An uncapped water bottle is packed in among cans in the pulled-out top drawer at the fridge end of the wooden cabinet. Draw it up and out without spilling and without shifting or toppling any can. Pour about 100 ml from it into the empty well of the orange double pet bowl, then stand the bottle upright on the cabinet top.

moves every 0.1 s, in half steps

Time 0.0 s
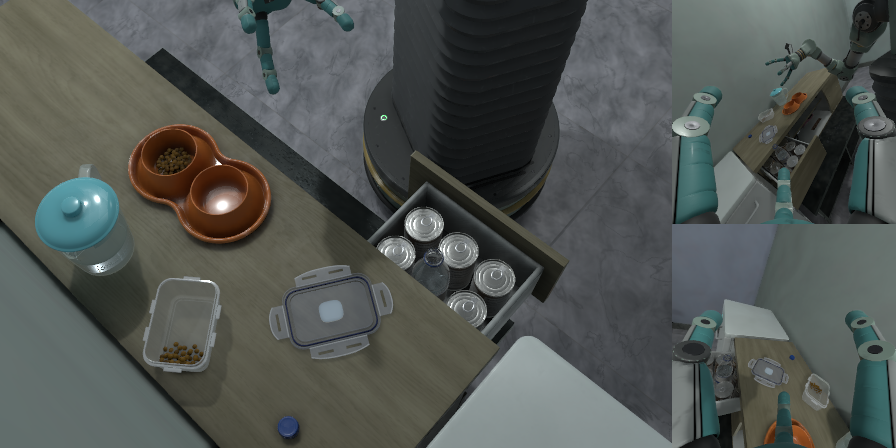C562 R475681413536507407407511465142t500418647i571541647m429541647e454735507 L611673429400507496496499600142t500582647i571459647m429459647e694652496

R501496502t500501500i499500500m501500500 L501498504
R504500499502500501500t500509500i492496500m508496500
R509506494505498503500t500512500i490494500m510494500
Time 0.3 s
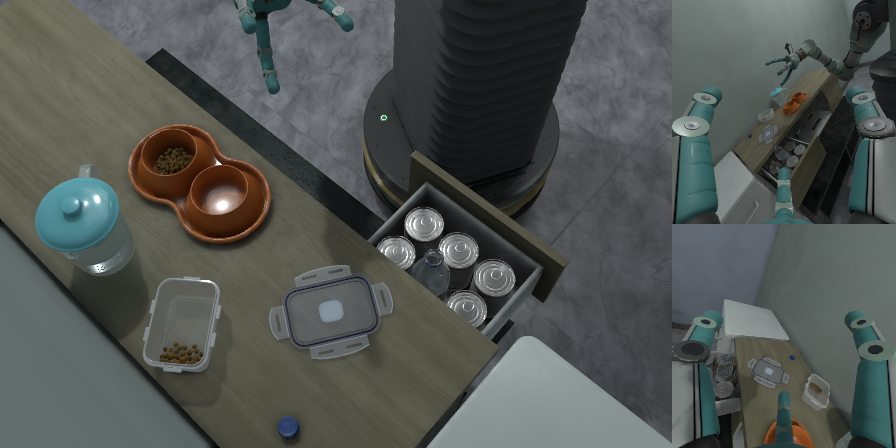C562 R475681413536507407407511465142t500421647i568540647m432540647e454735507 L611673430400507496496499600142t500582647i571459647m429459647e694652496

R520516480510496506500t500511500i491494500m509494500
R530528465517494508500t500508499i491495499m509495499
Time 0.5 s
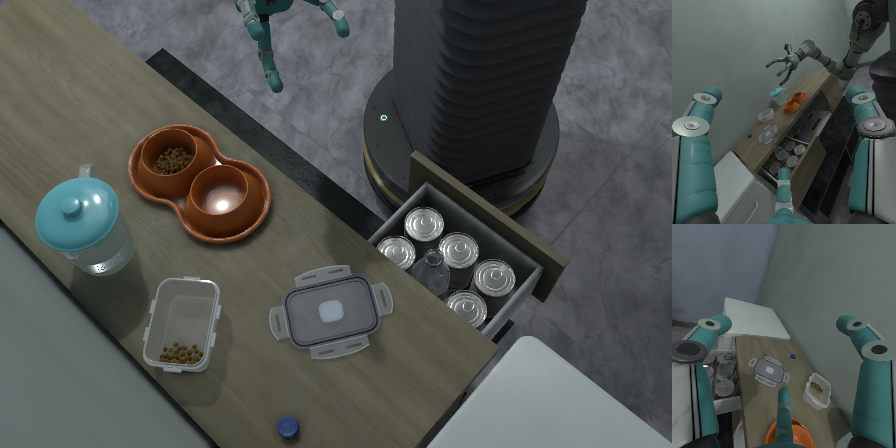C562 R476682412536509407407510464125t500430647i561535647m439535647e453734506 L611673430400507496496499600142t500582647i571459647m429459647e694652496

R545544449524490512500t500506500i491495500m509495500
R558556435531488517500t500505500i491495500m509495500
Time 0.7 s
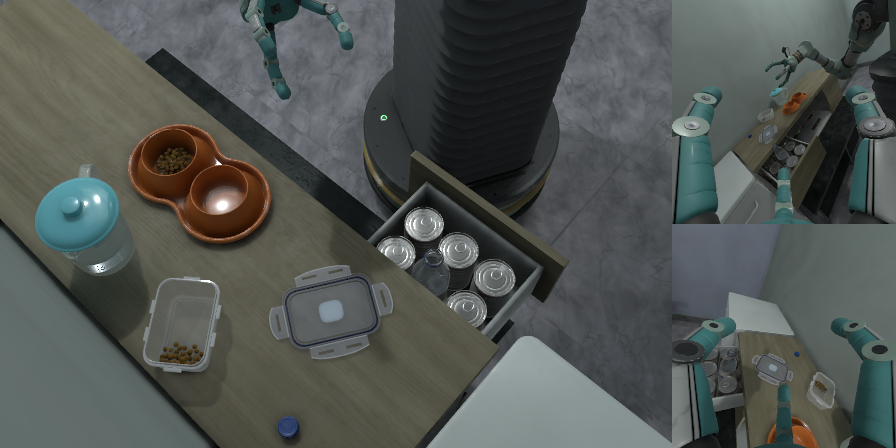C562 R479686408538515409408510463114t500434647i556532647m444532647e451732504 L611673430400507496496499600142t500582647i571459647m429459647e694652496

R566566427537488521500t500506500i490494500m510494500
R572572426541486522500t500507500i490494500m510494500e458424420
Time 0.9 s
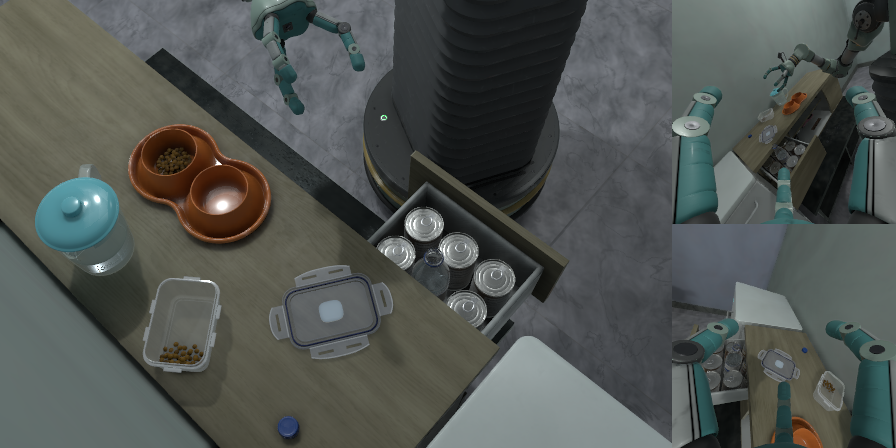C562 R484691402540525412409509461104t500437647i551529647m449529647e447727500 L611673430400507496496499600142t500582647i571459647m429459647e694652496

R574576427543486524500t500508500i490494500m510494500e464416410
R573578429543486524500t500508500i490494500m510494500
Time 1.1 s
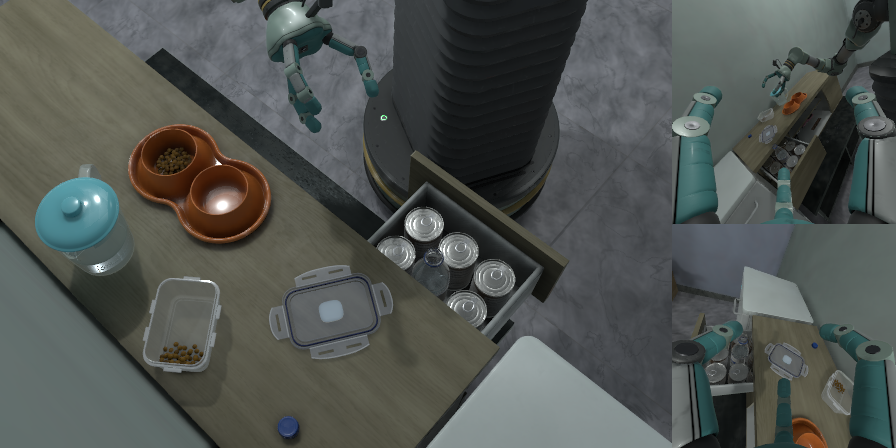C562 R490697396542538417410508458092t500442647i545526647m456526647e444721494 L611673429400507496496499600142t500582647i571459647m429459647e694652496

R572578434541488524500t500508500i490494500m510494500
R569580439541488524500t500508500i491495500m509495500
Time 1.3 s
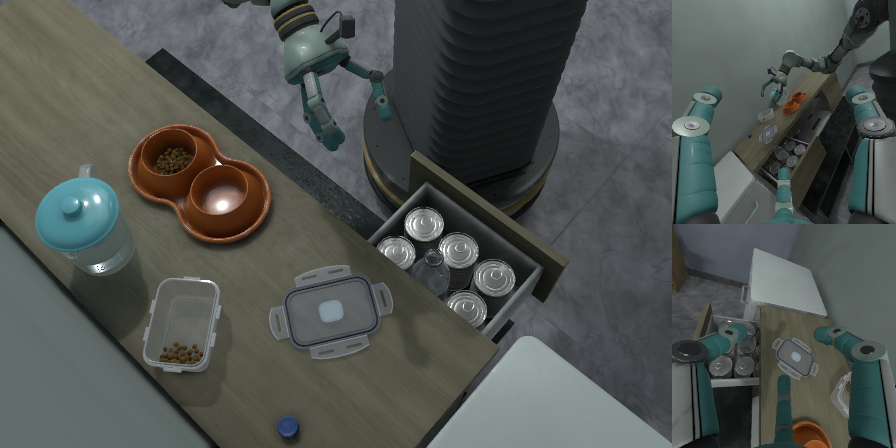C562 R495704391542550424411507456080t500447647i539522647m461522647e442715486 L611673429400507496496499600142t500582647i571459647m429459647e694652496

R566582444542490526500t500508500i496497500m504497500e515432391
R563584447542490526500t500511500i497498500m503498500e537452387
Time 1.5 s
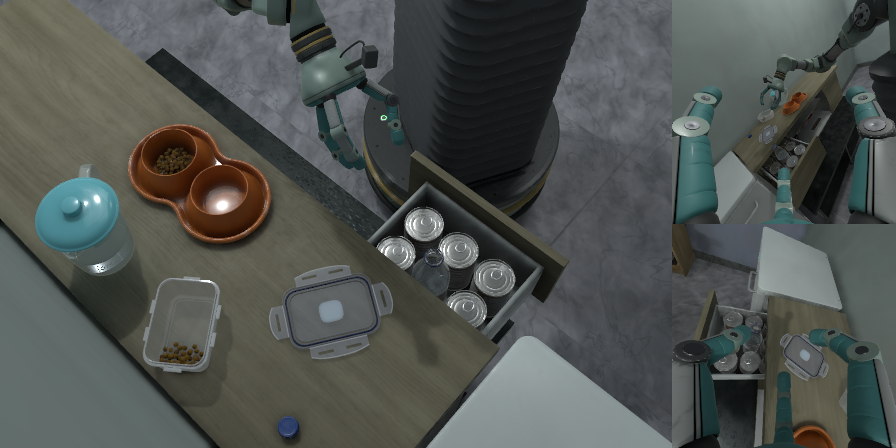C562 R501711386540560431412506454070t500451647i535520647m465520647e442708479 L611673429400507496496499600142t500582647i571459647m429459647e694652496

R564586450542490526500t500501500e557472386
R566588454542488526500t500508499i487493497m513493497e572486388
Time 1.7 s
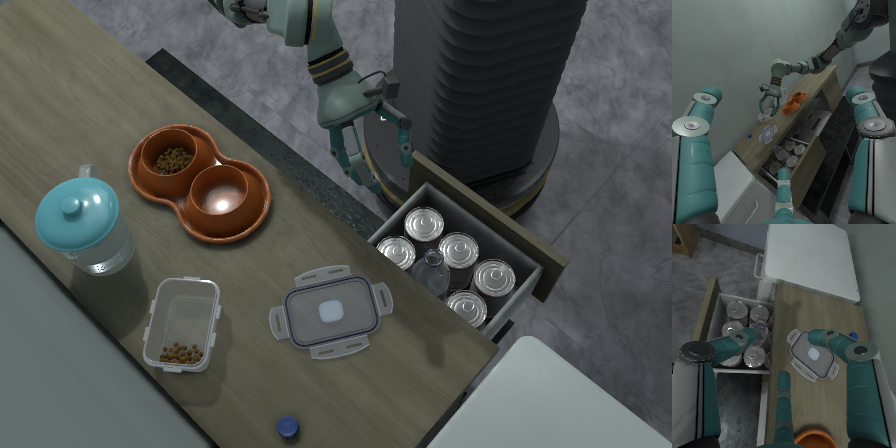C562 R505718382537570440412506452065t500457647i534519647m466519647e446706470 L611673429400507496496499600142t500582647i571459647m429459647e694652496

R570590459540490527500t500504500i499500500m501500500e585494391
R569588461539490529500t500509499i492495498m508495498e593496395
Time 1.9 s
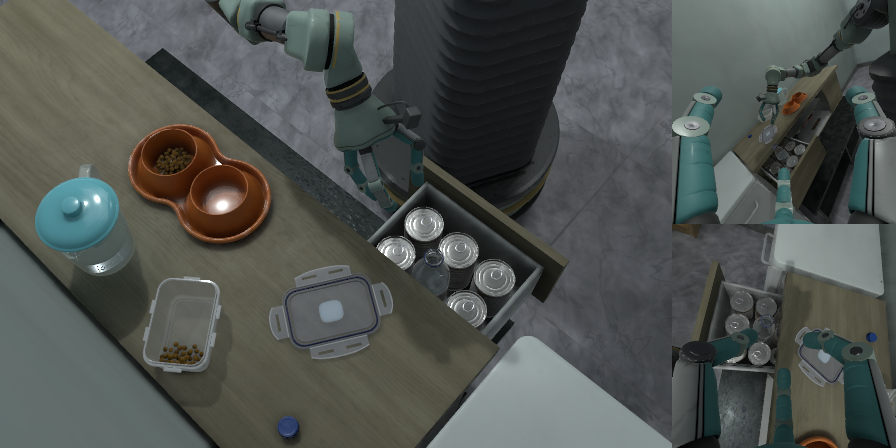C562 R510726379534579449413505450054t500460646i528516646m472516646e452705462 L611673429400507496496499600142t500582647i571459647m429459647e694652496

R566580468536492528500t500502500i505503501m495503501e593492404
R561570474532494527500t500501500e584484416
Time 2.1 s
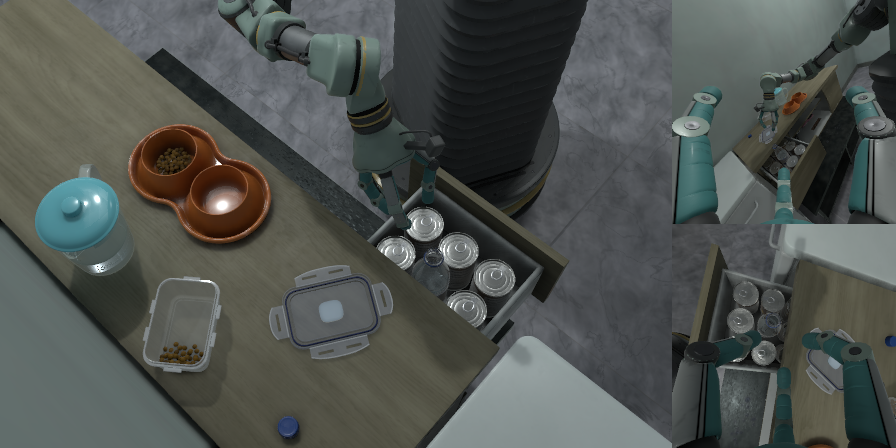C562 R515733376529586458414504449051t500463646i527516646m473516646e458705454 L611673429400507496496499600142t500582647i571459647m429459647e694652496

R549552481524496523500e567478433
R536536487515498519500e551478450
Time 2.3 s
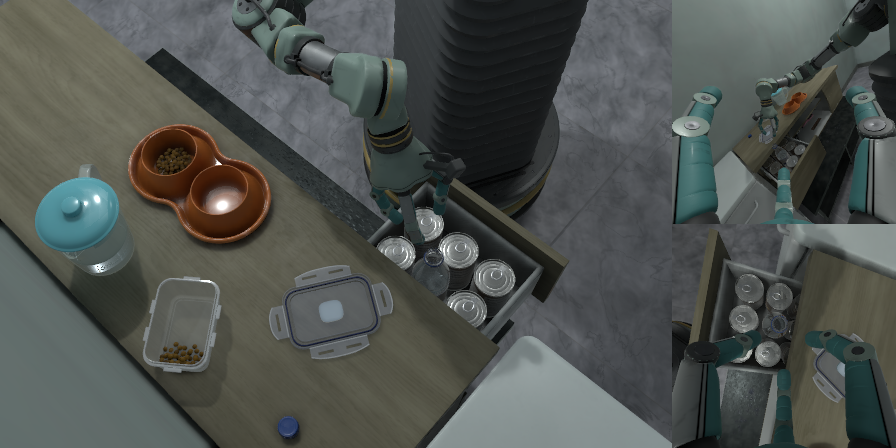C562 R519738374524591466415502448058t500462646i532518647m468518647e464703449 L611673429400507496496499600142t500582647i571459647m429459647e694652496

R521520493509500512500e533484469
hold
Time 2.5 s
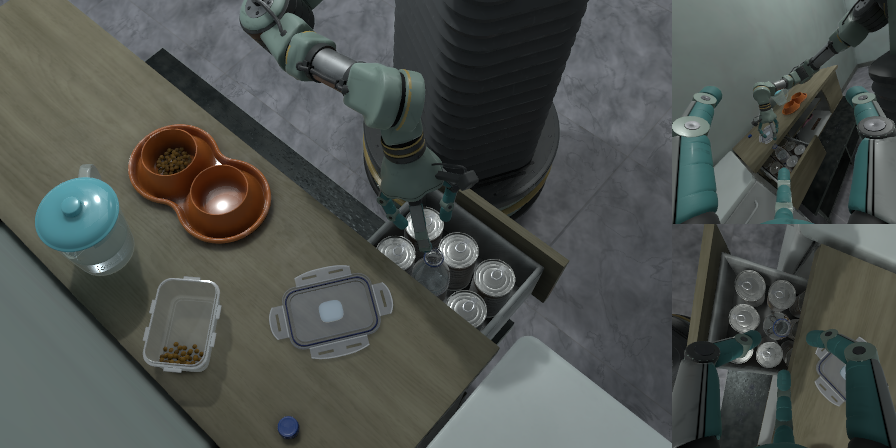C562 R521741373520593469415500448059t500462646i532519647m468519647e467702446 L611673429400507496496499600142t500582647i571459647m429459647e694652497

hold
hold
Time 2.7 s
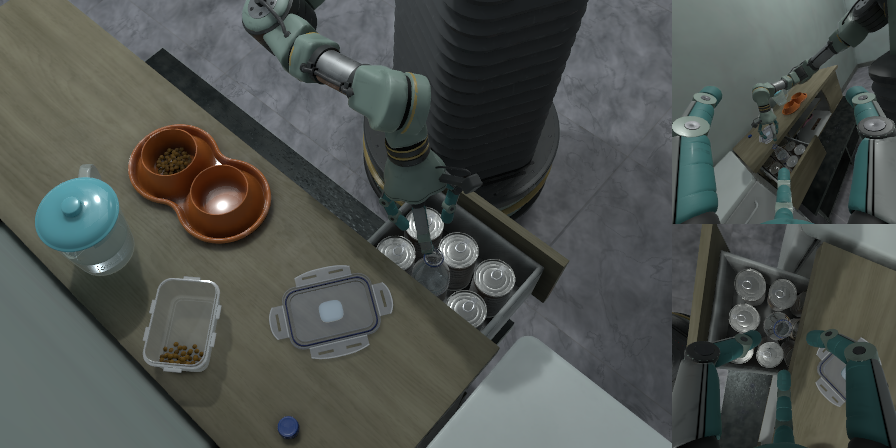C562 R522741373519593470415500448059t500462646i532519647m468519647e468701445 L611673430400507496496499600142t500582647i571459647m429459647e694652497

hold
hold
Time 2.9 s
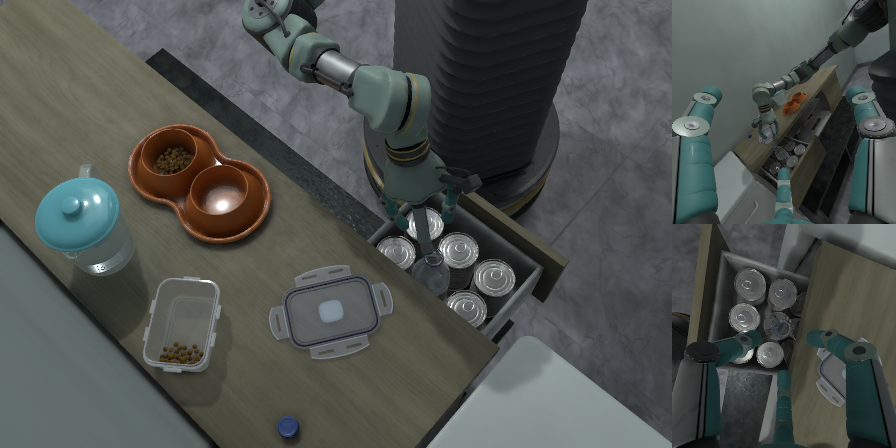C562 R522741373519593470415500448059t500462646i532519647m468519647e468701445 L611673430400507496496499600142t500582647i571459647m429459647e694652497

hold
R501496504
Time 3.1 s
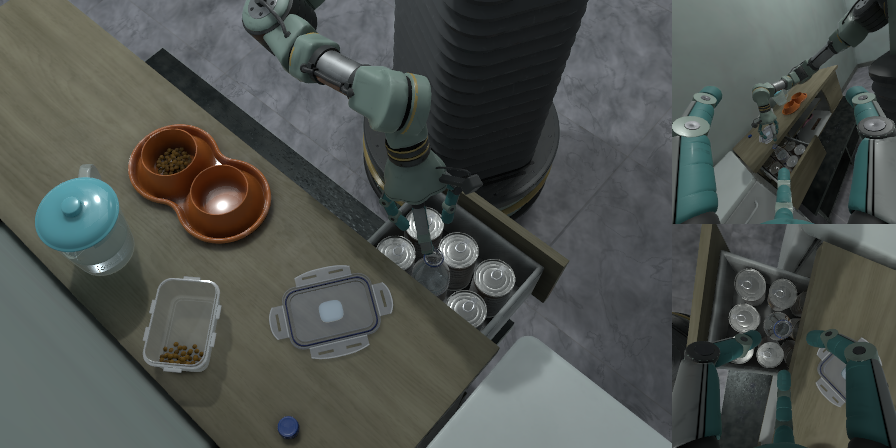C562 R522741373519593470415500448059t500462646i532519647m468519647e468701445 L611673430400507496496499600142t500582647i571459647m429459647e694652497

hold
R502494506
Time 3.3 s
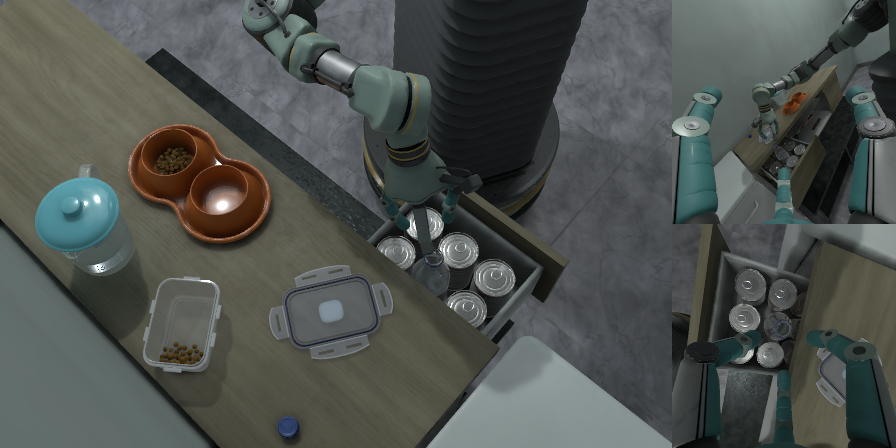C562 R522741373519593470415500448059t500462646i532519647m468519647e468701445 L611673430400507496496499600142t500582647i571459647m429459647e694652497

hold
hold
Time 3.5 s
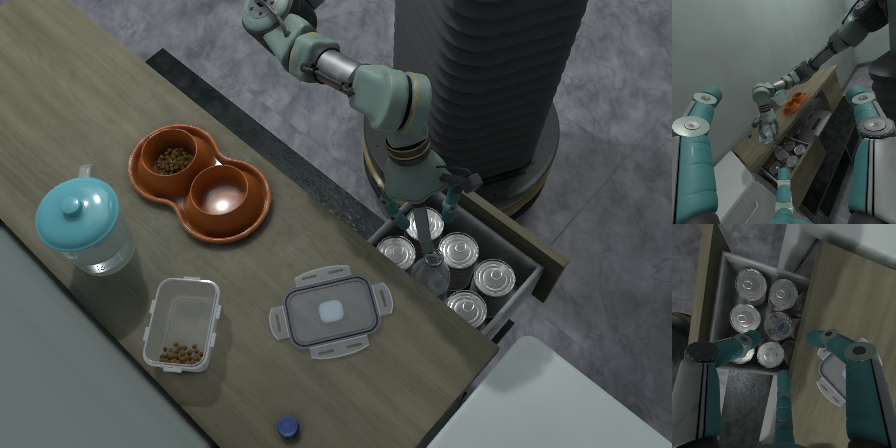C562 R522741373519593470415500448059t500462646i532519647m468519647e467701445 L611673430400507496496499600142t500582647i571459647m429459647e694652497

hold
R501498502
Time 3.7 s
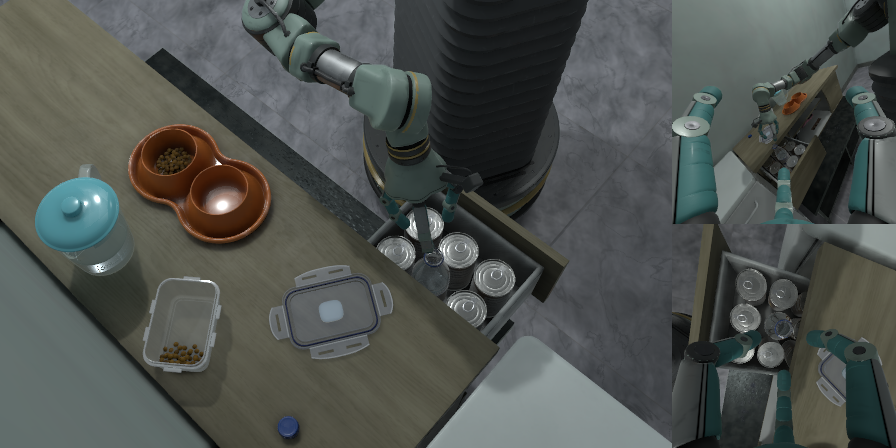C562 R522741374519593470415500448059t500462646i532519647m468519647e467701445 L611673430400507496496499600142t500582647i571459647m429459647e694652497

R502506499
R503516495e509504496
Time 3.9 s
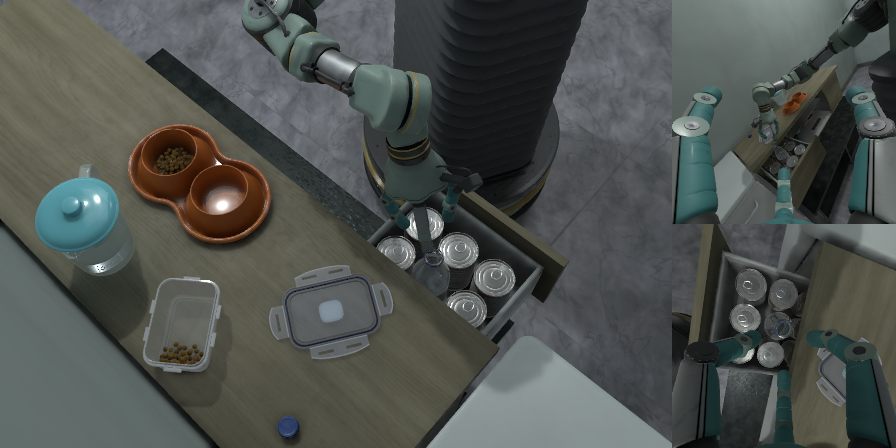C562 R522741373519593470415500448059t500462646i532519647m468519647e468701445 L611673430400507496496499600142t500582647i571459647m429459647e694652497

R506536490e513506495
R509550485
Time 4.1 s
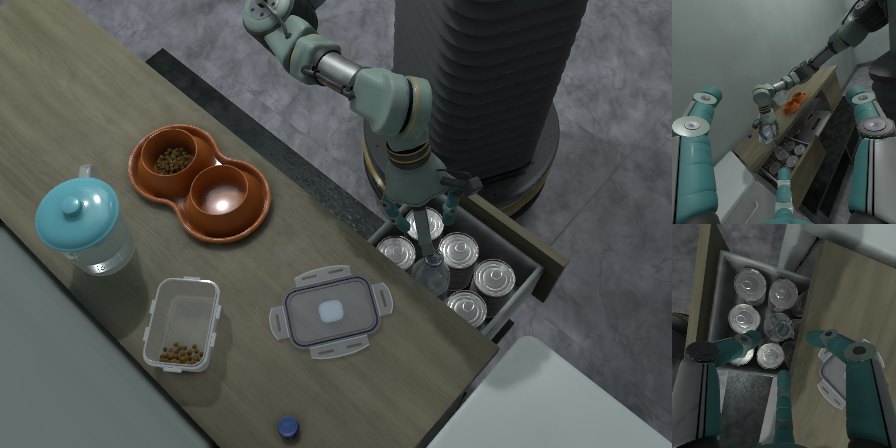C562 R522743373519593470415500448059t500462646i532519647m468519647e468701445 L611673430400507496496499600142t500582647i571459647m429459647e694652497

R511560480
R511562480
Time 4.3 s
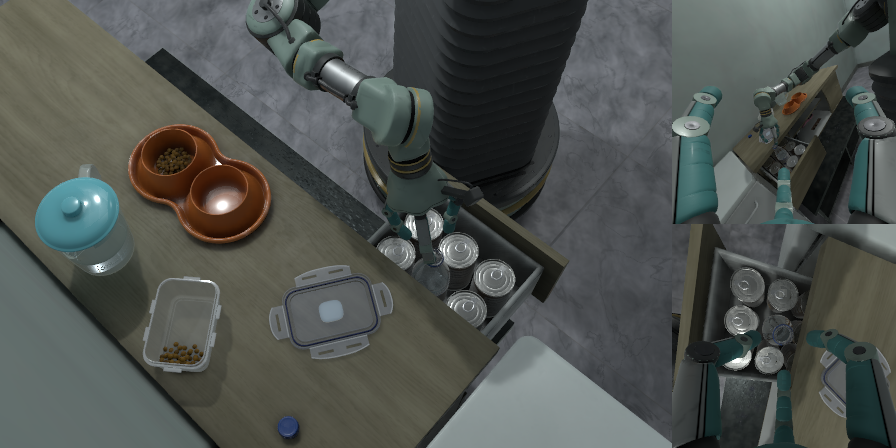C562 R523748371519593470415500448059t500462646i532519647m468519647e469703445 L611673430400507496496499600142t500582647i571459647m429459647e694652496

R511556485
R509544487
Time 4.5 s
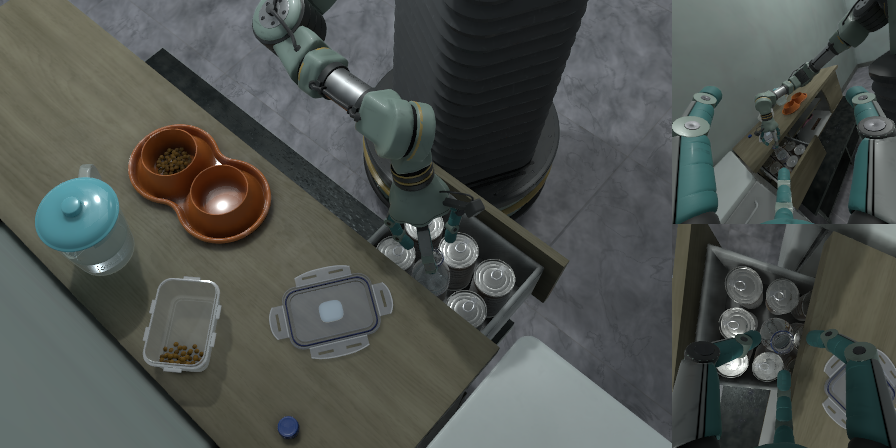C562 R524753369519594470415500448059t500462646i532519647m468519647e471705444 L611673429400507496496499600142t500582647i571459647m429459647e694652496

R506530492
R505518497
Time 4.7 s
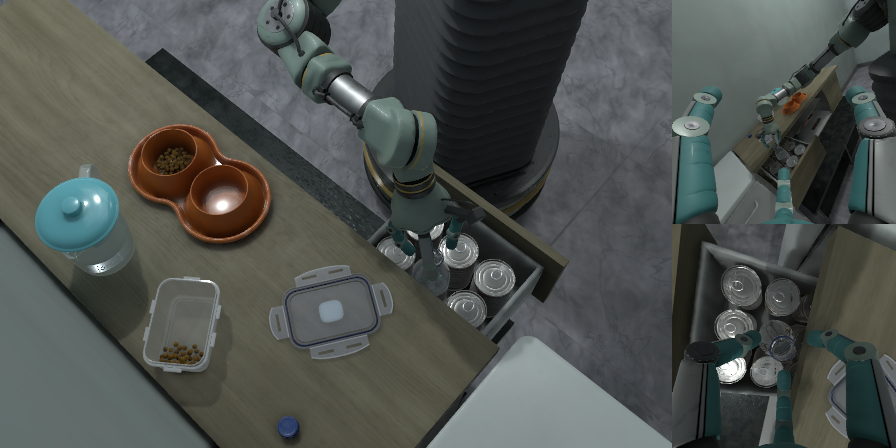C562 R525756368519594470415500448059t500462646i532519647m468519647e473706444 L611673429400507496496499600142t500582647i571459647m429459647e694652497

R504508499
hold
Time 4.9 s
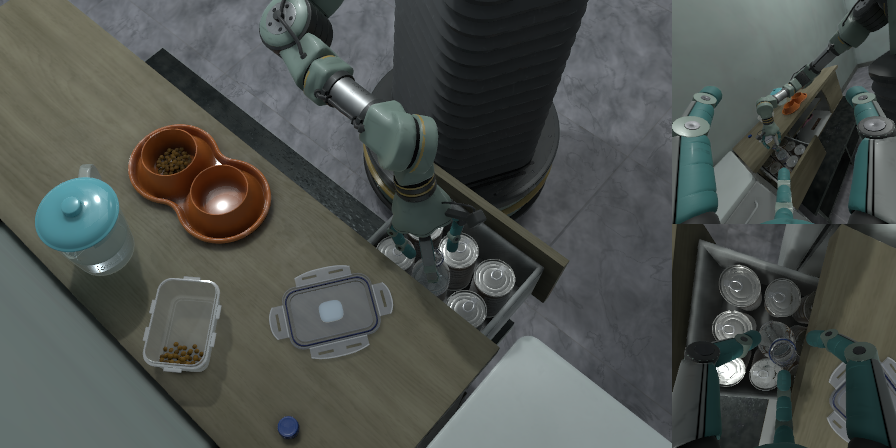C562 R525757368519593470415500448059t500462646i532519647m468519647e473707444 L611673430400507496496499600142t500582647i571459647m429459647e694652497

hold
hold
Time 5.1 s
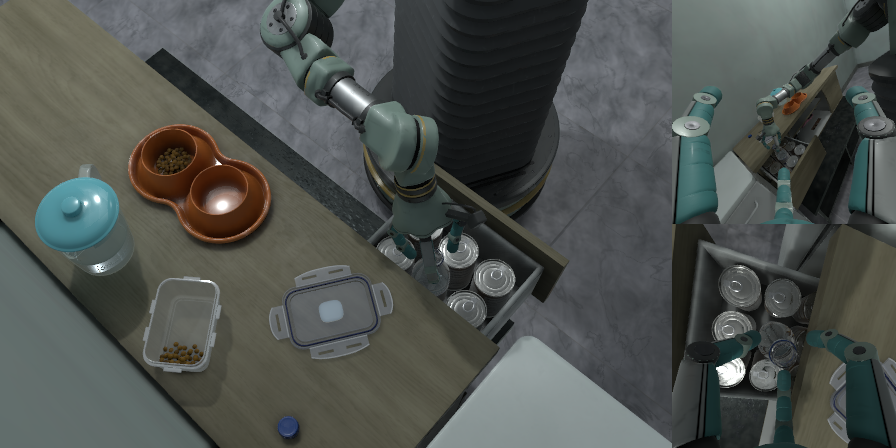C562 R525757368519593470415500448059t500462646i532519647m468519647e474707444 L611673430400507496496499600142t500582647i571459647m429459647e694652497

Rt500504500i496498500m504498500
Rt500512500i490494500m510494500
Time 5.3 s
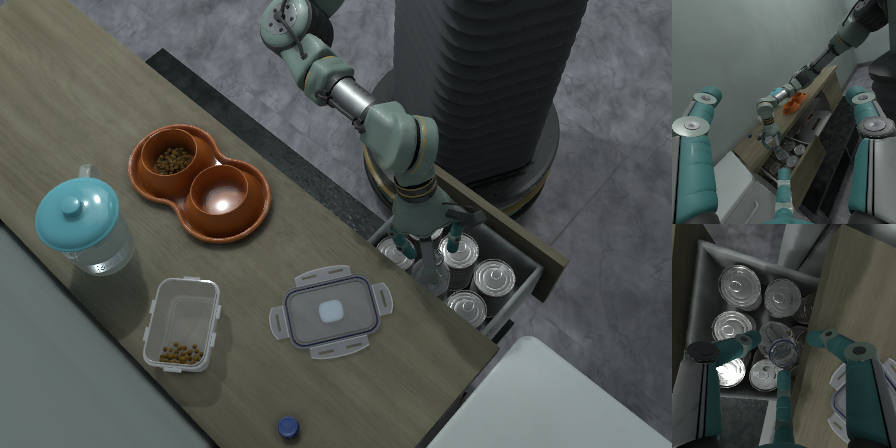C562 R525757368519593470415500448058t500463646i532518647m468518647e474707444 L611673430400507496496499600142t500582647i571459647m429459647e694652497

Ri490494500m510494500
Rt500512500i489494500m511494500
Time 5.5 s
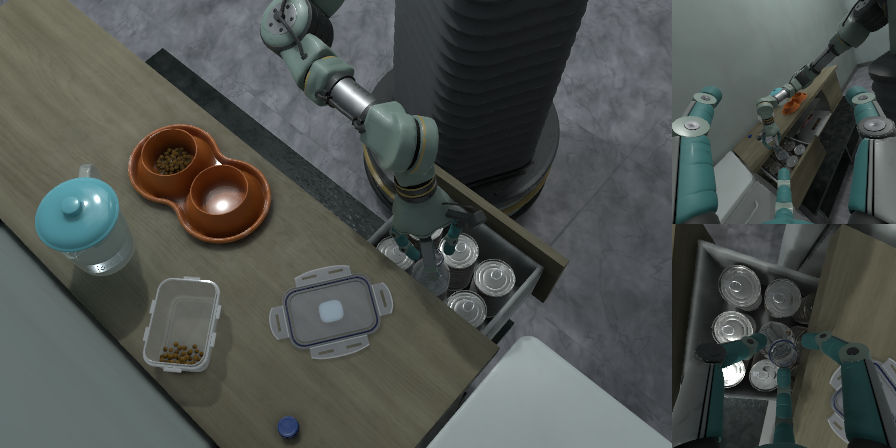C562 R525757368519593470415500448042t500472646i525515647m475515647e474707444 L611673430400507496496499600142t500582647i571459647m429459647e694652497

Rt500512500i489494500m511494500
Rt500512500i489494500m511494500
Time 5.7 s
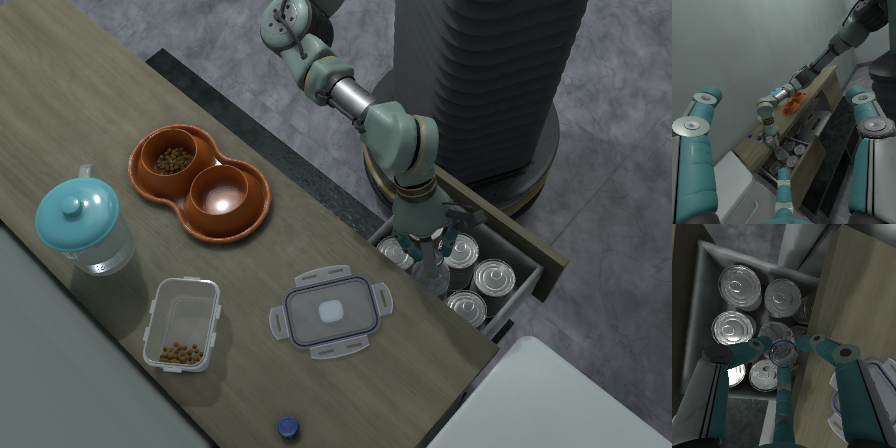C562 R525757368519593470415500448030t500478647i520512647m480512647e474707444 L611673430400507496496499600142t500582647i571459647m429459647e694652497

Rt500501500i498499499m502499499
Rt500501498i496497497m504497497
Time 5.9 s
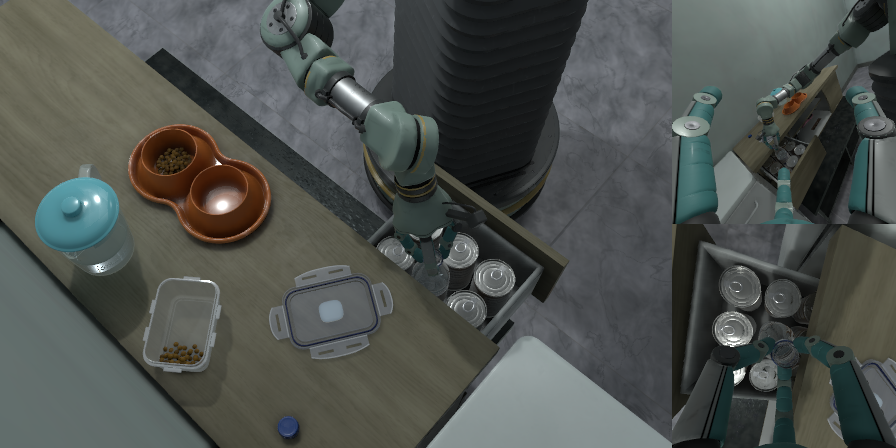C562 R525757368519593470415500448024t500481648i517510648m483511648e474707444 L611673430400507496496499600142t500582647i571459647m429459647e694652497

Rt500505496i492495494m508494494
Rt500507496i491495495m509494495
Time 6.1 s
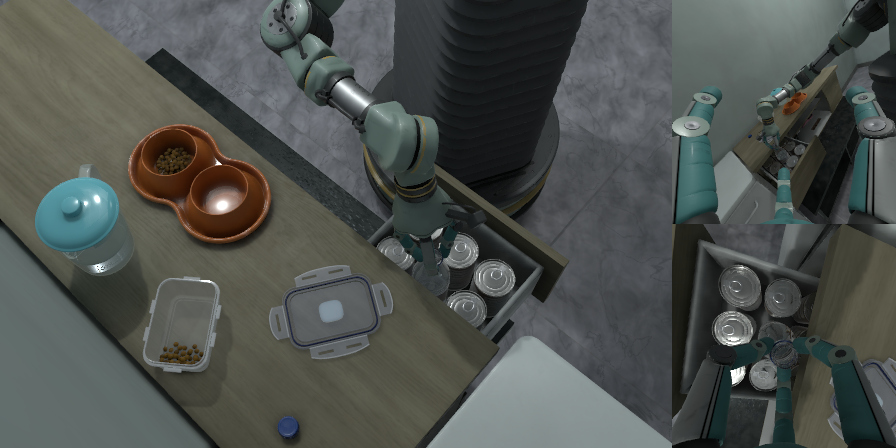C562 R525757368519593470415500448024t500480646i517509646m483510646e474707444 L611673430400507496496499600142t500582647i571459647m429459647e694652497

Ri492496496m508496496
R501488502i493496496
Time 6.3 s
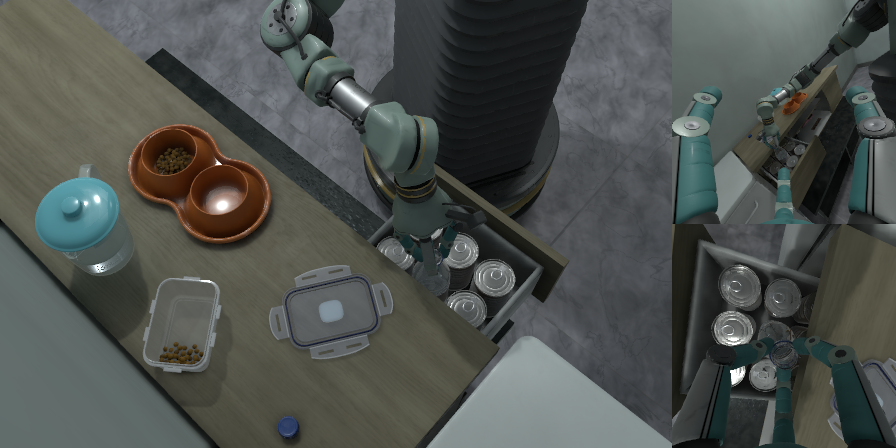C562 R525758368519594470415500448023t500480646i516509646m483509646e474707444 L611673429400507496496499600142t500582647i571459647m429459647e694652497

R501478502
R501466502
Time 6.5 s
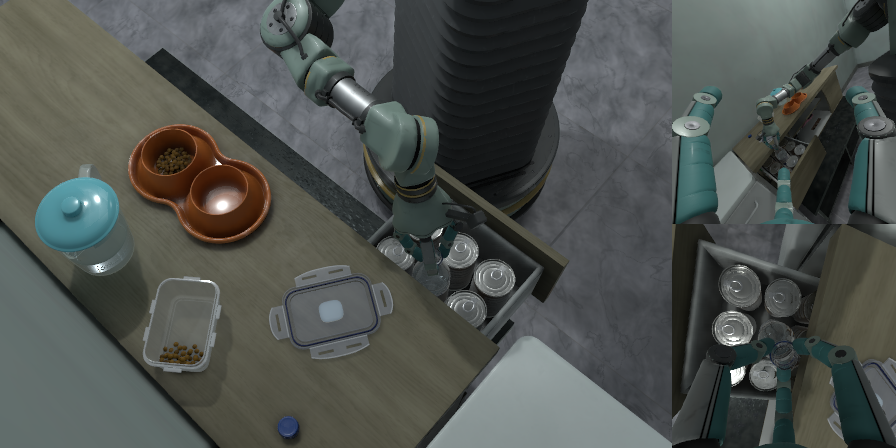C562 R525757368519594470415500448023t500480646i516509645m483510646e474707444 L611673429400507496496499600142t500582647i571459647m429459647e694652497

R501452502
R499440504500498500500
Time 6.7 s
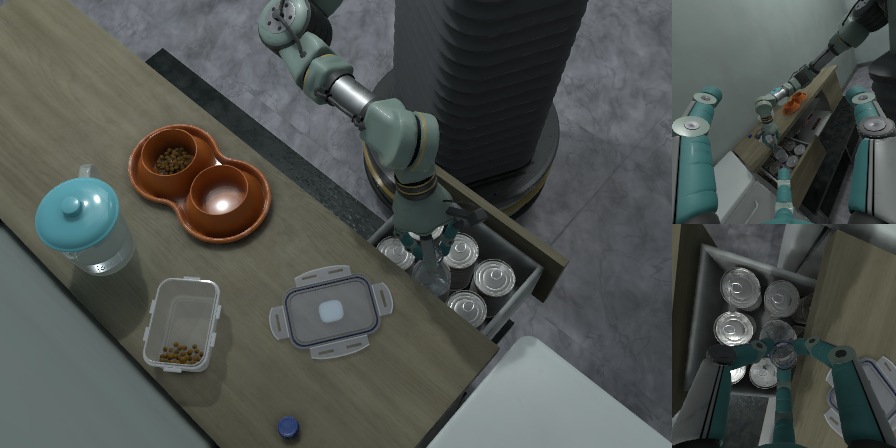C562 R525754368519593470415500448023t500480646i516509645m483510646e473705443 L611673429400507496496499600142t500582647i571459647m429459647e694652497

R499424504
R501412502500496500500
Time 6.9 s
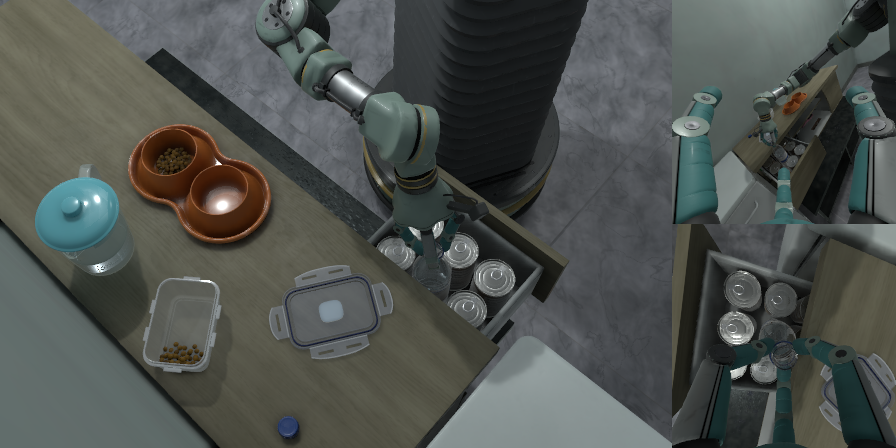C562 R525750368519594470415500447023t500480646i516509645m483510646e472703443 L611673429400507496496499600142t500582647i571459647m429459647e694652497

R501404502502496501500
R501400502503496503500
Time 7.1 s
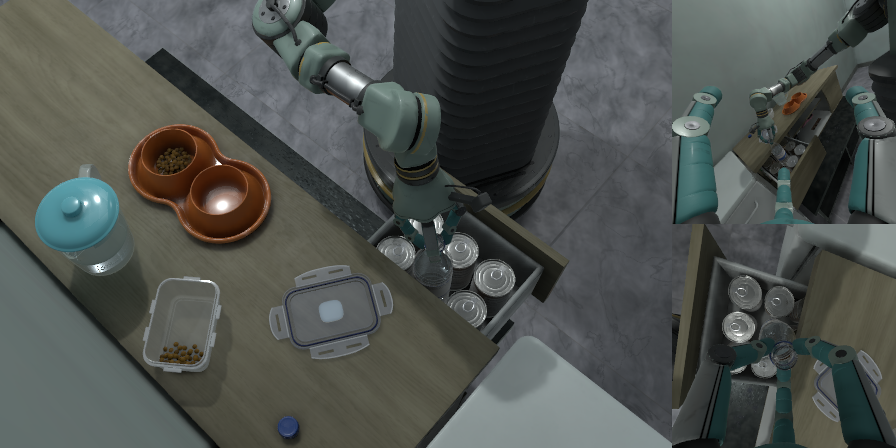C562 R525743368519594470415500447023t500480646i516509645m483510646e472699441 L611673430400507496496499600142t500582647i571459647m429459647e694652497

R501396504505494503500i494495497m508495495e512446474
R502392506503492503500
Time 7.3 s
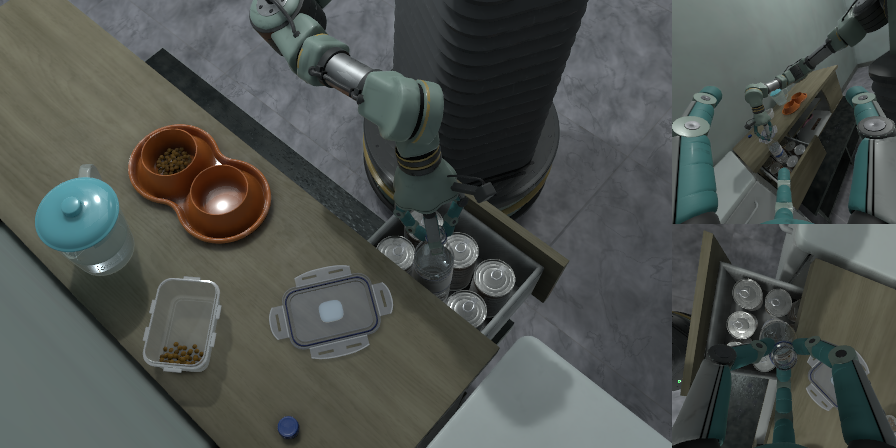C562 R525735368518594472416500446023t500480646i516509645m483510646e472694440 L611673429400507496496499600142t500582647i571459647m429459647e694652497

R502384506502490501500
R499378511502488501500
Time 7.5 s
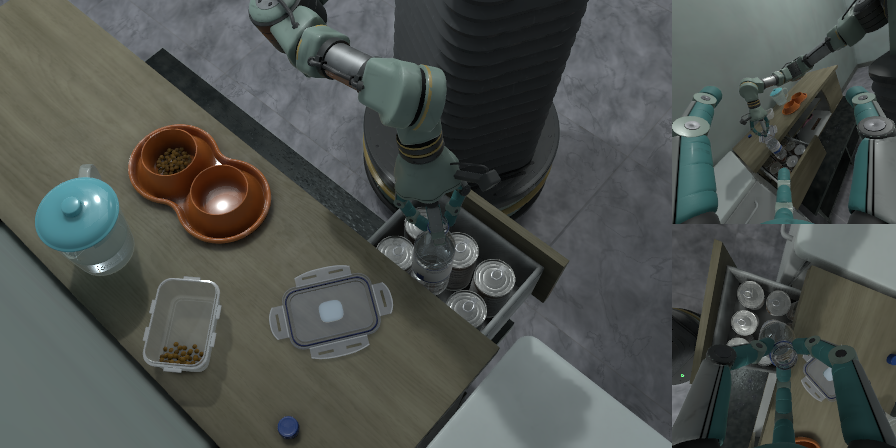C562 R525727368518594473418500443023t500480646i516509645m483509645e472690438 L611673429400507496496499600142t500582647i571459647m429459647e694652497

R491374515502486501500
R471378522505484503500
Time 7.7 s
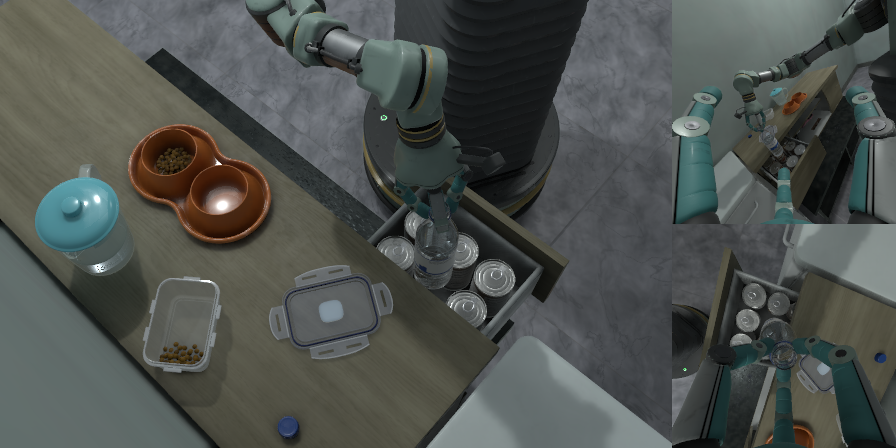C562 R525718369519595474420500441023t500480646i516509645m483509645e472684437 L611673429400507496496499600142t500582647i571459647m429459647e694652497

R449388526505484503500
R423410530505484503500
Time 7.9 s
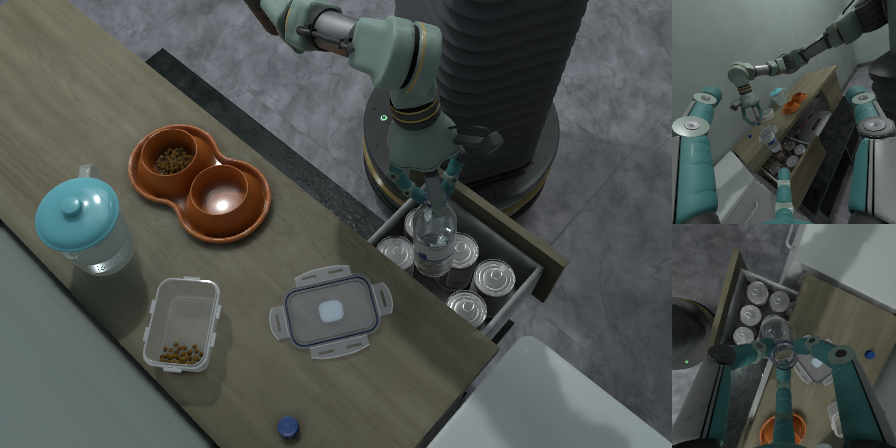C562 R522709370519595476422500437022t500480646i516509645m484509645e470678437 L611673429400507496496499600142t500582647i571459647m429459647e694652497

R403432533503486503500
R389456533503488503500m507496497
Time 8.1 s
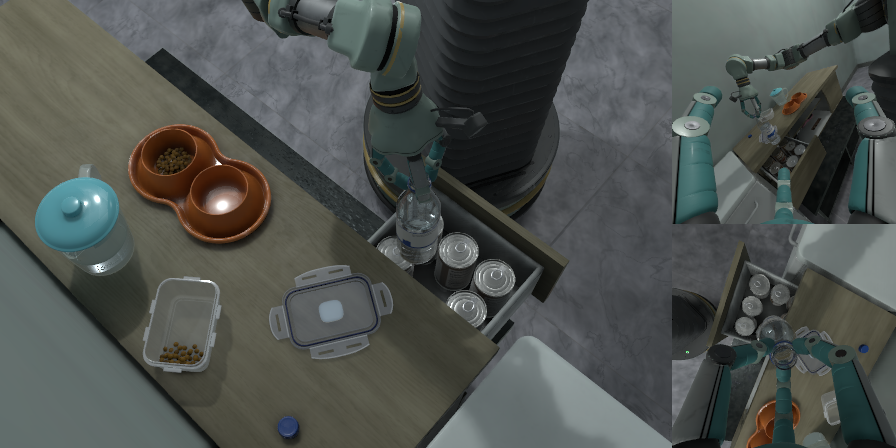C562 R515704372519596478425500434022t500480646i516509645m484509645e466674439 L611673430400507496496499600142t500582647i571459647m429459647e694652497

R380474533502490501500e439484545
R379490534502492501500e442498546
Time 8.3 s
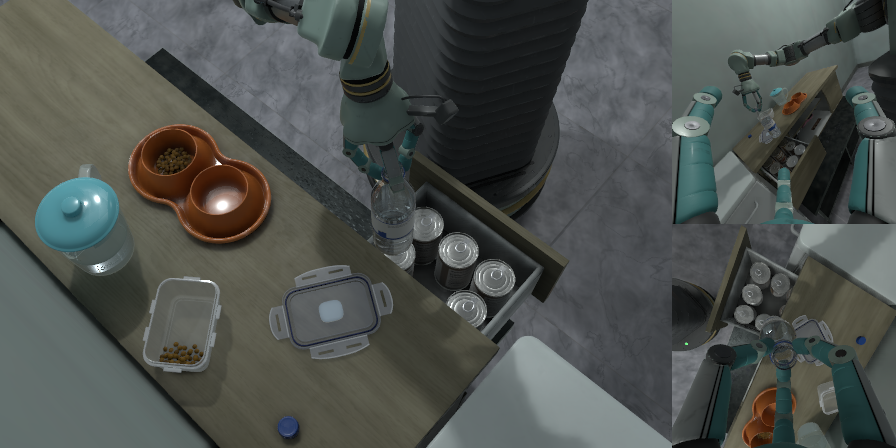C562 R506701375519596479427500432022t500480646i516509645m484509645e460672443 L611673430400507496496499600142t500582647i571459647m429459647e694652497

R378502532502492501500e441504552
R380514531e445506551
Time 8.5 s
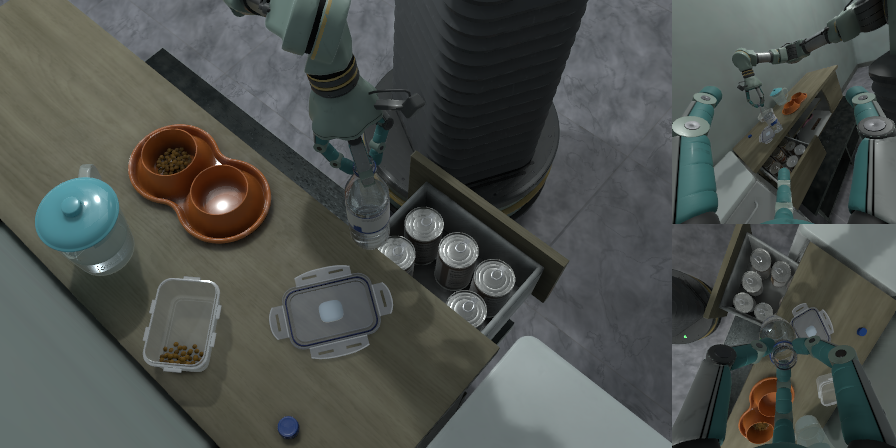C562 R496702377520596480428500430022t500480646i516509645m484509645e455672447 L611673429400507496496499600142t500582647i571459647m429459647e694652497

R386522530500494500500e447502551
R402532528
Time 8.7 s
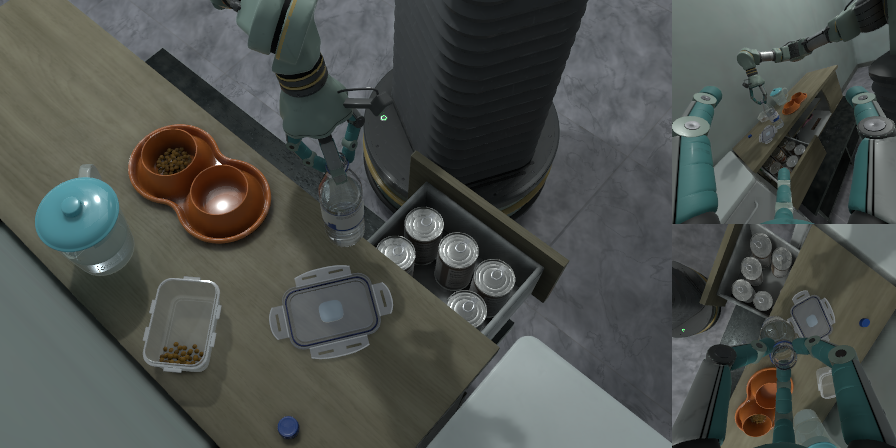C562 R487703379520596481429500429022t500480646i516509645m484509645e451672452 L611673429400507496496499600142t500582647i571459647m429459647e694652497

R423538522
R450538515
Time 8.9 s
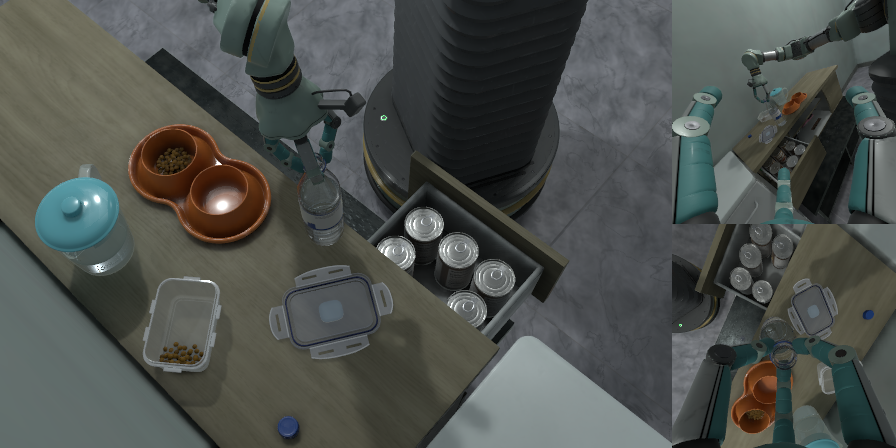C562 R480707381520596481430500429022t500480646i516509645m484509645e447673456 L611673430400507496496499600142t500582647i571459647m429459647e694652497

R471532509t500507497i494495497m506495497
R489524507
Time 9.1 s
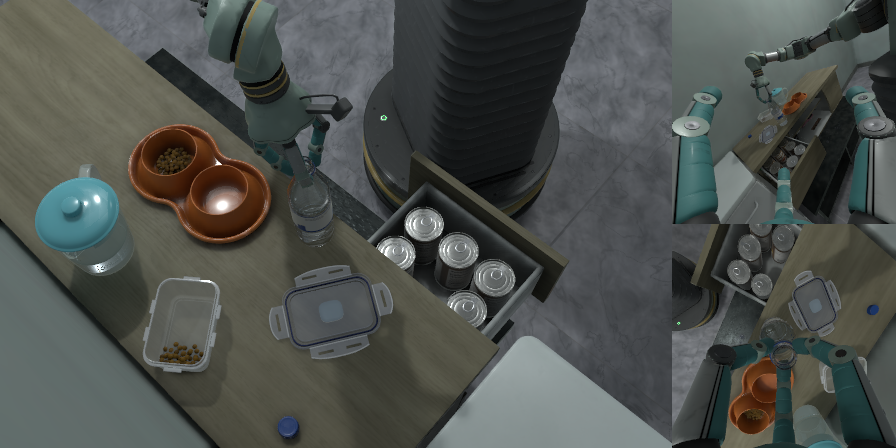C562 R477710381520596481430500428022t500480646i516509645m484509645e446674458 L611673429400507496496499600142t500582647i571459647m429459647e694652497

R497516505
hold
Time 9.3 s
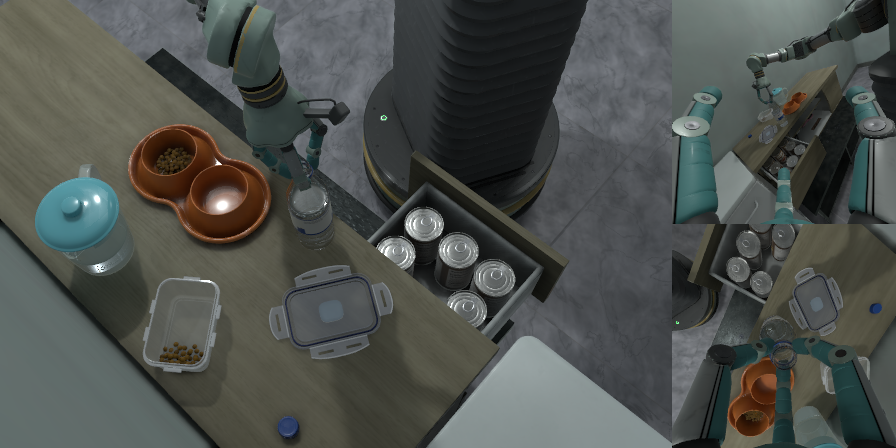C562 R477712382520596481430500428022t500480646i516509645m483509645e445674458 L611673429400507496496499600142t500582647i571459647m429459647e694652497

hold
hold
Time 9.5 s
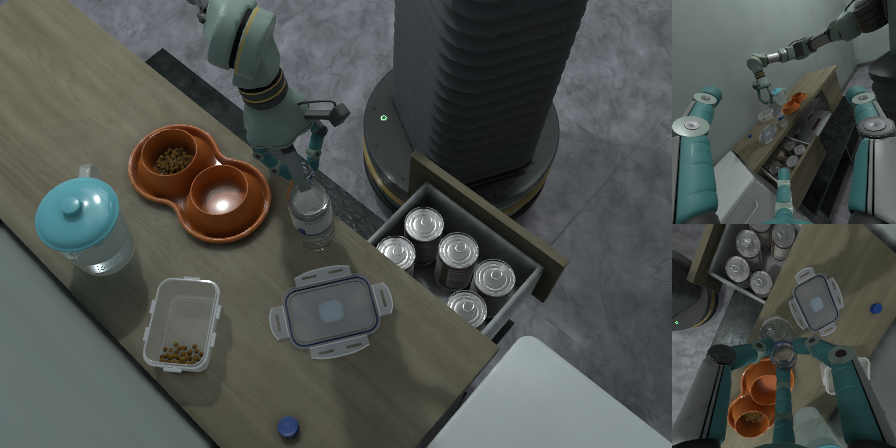C562 R476712382520596481430500428022t500480646i516509645m483509645e445675458 L611673429400507496496499600142t500582647i571459647m429459647e694652497

hold
R501500504t500504499i497497499m503498499
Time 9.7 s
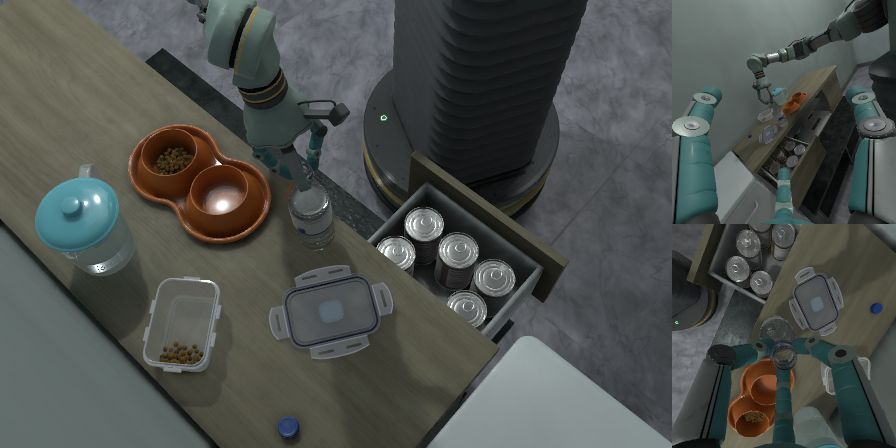C562 R476712382520596481430500428022t500480646i516509645m483509645e445675459 L611673430400507496496499600142t500582647i571459647m429459647e694652497

Rt500500501i499500500m500500501
Rt500498500i501501500m499501500
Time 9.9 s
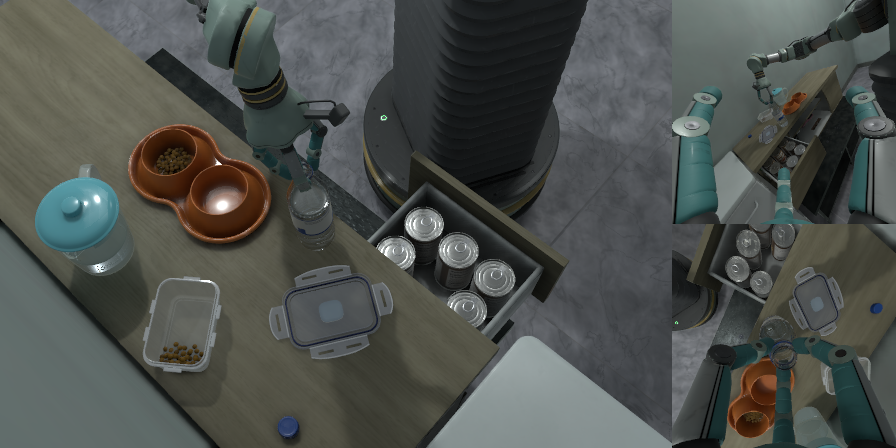C562 R476712382520596481430500428023t500479646i517509646m483509645e445675459 L611673430400507496496499600142t500582647i571459647m429459647e694652497

Rt500497500i502502500m497501500
Rt500496499i503502499m496502499
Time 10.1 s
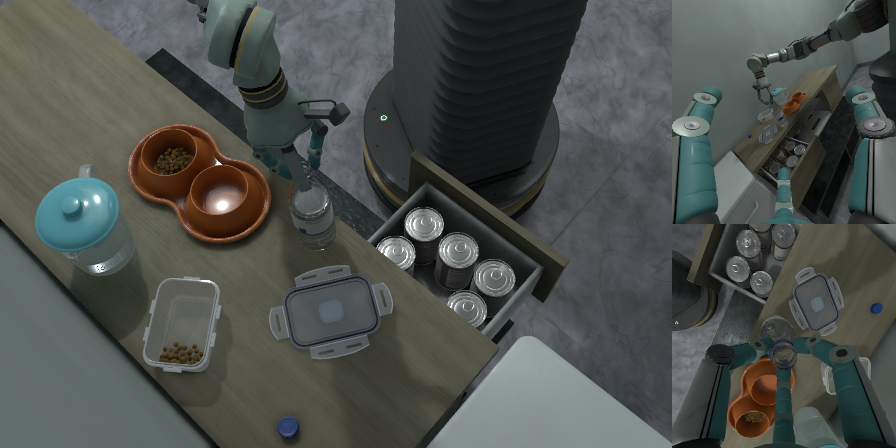C562 R477712382520596481430500428026t500478646i518510646m482510645e445675459 L611673430400507496496499600142t500582647i571459647m429459647e694652496

R501498502t500492500i508505500m492505500
Rt500484500i515509501m485509501
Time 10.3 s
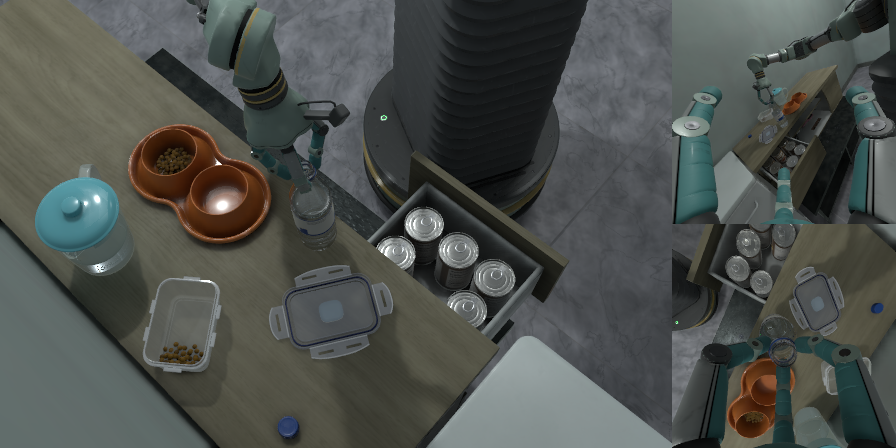C562 R476713382520596481430500429032t500474646i520511645m479511645e445675459 L611673429400507496496499600142t500582647i571459647m429459647e694652496

Rt500478500i521512501m479513501
Rt500474500i524514501m476514501
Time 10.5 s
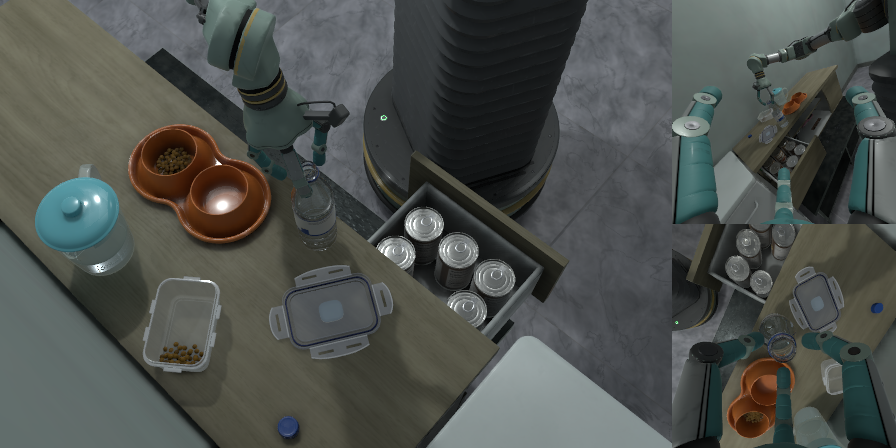C562 R476713382520596481430500429057t500462646i531518646m469517646e445675459 L611673429400507496496499600142t500582647i571459647m429459647e694652496

Rt500473500i525515500m475515500
Rt500478500i522513500m478513500
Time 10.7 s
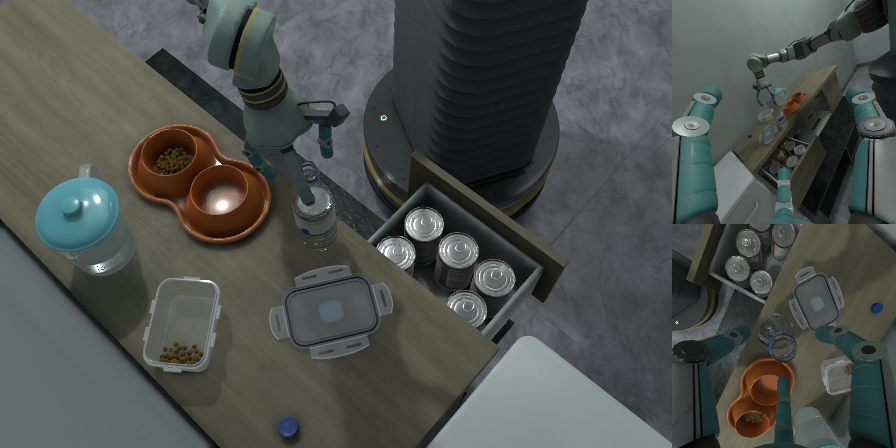C562 R476713382520596481430500429091t500445647i546526647m454526647e445675459 L611673430400507496496499600142t500582647i571459647m429459647e694652496

Rt500485500
hold
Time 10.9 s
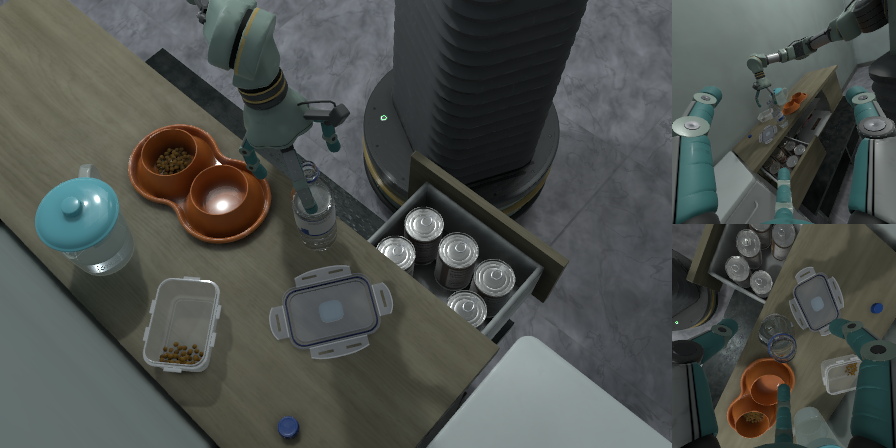C562 R476713382520596481430500429117t500433647i557533647m442533647e445675459 L611673429400507496496499600142t500582647i571459647m429459647e694652496

hold
hold
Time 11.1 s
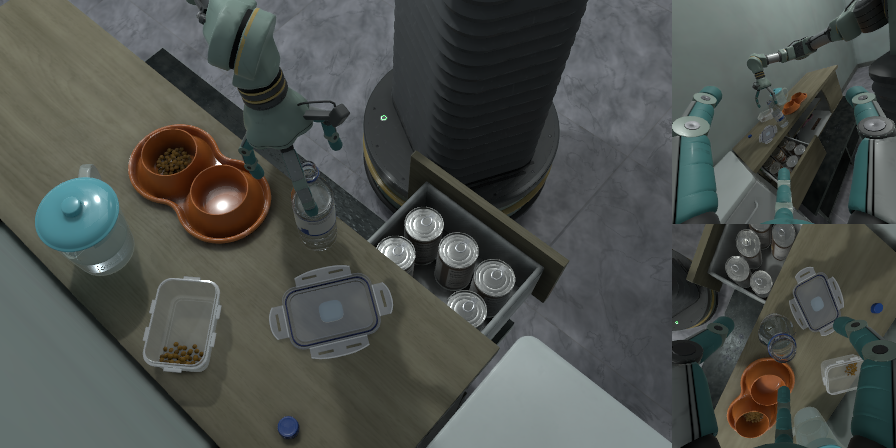C562 R476713382520596481430500429122t500431647i559534647m440534647e445675459 L611673429400507496496499600142t500582647i571459647m429459647e694652496

hold
hold
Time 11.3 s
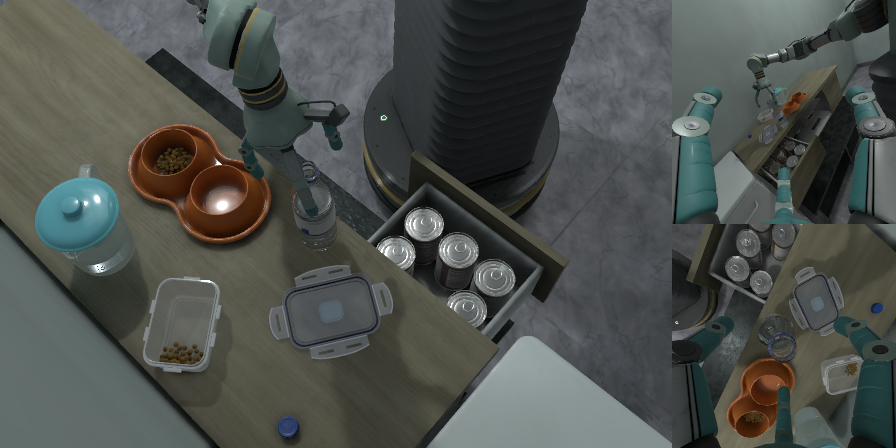C562 R476713382520596481430500429123t500431647i560535647m440534647e445675459 L611673429400507496496499600142t500582647i571459647m429459647e694652496

hold
hold
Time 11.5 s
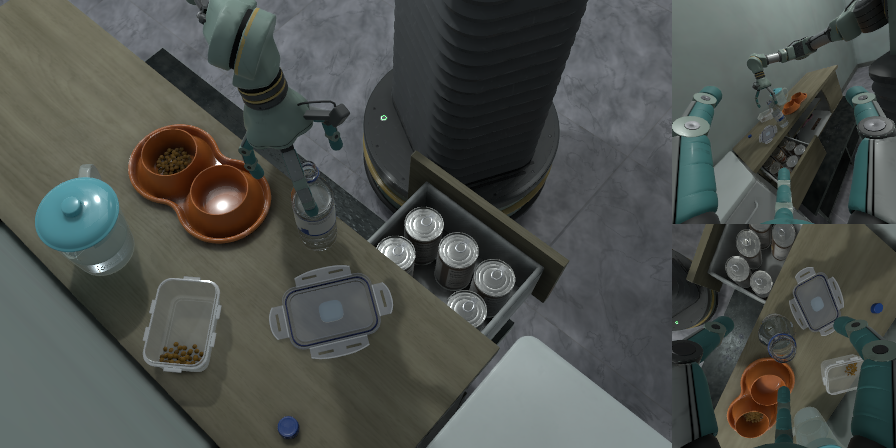C562 R476713382520596481430500429123t500431647i560535647m440534647e445675459 L611673429400507496496499600142t500582647i571459647m429459647e694652496

R501498504496502499500
R501502504490504494500
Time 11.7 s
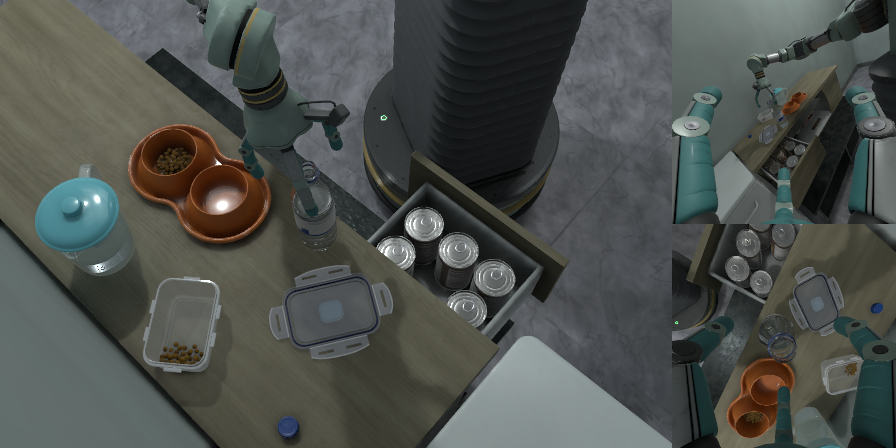C562 R476713382520596480430500429123t500431647i560535647m440534647e445675459 L611673429400507496496499600142t500582647i571459647m429459647e694652496

R500506506483506490500
R498512507478510485500
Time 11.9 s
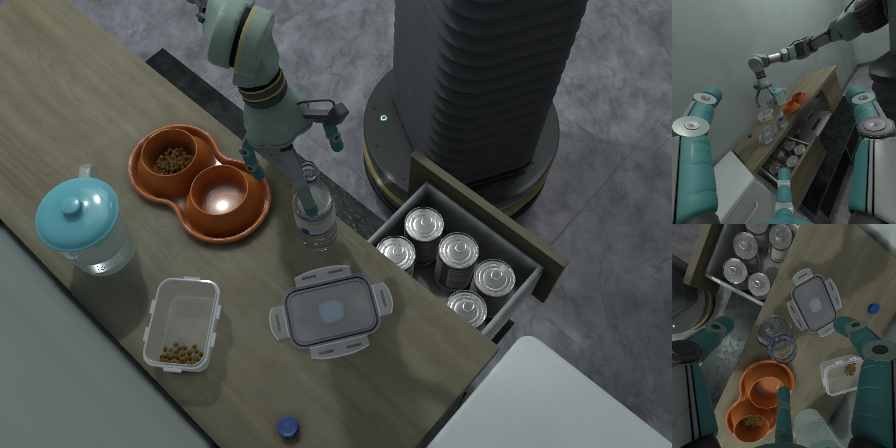C562 R476713382522595477429499430123t500431647i560535647m440535647e443675461 L611673429400507496496499600142t500582647i571459647m429459647e694652496

R495518505470512481500
R493524504465514478500
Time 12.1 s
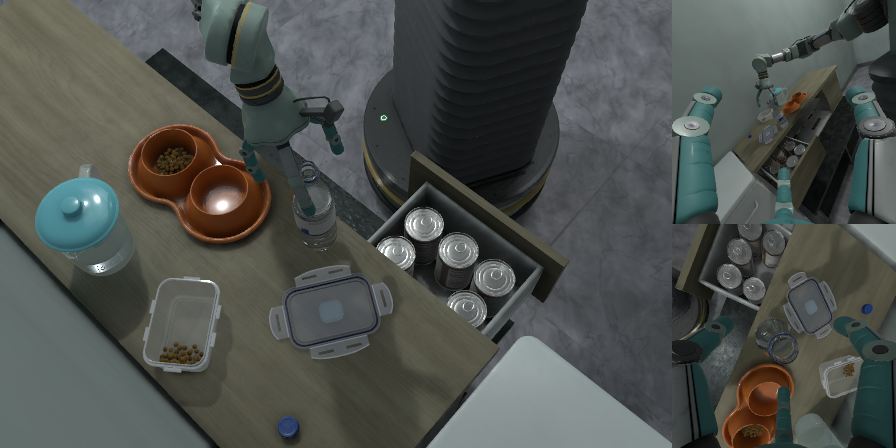C562 R476715382525592470427497432123t500431647i560535647m440535647e440676465 L611673429400507496496499600142t500582647i571459647m429459647e694652496

R492528502460514475500
R492532502460514475500
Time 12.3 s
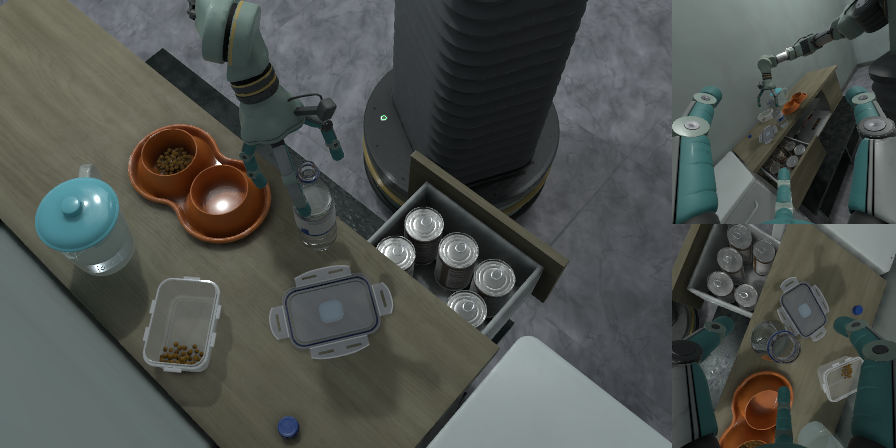C562 R475717381529587460424495435123t500431647i560535647m440535647e436676472 L611673430400507496496499600142t500582647i571459647m429459647e694652496

R492536502458514474500
R492538500458514474500
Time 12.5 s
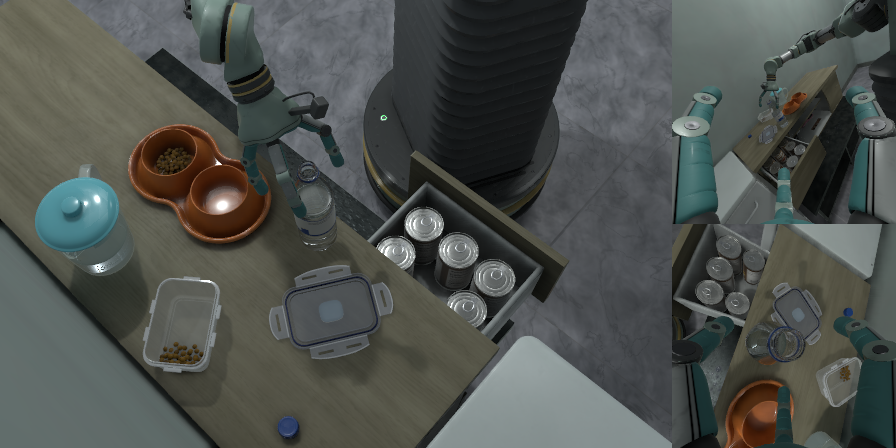C562 R475720381533580450421494438123t500431647i560535647m440535647e433673478 L611673430400507496496499600142t500582647i571459647m429459647e694652496

R492542500458516474500
R494544500458516474500
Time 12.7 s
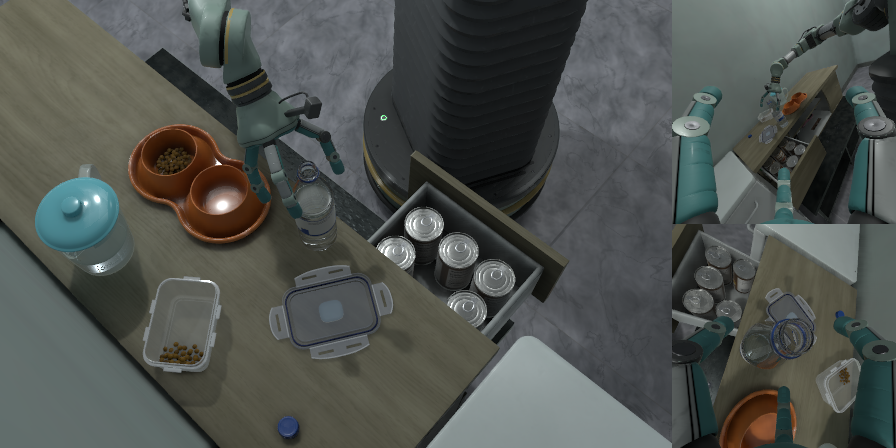C562 R474723381536572441419493442123t500431647i560535647m440535647e431670482 L611673430400507496496499600142t500582647i571459647m429459647e694652496

R498548499458516474500
R499550498458516474500
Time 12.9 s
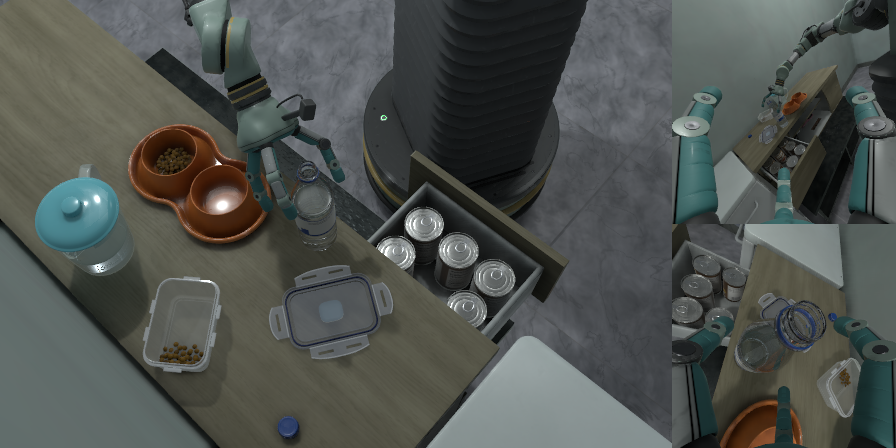C562 R474727380538563432416493447123t500431647i560535647m440535647e430668484 L611673430400507496496499600142t500582647i571459647m429459647e694652496

R501550496458516474500
R503548495458514474500
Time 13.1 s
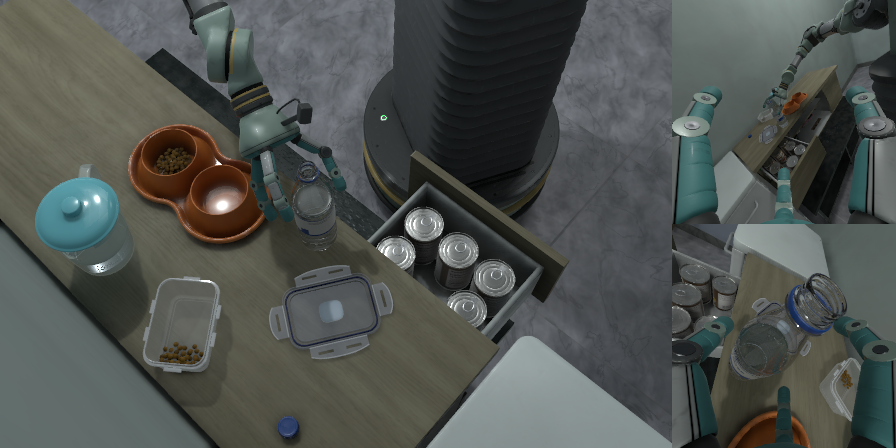C562 R474731379539552424413494451123t500431647i560535647m440535647e430669484 L611673430400507496496499600142t500582647i571459647m429459647e694652496

R504546493458514474500
R506542490459516476500
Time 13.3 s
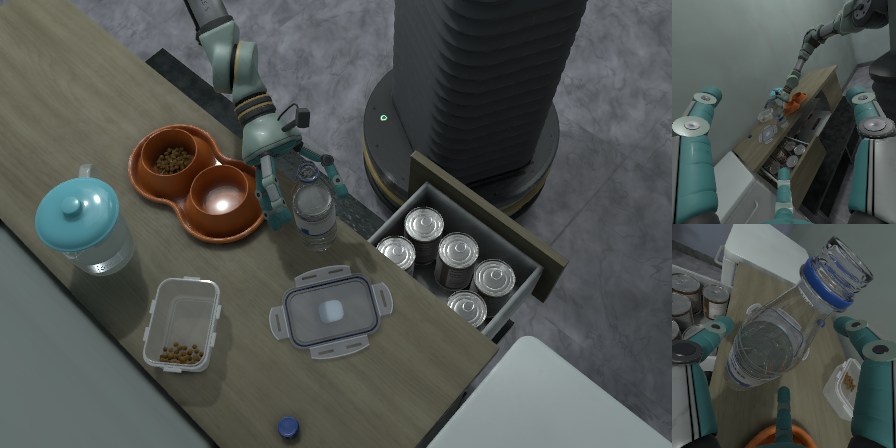C562 R474735378539541418411495455123t500431647i560535647m440535647e431672483 L611673429400507496496499600142t500582647i571459647m429459647e694652496

R507536488459516476500
R509528485461516477500
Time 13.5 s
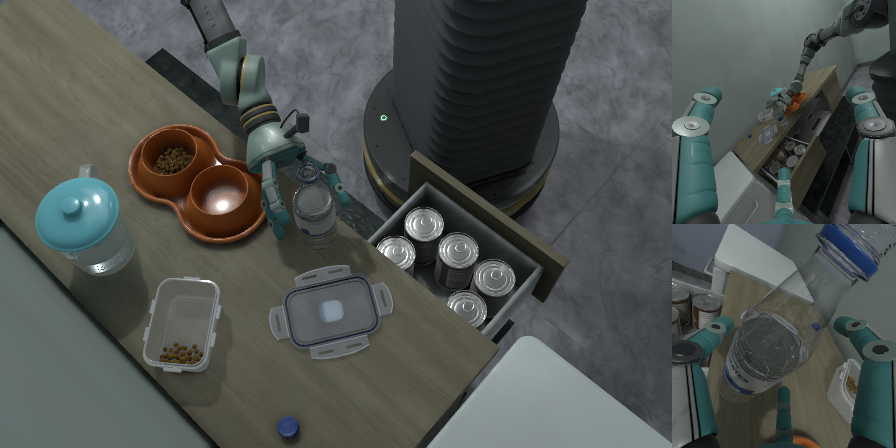C562 R475738377538529412409497459123t500431647i560535647m440535647e432678482 L611673429400507496496499600142t500582647i571459647m429459647e694652496

R509522485464514480500
R507514486471512483500
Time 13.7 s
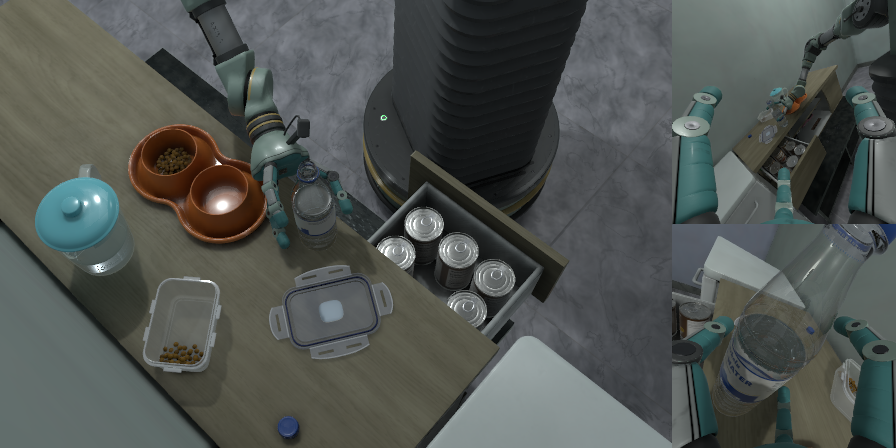C562 R475740376536518409407498463123t500431647i560535647m440535647e433683480 L611673429400507496496499600142t500582647i571459647m429459647e694652496

R507508488479508489500
R506502490488504493500
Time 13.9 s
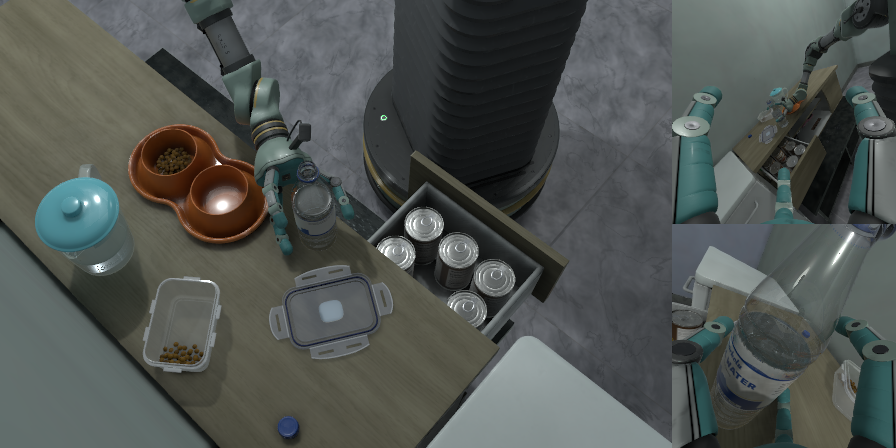C562 R476741374534511407406500466123t500431647i560535647m440535647e435688479 L611673429400507496496499600142t500582647i571459647m429459647e694652496

R503498495493502496500
hold
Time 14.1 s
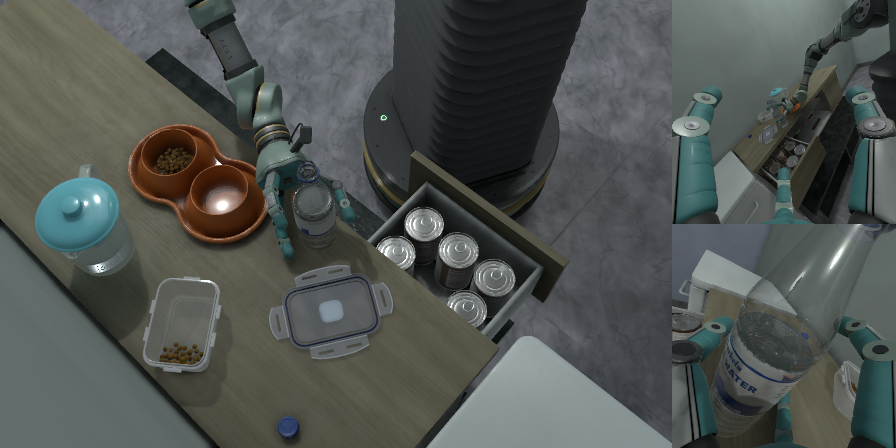C562 R476741374534508406406500466123t500431647i560535647m440535647e435690478 L611673429400507496496499600142t500582647i571459647m429459647e694652496

hold
hold
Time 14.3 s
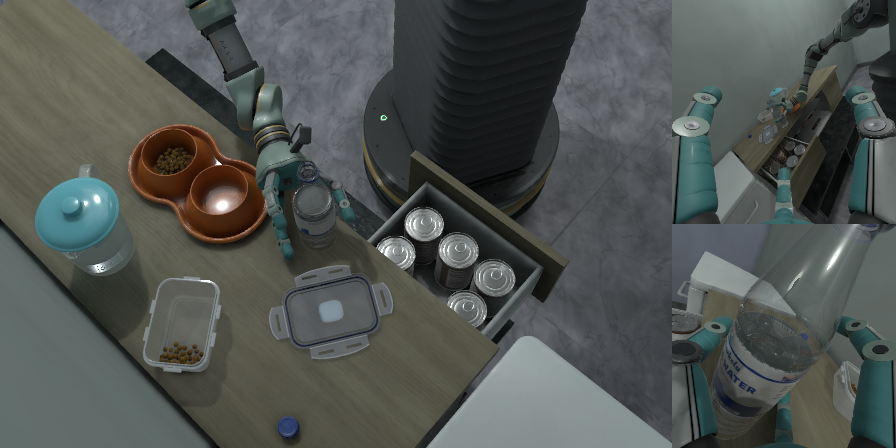C562 R476741373534507406406500466123t500431647i560535647m440535647e435690478 L611673430400507496496499600142t500582647i571459647m429459647e694652496

hold
R511498493t500511500i493496500m508496500
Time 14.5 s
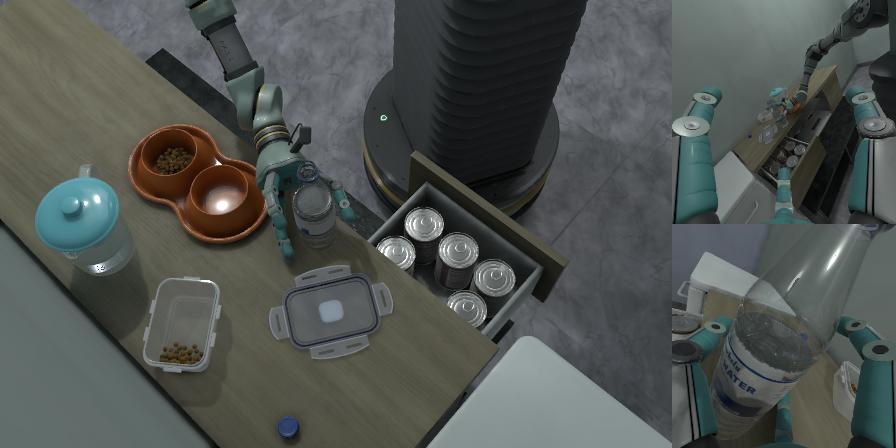C562 R476741373534507406406500466123t500431647i560535647m440535647e435690478 L611673430400507496496499600142t500582647i571459647m429459647e694652496

R519502485498500501500t500514500i490494500m511494500
R524502479i490494500m511494500
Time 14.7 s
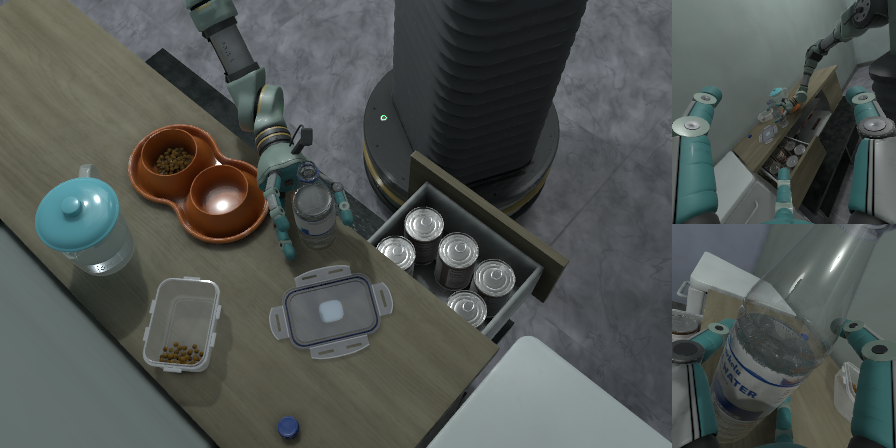C562 R477741373534507406406500466109t500439647i555532647m446532647e436691478 L611673430400507496496499600142t500582647i571459647m429459647e694652496

R524502479i490494500m511494500
R515500488498500499500t500502500i490494500m511494500
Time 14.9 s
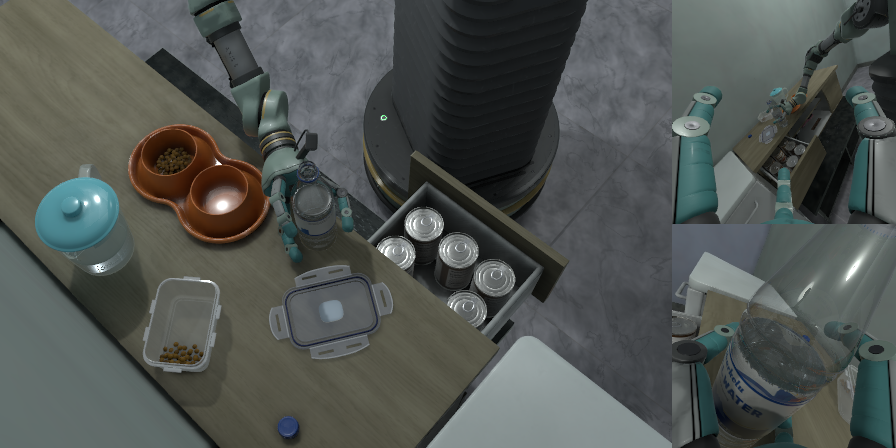C562 R478742371534506406406500466097t500444647i549528647m451528646e437693476 L611673429400507496496499600142t500582647i571459647m429459647e694652496

Rt500503500i490494500m510494500
R504498499t500506500i490494500m510494500
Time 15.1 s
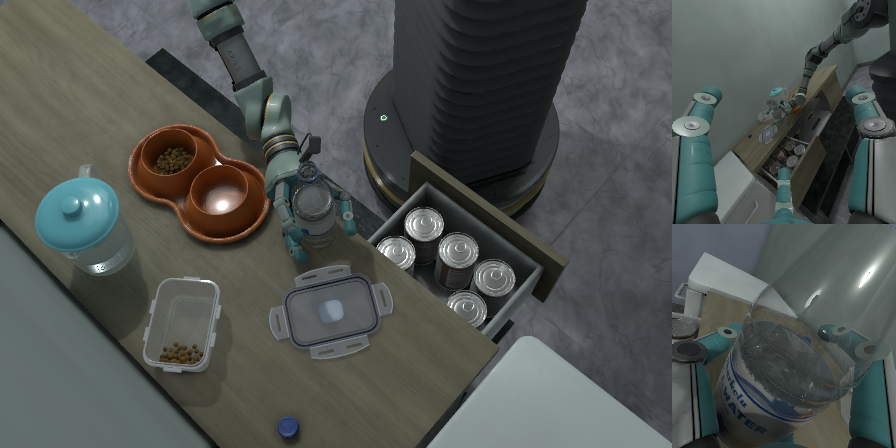C562 R479742370534506406406500466086t500445647i543525647m458524647e438694476 L611673429400507496496499600142t500582647i571459647m429459647e694652496

Rt500508500i490494500m510494500
Rt500508500i490494500m510494500
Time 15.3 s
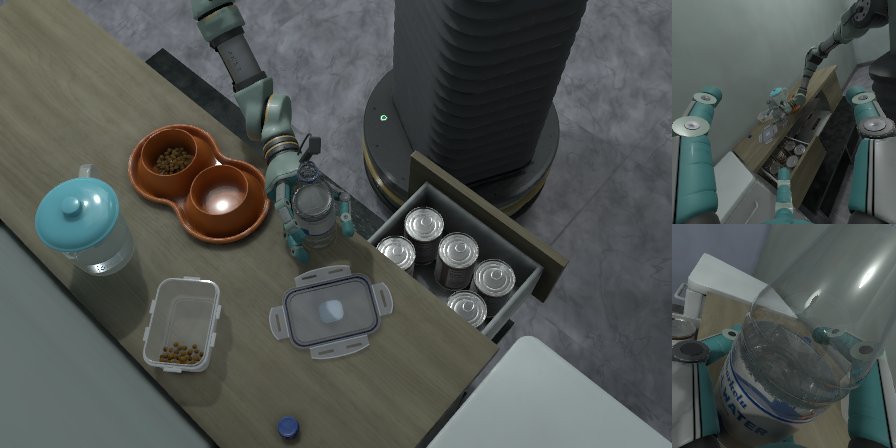C562 R479742370534505406406500466075t500450647i537521647m463521647e438694476 L611673430400507496496499600142t500582647i571459647m429459647e694652496

Rt500511500i489494500m510494500
Rt500512500i489494500m510494500
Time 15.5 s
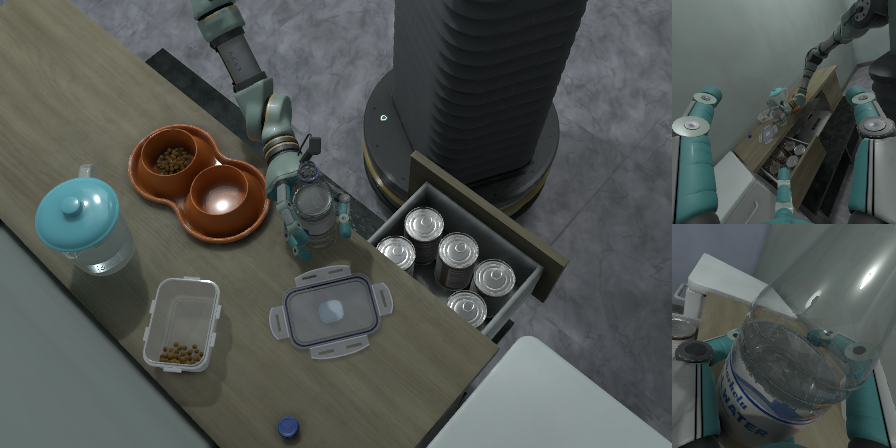C562 R479742369534505406406500466062t500455647i531518647m469518647e438694476 L611673430400507496496499600142t500582647i571459647m429459647e694652496

Rt500512500i489494500m510494500
Rt500512500i489494500m510494500
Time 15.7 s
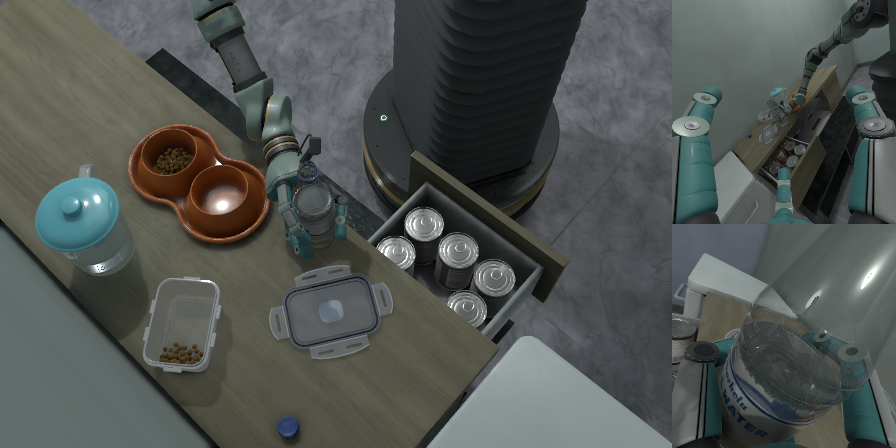C562 R479742369534505406406500466048t500463647i525515647m475514647e438694476 L611673429400507496496499600142t500582647i571459647m429459647e694652496

Rt500512500i490494500m509495500
Rt500498500i495497500m505497500
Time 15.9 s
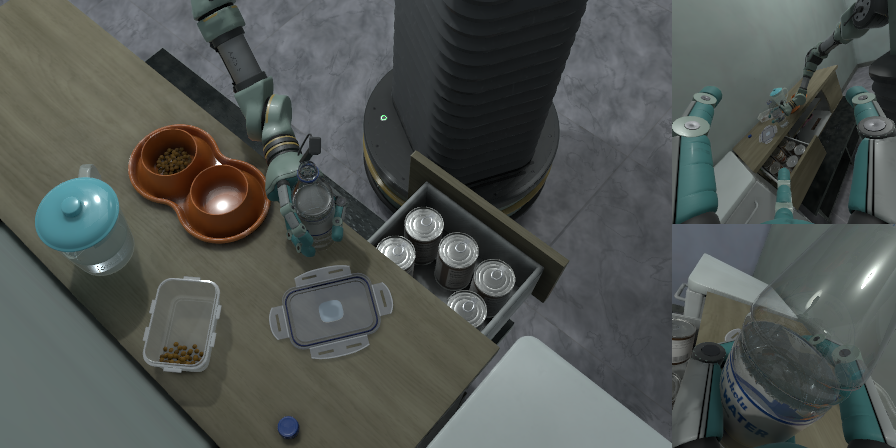C562 R480742369534505406406500466036t500469647i520512647m480512647e438694476 L611673430400507496496499600142t500582647i571459647m429459647e694652496

Rt500499499i498498499
Rt500506498i494495497m505496497
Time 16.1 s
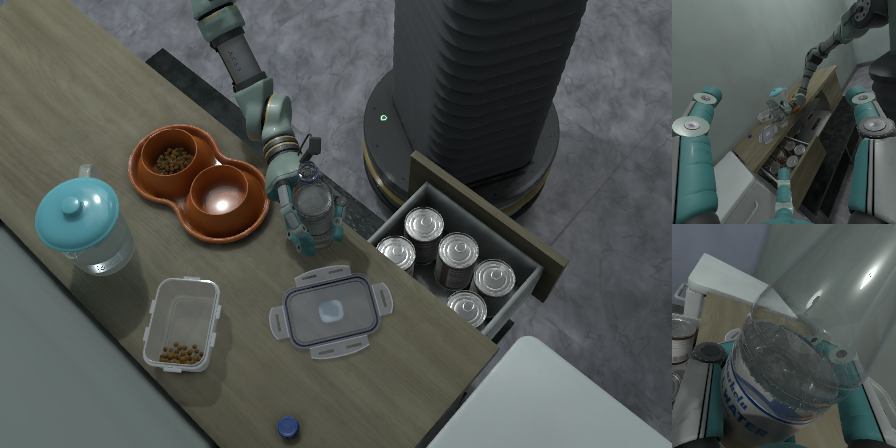C562 R479742369534505406406500466035t500466647i518512647m482511647e438694476 L611673430400507496496499600142t500582647i571459647m429459647e694652496

Rt500512497i489493494m510494495
Rt500514496i487492493m512492493
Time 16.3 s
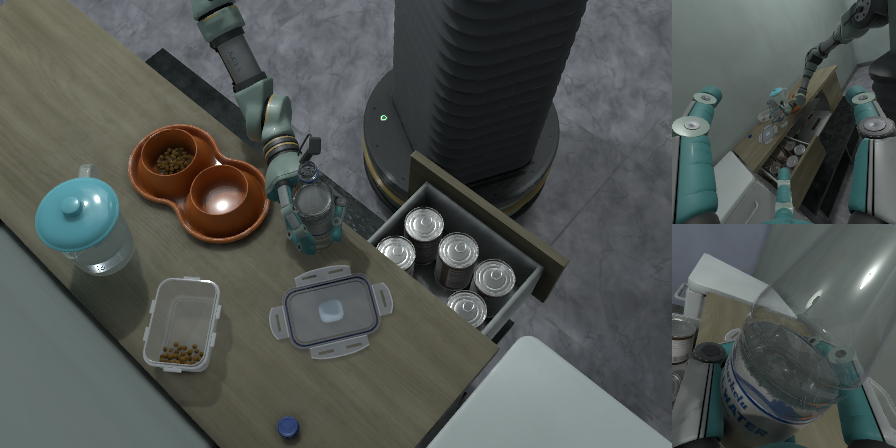C562 R479742369534505406406501466027t500471646i515509645m485509645e438694476 L611673429400507496496499600142t500582647i571459647m429459647e694652496

hold
R501490504i494495497m506495497
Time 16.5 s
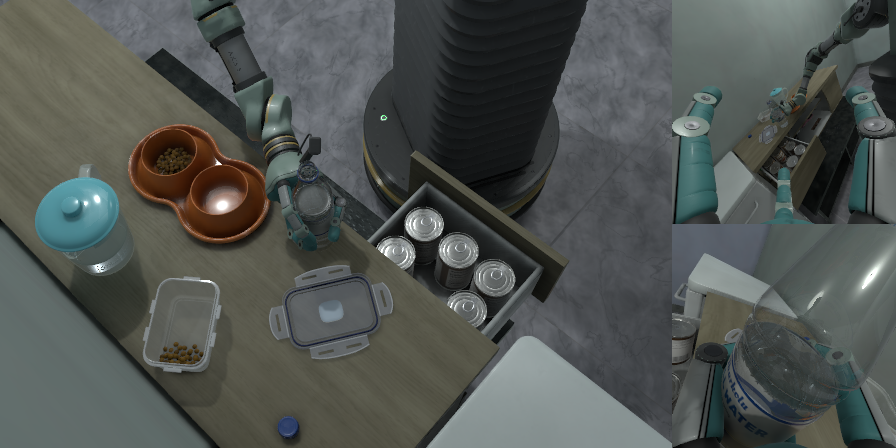C562 R479742369534505406406500466017t500473645i509507642m491507642e438694476 L611673430400507496496499600142t500582647i571459647m429459647e694652496

R502482506t500508498
R497470513501502496500
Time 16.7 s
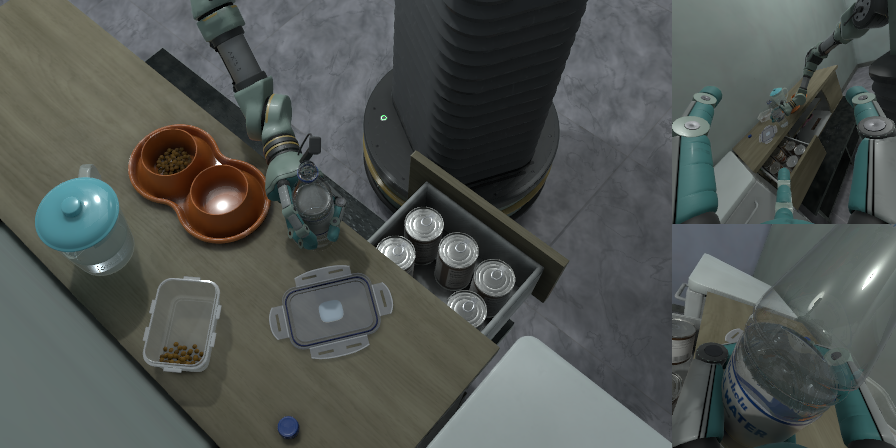C562 R480742370534506406406501466015t500474645i507506641m492506641e438694476 L611673429400507496496499600142t500582647i571459647m429459647e694652496

R494460524505506488500
R489460536509510479500
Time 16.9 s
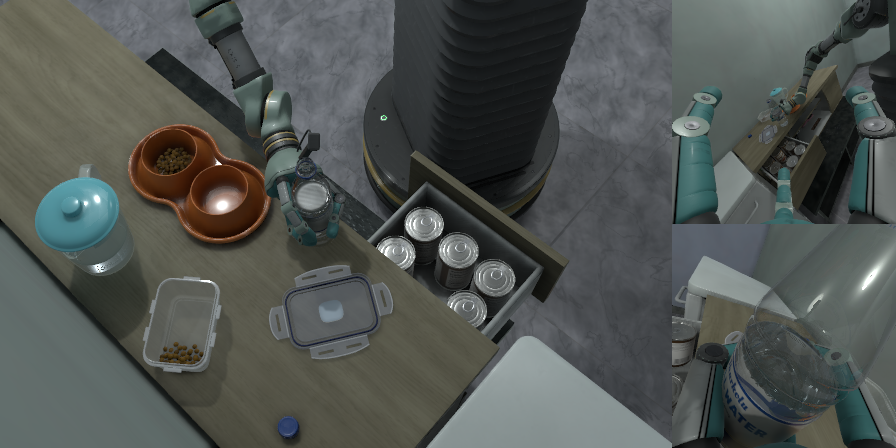C562 R479740371533505406406502467015t500474645i507506641m492506642e437692477 L611673429400507496496499600142t500582647i571459647m429459647e694652496

R488468542513514470500
R486480543515518461500
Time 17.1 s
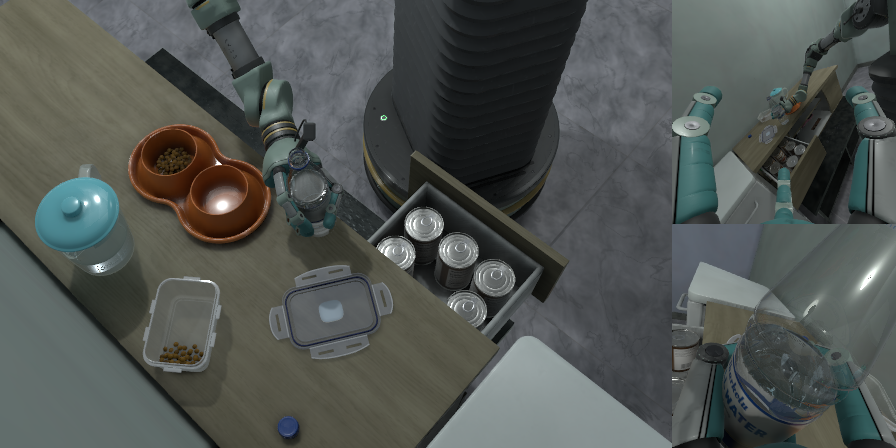C562 R478737374530506405405510470014t500475645i507506641m492506642e435689479 L611673429400507496496499600142t500582647i571459647m429459647e694652497

R486492543518518458500
R486500541518520456500
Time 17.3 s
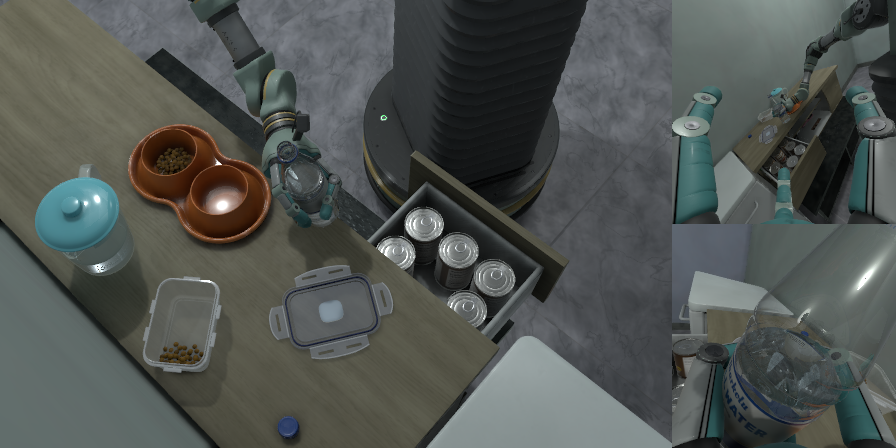C562 R477736377526507404405522476014t500475645i507506641m492506642e434686480 L611673430400507496496499600142t500582647i571459647m429459647e694652497

R488504540518520456500
R489508538517520454500
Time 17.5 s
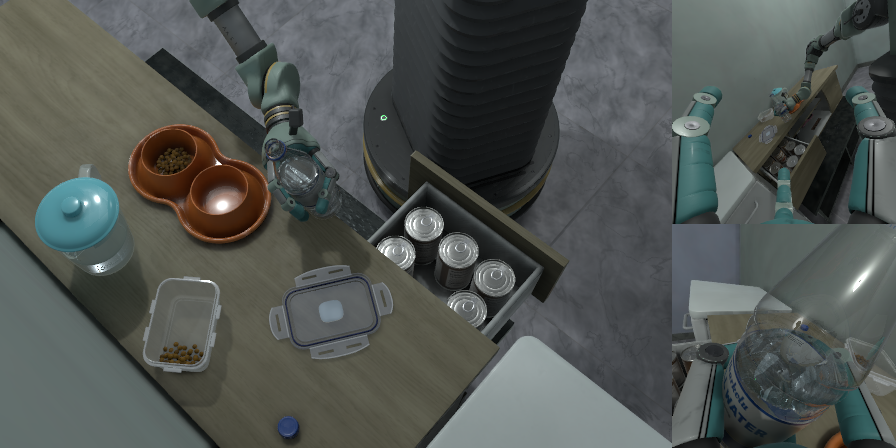C562 R475737380522508403408534482014t500475645i507506641m492506642e433685481 L611673429400507496496499600142t500582647i571459647m429459647e694652496

R491510536517518454500
R490512534518518456500
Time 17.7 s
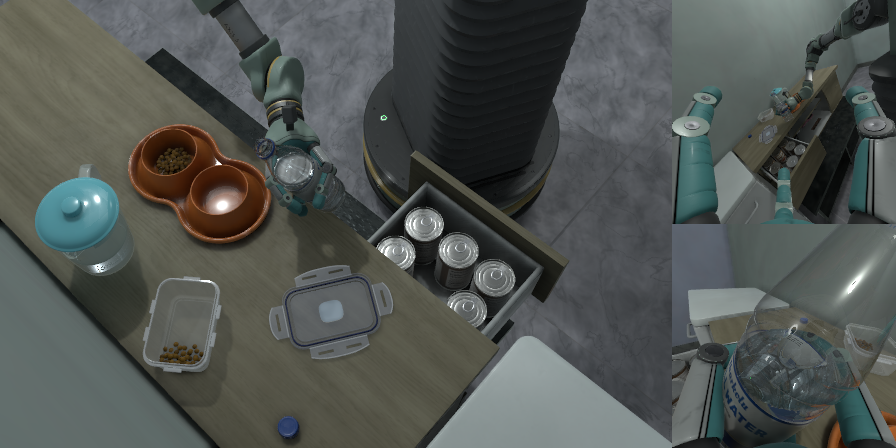C562 R475738382518510402412546488014t500475645i507506641m492506642e433684482 L611673429400507496496499600142t500582647i571459647m429459647e694652496

R492512533519520456500
R494512533519520456500
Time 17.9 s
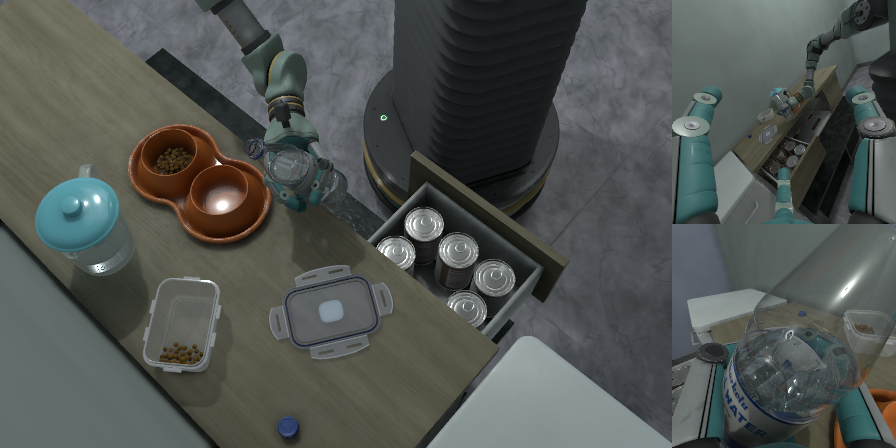C562 R474739384515513402417556495014t500475645i507506641m492506642e432683482 L611673429400507496496499600142t500582647i571459647m429459647e694652496

R495514530519520454500
R497514528517520454500
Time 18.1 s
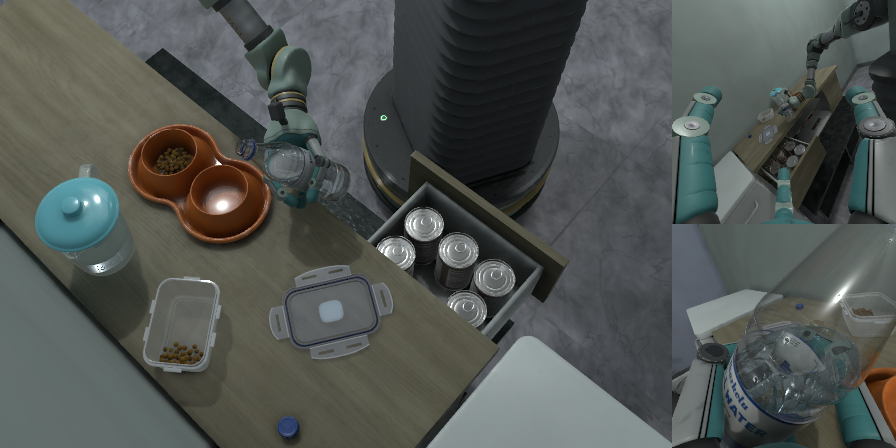C562 R473741387511516402425566502014t500475645i507506641m492506642e432682483 L611673429400507496496499600142t500582647i571459647m429459647e694652496

R499516527518520456500
R500516525518520456500
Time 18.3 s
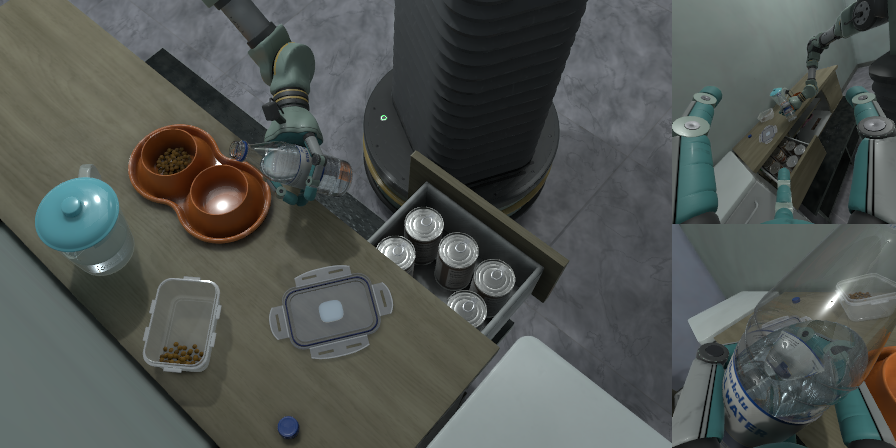C562 R473742389508519402433574509014t500475645i507506641m492506642e432682483 L611673429400507496496499600142t500582647i571459647m429459647e694652496

R502516522519518456500
R505516519518516456500
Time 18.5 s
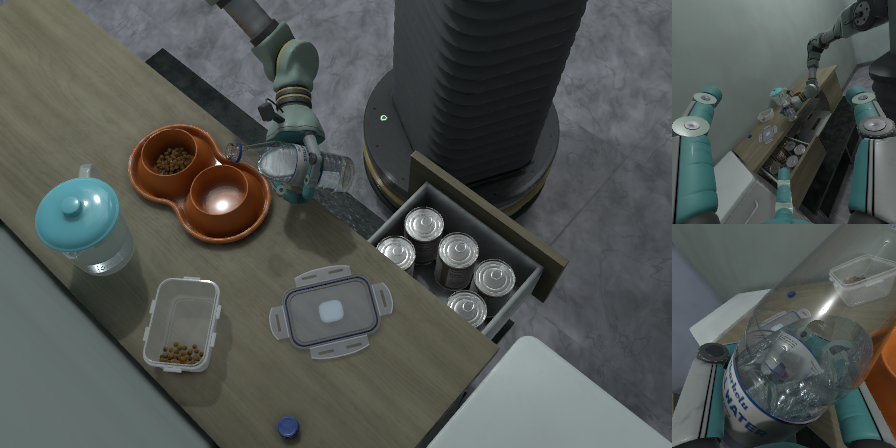C562 R473744390506523403443581516014t500475645i507506641m492506642e432682483 L611673429400507496496499600142t500582647i571459647m429459647e694652496

R510516514514512459500
R513512511510506466500
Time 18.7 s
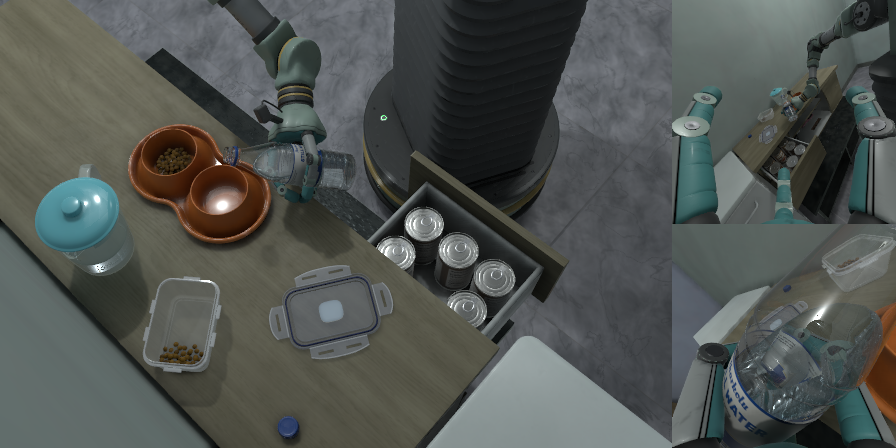C562 R473746391505526404454586521014t500475645i507506641m492506642e432682483 L611673429400507496496499600142t500582647i571459647m429459647e694652496

R512508507506504476500
R509502504502500485500
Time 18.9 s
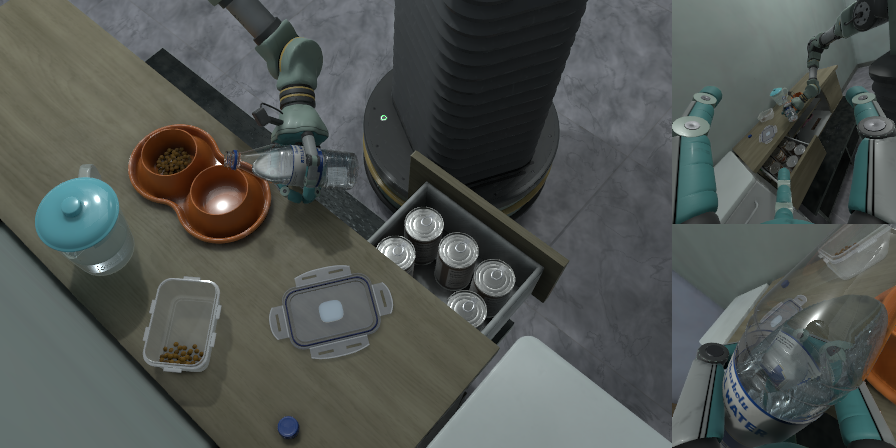C562 R474747392506528404461589523014t500475645i507506641m492506642e432683483 L611673429400507496496499600142t500582647i571459647m429459647e694652496

R505500503502500491500
hold
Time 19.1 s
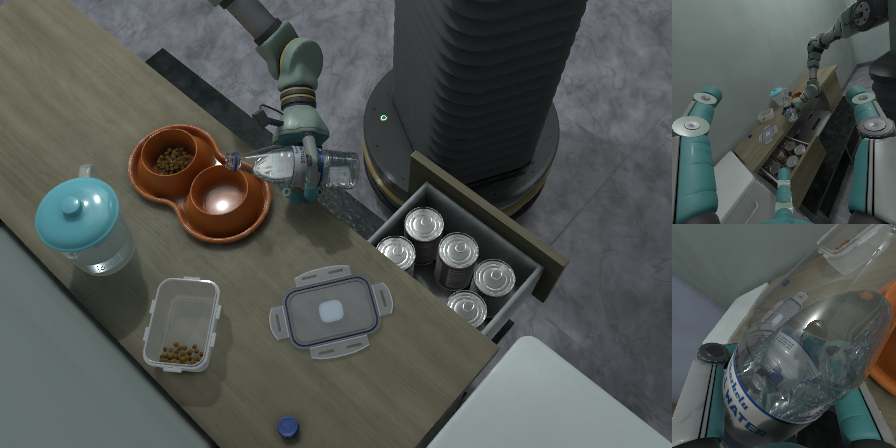C562 R474748392507528404463590524014t500475645i507506641m492506642e432683483 L611673429400507496496499600142t500582647i571459647m429459647e694652496

hold
hold
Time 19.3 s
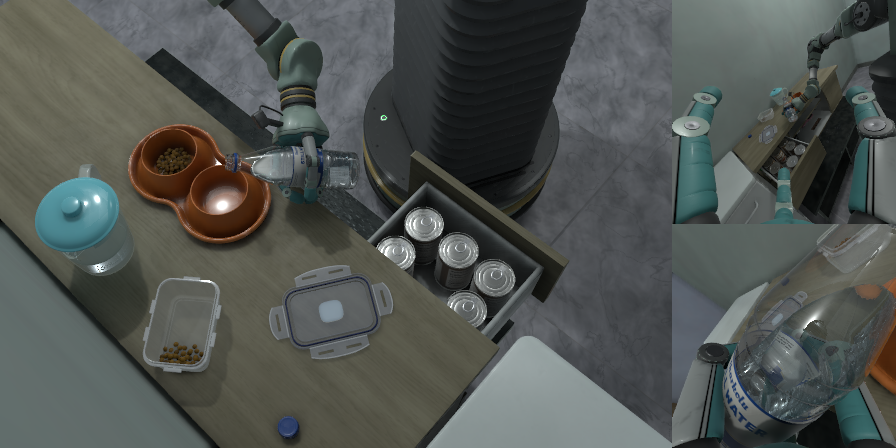C562 R474748392507528404464590524014t500475645i507506641m492506642e432683483 L611673429400507496496499600142t500582647i571459647m429459647e694652496

R505496505500500494500
R507498504503500487500
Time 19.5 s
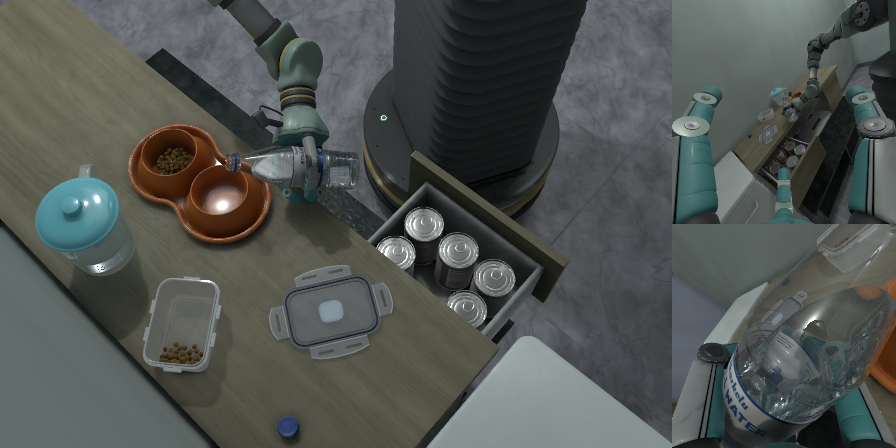C562 R475748392507528404465590524014t500475645i507506641m492506642e432683483 L611673429400507496496499600142t500582647i571459647m429459647e694652496

R512500505504500476500
R514498505504500468500
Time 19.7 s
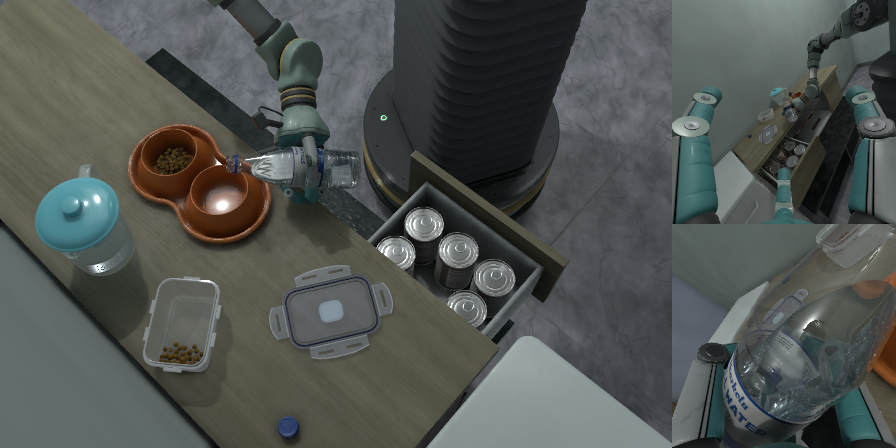C562 R475748392508528404469592525014t500475645i507506641m492506642e432683483 L611673429400507496496499600142t500582647i571459647m429459647e694652496

R512496505505500464500
R512494505504500466500t500508498i497496499m503496499
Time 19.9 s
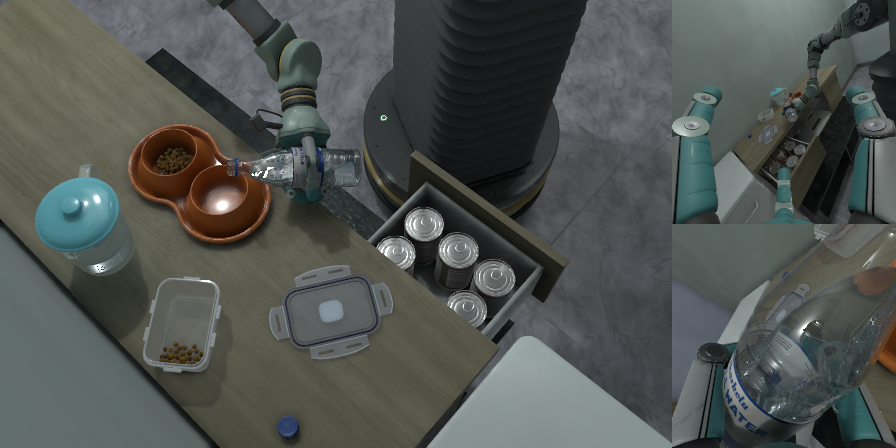C562 R476748392511528405478594525014t500475645i507506641m492506642e432683483 L611673429400507496496499600142t500582647i571459647m429459647e694652496

R507492504503500472500
R505492505503500481500
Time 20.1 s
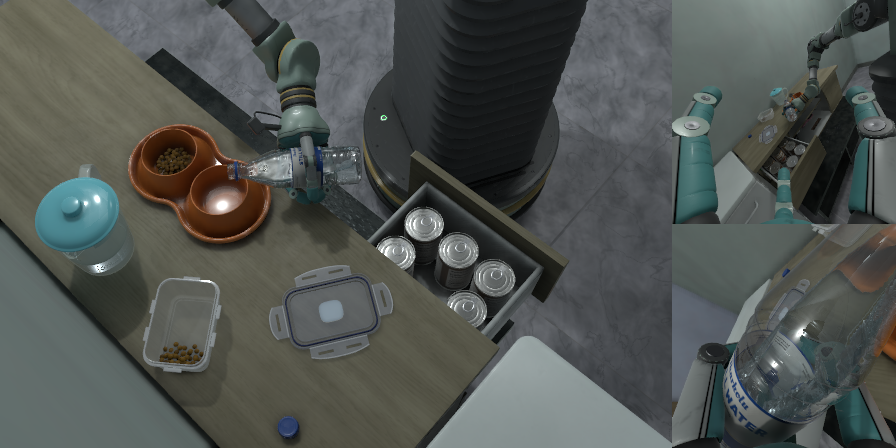C562 R477748392513528405486596526014t500475645i508507642m492507642e432683483 L611673429400507496496499600142t500582647i571459647m429459647e694652496

Rt500508498i496495498m504496498
hold
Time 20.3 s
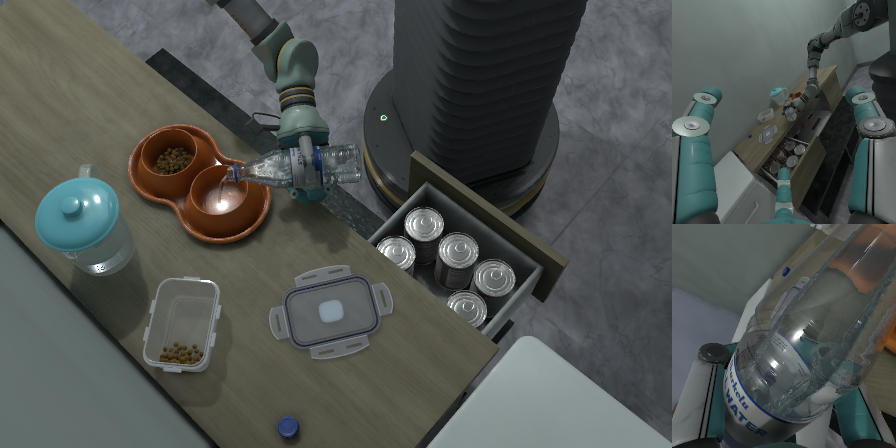C562 R477748392514528405490596527014t500475645i508507642m492507642e432682483 L611673429400507496496499600142t500582647i571459647m429459647e694652496

R503492503501500498500
hold
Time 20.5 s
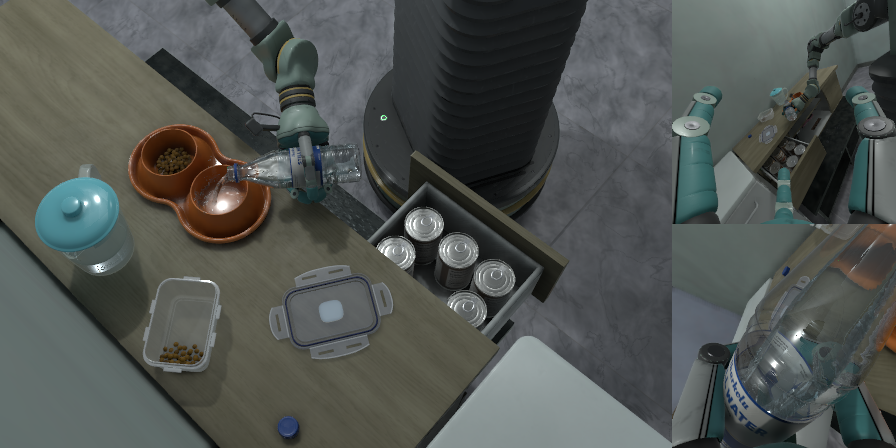C562 R477748392515528405491596527014t500475645i508507642m493507642e432682483 L611673429400507496496499600142t500582647i571459647m429459647e694652496

R501492504499500498500
R501494504499500498500
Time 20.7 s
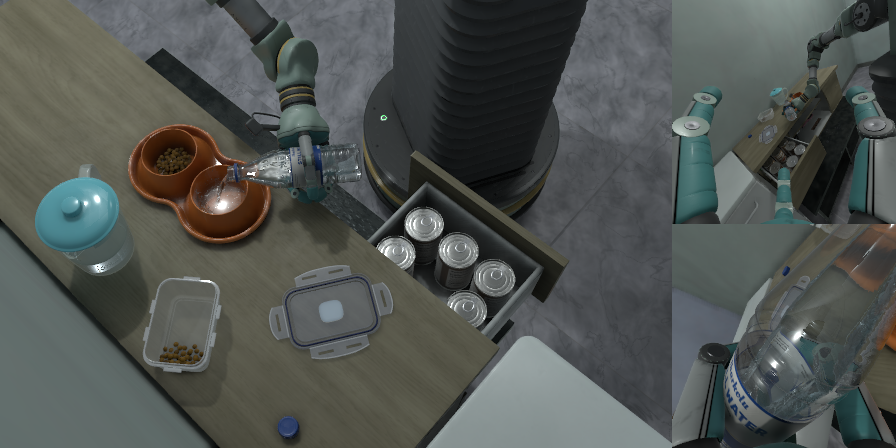C562 R478748392515528405491596527014t500475645i508507642m493507642e432682483 L611673429400507496496499600142t500582647i571459647m429459647e694652496

hold
R501494502501500498500
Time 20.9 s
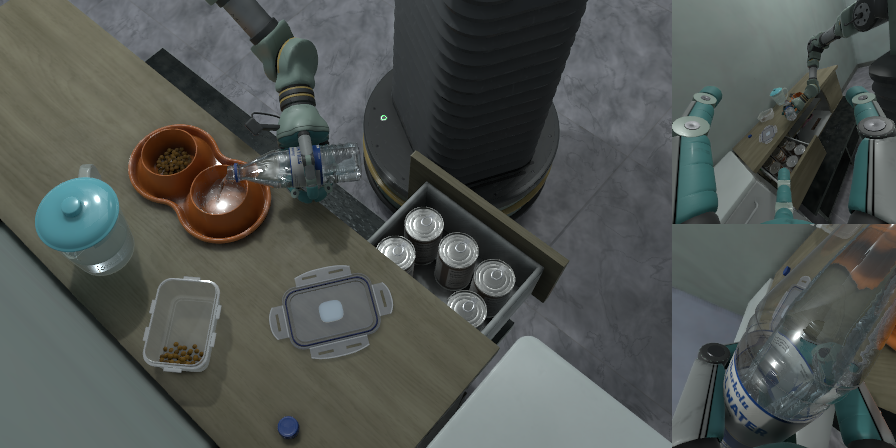C562 R477747392515528405492596527014t500475645i508507642m493507642e432682483 L611673429400507496496499600142t500582647i571459647m429459647e694652496

hold
R501494502501500498500
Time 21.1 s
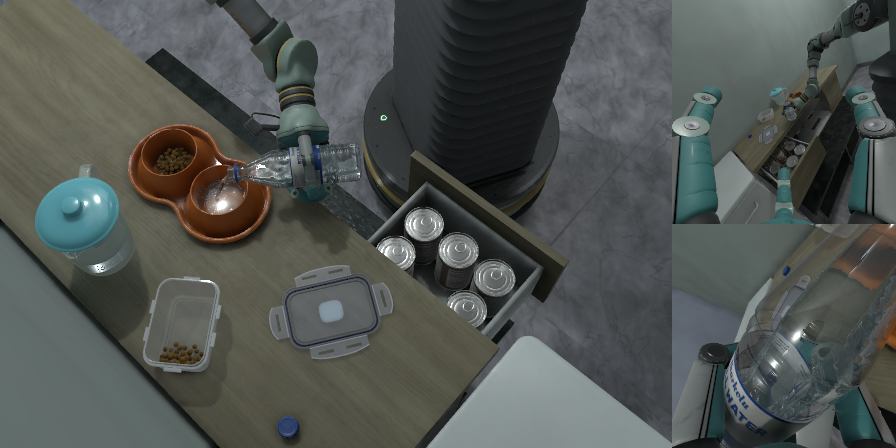C562 R478747392515528405493596527014t500475645i508507642m493507642e432682483 L611673429400507496496499600142t500582647i571459647m429459647e694652496

hold
R501494504
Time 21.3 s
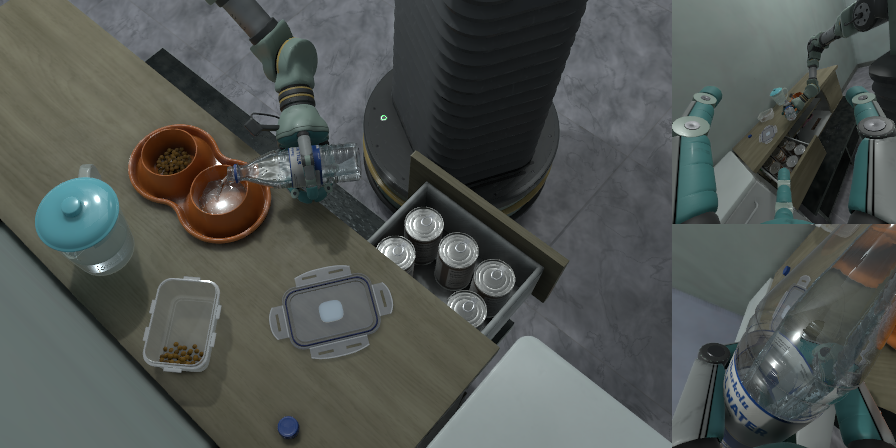C562 R478747392515528405493596527014t500475645i508507642m493507642e432682483 L611673429400507496496499600142t500582647i571459647m429459647e694652496

R501494504501500498500
hold
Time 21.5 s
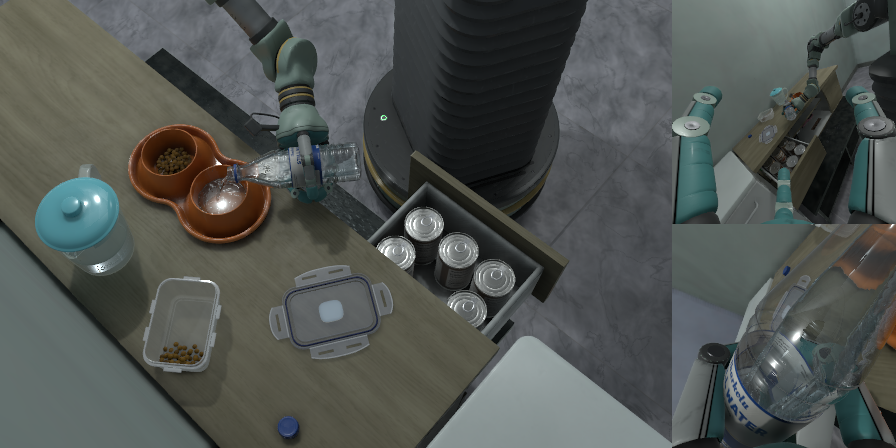C562 R477747392516528405493596527014t500475645i508507642m493507642e432682483 L611673429400507496496499600142t500582647i571459647m429459647e694652496

hold
R501494504499500498500
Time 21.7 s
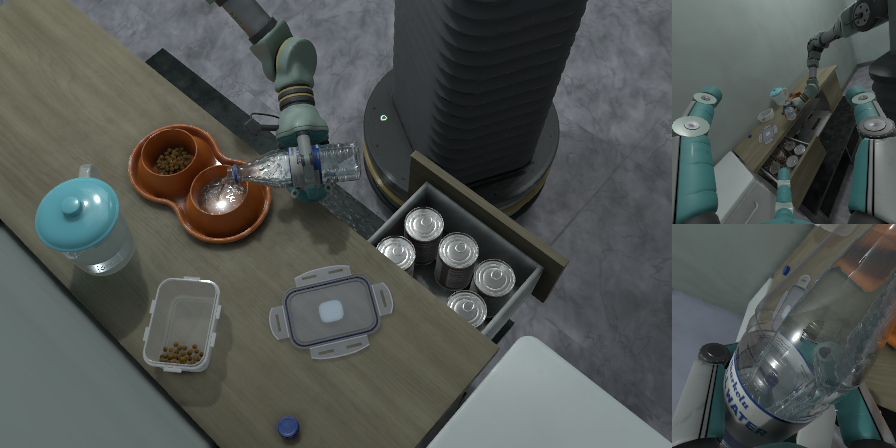C562 R478747392516528405494596528014t500475645i508507642m493507642e432682483 L611673429400507496496499600142t500582647i571459647m429459647e694652496

R501494504499500498500
hold
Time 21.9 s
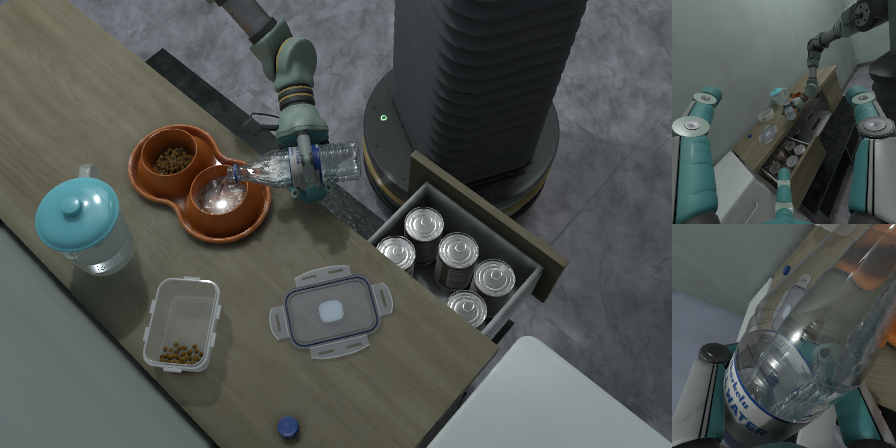C562 R478747392516528405495596527014t500475645i508507642m493507642e432682483 L611673429400507496496499600142t500582647i571459647m429459647e694652496

R501494504501500498500
hold
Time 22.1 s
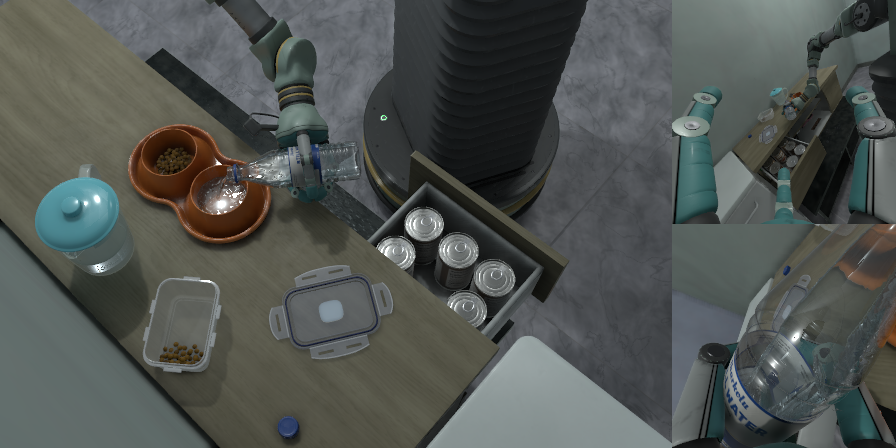C562 R478747392516528405495596527014t500475645i508507642m493507642e432681483 L611673429400507496496499600142t500582647i571459647m429459647e694652496

R501496502501500502500
R501498502500500506500
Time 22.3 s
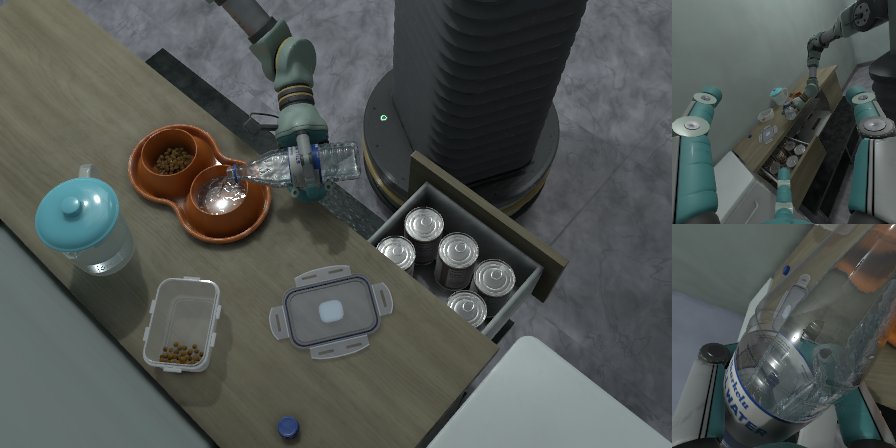C562 R478747392516528405496596528014t500475645i508507642m493507642e432681483 L611673429400507496496499600142t500582647i571459647m429459647e694652496

R499502502498500517500
R497504503496500526500
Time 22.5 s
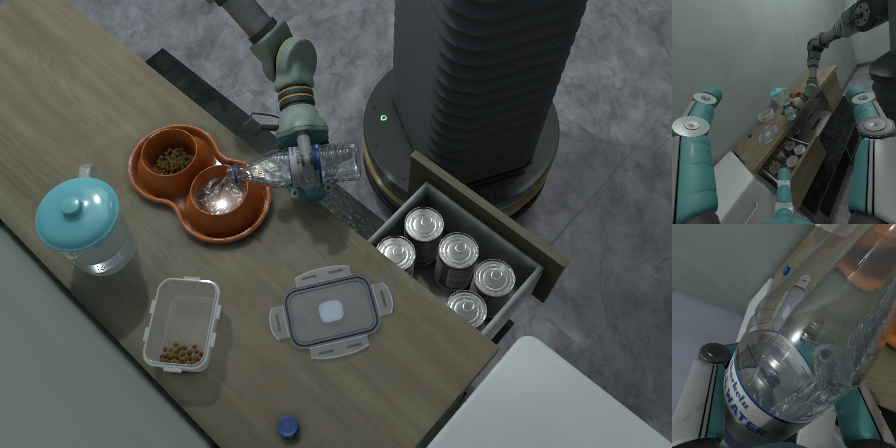C562 R477747392515528405493596527014t500475645i508507642m493507642e432682483 L611673429400507496496499600142t500582647i571459647m429459647e694652496

R492504502497500536500
R490500501495500543500
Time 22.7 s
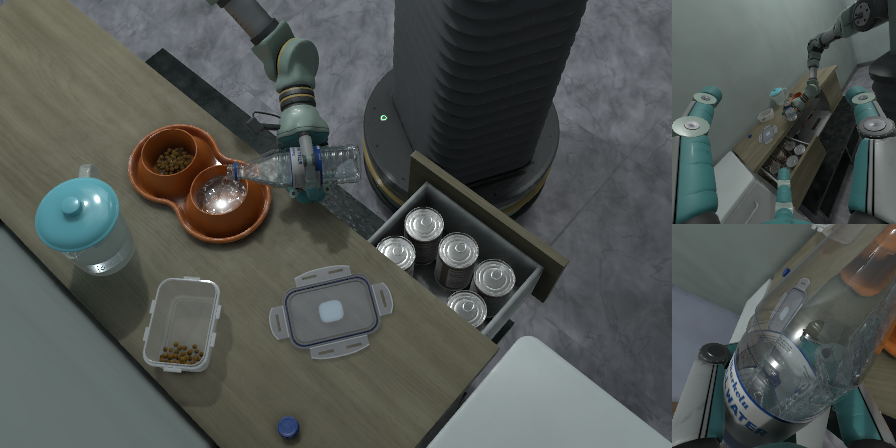C562 R477748392513528405485595526014t500475645i508507642m493507642e432683483 L611673429400507496496499600142t500582647i571459647m429459647e694652496

R484490500494500549500
R482484503494500549500
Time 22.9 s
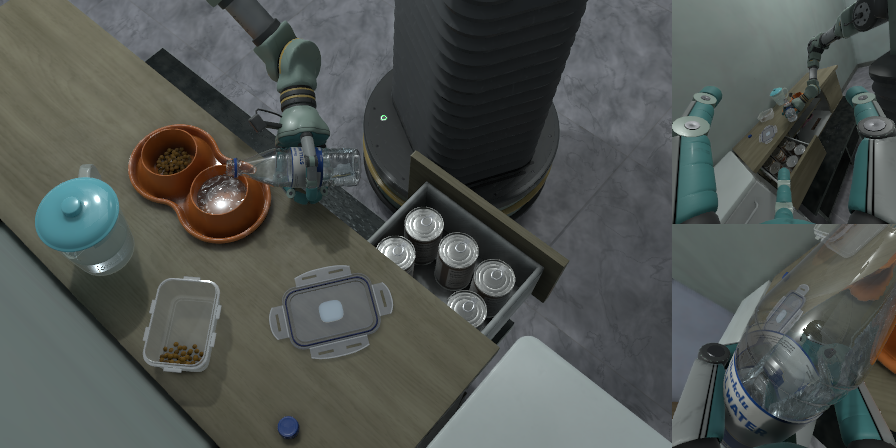C562 R476748392510528404473593524014t500475645i507506642m493507642e432683483 L611673429400507496496499600142t500582647i571459647m429459647e694652496

R484484502497500538500
hold
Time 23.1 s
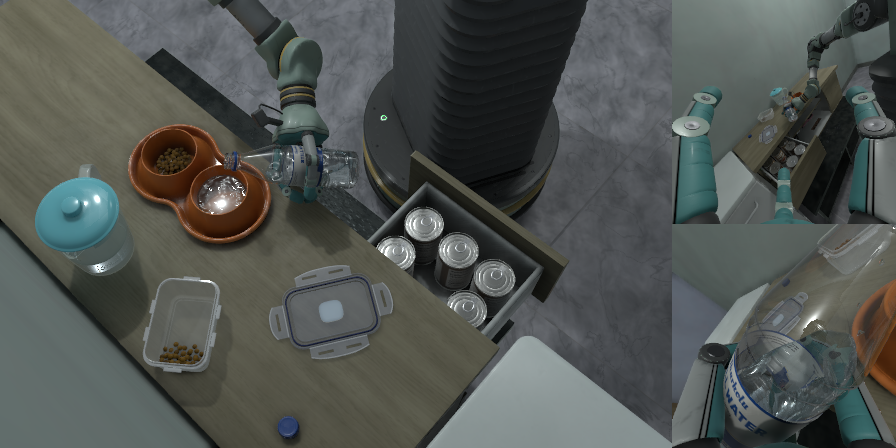C562 R474747392506527404462590523014t500475645i507506642m493507642e432683483 L611673429400507496496499600142t500582647i571459647m429459647e694652496

hold
hold
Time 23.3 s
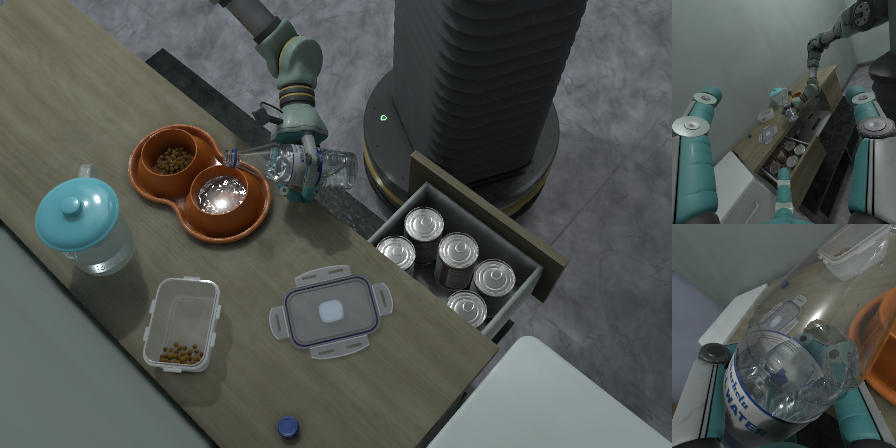C562 R473747392505528404459588523014t500475645i507506642m493507642e432682483 L611673429400507496496499600142t500582647i571459647m429459647e694652496

hold
hold
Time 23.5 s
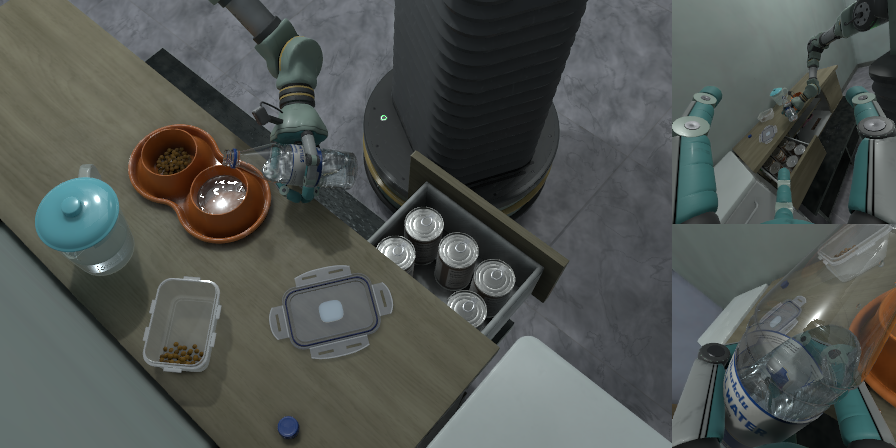C562 R473747392505528404458588523014t500475645i507506642m493507642e432682483 L611673429400507496496499600142t500582647i571459647m429459647e694652496

hold
hold
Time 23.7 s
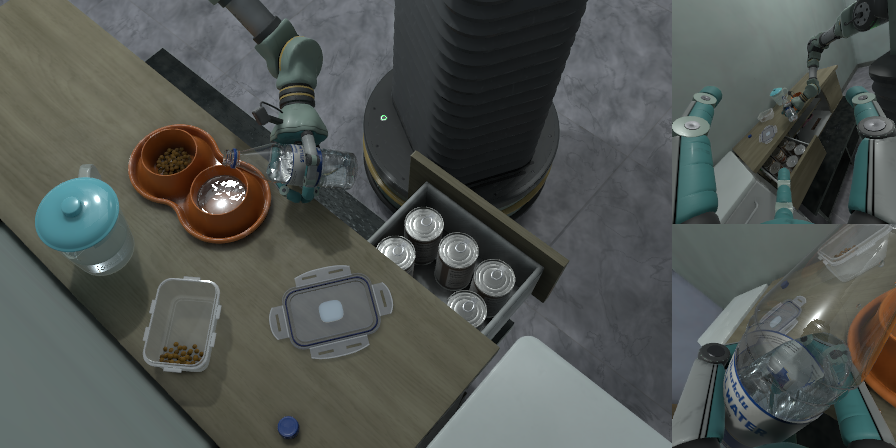C562 R473747392505528404458588523014t500475645i507506642m493507642e432682483 L611673429400507496496499600142t500582647i571459647m429459647e694652496

hold
R503494503
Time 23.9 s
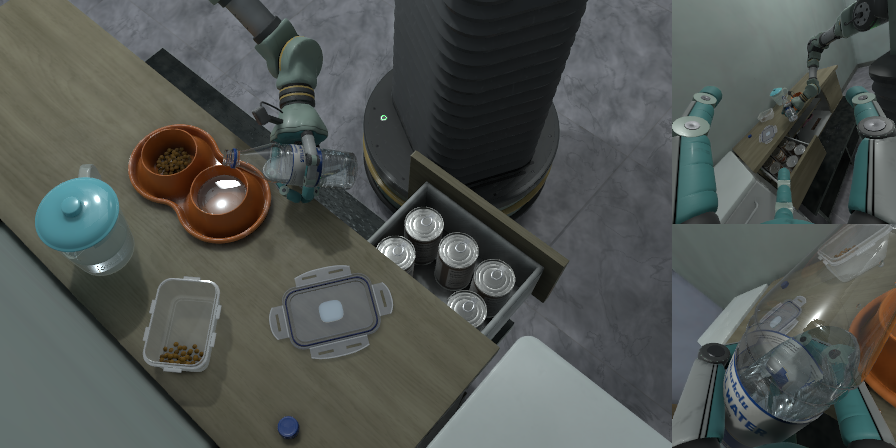C562 R473747392505528404458588523014t500475645i507506642m493507642e432682483 L611673429400507496496499600142t500582647i571459647m429459647e694652496

hold
hold
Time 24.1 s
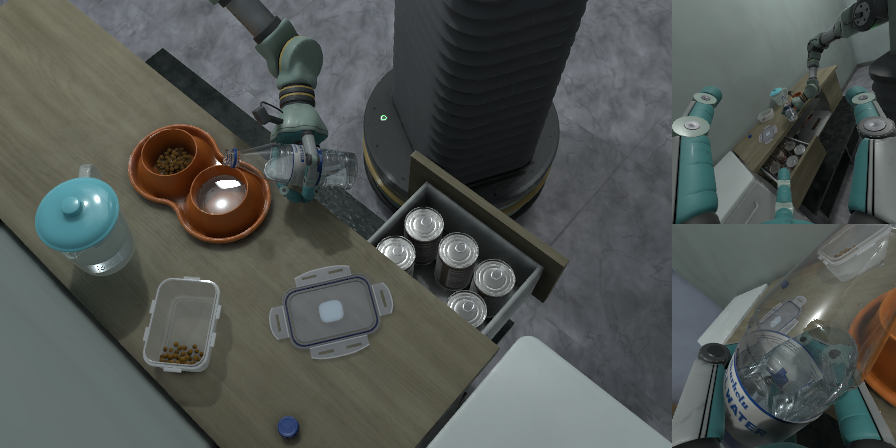C562 R474747392505528404458588523014t500475645i507506642m493507642e432682483 L611673429400507496496499600142t500582647i571459647m429459647e694652496

hold
R500488494497498513500
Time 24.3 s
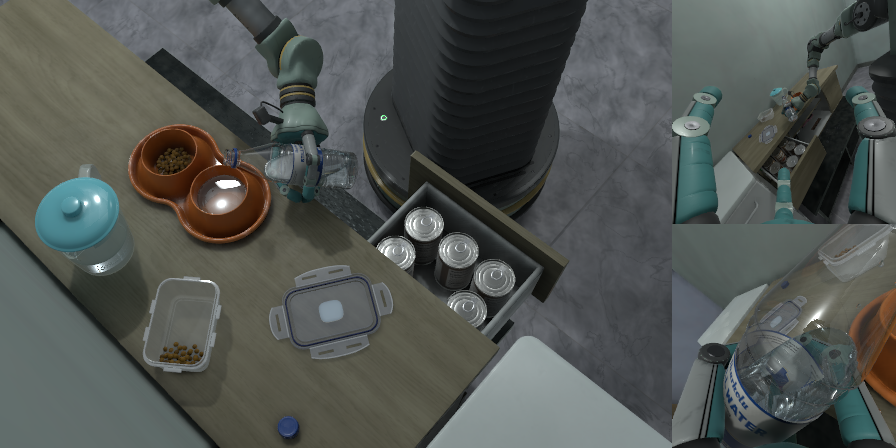C562 R474746392505528404458588523014t500475645i507506642m493507642e432682483 L611673429400507496496499600142t500582647i571459647m429459647e694652496

R502480485494496531500
R508474469491496544500
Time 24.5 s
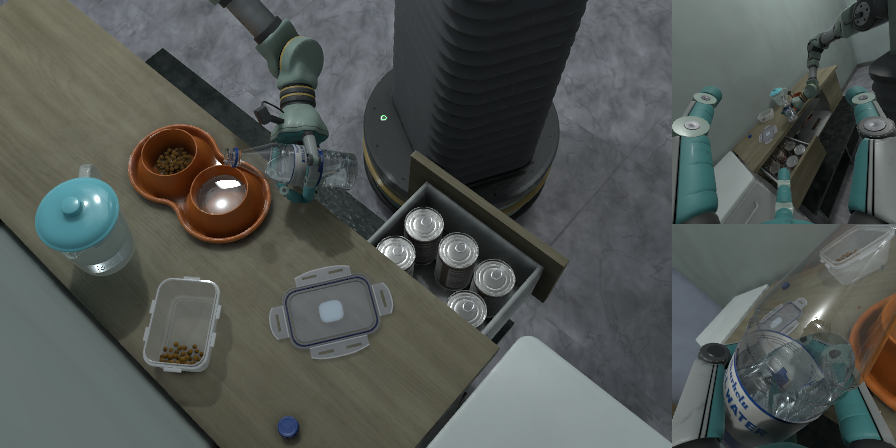C562 R474746391504527404453586522014t500475645i507506642m493507642e432683483 L611673429400507496496499600142t500582647i571459647m429459647e694652496

R519472456490494548500
R530472442490494550500
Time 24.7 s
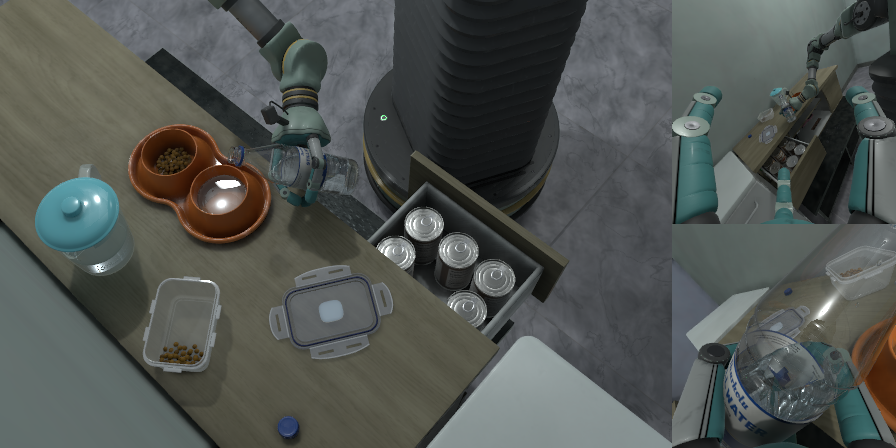C562 R474744388502525403442579519014t500475645i507506642m493507642e433685482 L611673430400507496496499600142t500582647i571459647m429459647e694652496

R538470432490492550500
R547470426490492550500e535556458
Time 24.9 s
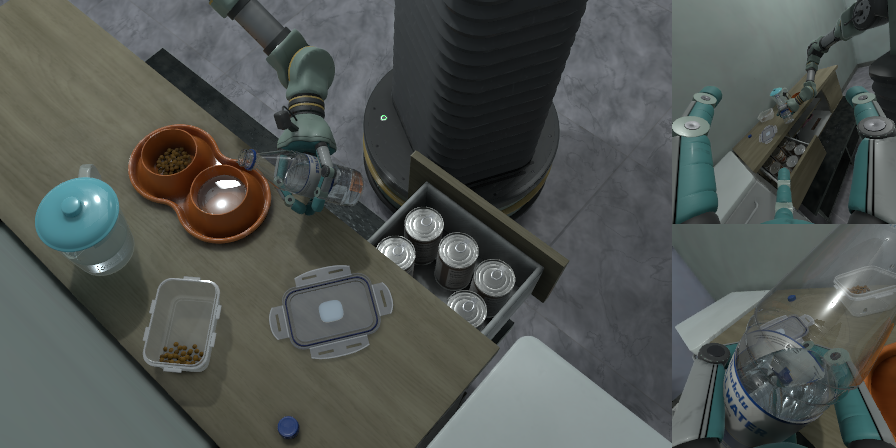C562 R477742383501522402432571516014t500475645i507506642m493507642e434689480 L611673429400507496496499600142t500582647i571459647m429459647e694652496

R553468418490492550500e541556450
R559468410489492552500e550556439
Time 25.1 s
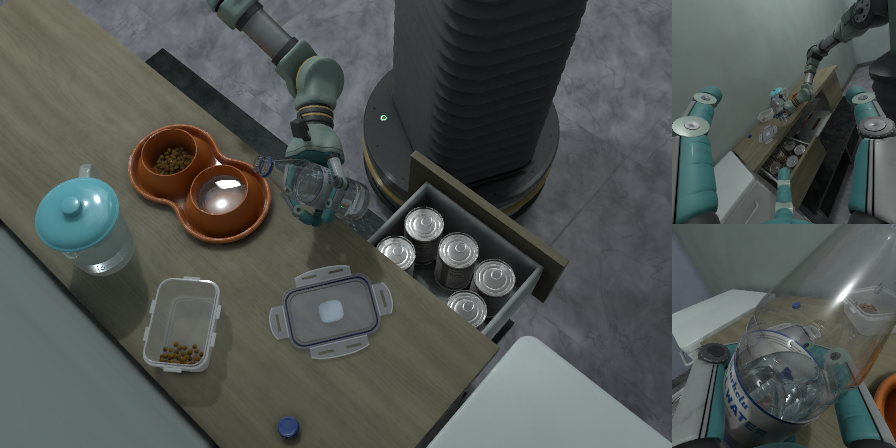C562 R480740376500520402423562512014t500475645i507506642m493507642e437693477 L611673429400507496496499600142t500582647i571459647m429459647e694652496

R566468404489492552500
R572468396489492552500
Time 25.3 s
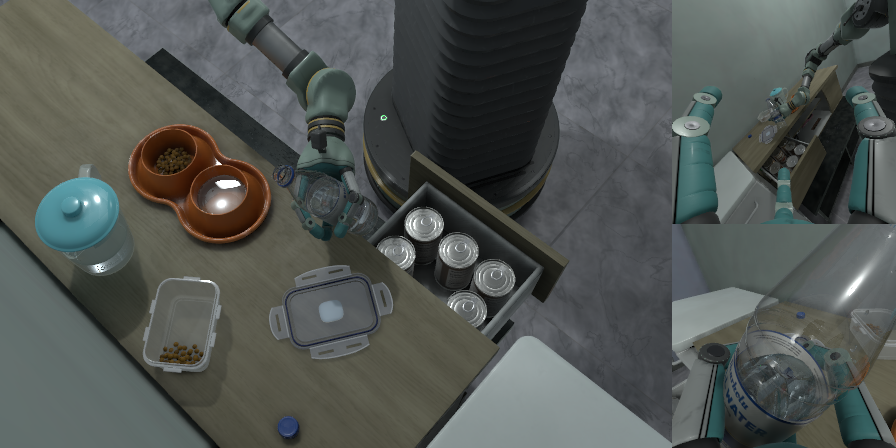C562 R485738369499516401414551509014t500475645i507506642m493507642e441697472 L611673429400507496496499600142t500582647i571459647m429459647e694652496

R578470393490492550500
R580470388490492548500
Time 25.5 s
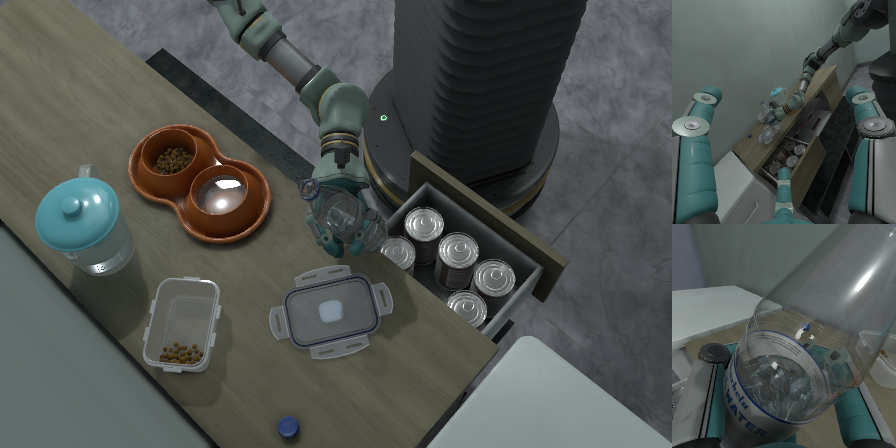C562 R491736360499513401408539506014t500475645i507506642m493507642e446701466 L611673429400507496496499600142t500582647i571459647m429459647e694652496

R582474386492494548500
R583478383491494546500
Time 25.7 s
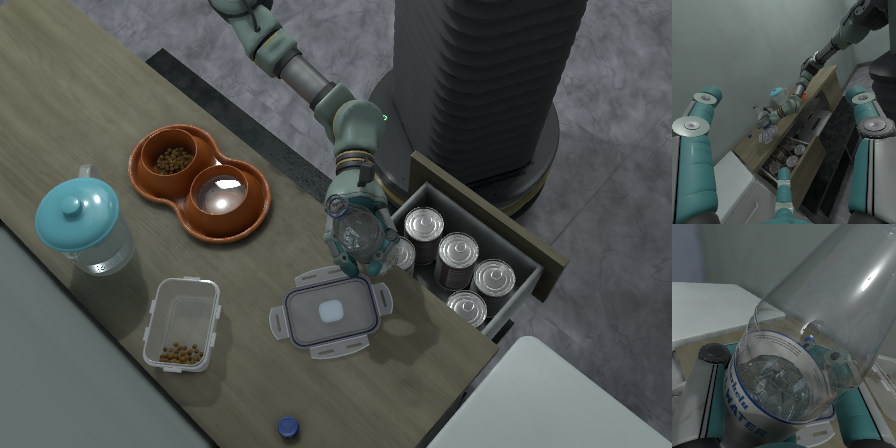C562 R497734351500511401404527503014t500475645i507506642m493507642e453704460 L611673429400507496496499600142t500582647i571459647m429459647e694652496

R586486385492494541500
R582498388493494537500
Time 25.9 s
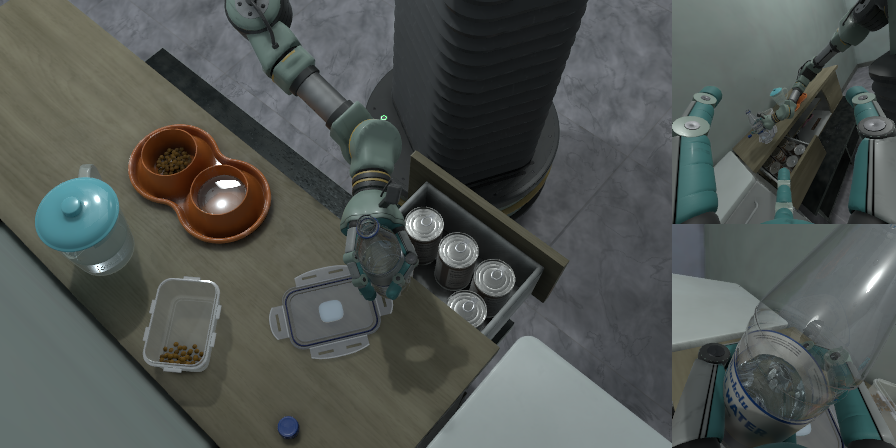C562 R503733342500508400401515501014t500475645i507506642m493507642e461706453 L611673429400507496496499600142t500582647i571459647m429459647e694652496

R577510397495494530500
R561522418497496521500
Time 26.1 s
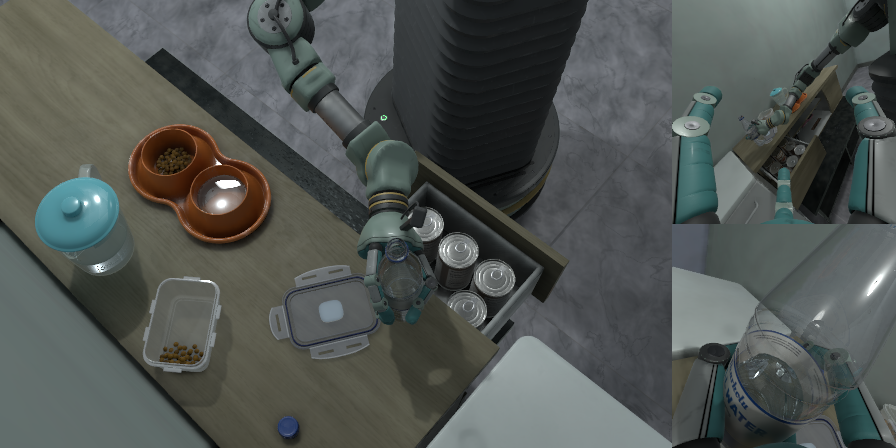C562 R509734333501507400400506500013t500475645i507506642m493506642e470708447 L611673429400507496496499600142t500582647i571459647m429459647e694652497

R546530440499498513500
R528530464500500506500
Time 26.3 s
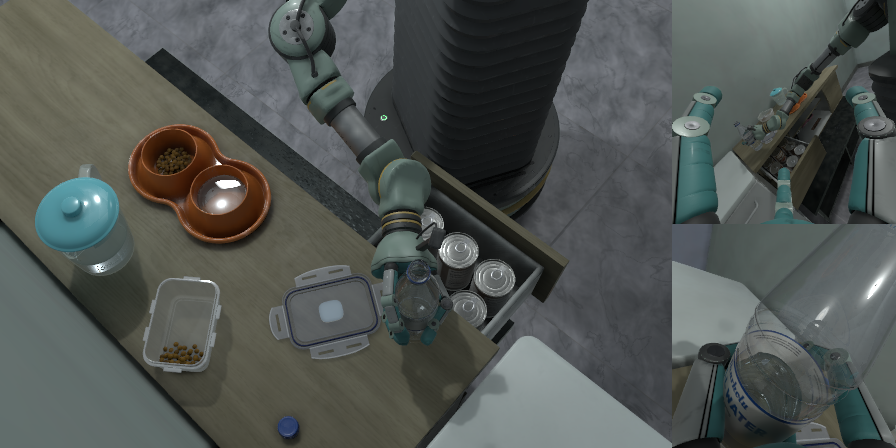C562 R514736327501506400400502499013t500475645i507506642m493506642e477709443 L611673429400507496496499600142t500582647i571459647m429459647e694652497

R516526481
R506518492
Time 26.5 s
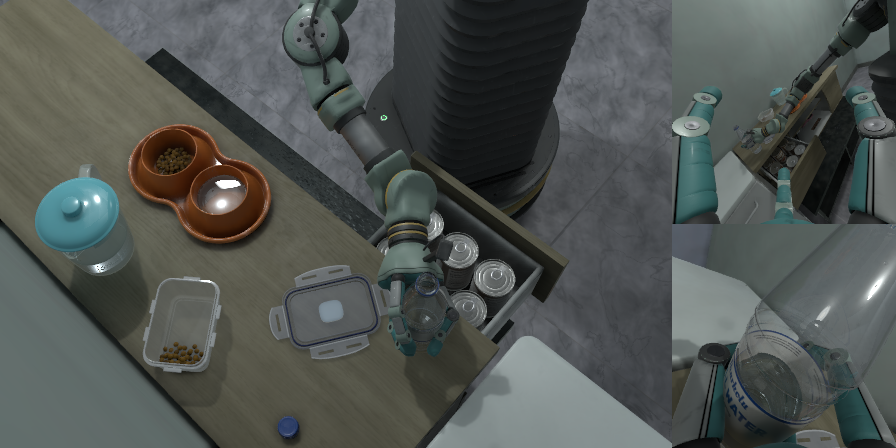C562 R515739325501506400400500499013t500475645i507506642m493506642e482711442 L611673429400507496496499600142t500582647i571459647m429459647e694652497

R504514499
R502512501
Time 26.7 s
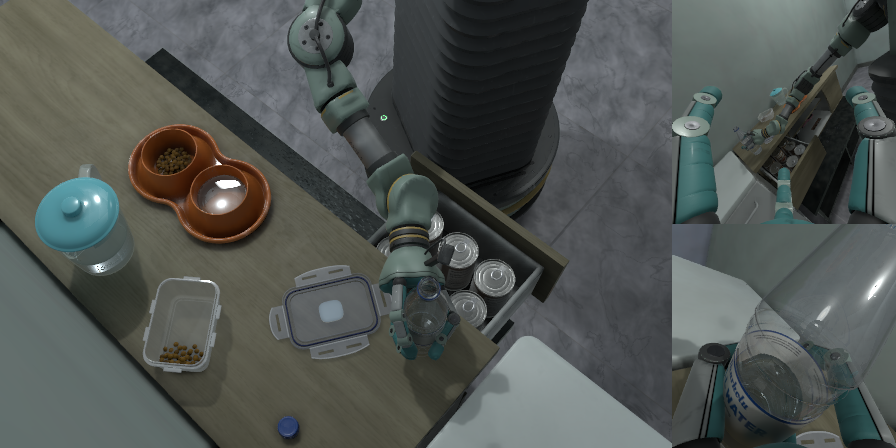C562 R516740324501506400400500499013t500475645i507506642m493506642e483711441 L611673430400507496496499600142t500582647i571459647m429459647e694652497

R502510501
hold
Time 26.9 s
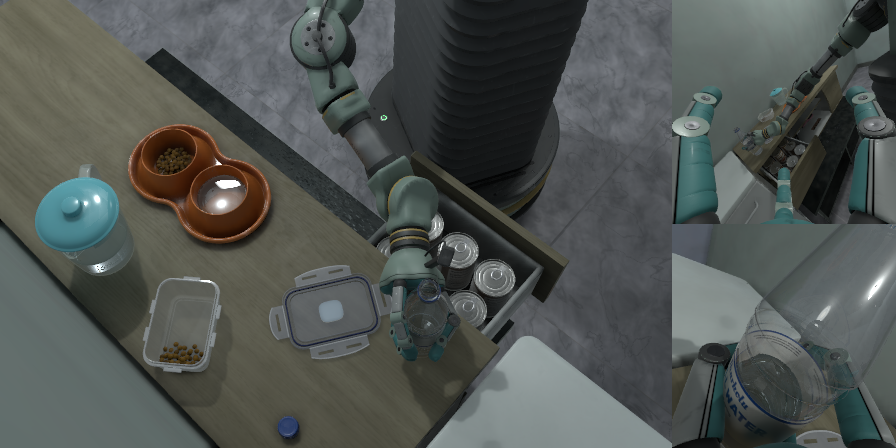C562 R516741324501506400400500499013t500475645i507506642m493506642e484712441 L611673430400507496496499600142t500582647i571459647m429459647e694652497

hold
hold
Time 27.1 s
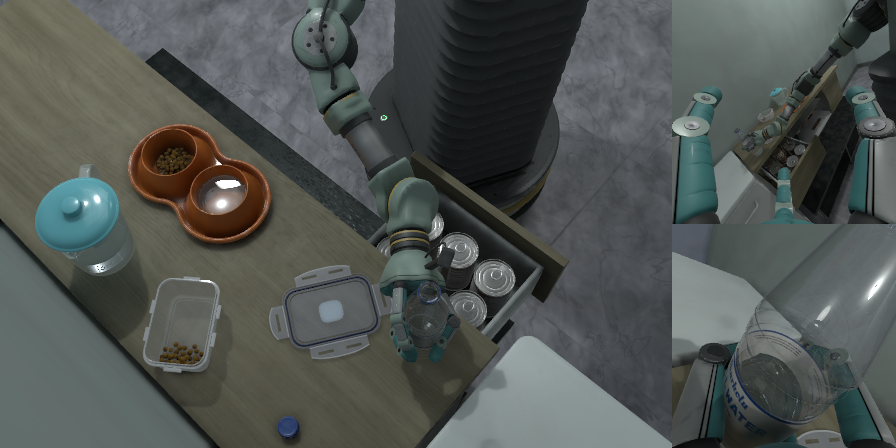C562 R516742324501506400400500499013t500475645i507506642m493506642e484712441 L611673429400507496496499600142t500582647i571459647m429459647e694652497

hold
R499496504500500500500m503496499
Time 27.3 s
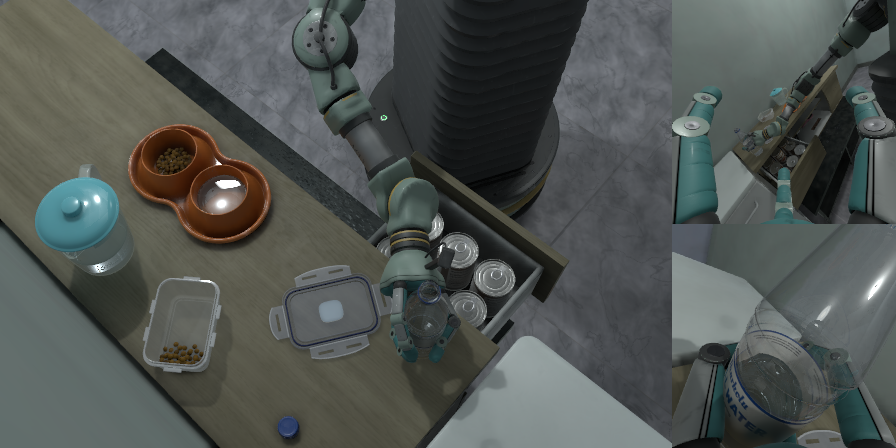C562 R516742324501506400400500499013t500475645i507506642m493506642e484712441 L611673429400507496496499600142t500582647i571459647m429459647e694652497

Rt500496501i509503504m490503504
Rt500474504i534517508m466517508
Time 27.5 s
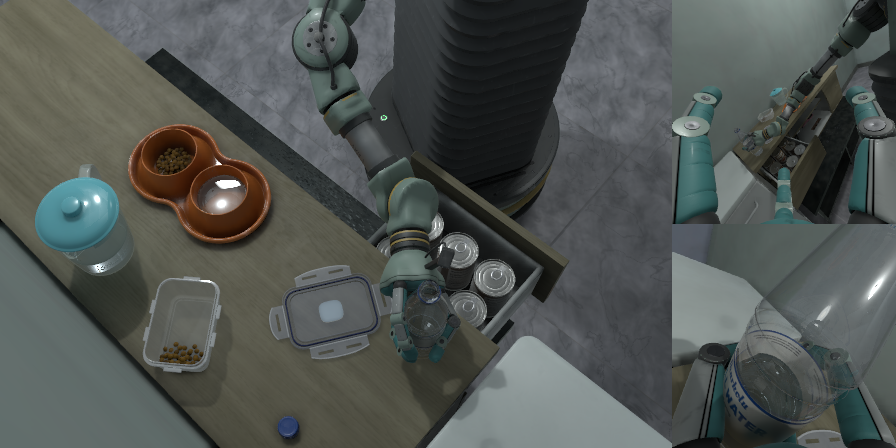C562 R516742324501506400400500499016t500474645i508507642m492507643e484712441 L611673430400507496496499600142t500582647i571459647m429459647e694652497

Rt500458502i548526505m452526505
Rt500461499i546525500m454526500
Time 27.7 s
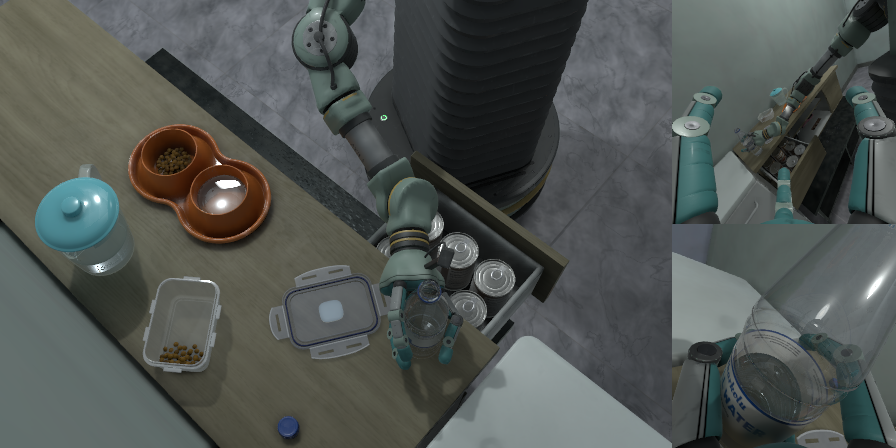C562 R516742324501505400400500499067t500453649i533519650m467519650e484712441 L611673430400507496496499600142t500582647i571459647m429459647e694652497

Rm472516497
Rt500492498i513507497m488507497
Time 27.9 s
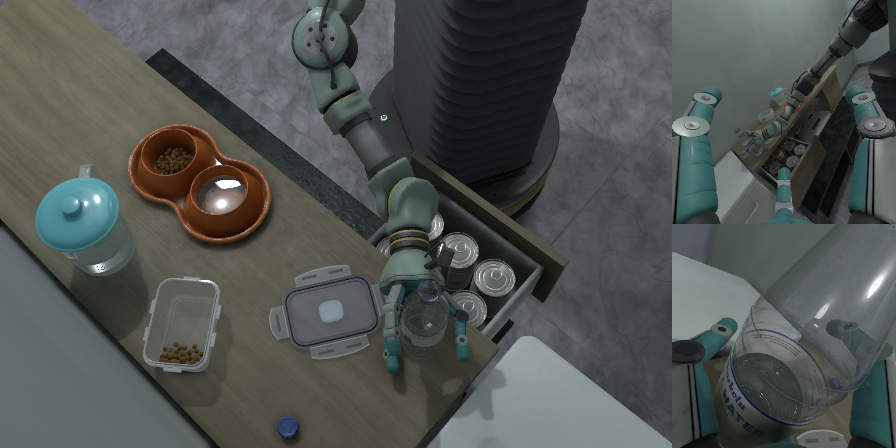C562 R516742324501506400400500499117t500432647i557533648m443533648e484712441 L611673430400507496496499600142t500582647i571459647m429459647e694652497

Ri504502499
hold
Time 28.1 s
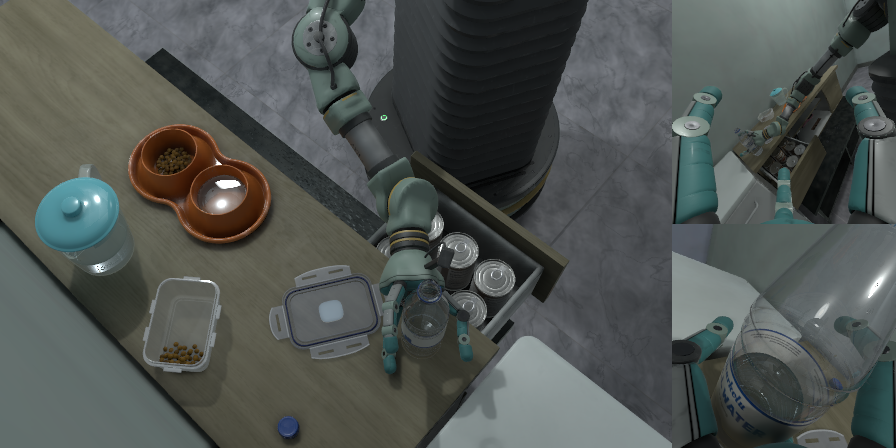C562 R516742324501506400400500499123t500430646i560535646m440535647e484712441 L611673430400507496496499600142t500582647i571459647m429459647e694652497

hold
hold
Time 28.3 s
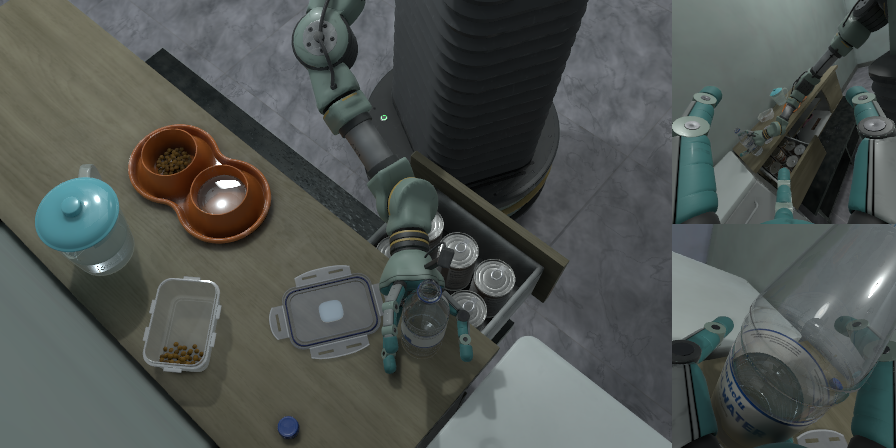C562 R516742324501506400400500499124t500430646i561535646m440535647e484712441 L611673430400507496496499600142t500582647i571459647m429459647e694652497

hold
hold
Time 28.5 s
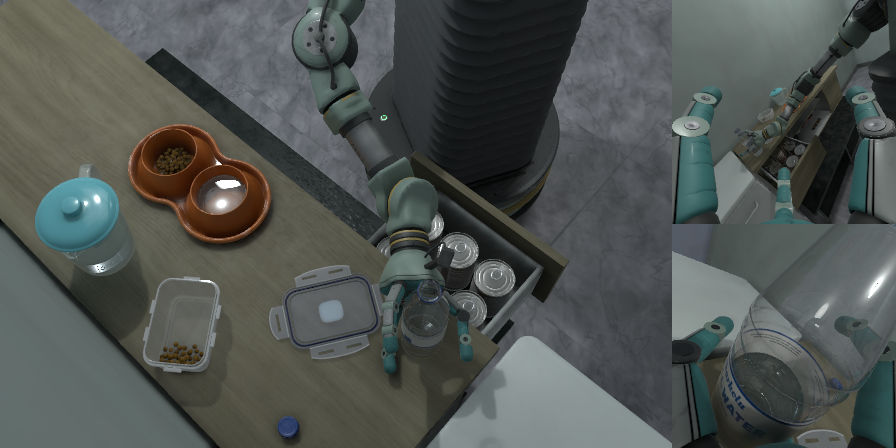C562 R516742324501506400400500499124t500430646i561535646m440535647e484712441 L611673430400507496496499600142t500582647i571459647m429459647e694652497

hold
hold
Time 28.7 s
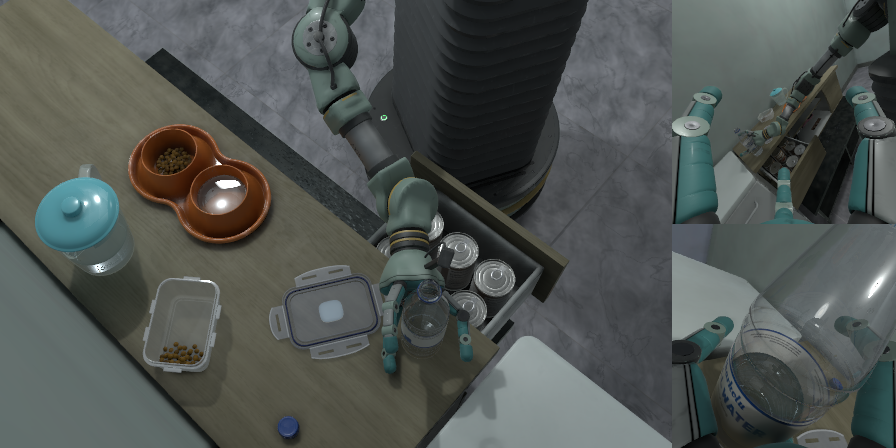C562 R516742324501506400400500499124t500430646i561535646m440535647e484712441 L611673430400507496496499600142t500582647i571459647m429459647e694652497

R501496510
R499494519
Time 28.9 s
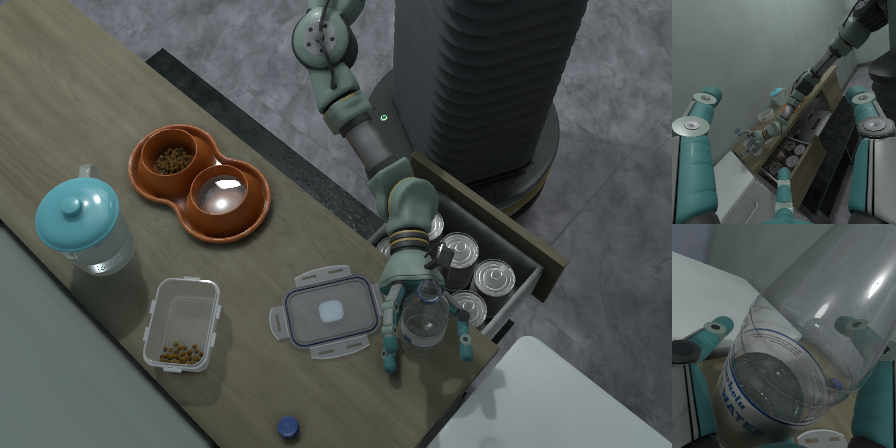C562 R516742324501506400400500499124t500430646i561535646m440535647e484712441 L611673430400507496496499600142t500582647i571459647m429459647e694652497

R497490536
R493486553
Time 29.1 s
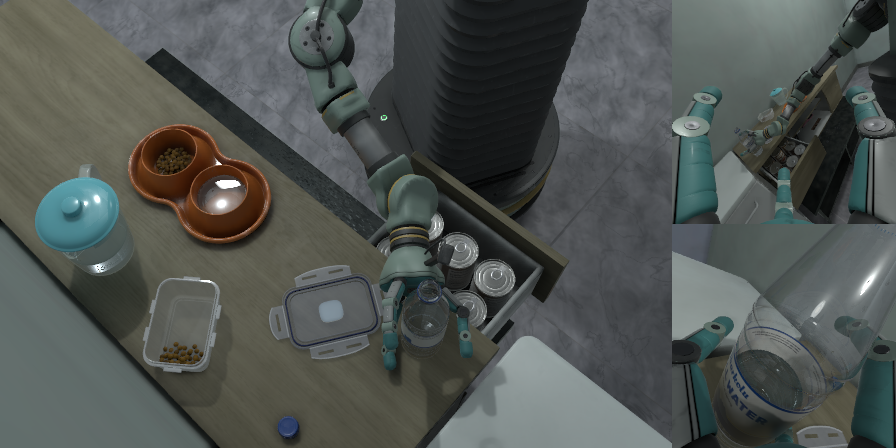C562 R516742326501506400400500499124t500430646i561535646m440535647e482712442 L611673429400507496496499600142t500582647i571459647m429459647e694652497

R492480574
R494470588
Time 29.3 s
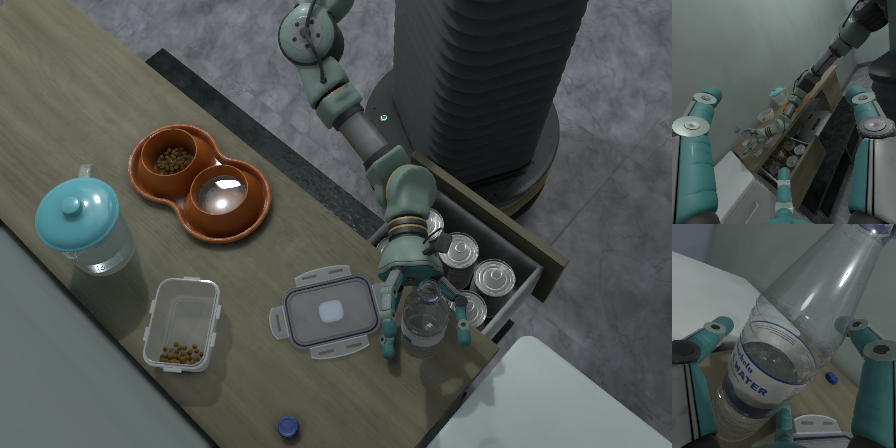C562 R515741331501506400400500499124t500430646i561535646m440535647e477712445 L611673430400507496496499600142t500582647i571459647m429459647e694652497

R497460598
R498450602
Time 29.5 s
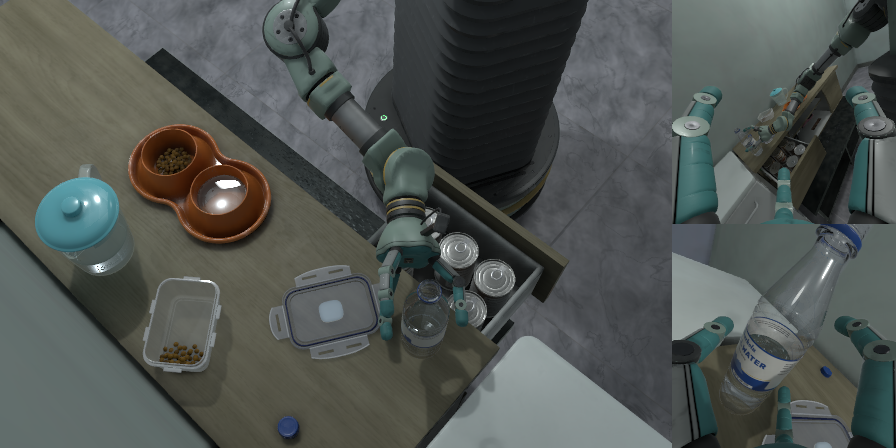C562 R515738338501506400400501499124t500430646i561535646m440535647e471712448 L611673430400507496496499600142t500582647i571459647m429459647e694652497

R498444602
R498440596
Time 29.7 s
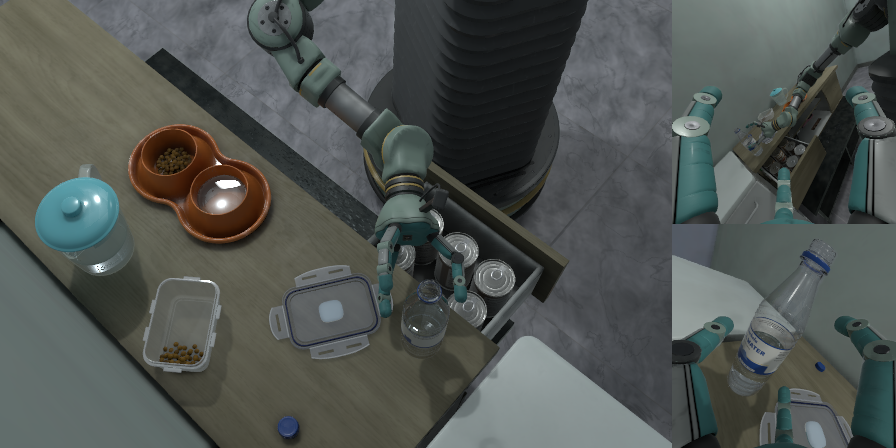C562 R514735346501506400400500499124t500430646i561535646m440535647e465710452 L611673430400507496496499600142t500582647i571459647m429459647e694652497

R498440581
R501448566
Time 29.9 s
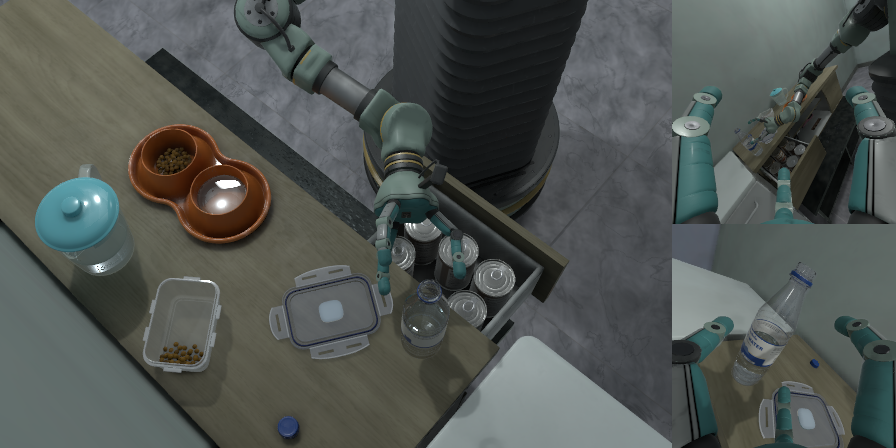C562 R514730352501506400400500499124t500430646i561535646m440535647e461708454 L611673430400507496496499600142t500582647i571459647m429459647e694652496

R500458549
R501468535
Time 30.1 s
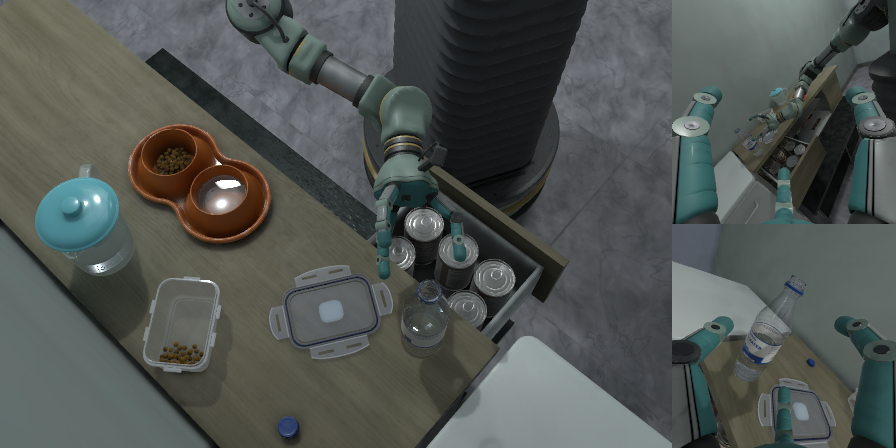C562 R514727357501506400400500499124t500430646i561535646m440535647e458707456 L611673430400507496496499600142t500582647i571459647m429459647e694652496

R500480523
hold
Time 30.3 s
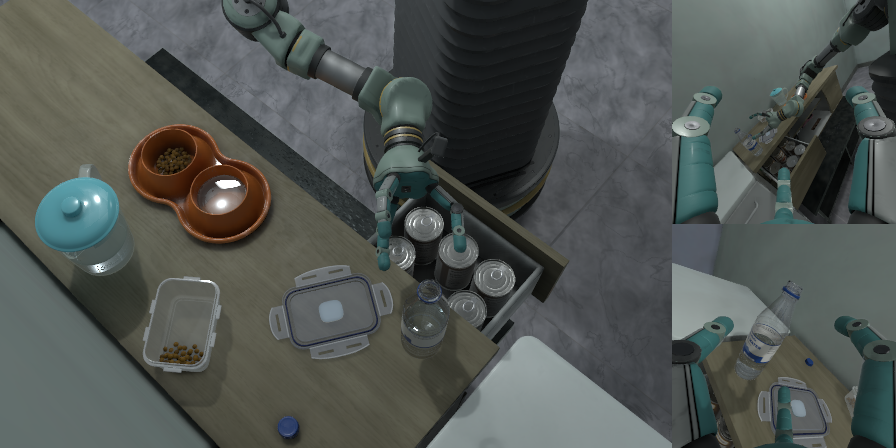C562 R514725359501506400400500499124t500430646i561535646m440535647e457706457 L611673430400507496496499600142t500582647i571459647m429459647e694652496

hold
hold
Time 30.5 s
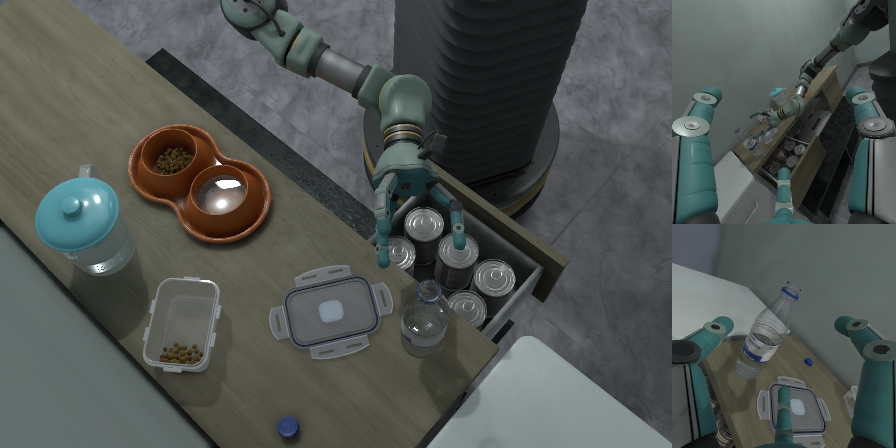C562 R514725359501506400400500499124t500430646i561535646m440535647e457706457 L611673430400507496496499600142t500582647i571459647m429459647e694652496

hold
hold
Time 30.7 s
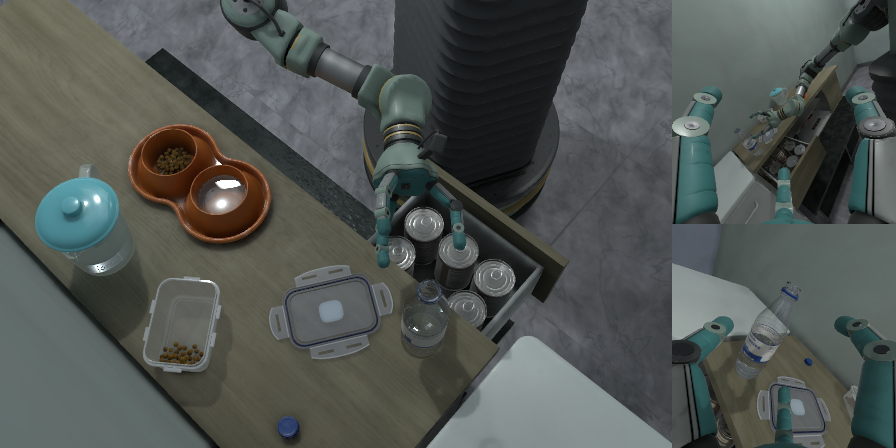C562 R514725359501506400400500499124t500430646i561535646m440535647e457706457 L611673429400507496496499600142t500582647i571459647m429459647e694652496

R501496502
hold
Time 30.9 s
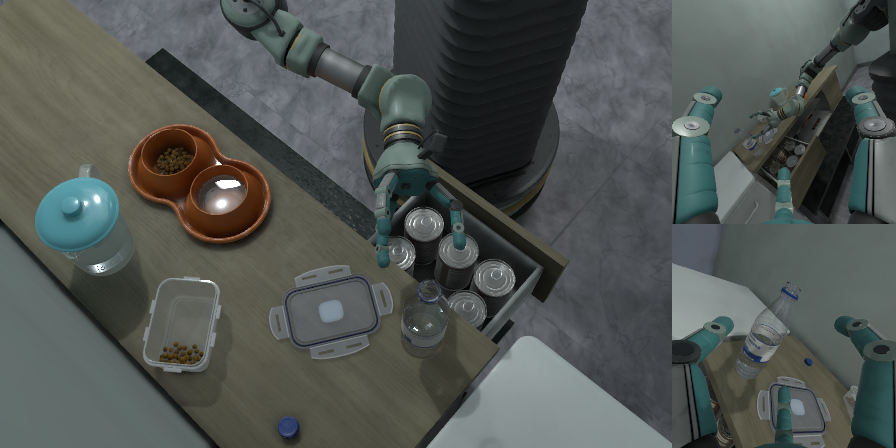C562 R514725359501506400400500499124t500430646i561535646m440535647e457706457 L611673430400507496496499600142t500582647i571459647m429459647e694652496

hold
hold
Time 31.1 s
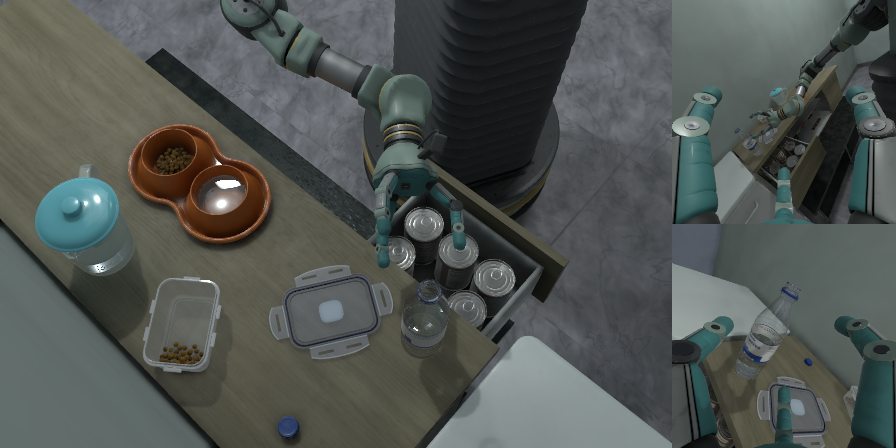C562 R514724359501506400400500499124t500430646i561535646m440535647e457706457 L611673430400507496496499600142t500582647i571459647m429459647e694652496

hold
hold
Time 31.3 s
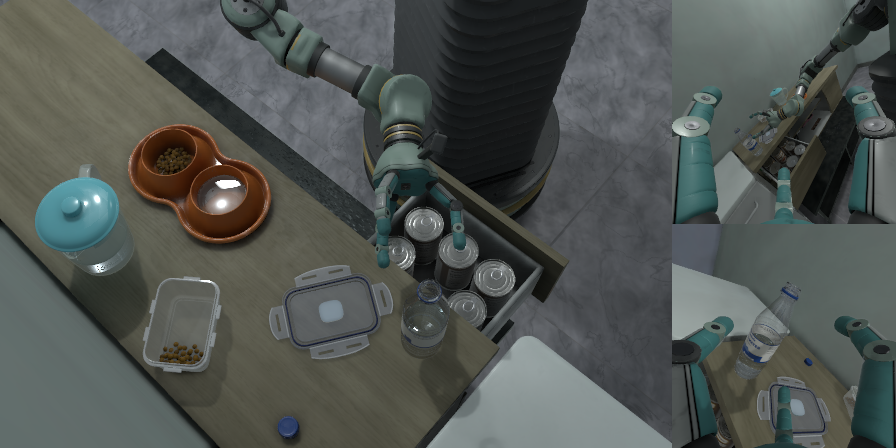C562 R514724359501506400400500499124t500430646i561535646m440535647e457706457 L611673430400507496496499600142t500582647i571459647m429459647e694652496

hold
hold
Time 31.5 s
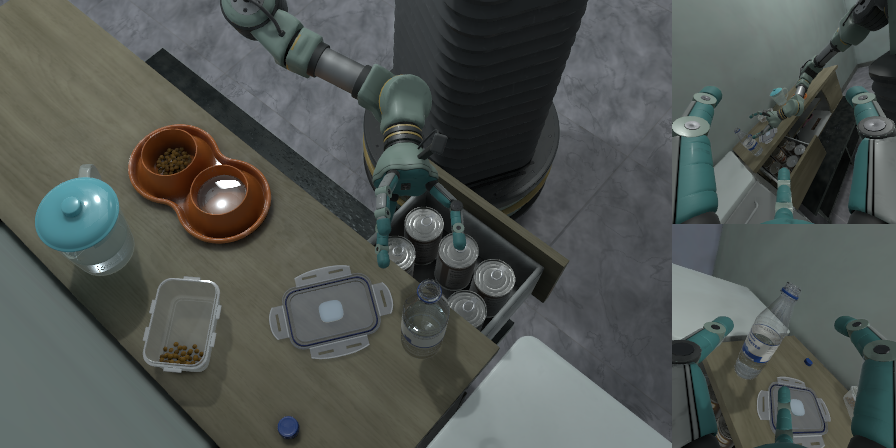C562 R514724359501506400400500499124t500430646i561535646m440535647e457706457 L611673430400507496496499600142t500582647i571459647m429459647e694652496

hold
hold
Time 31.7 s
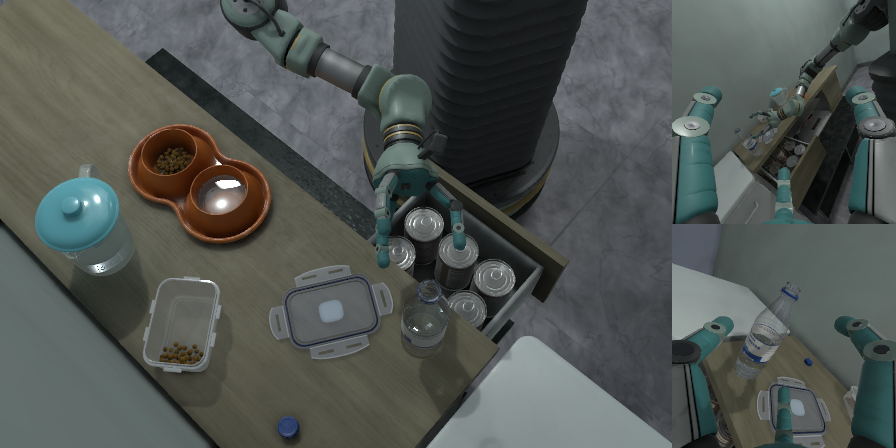C562 R514724359501506400400500499124t500430646i561535646m440535647e457706457 L611673430400507496496499600142t500582647i571459647m429459647e694652496

done
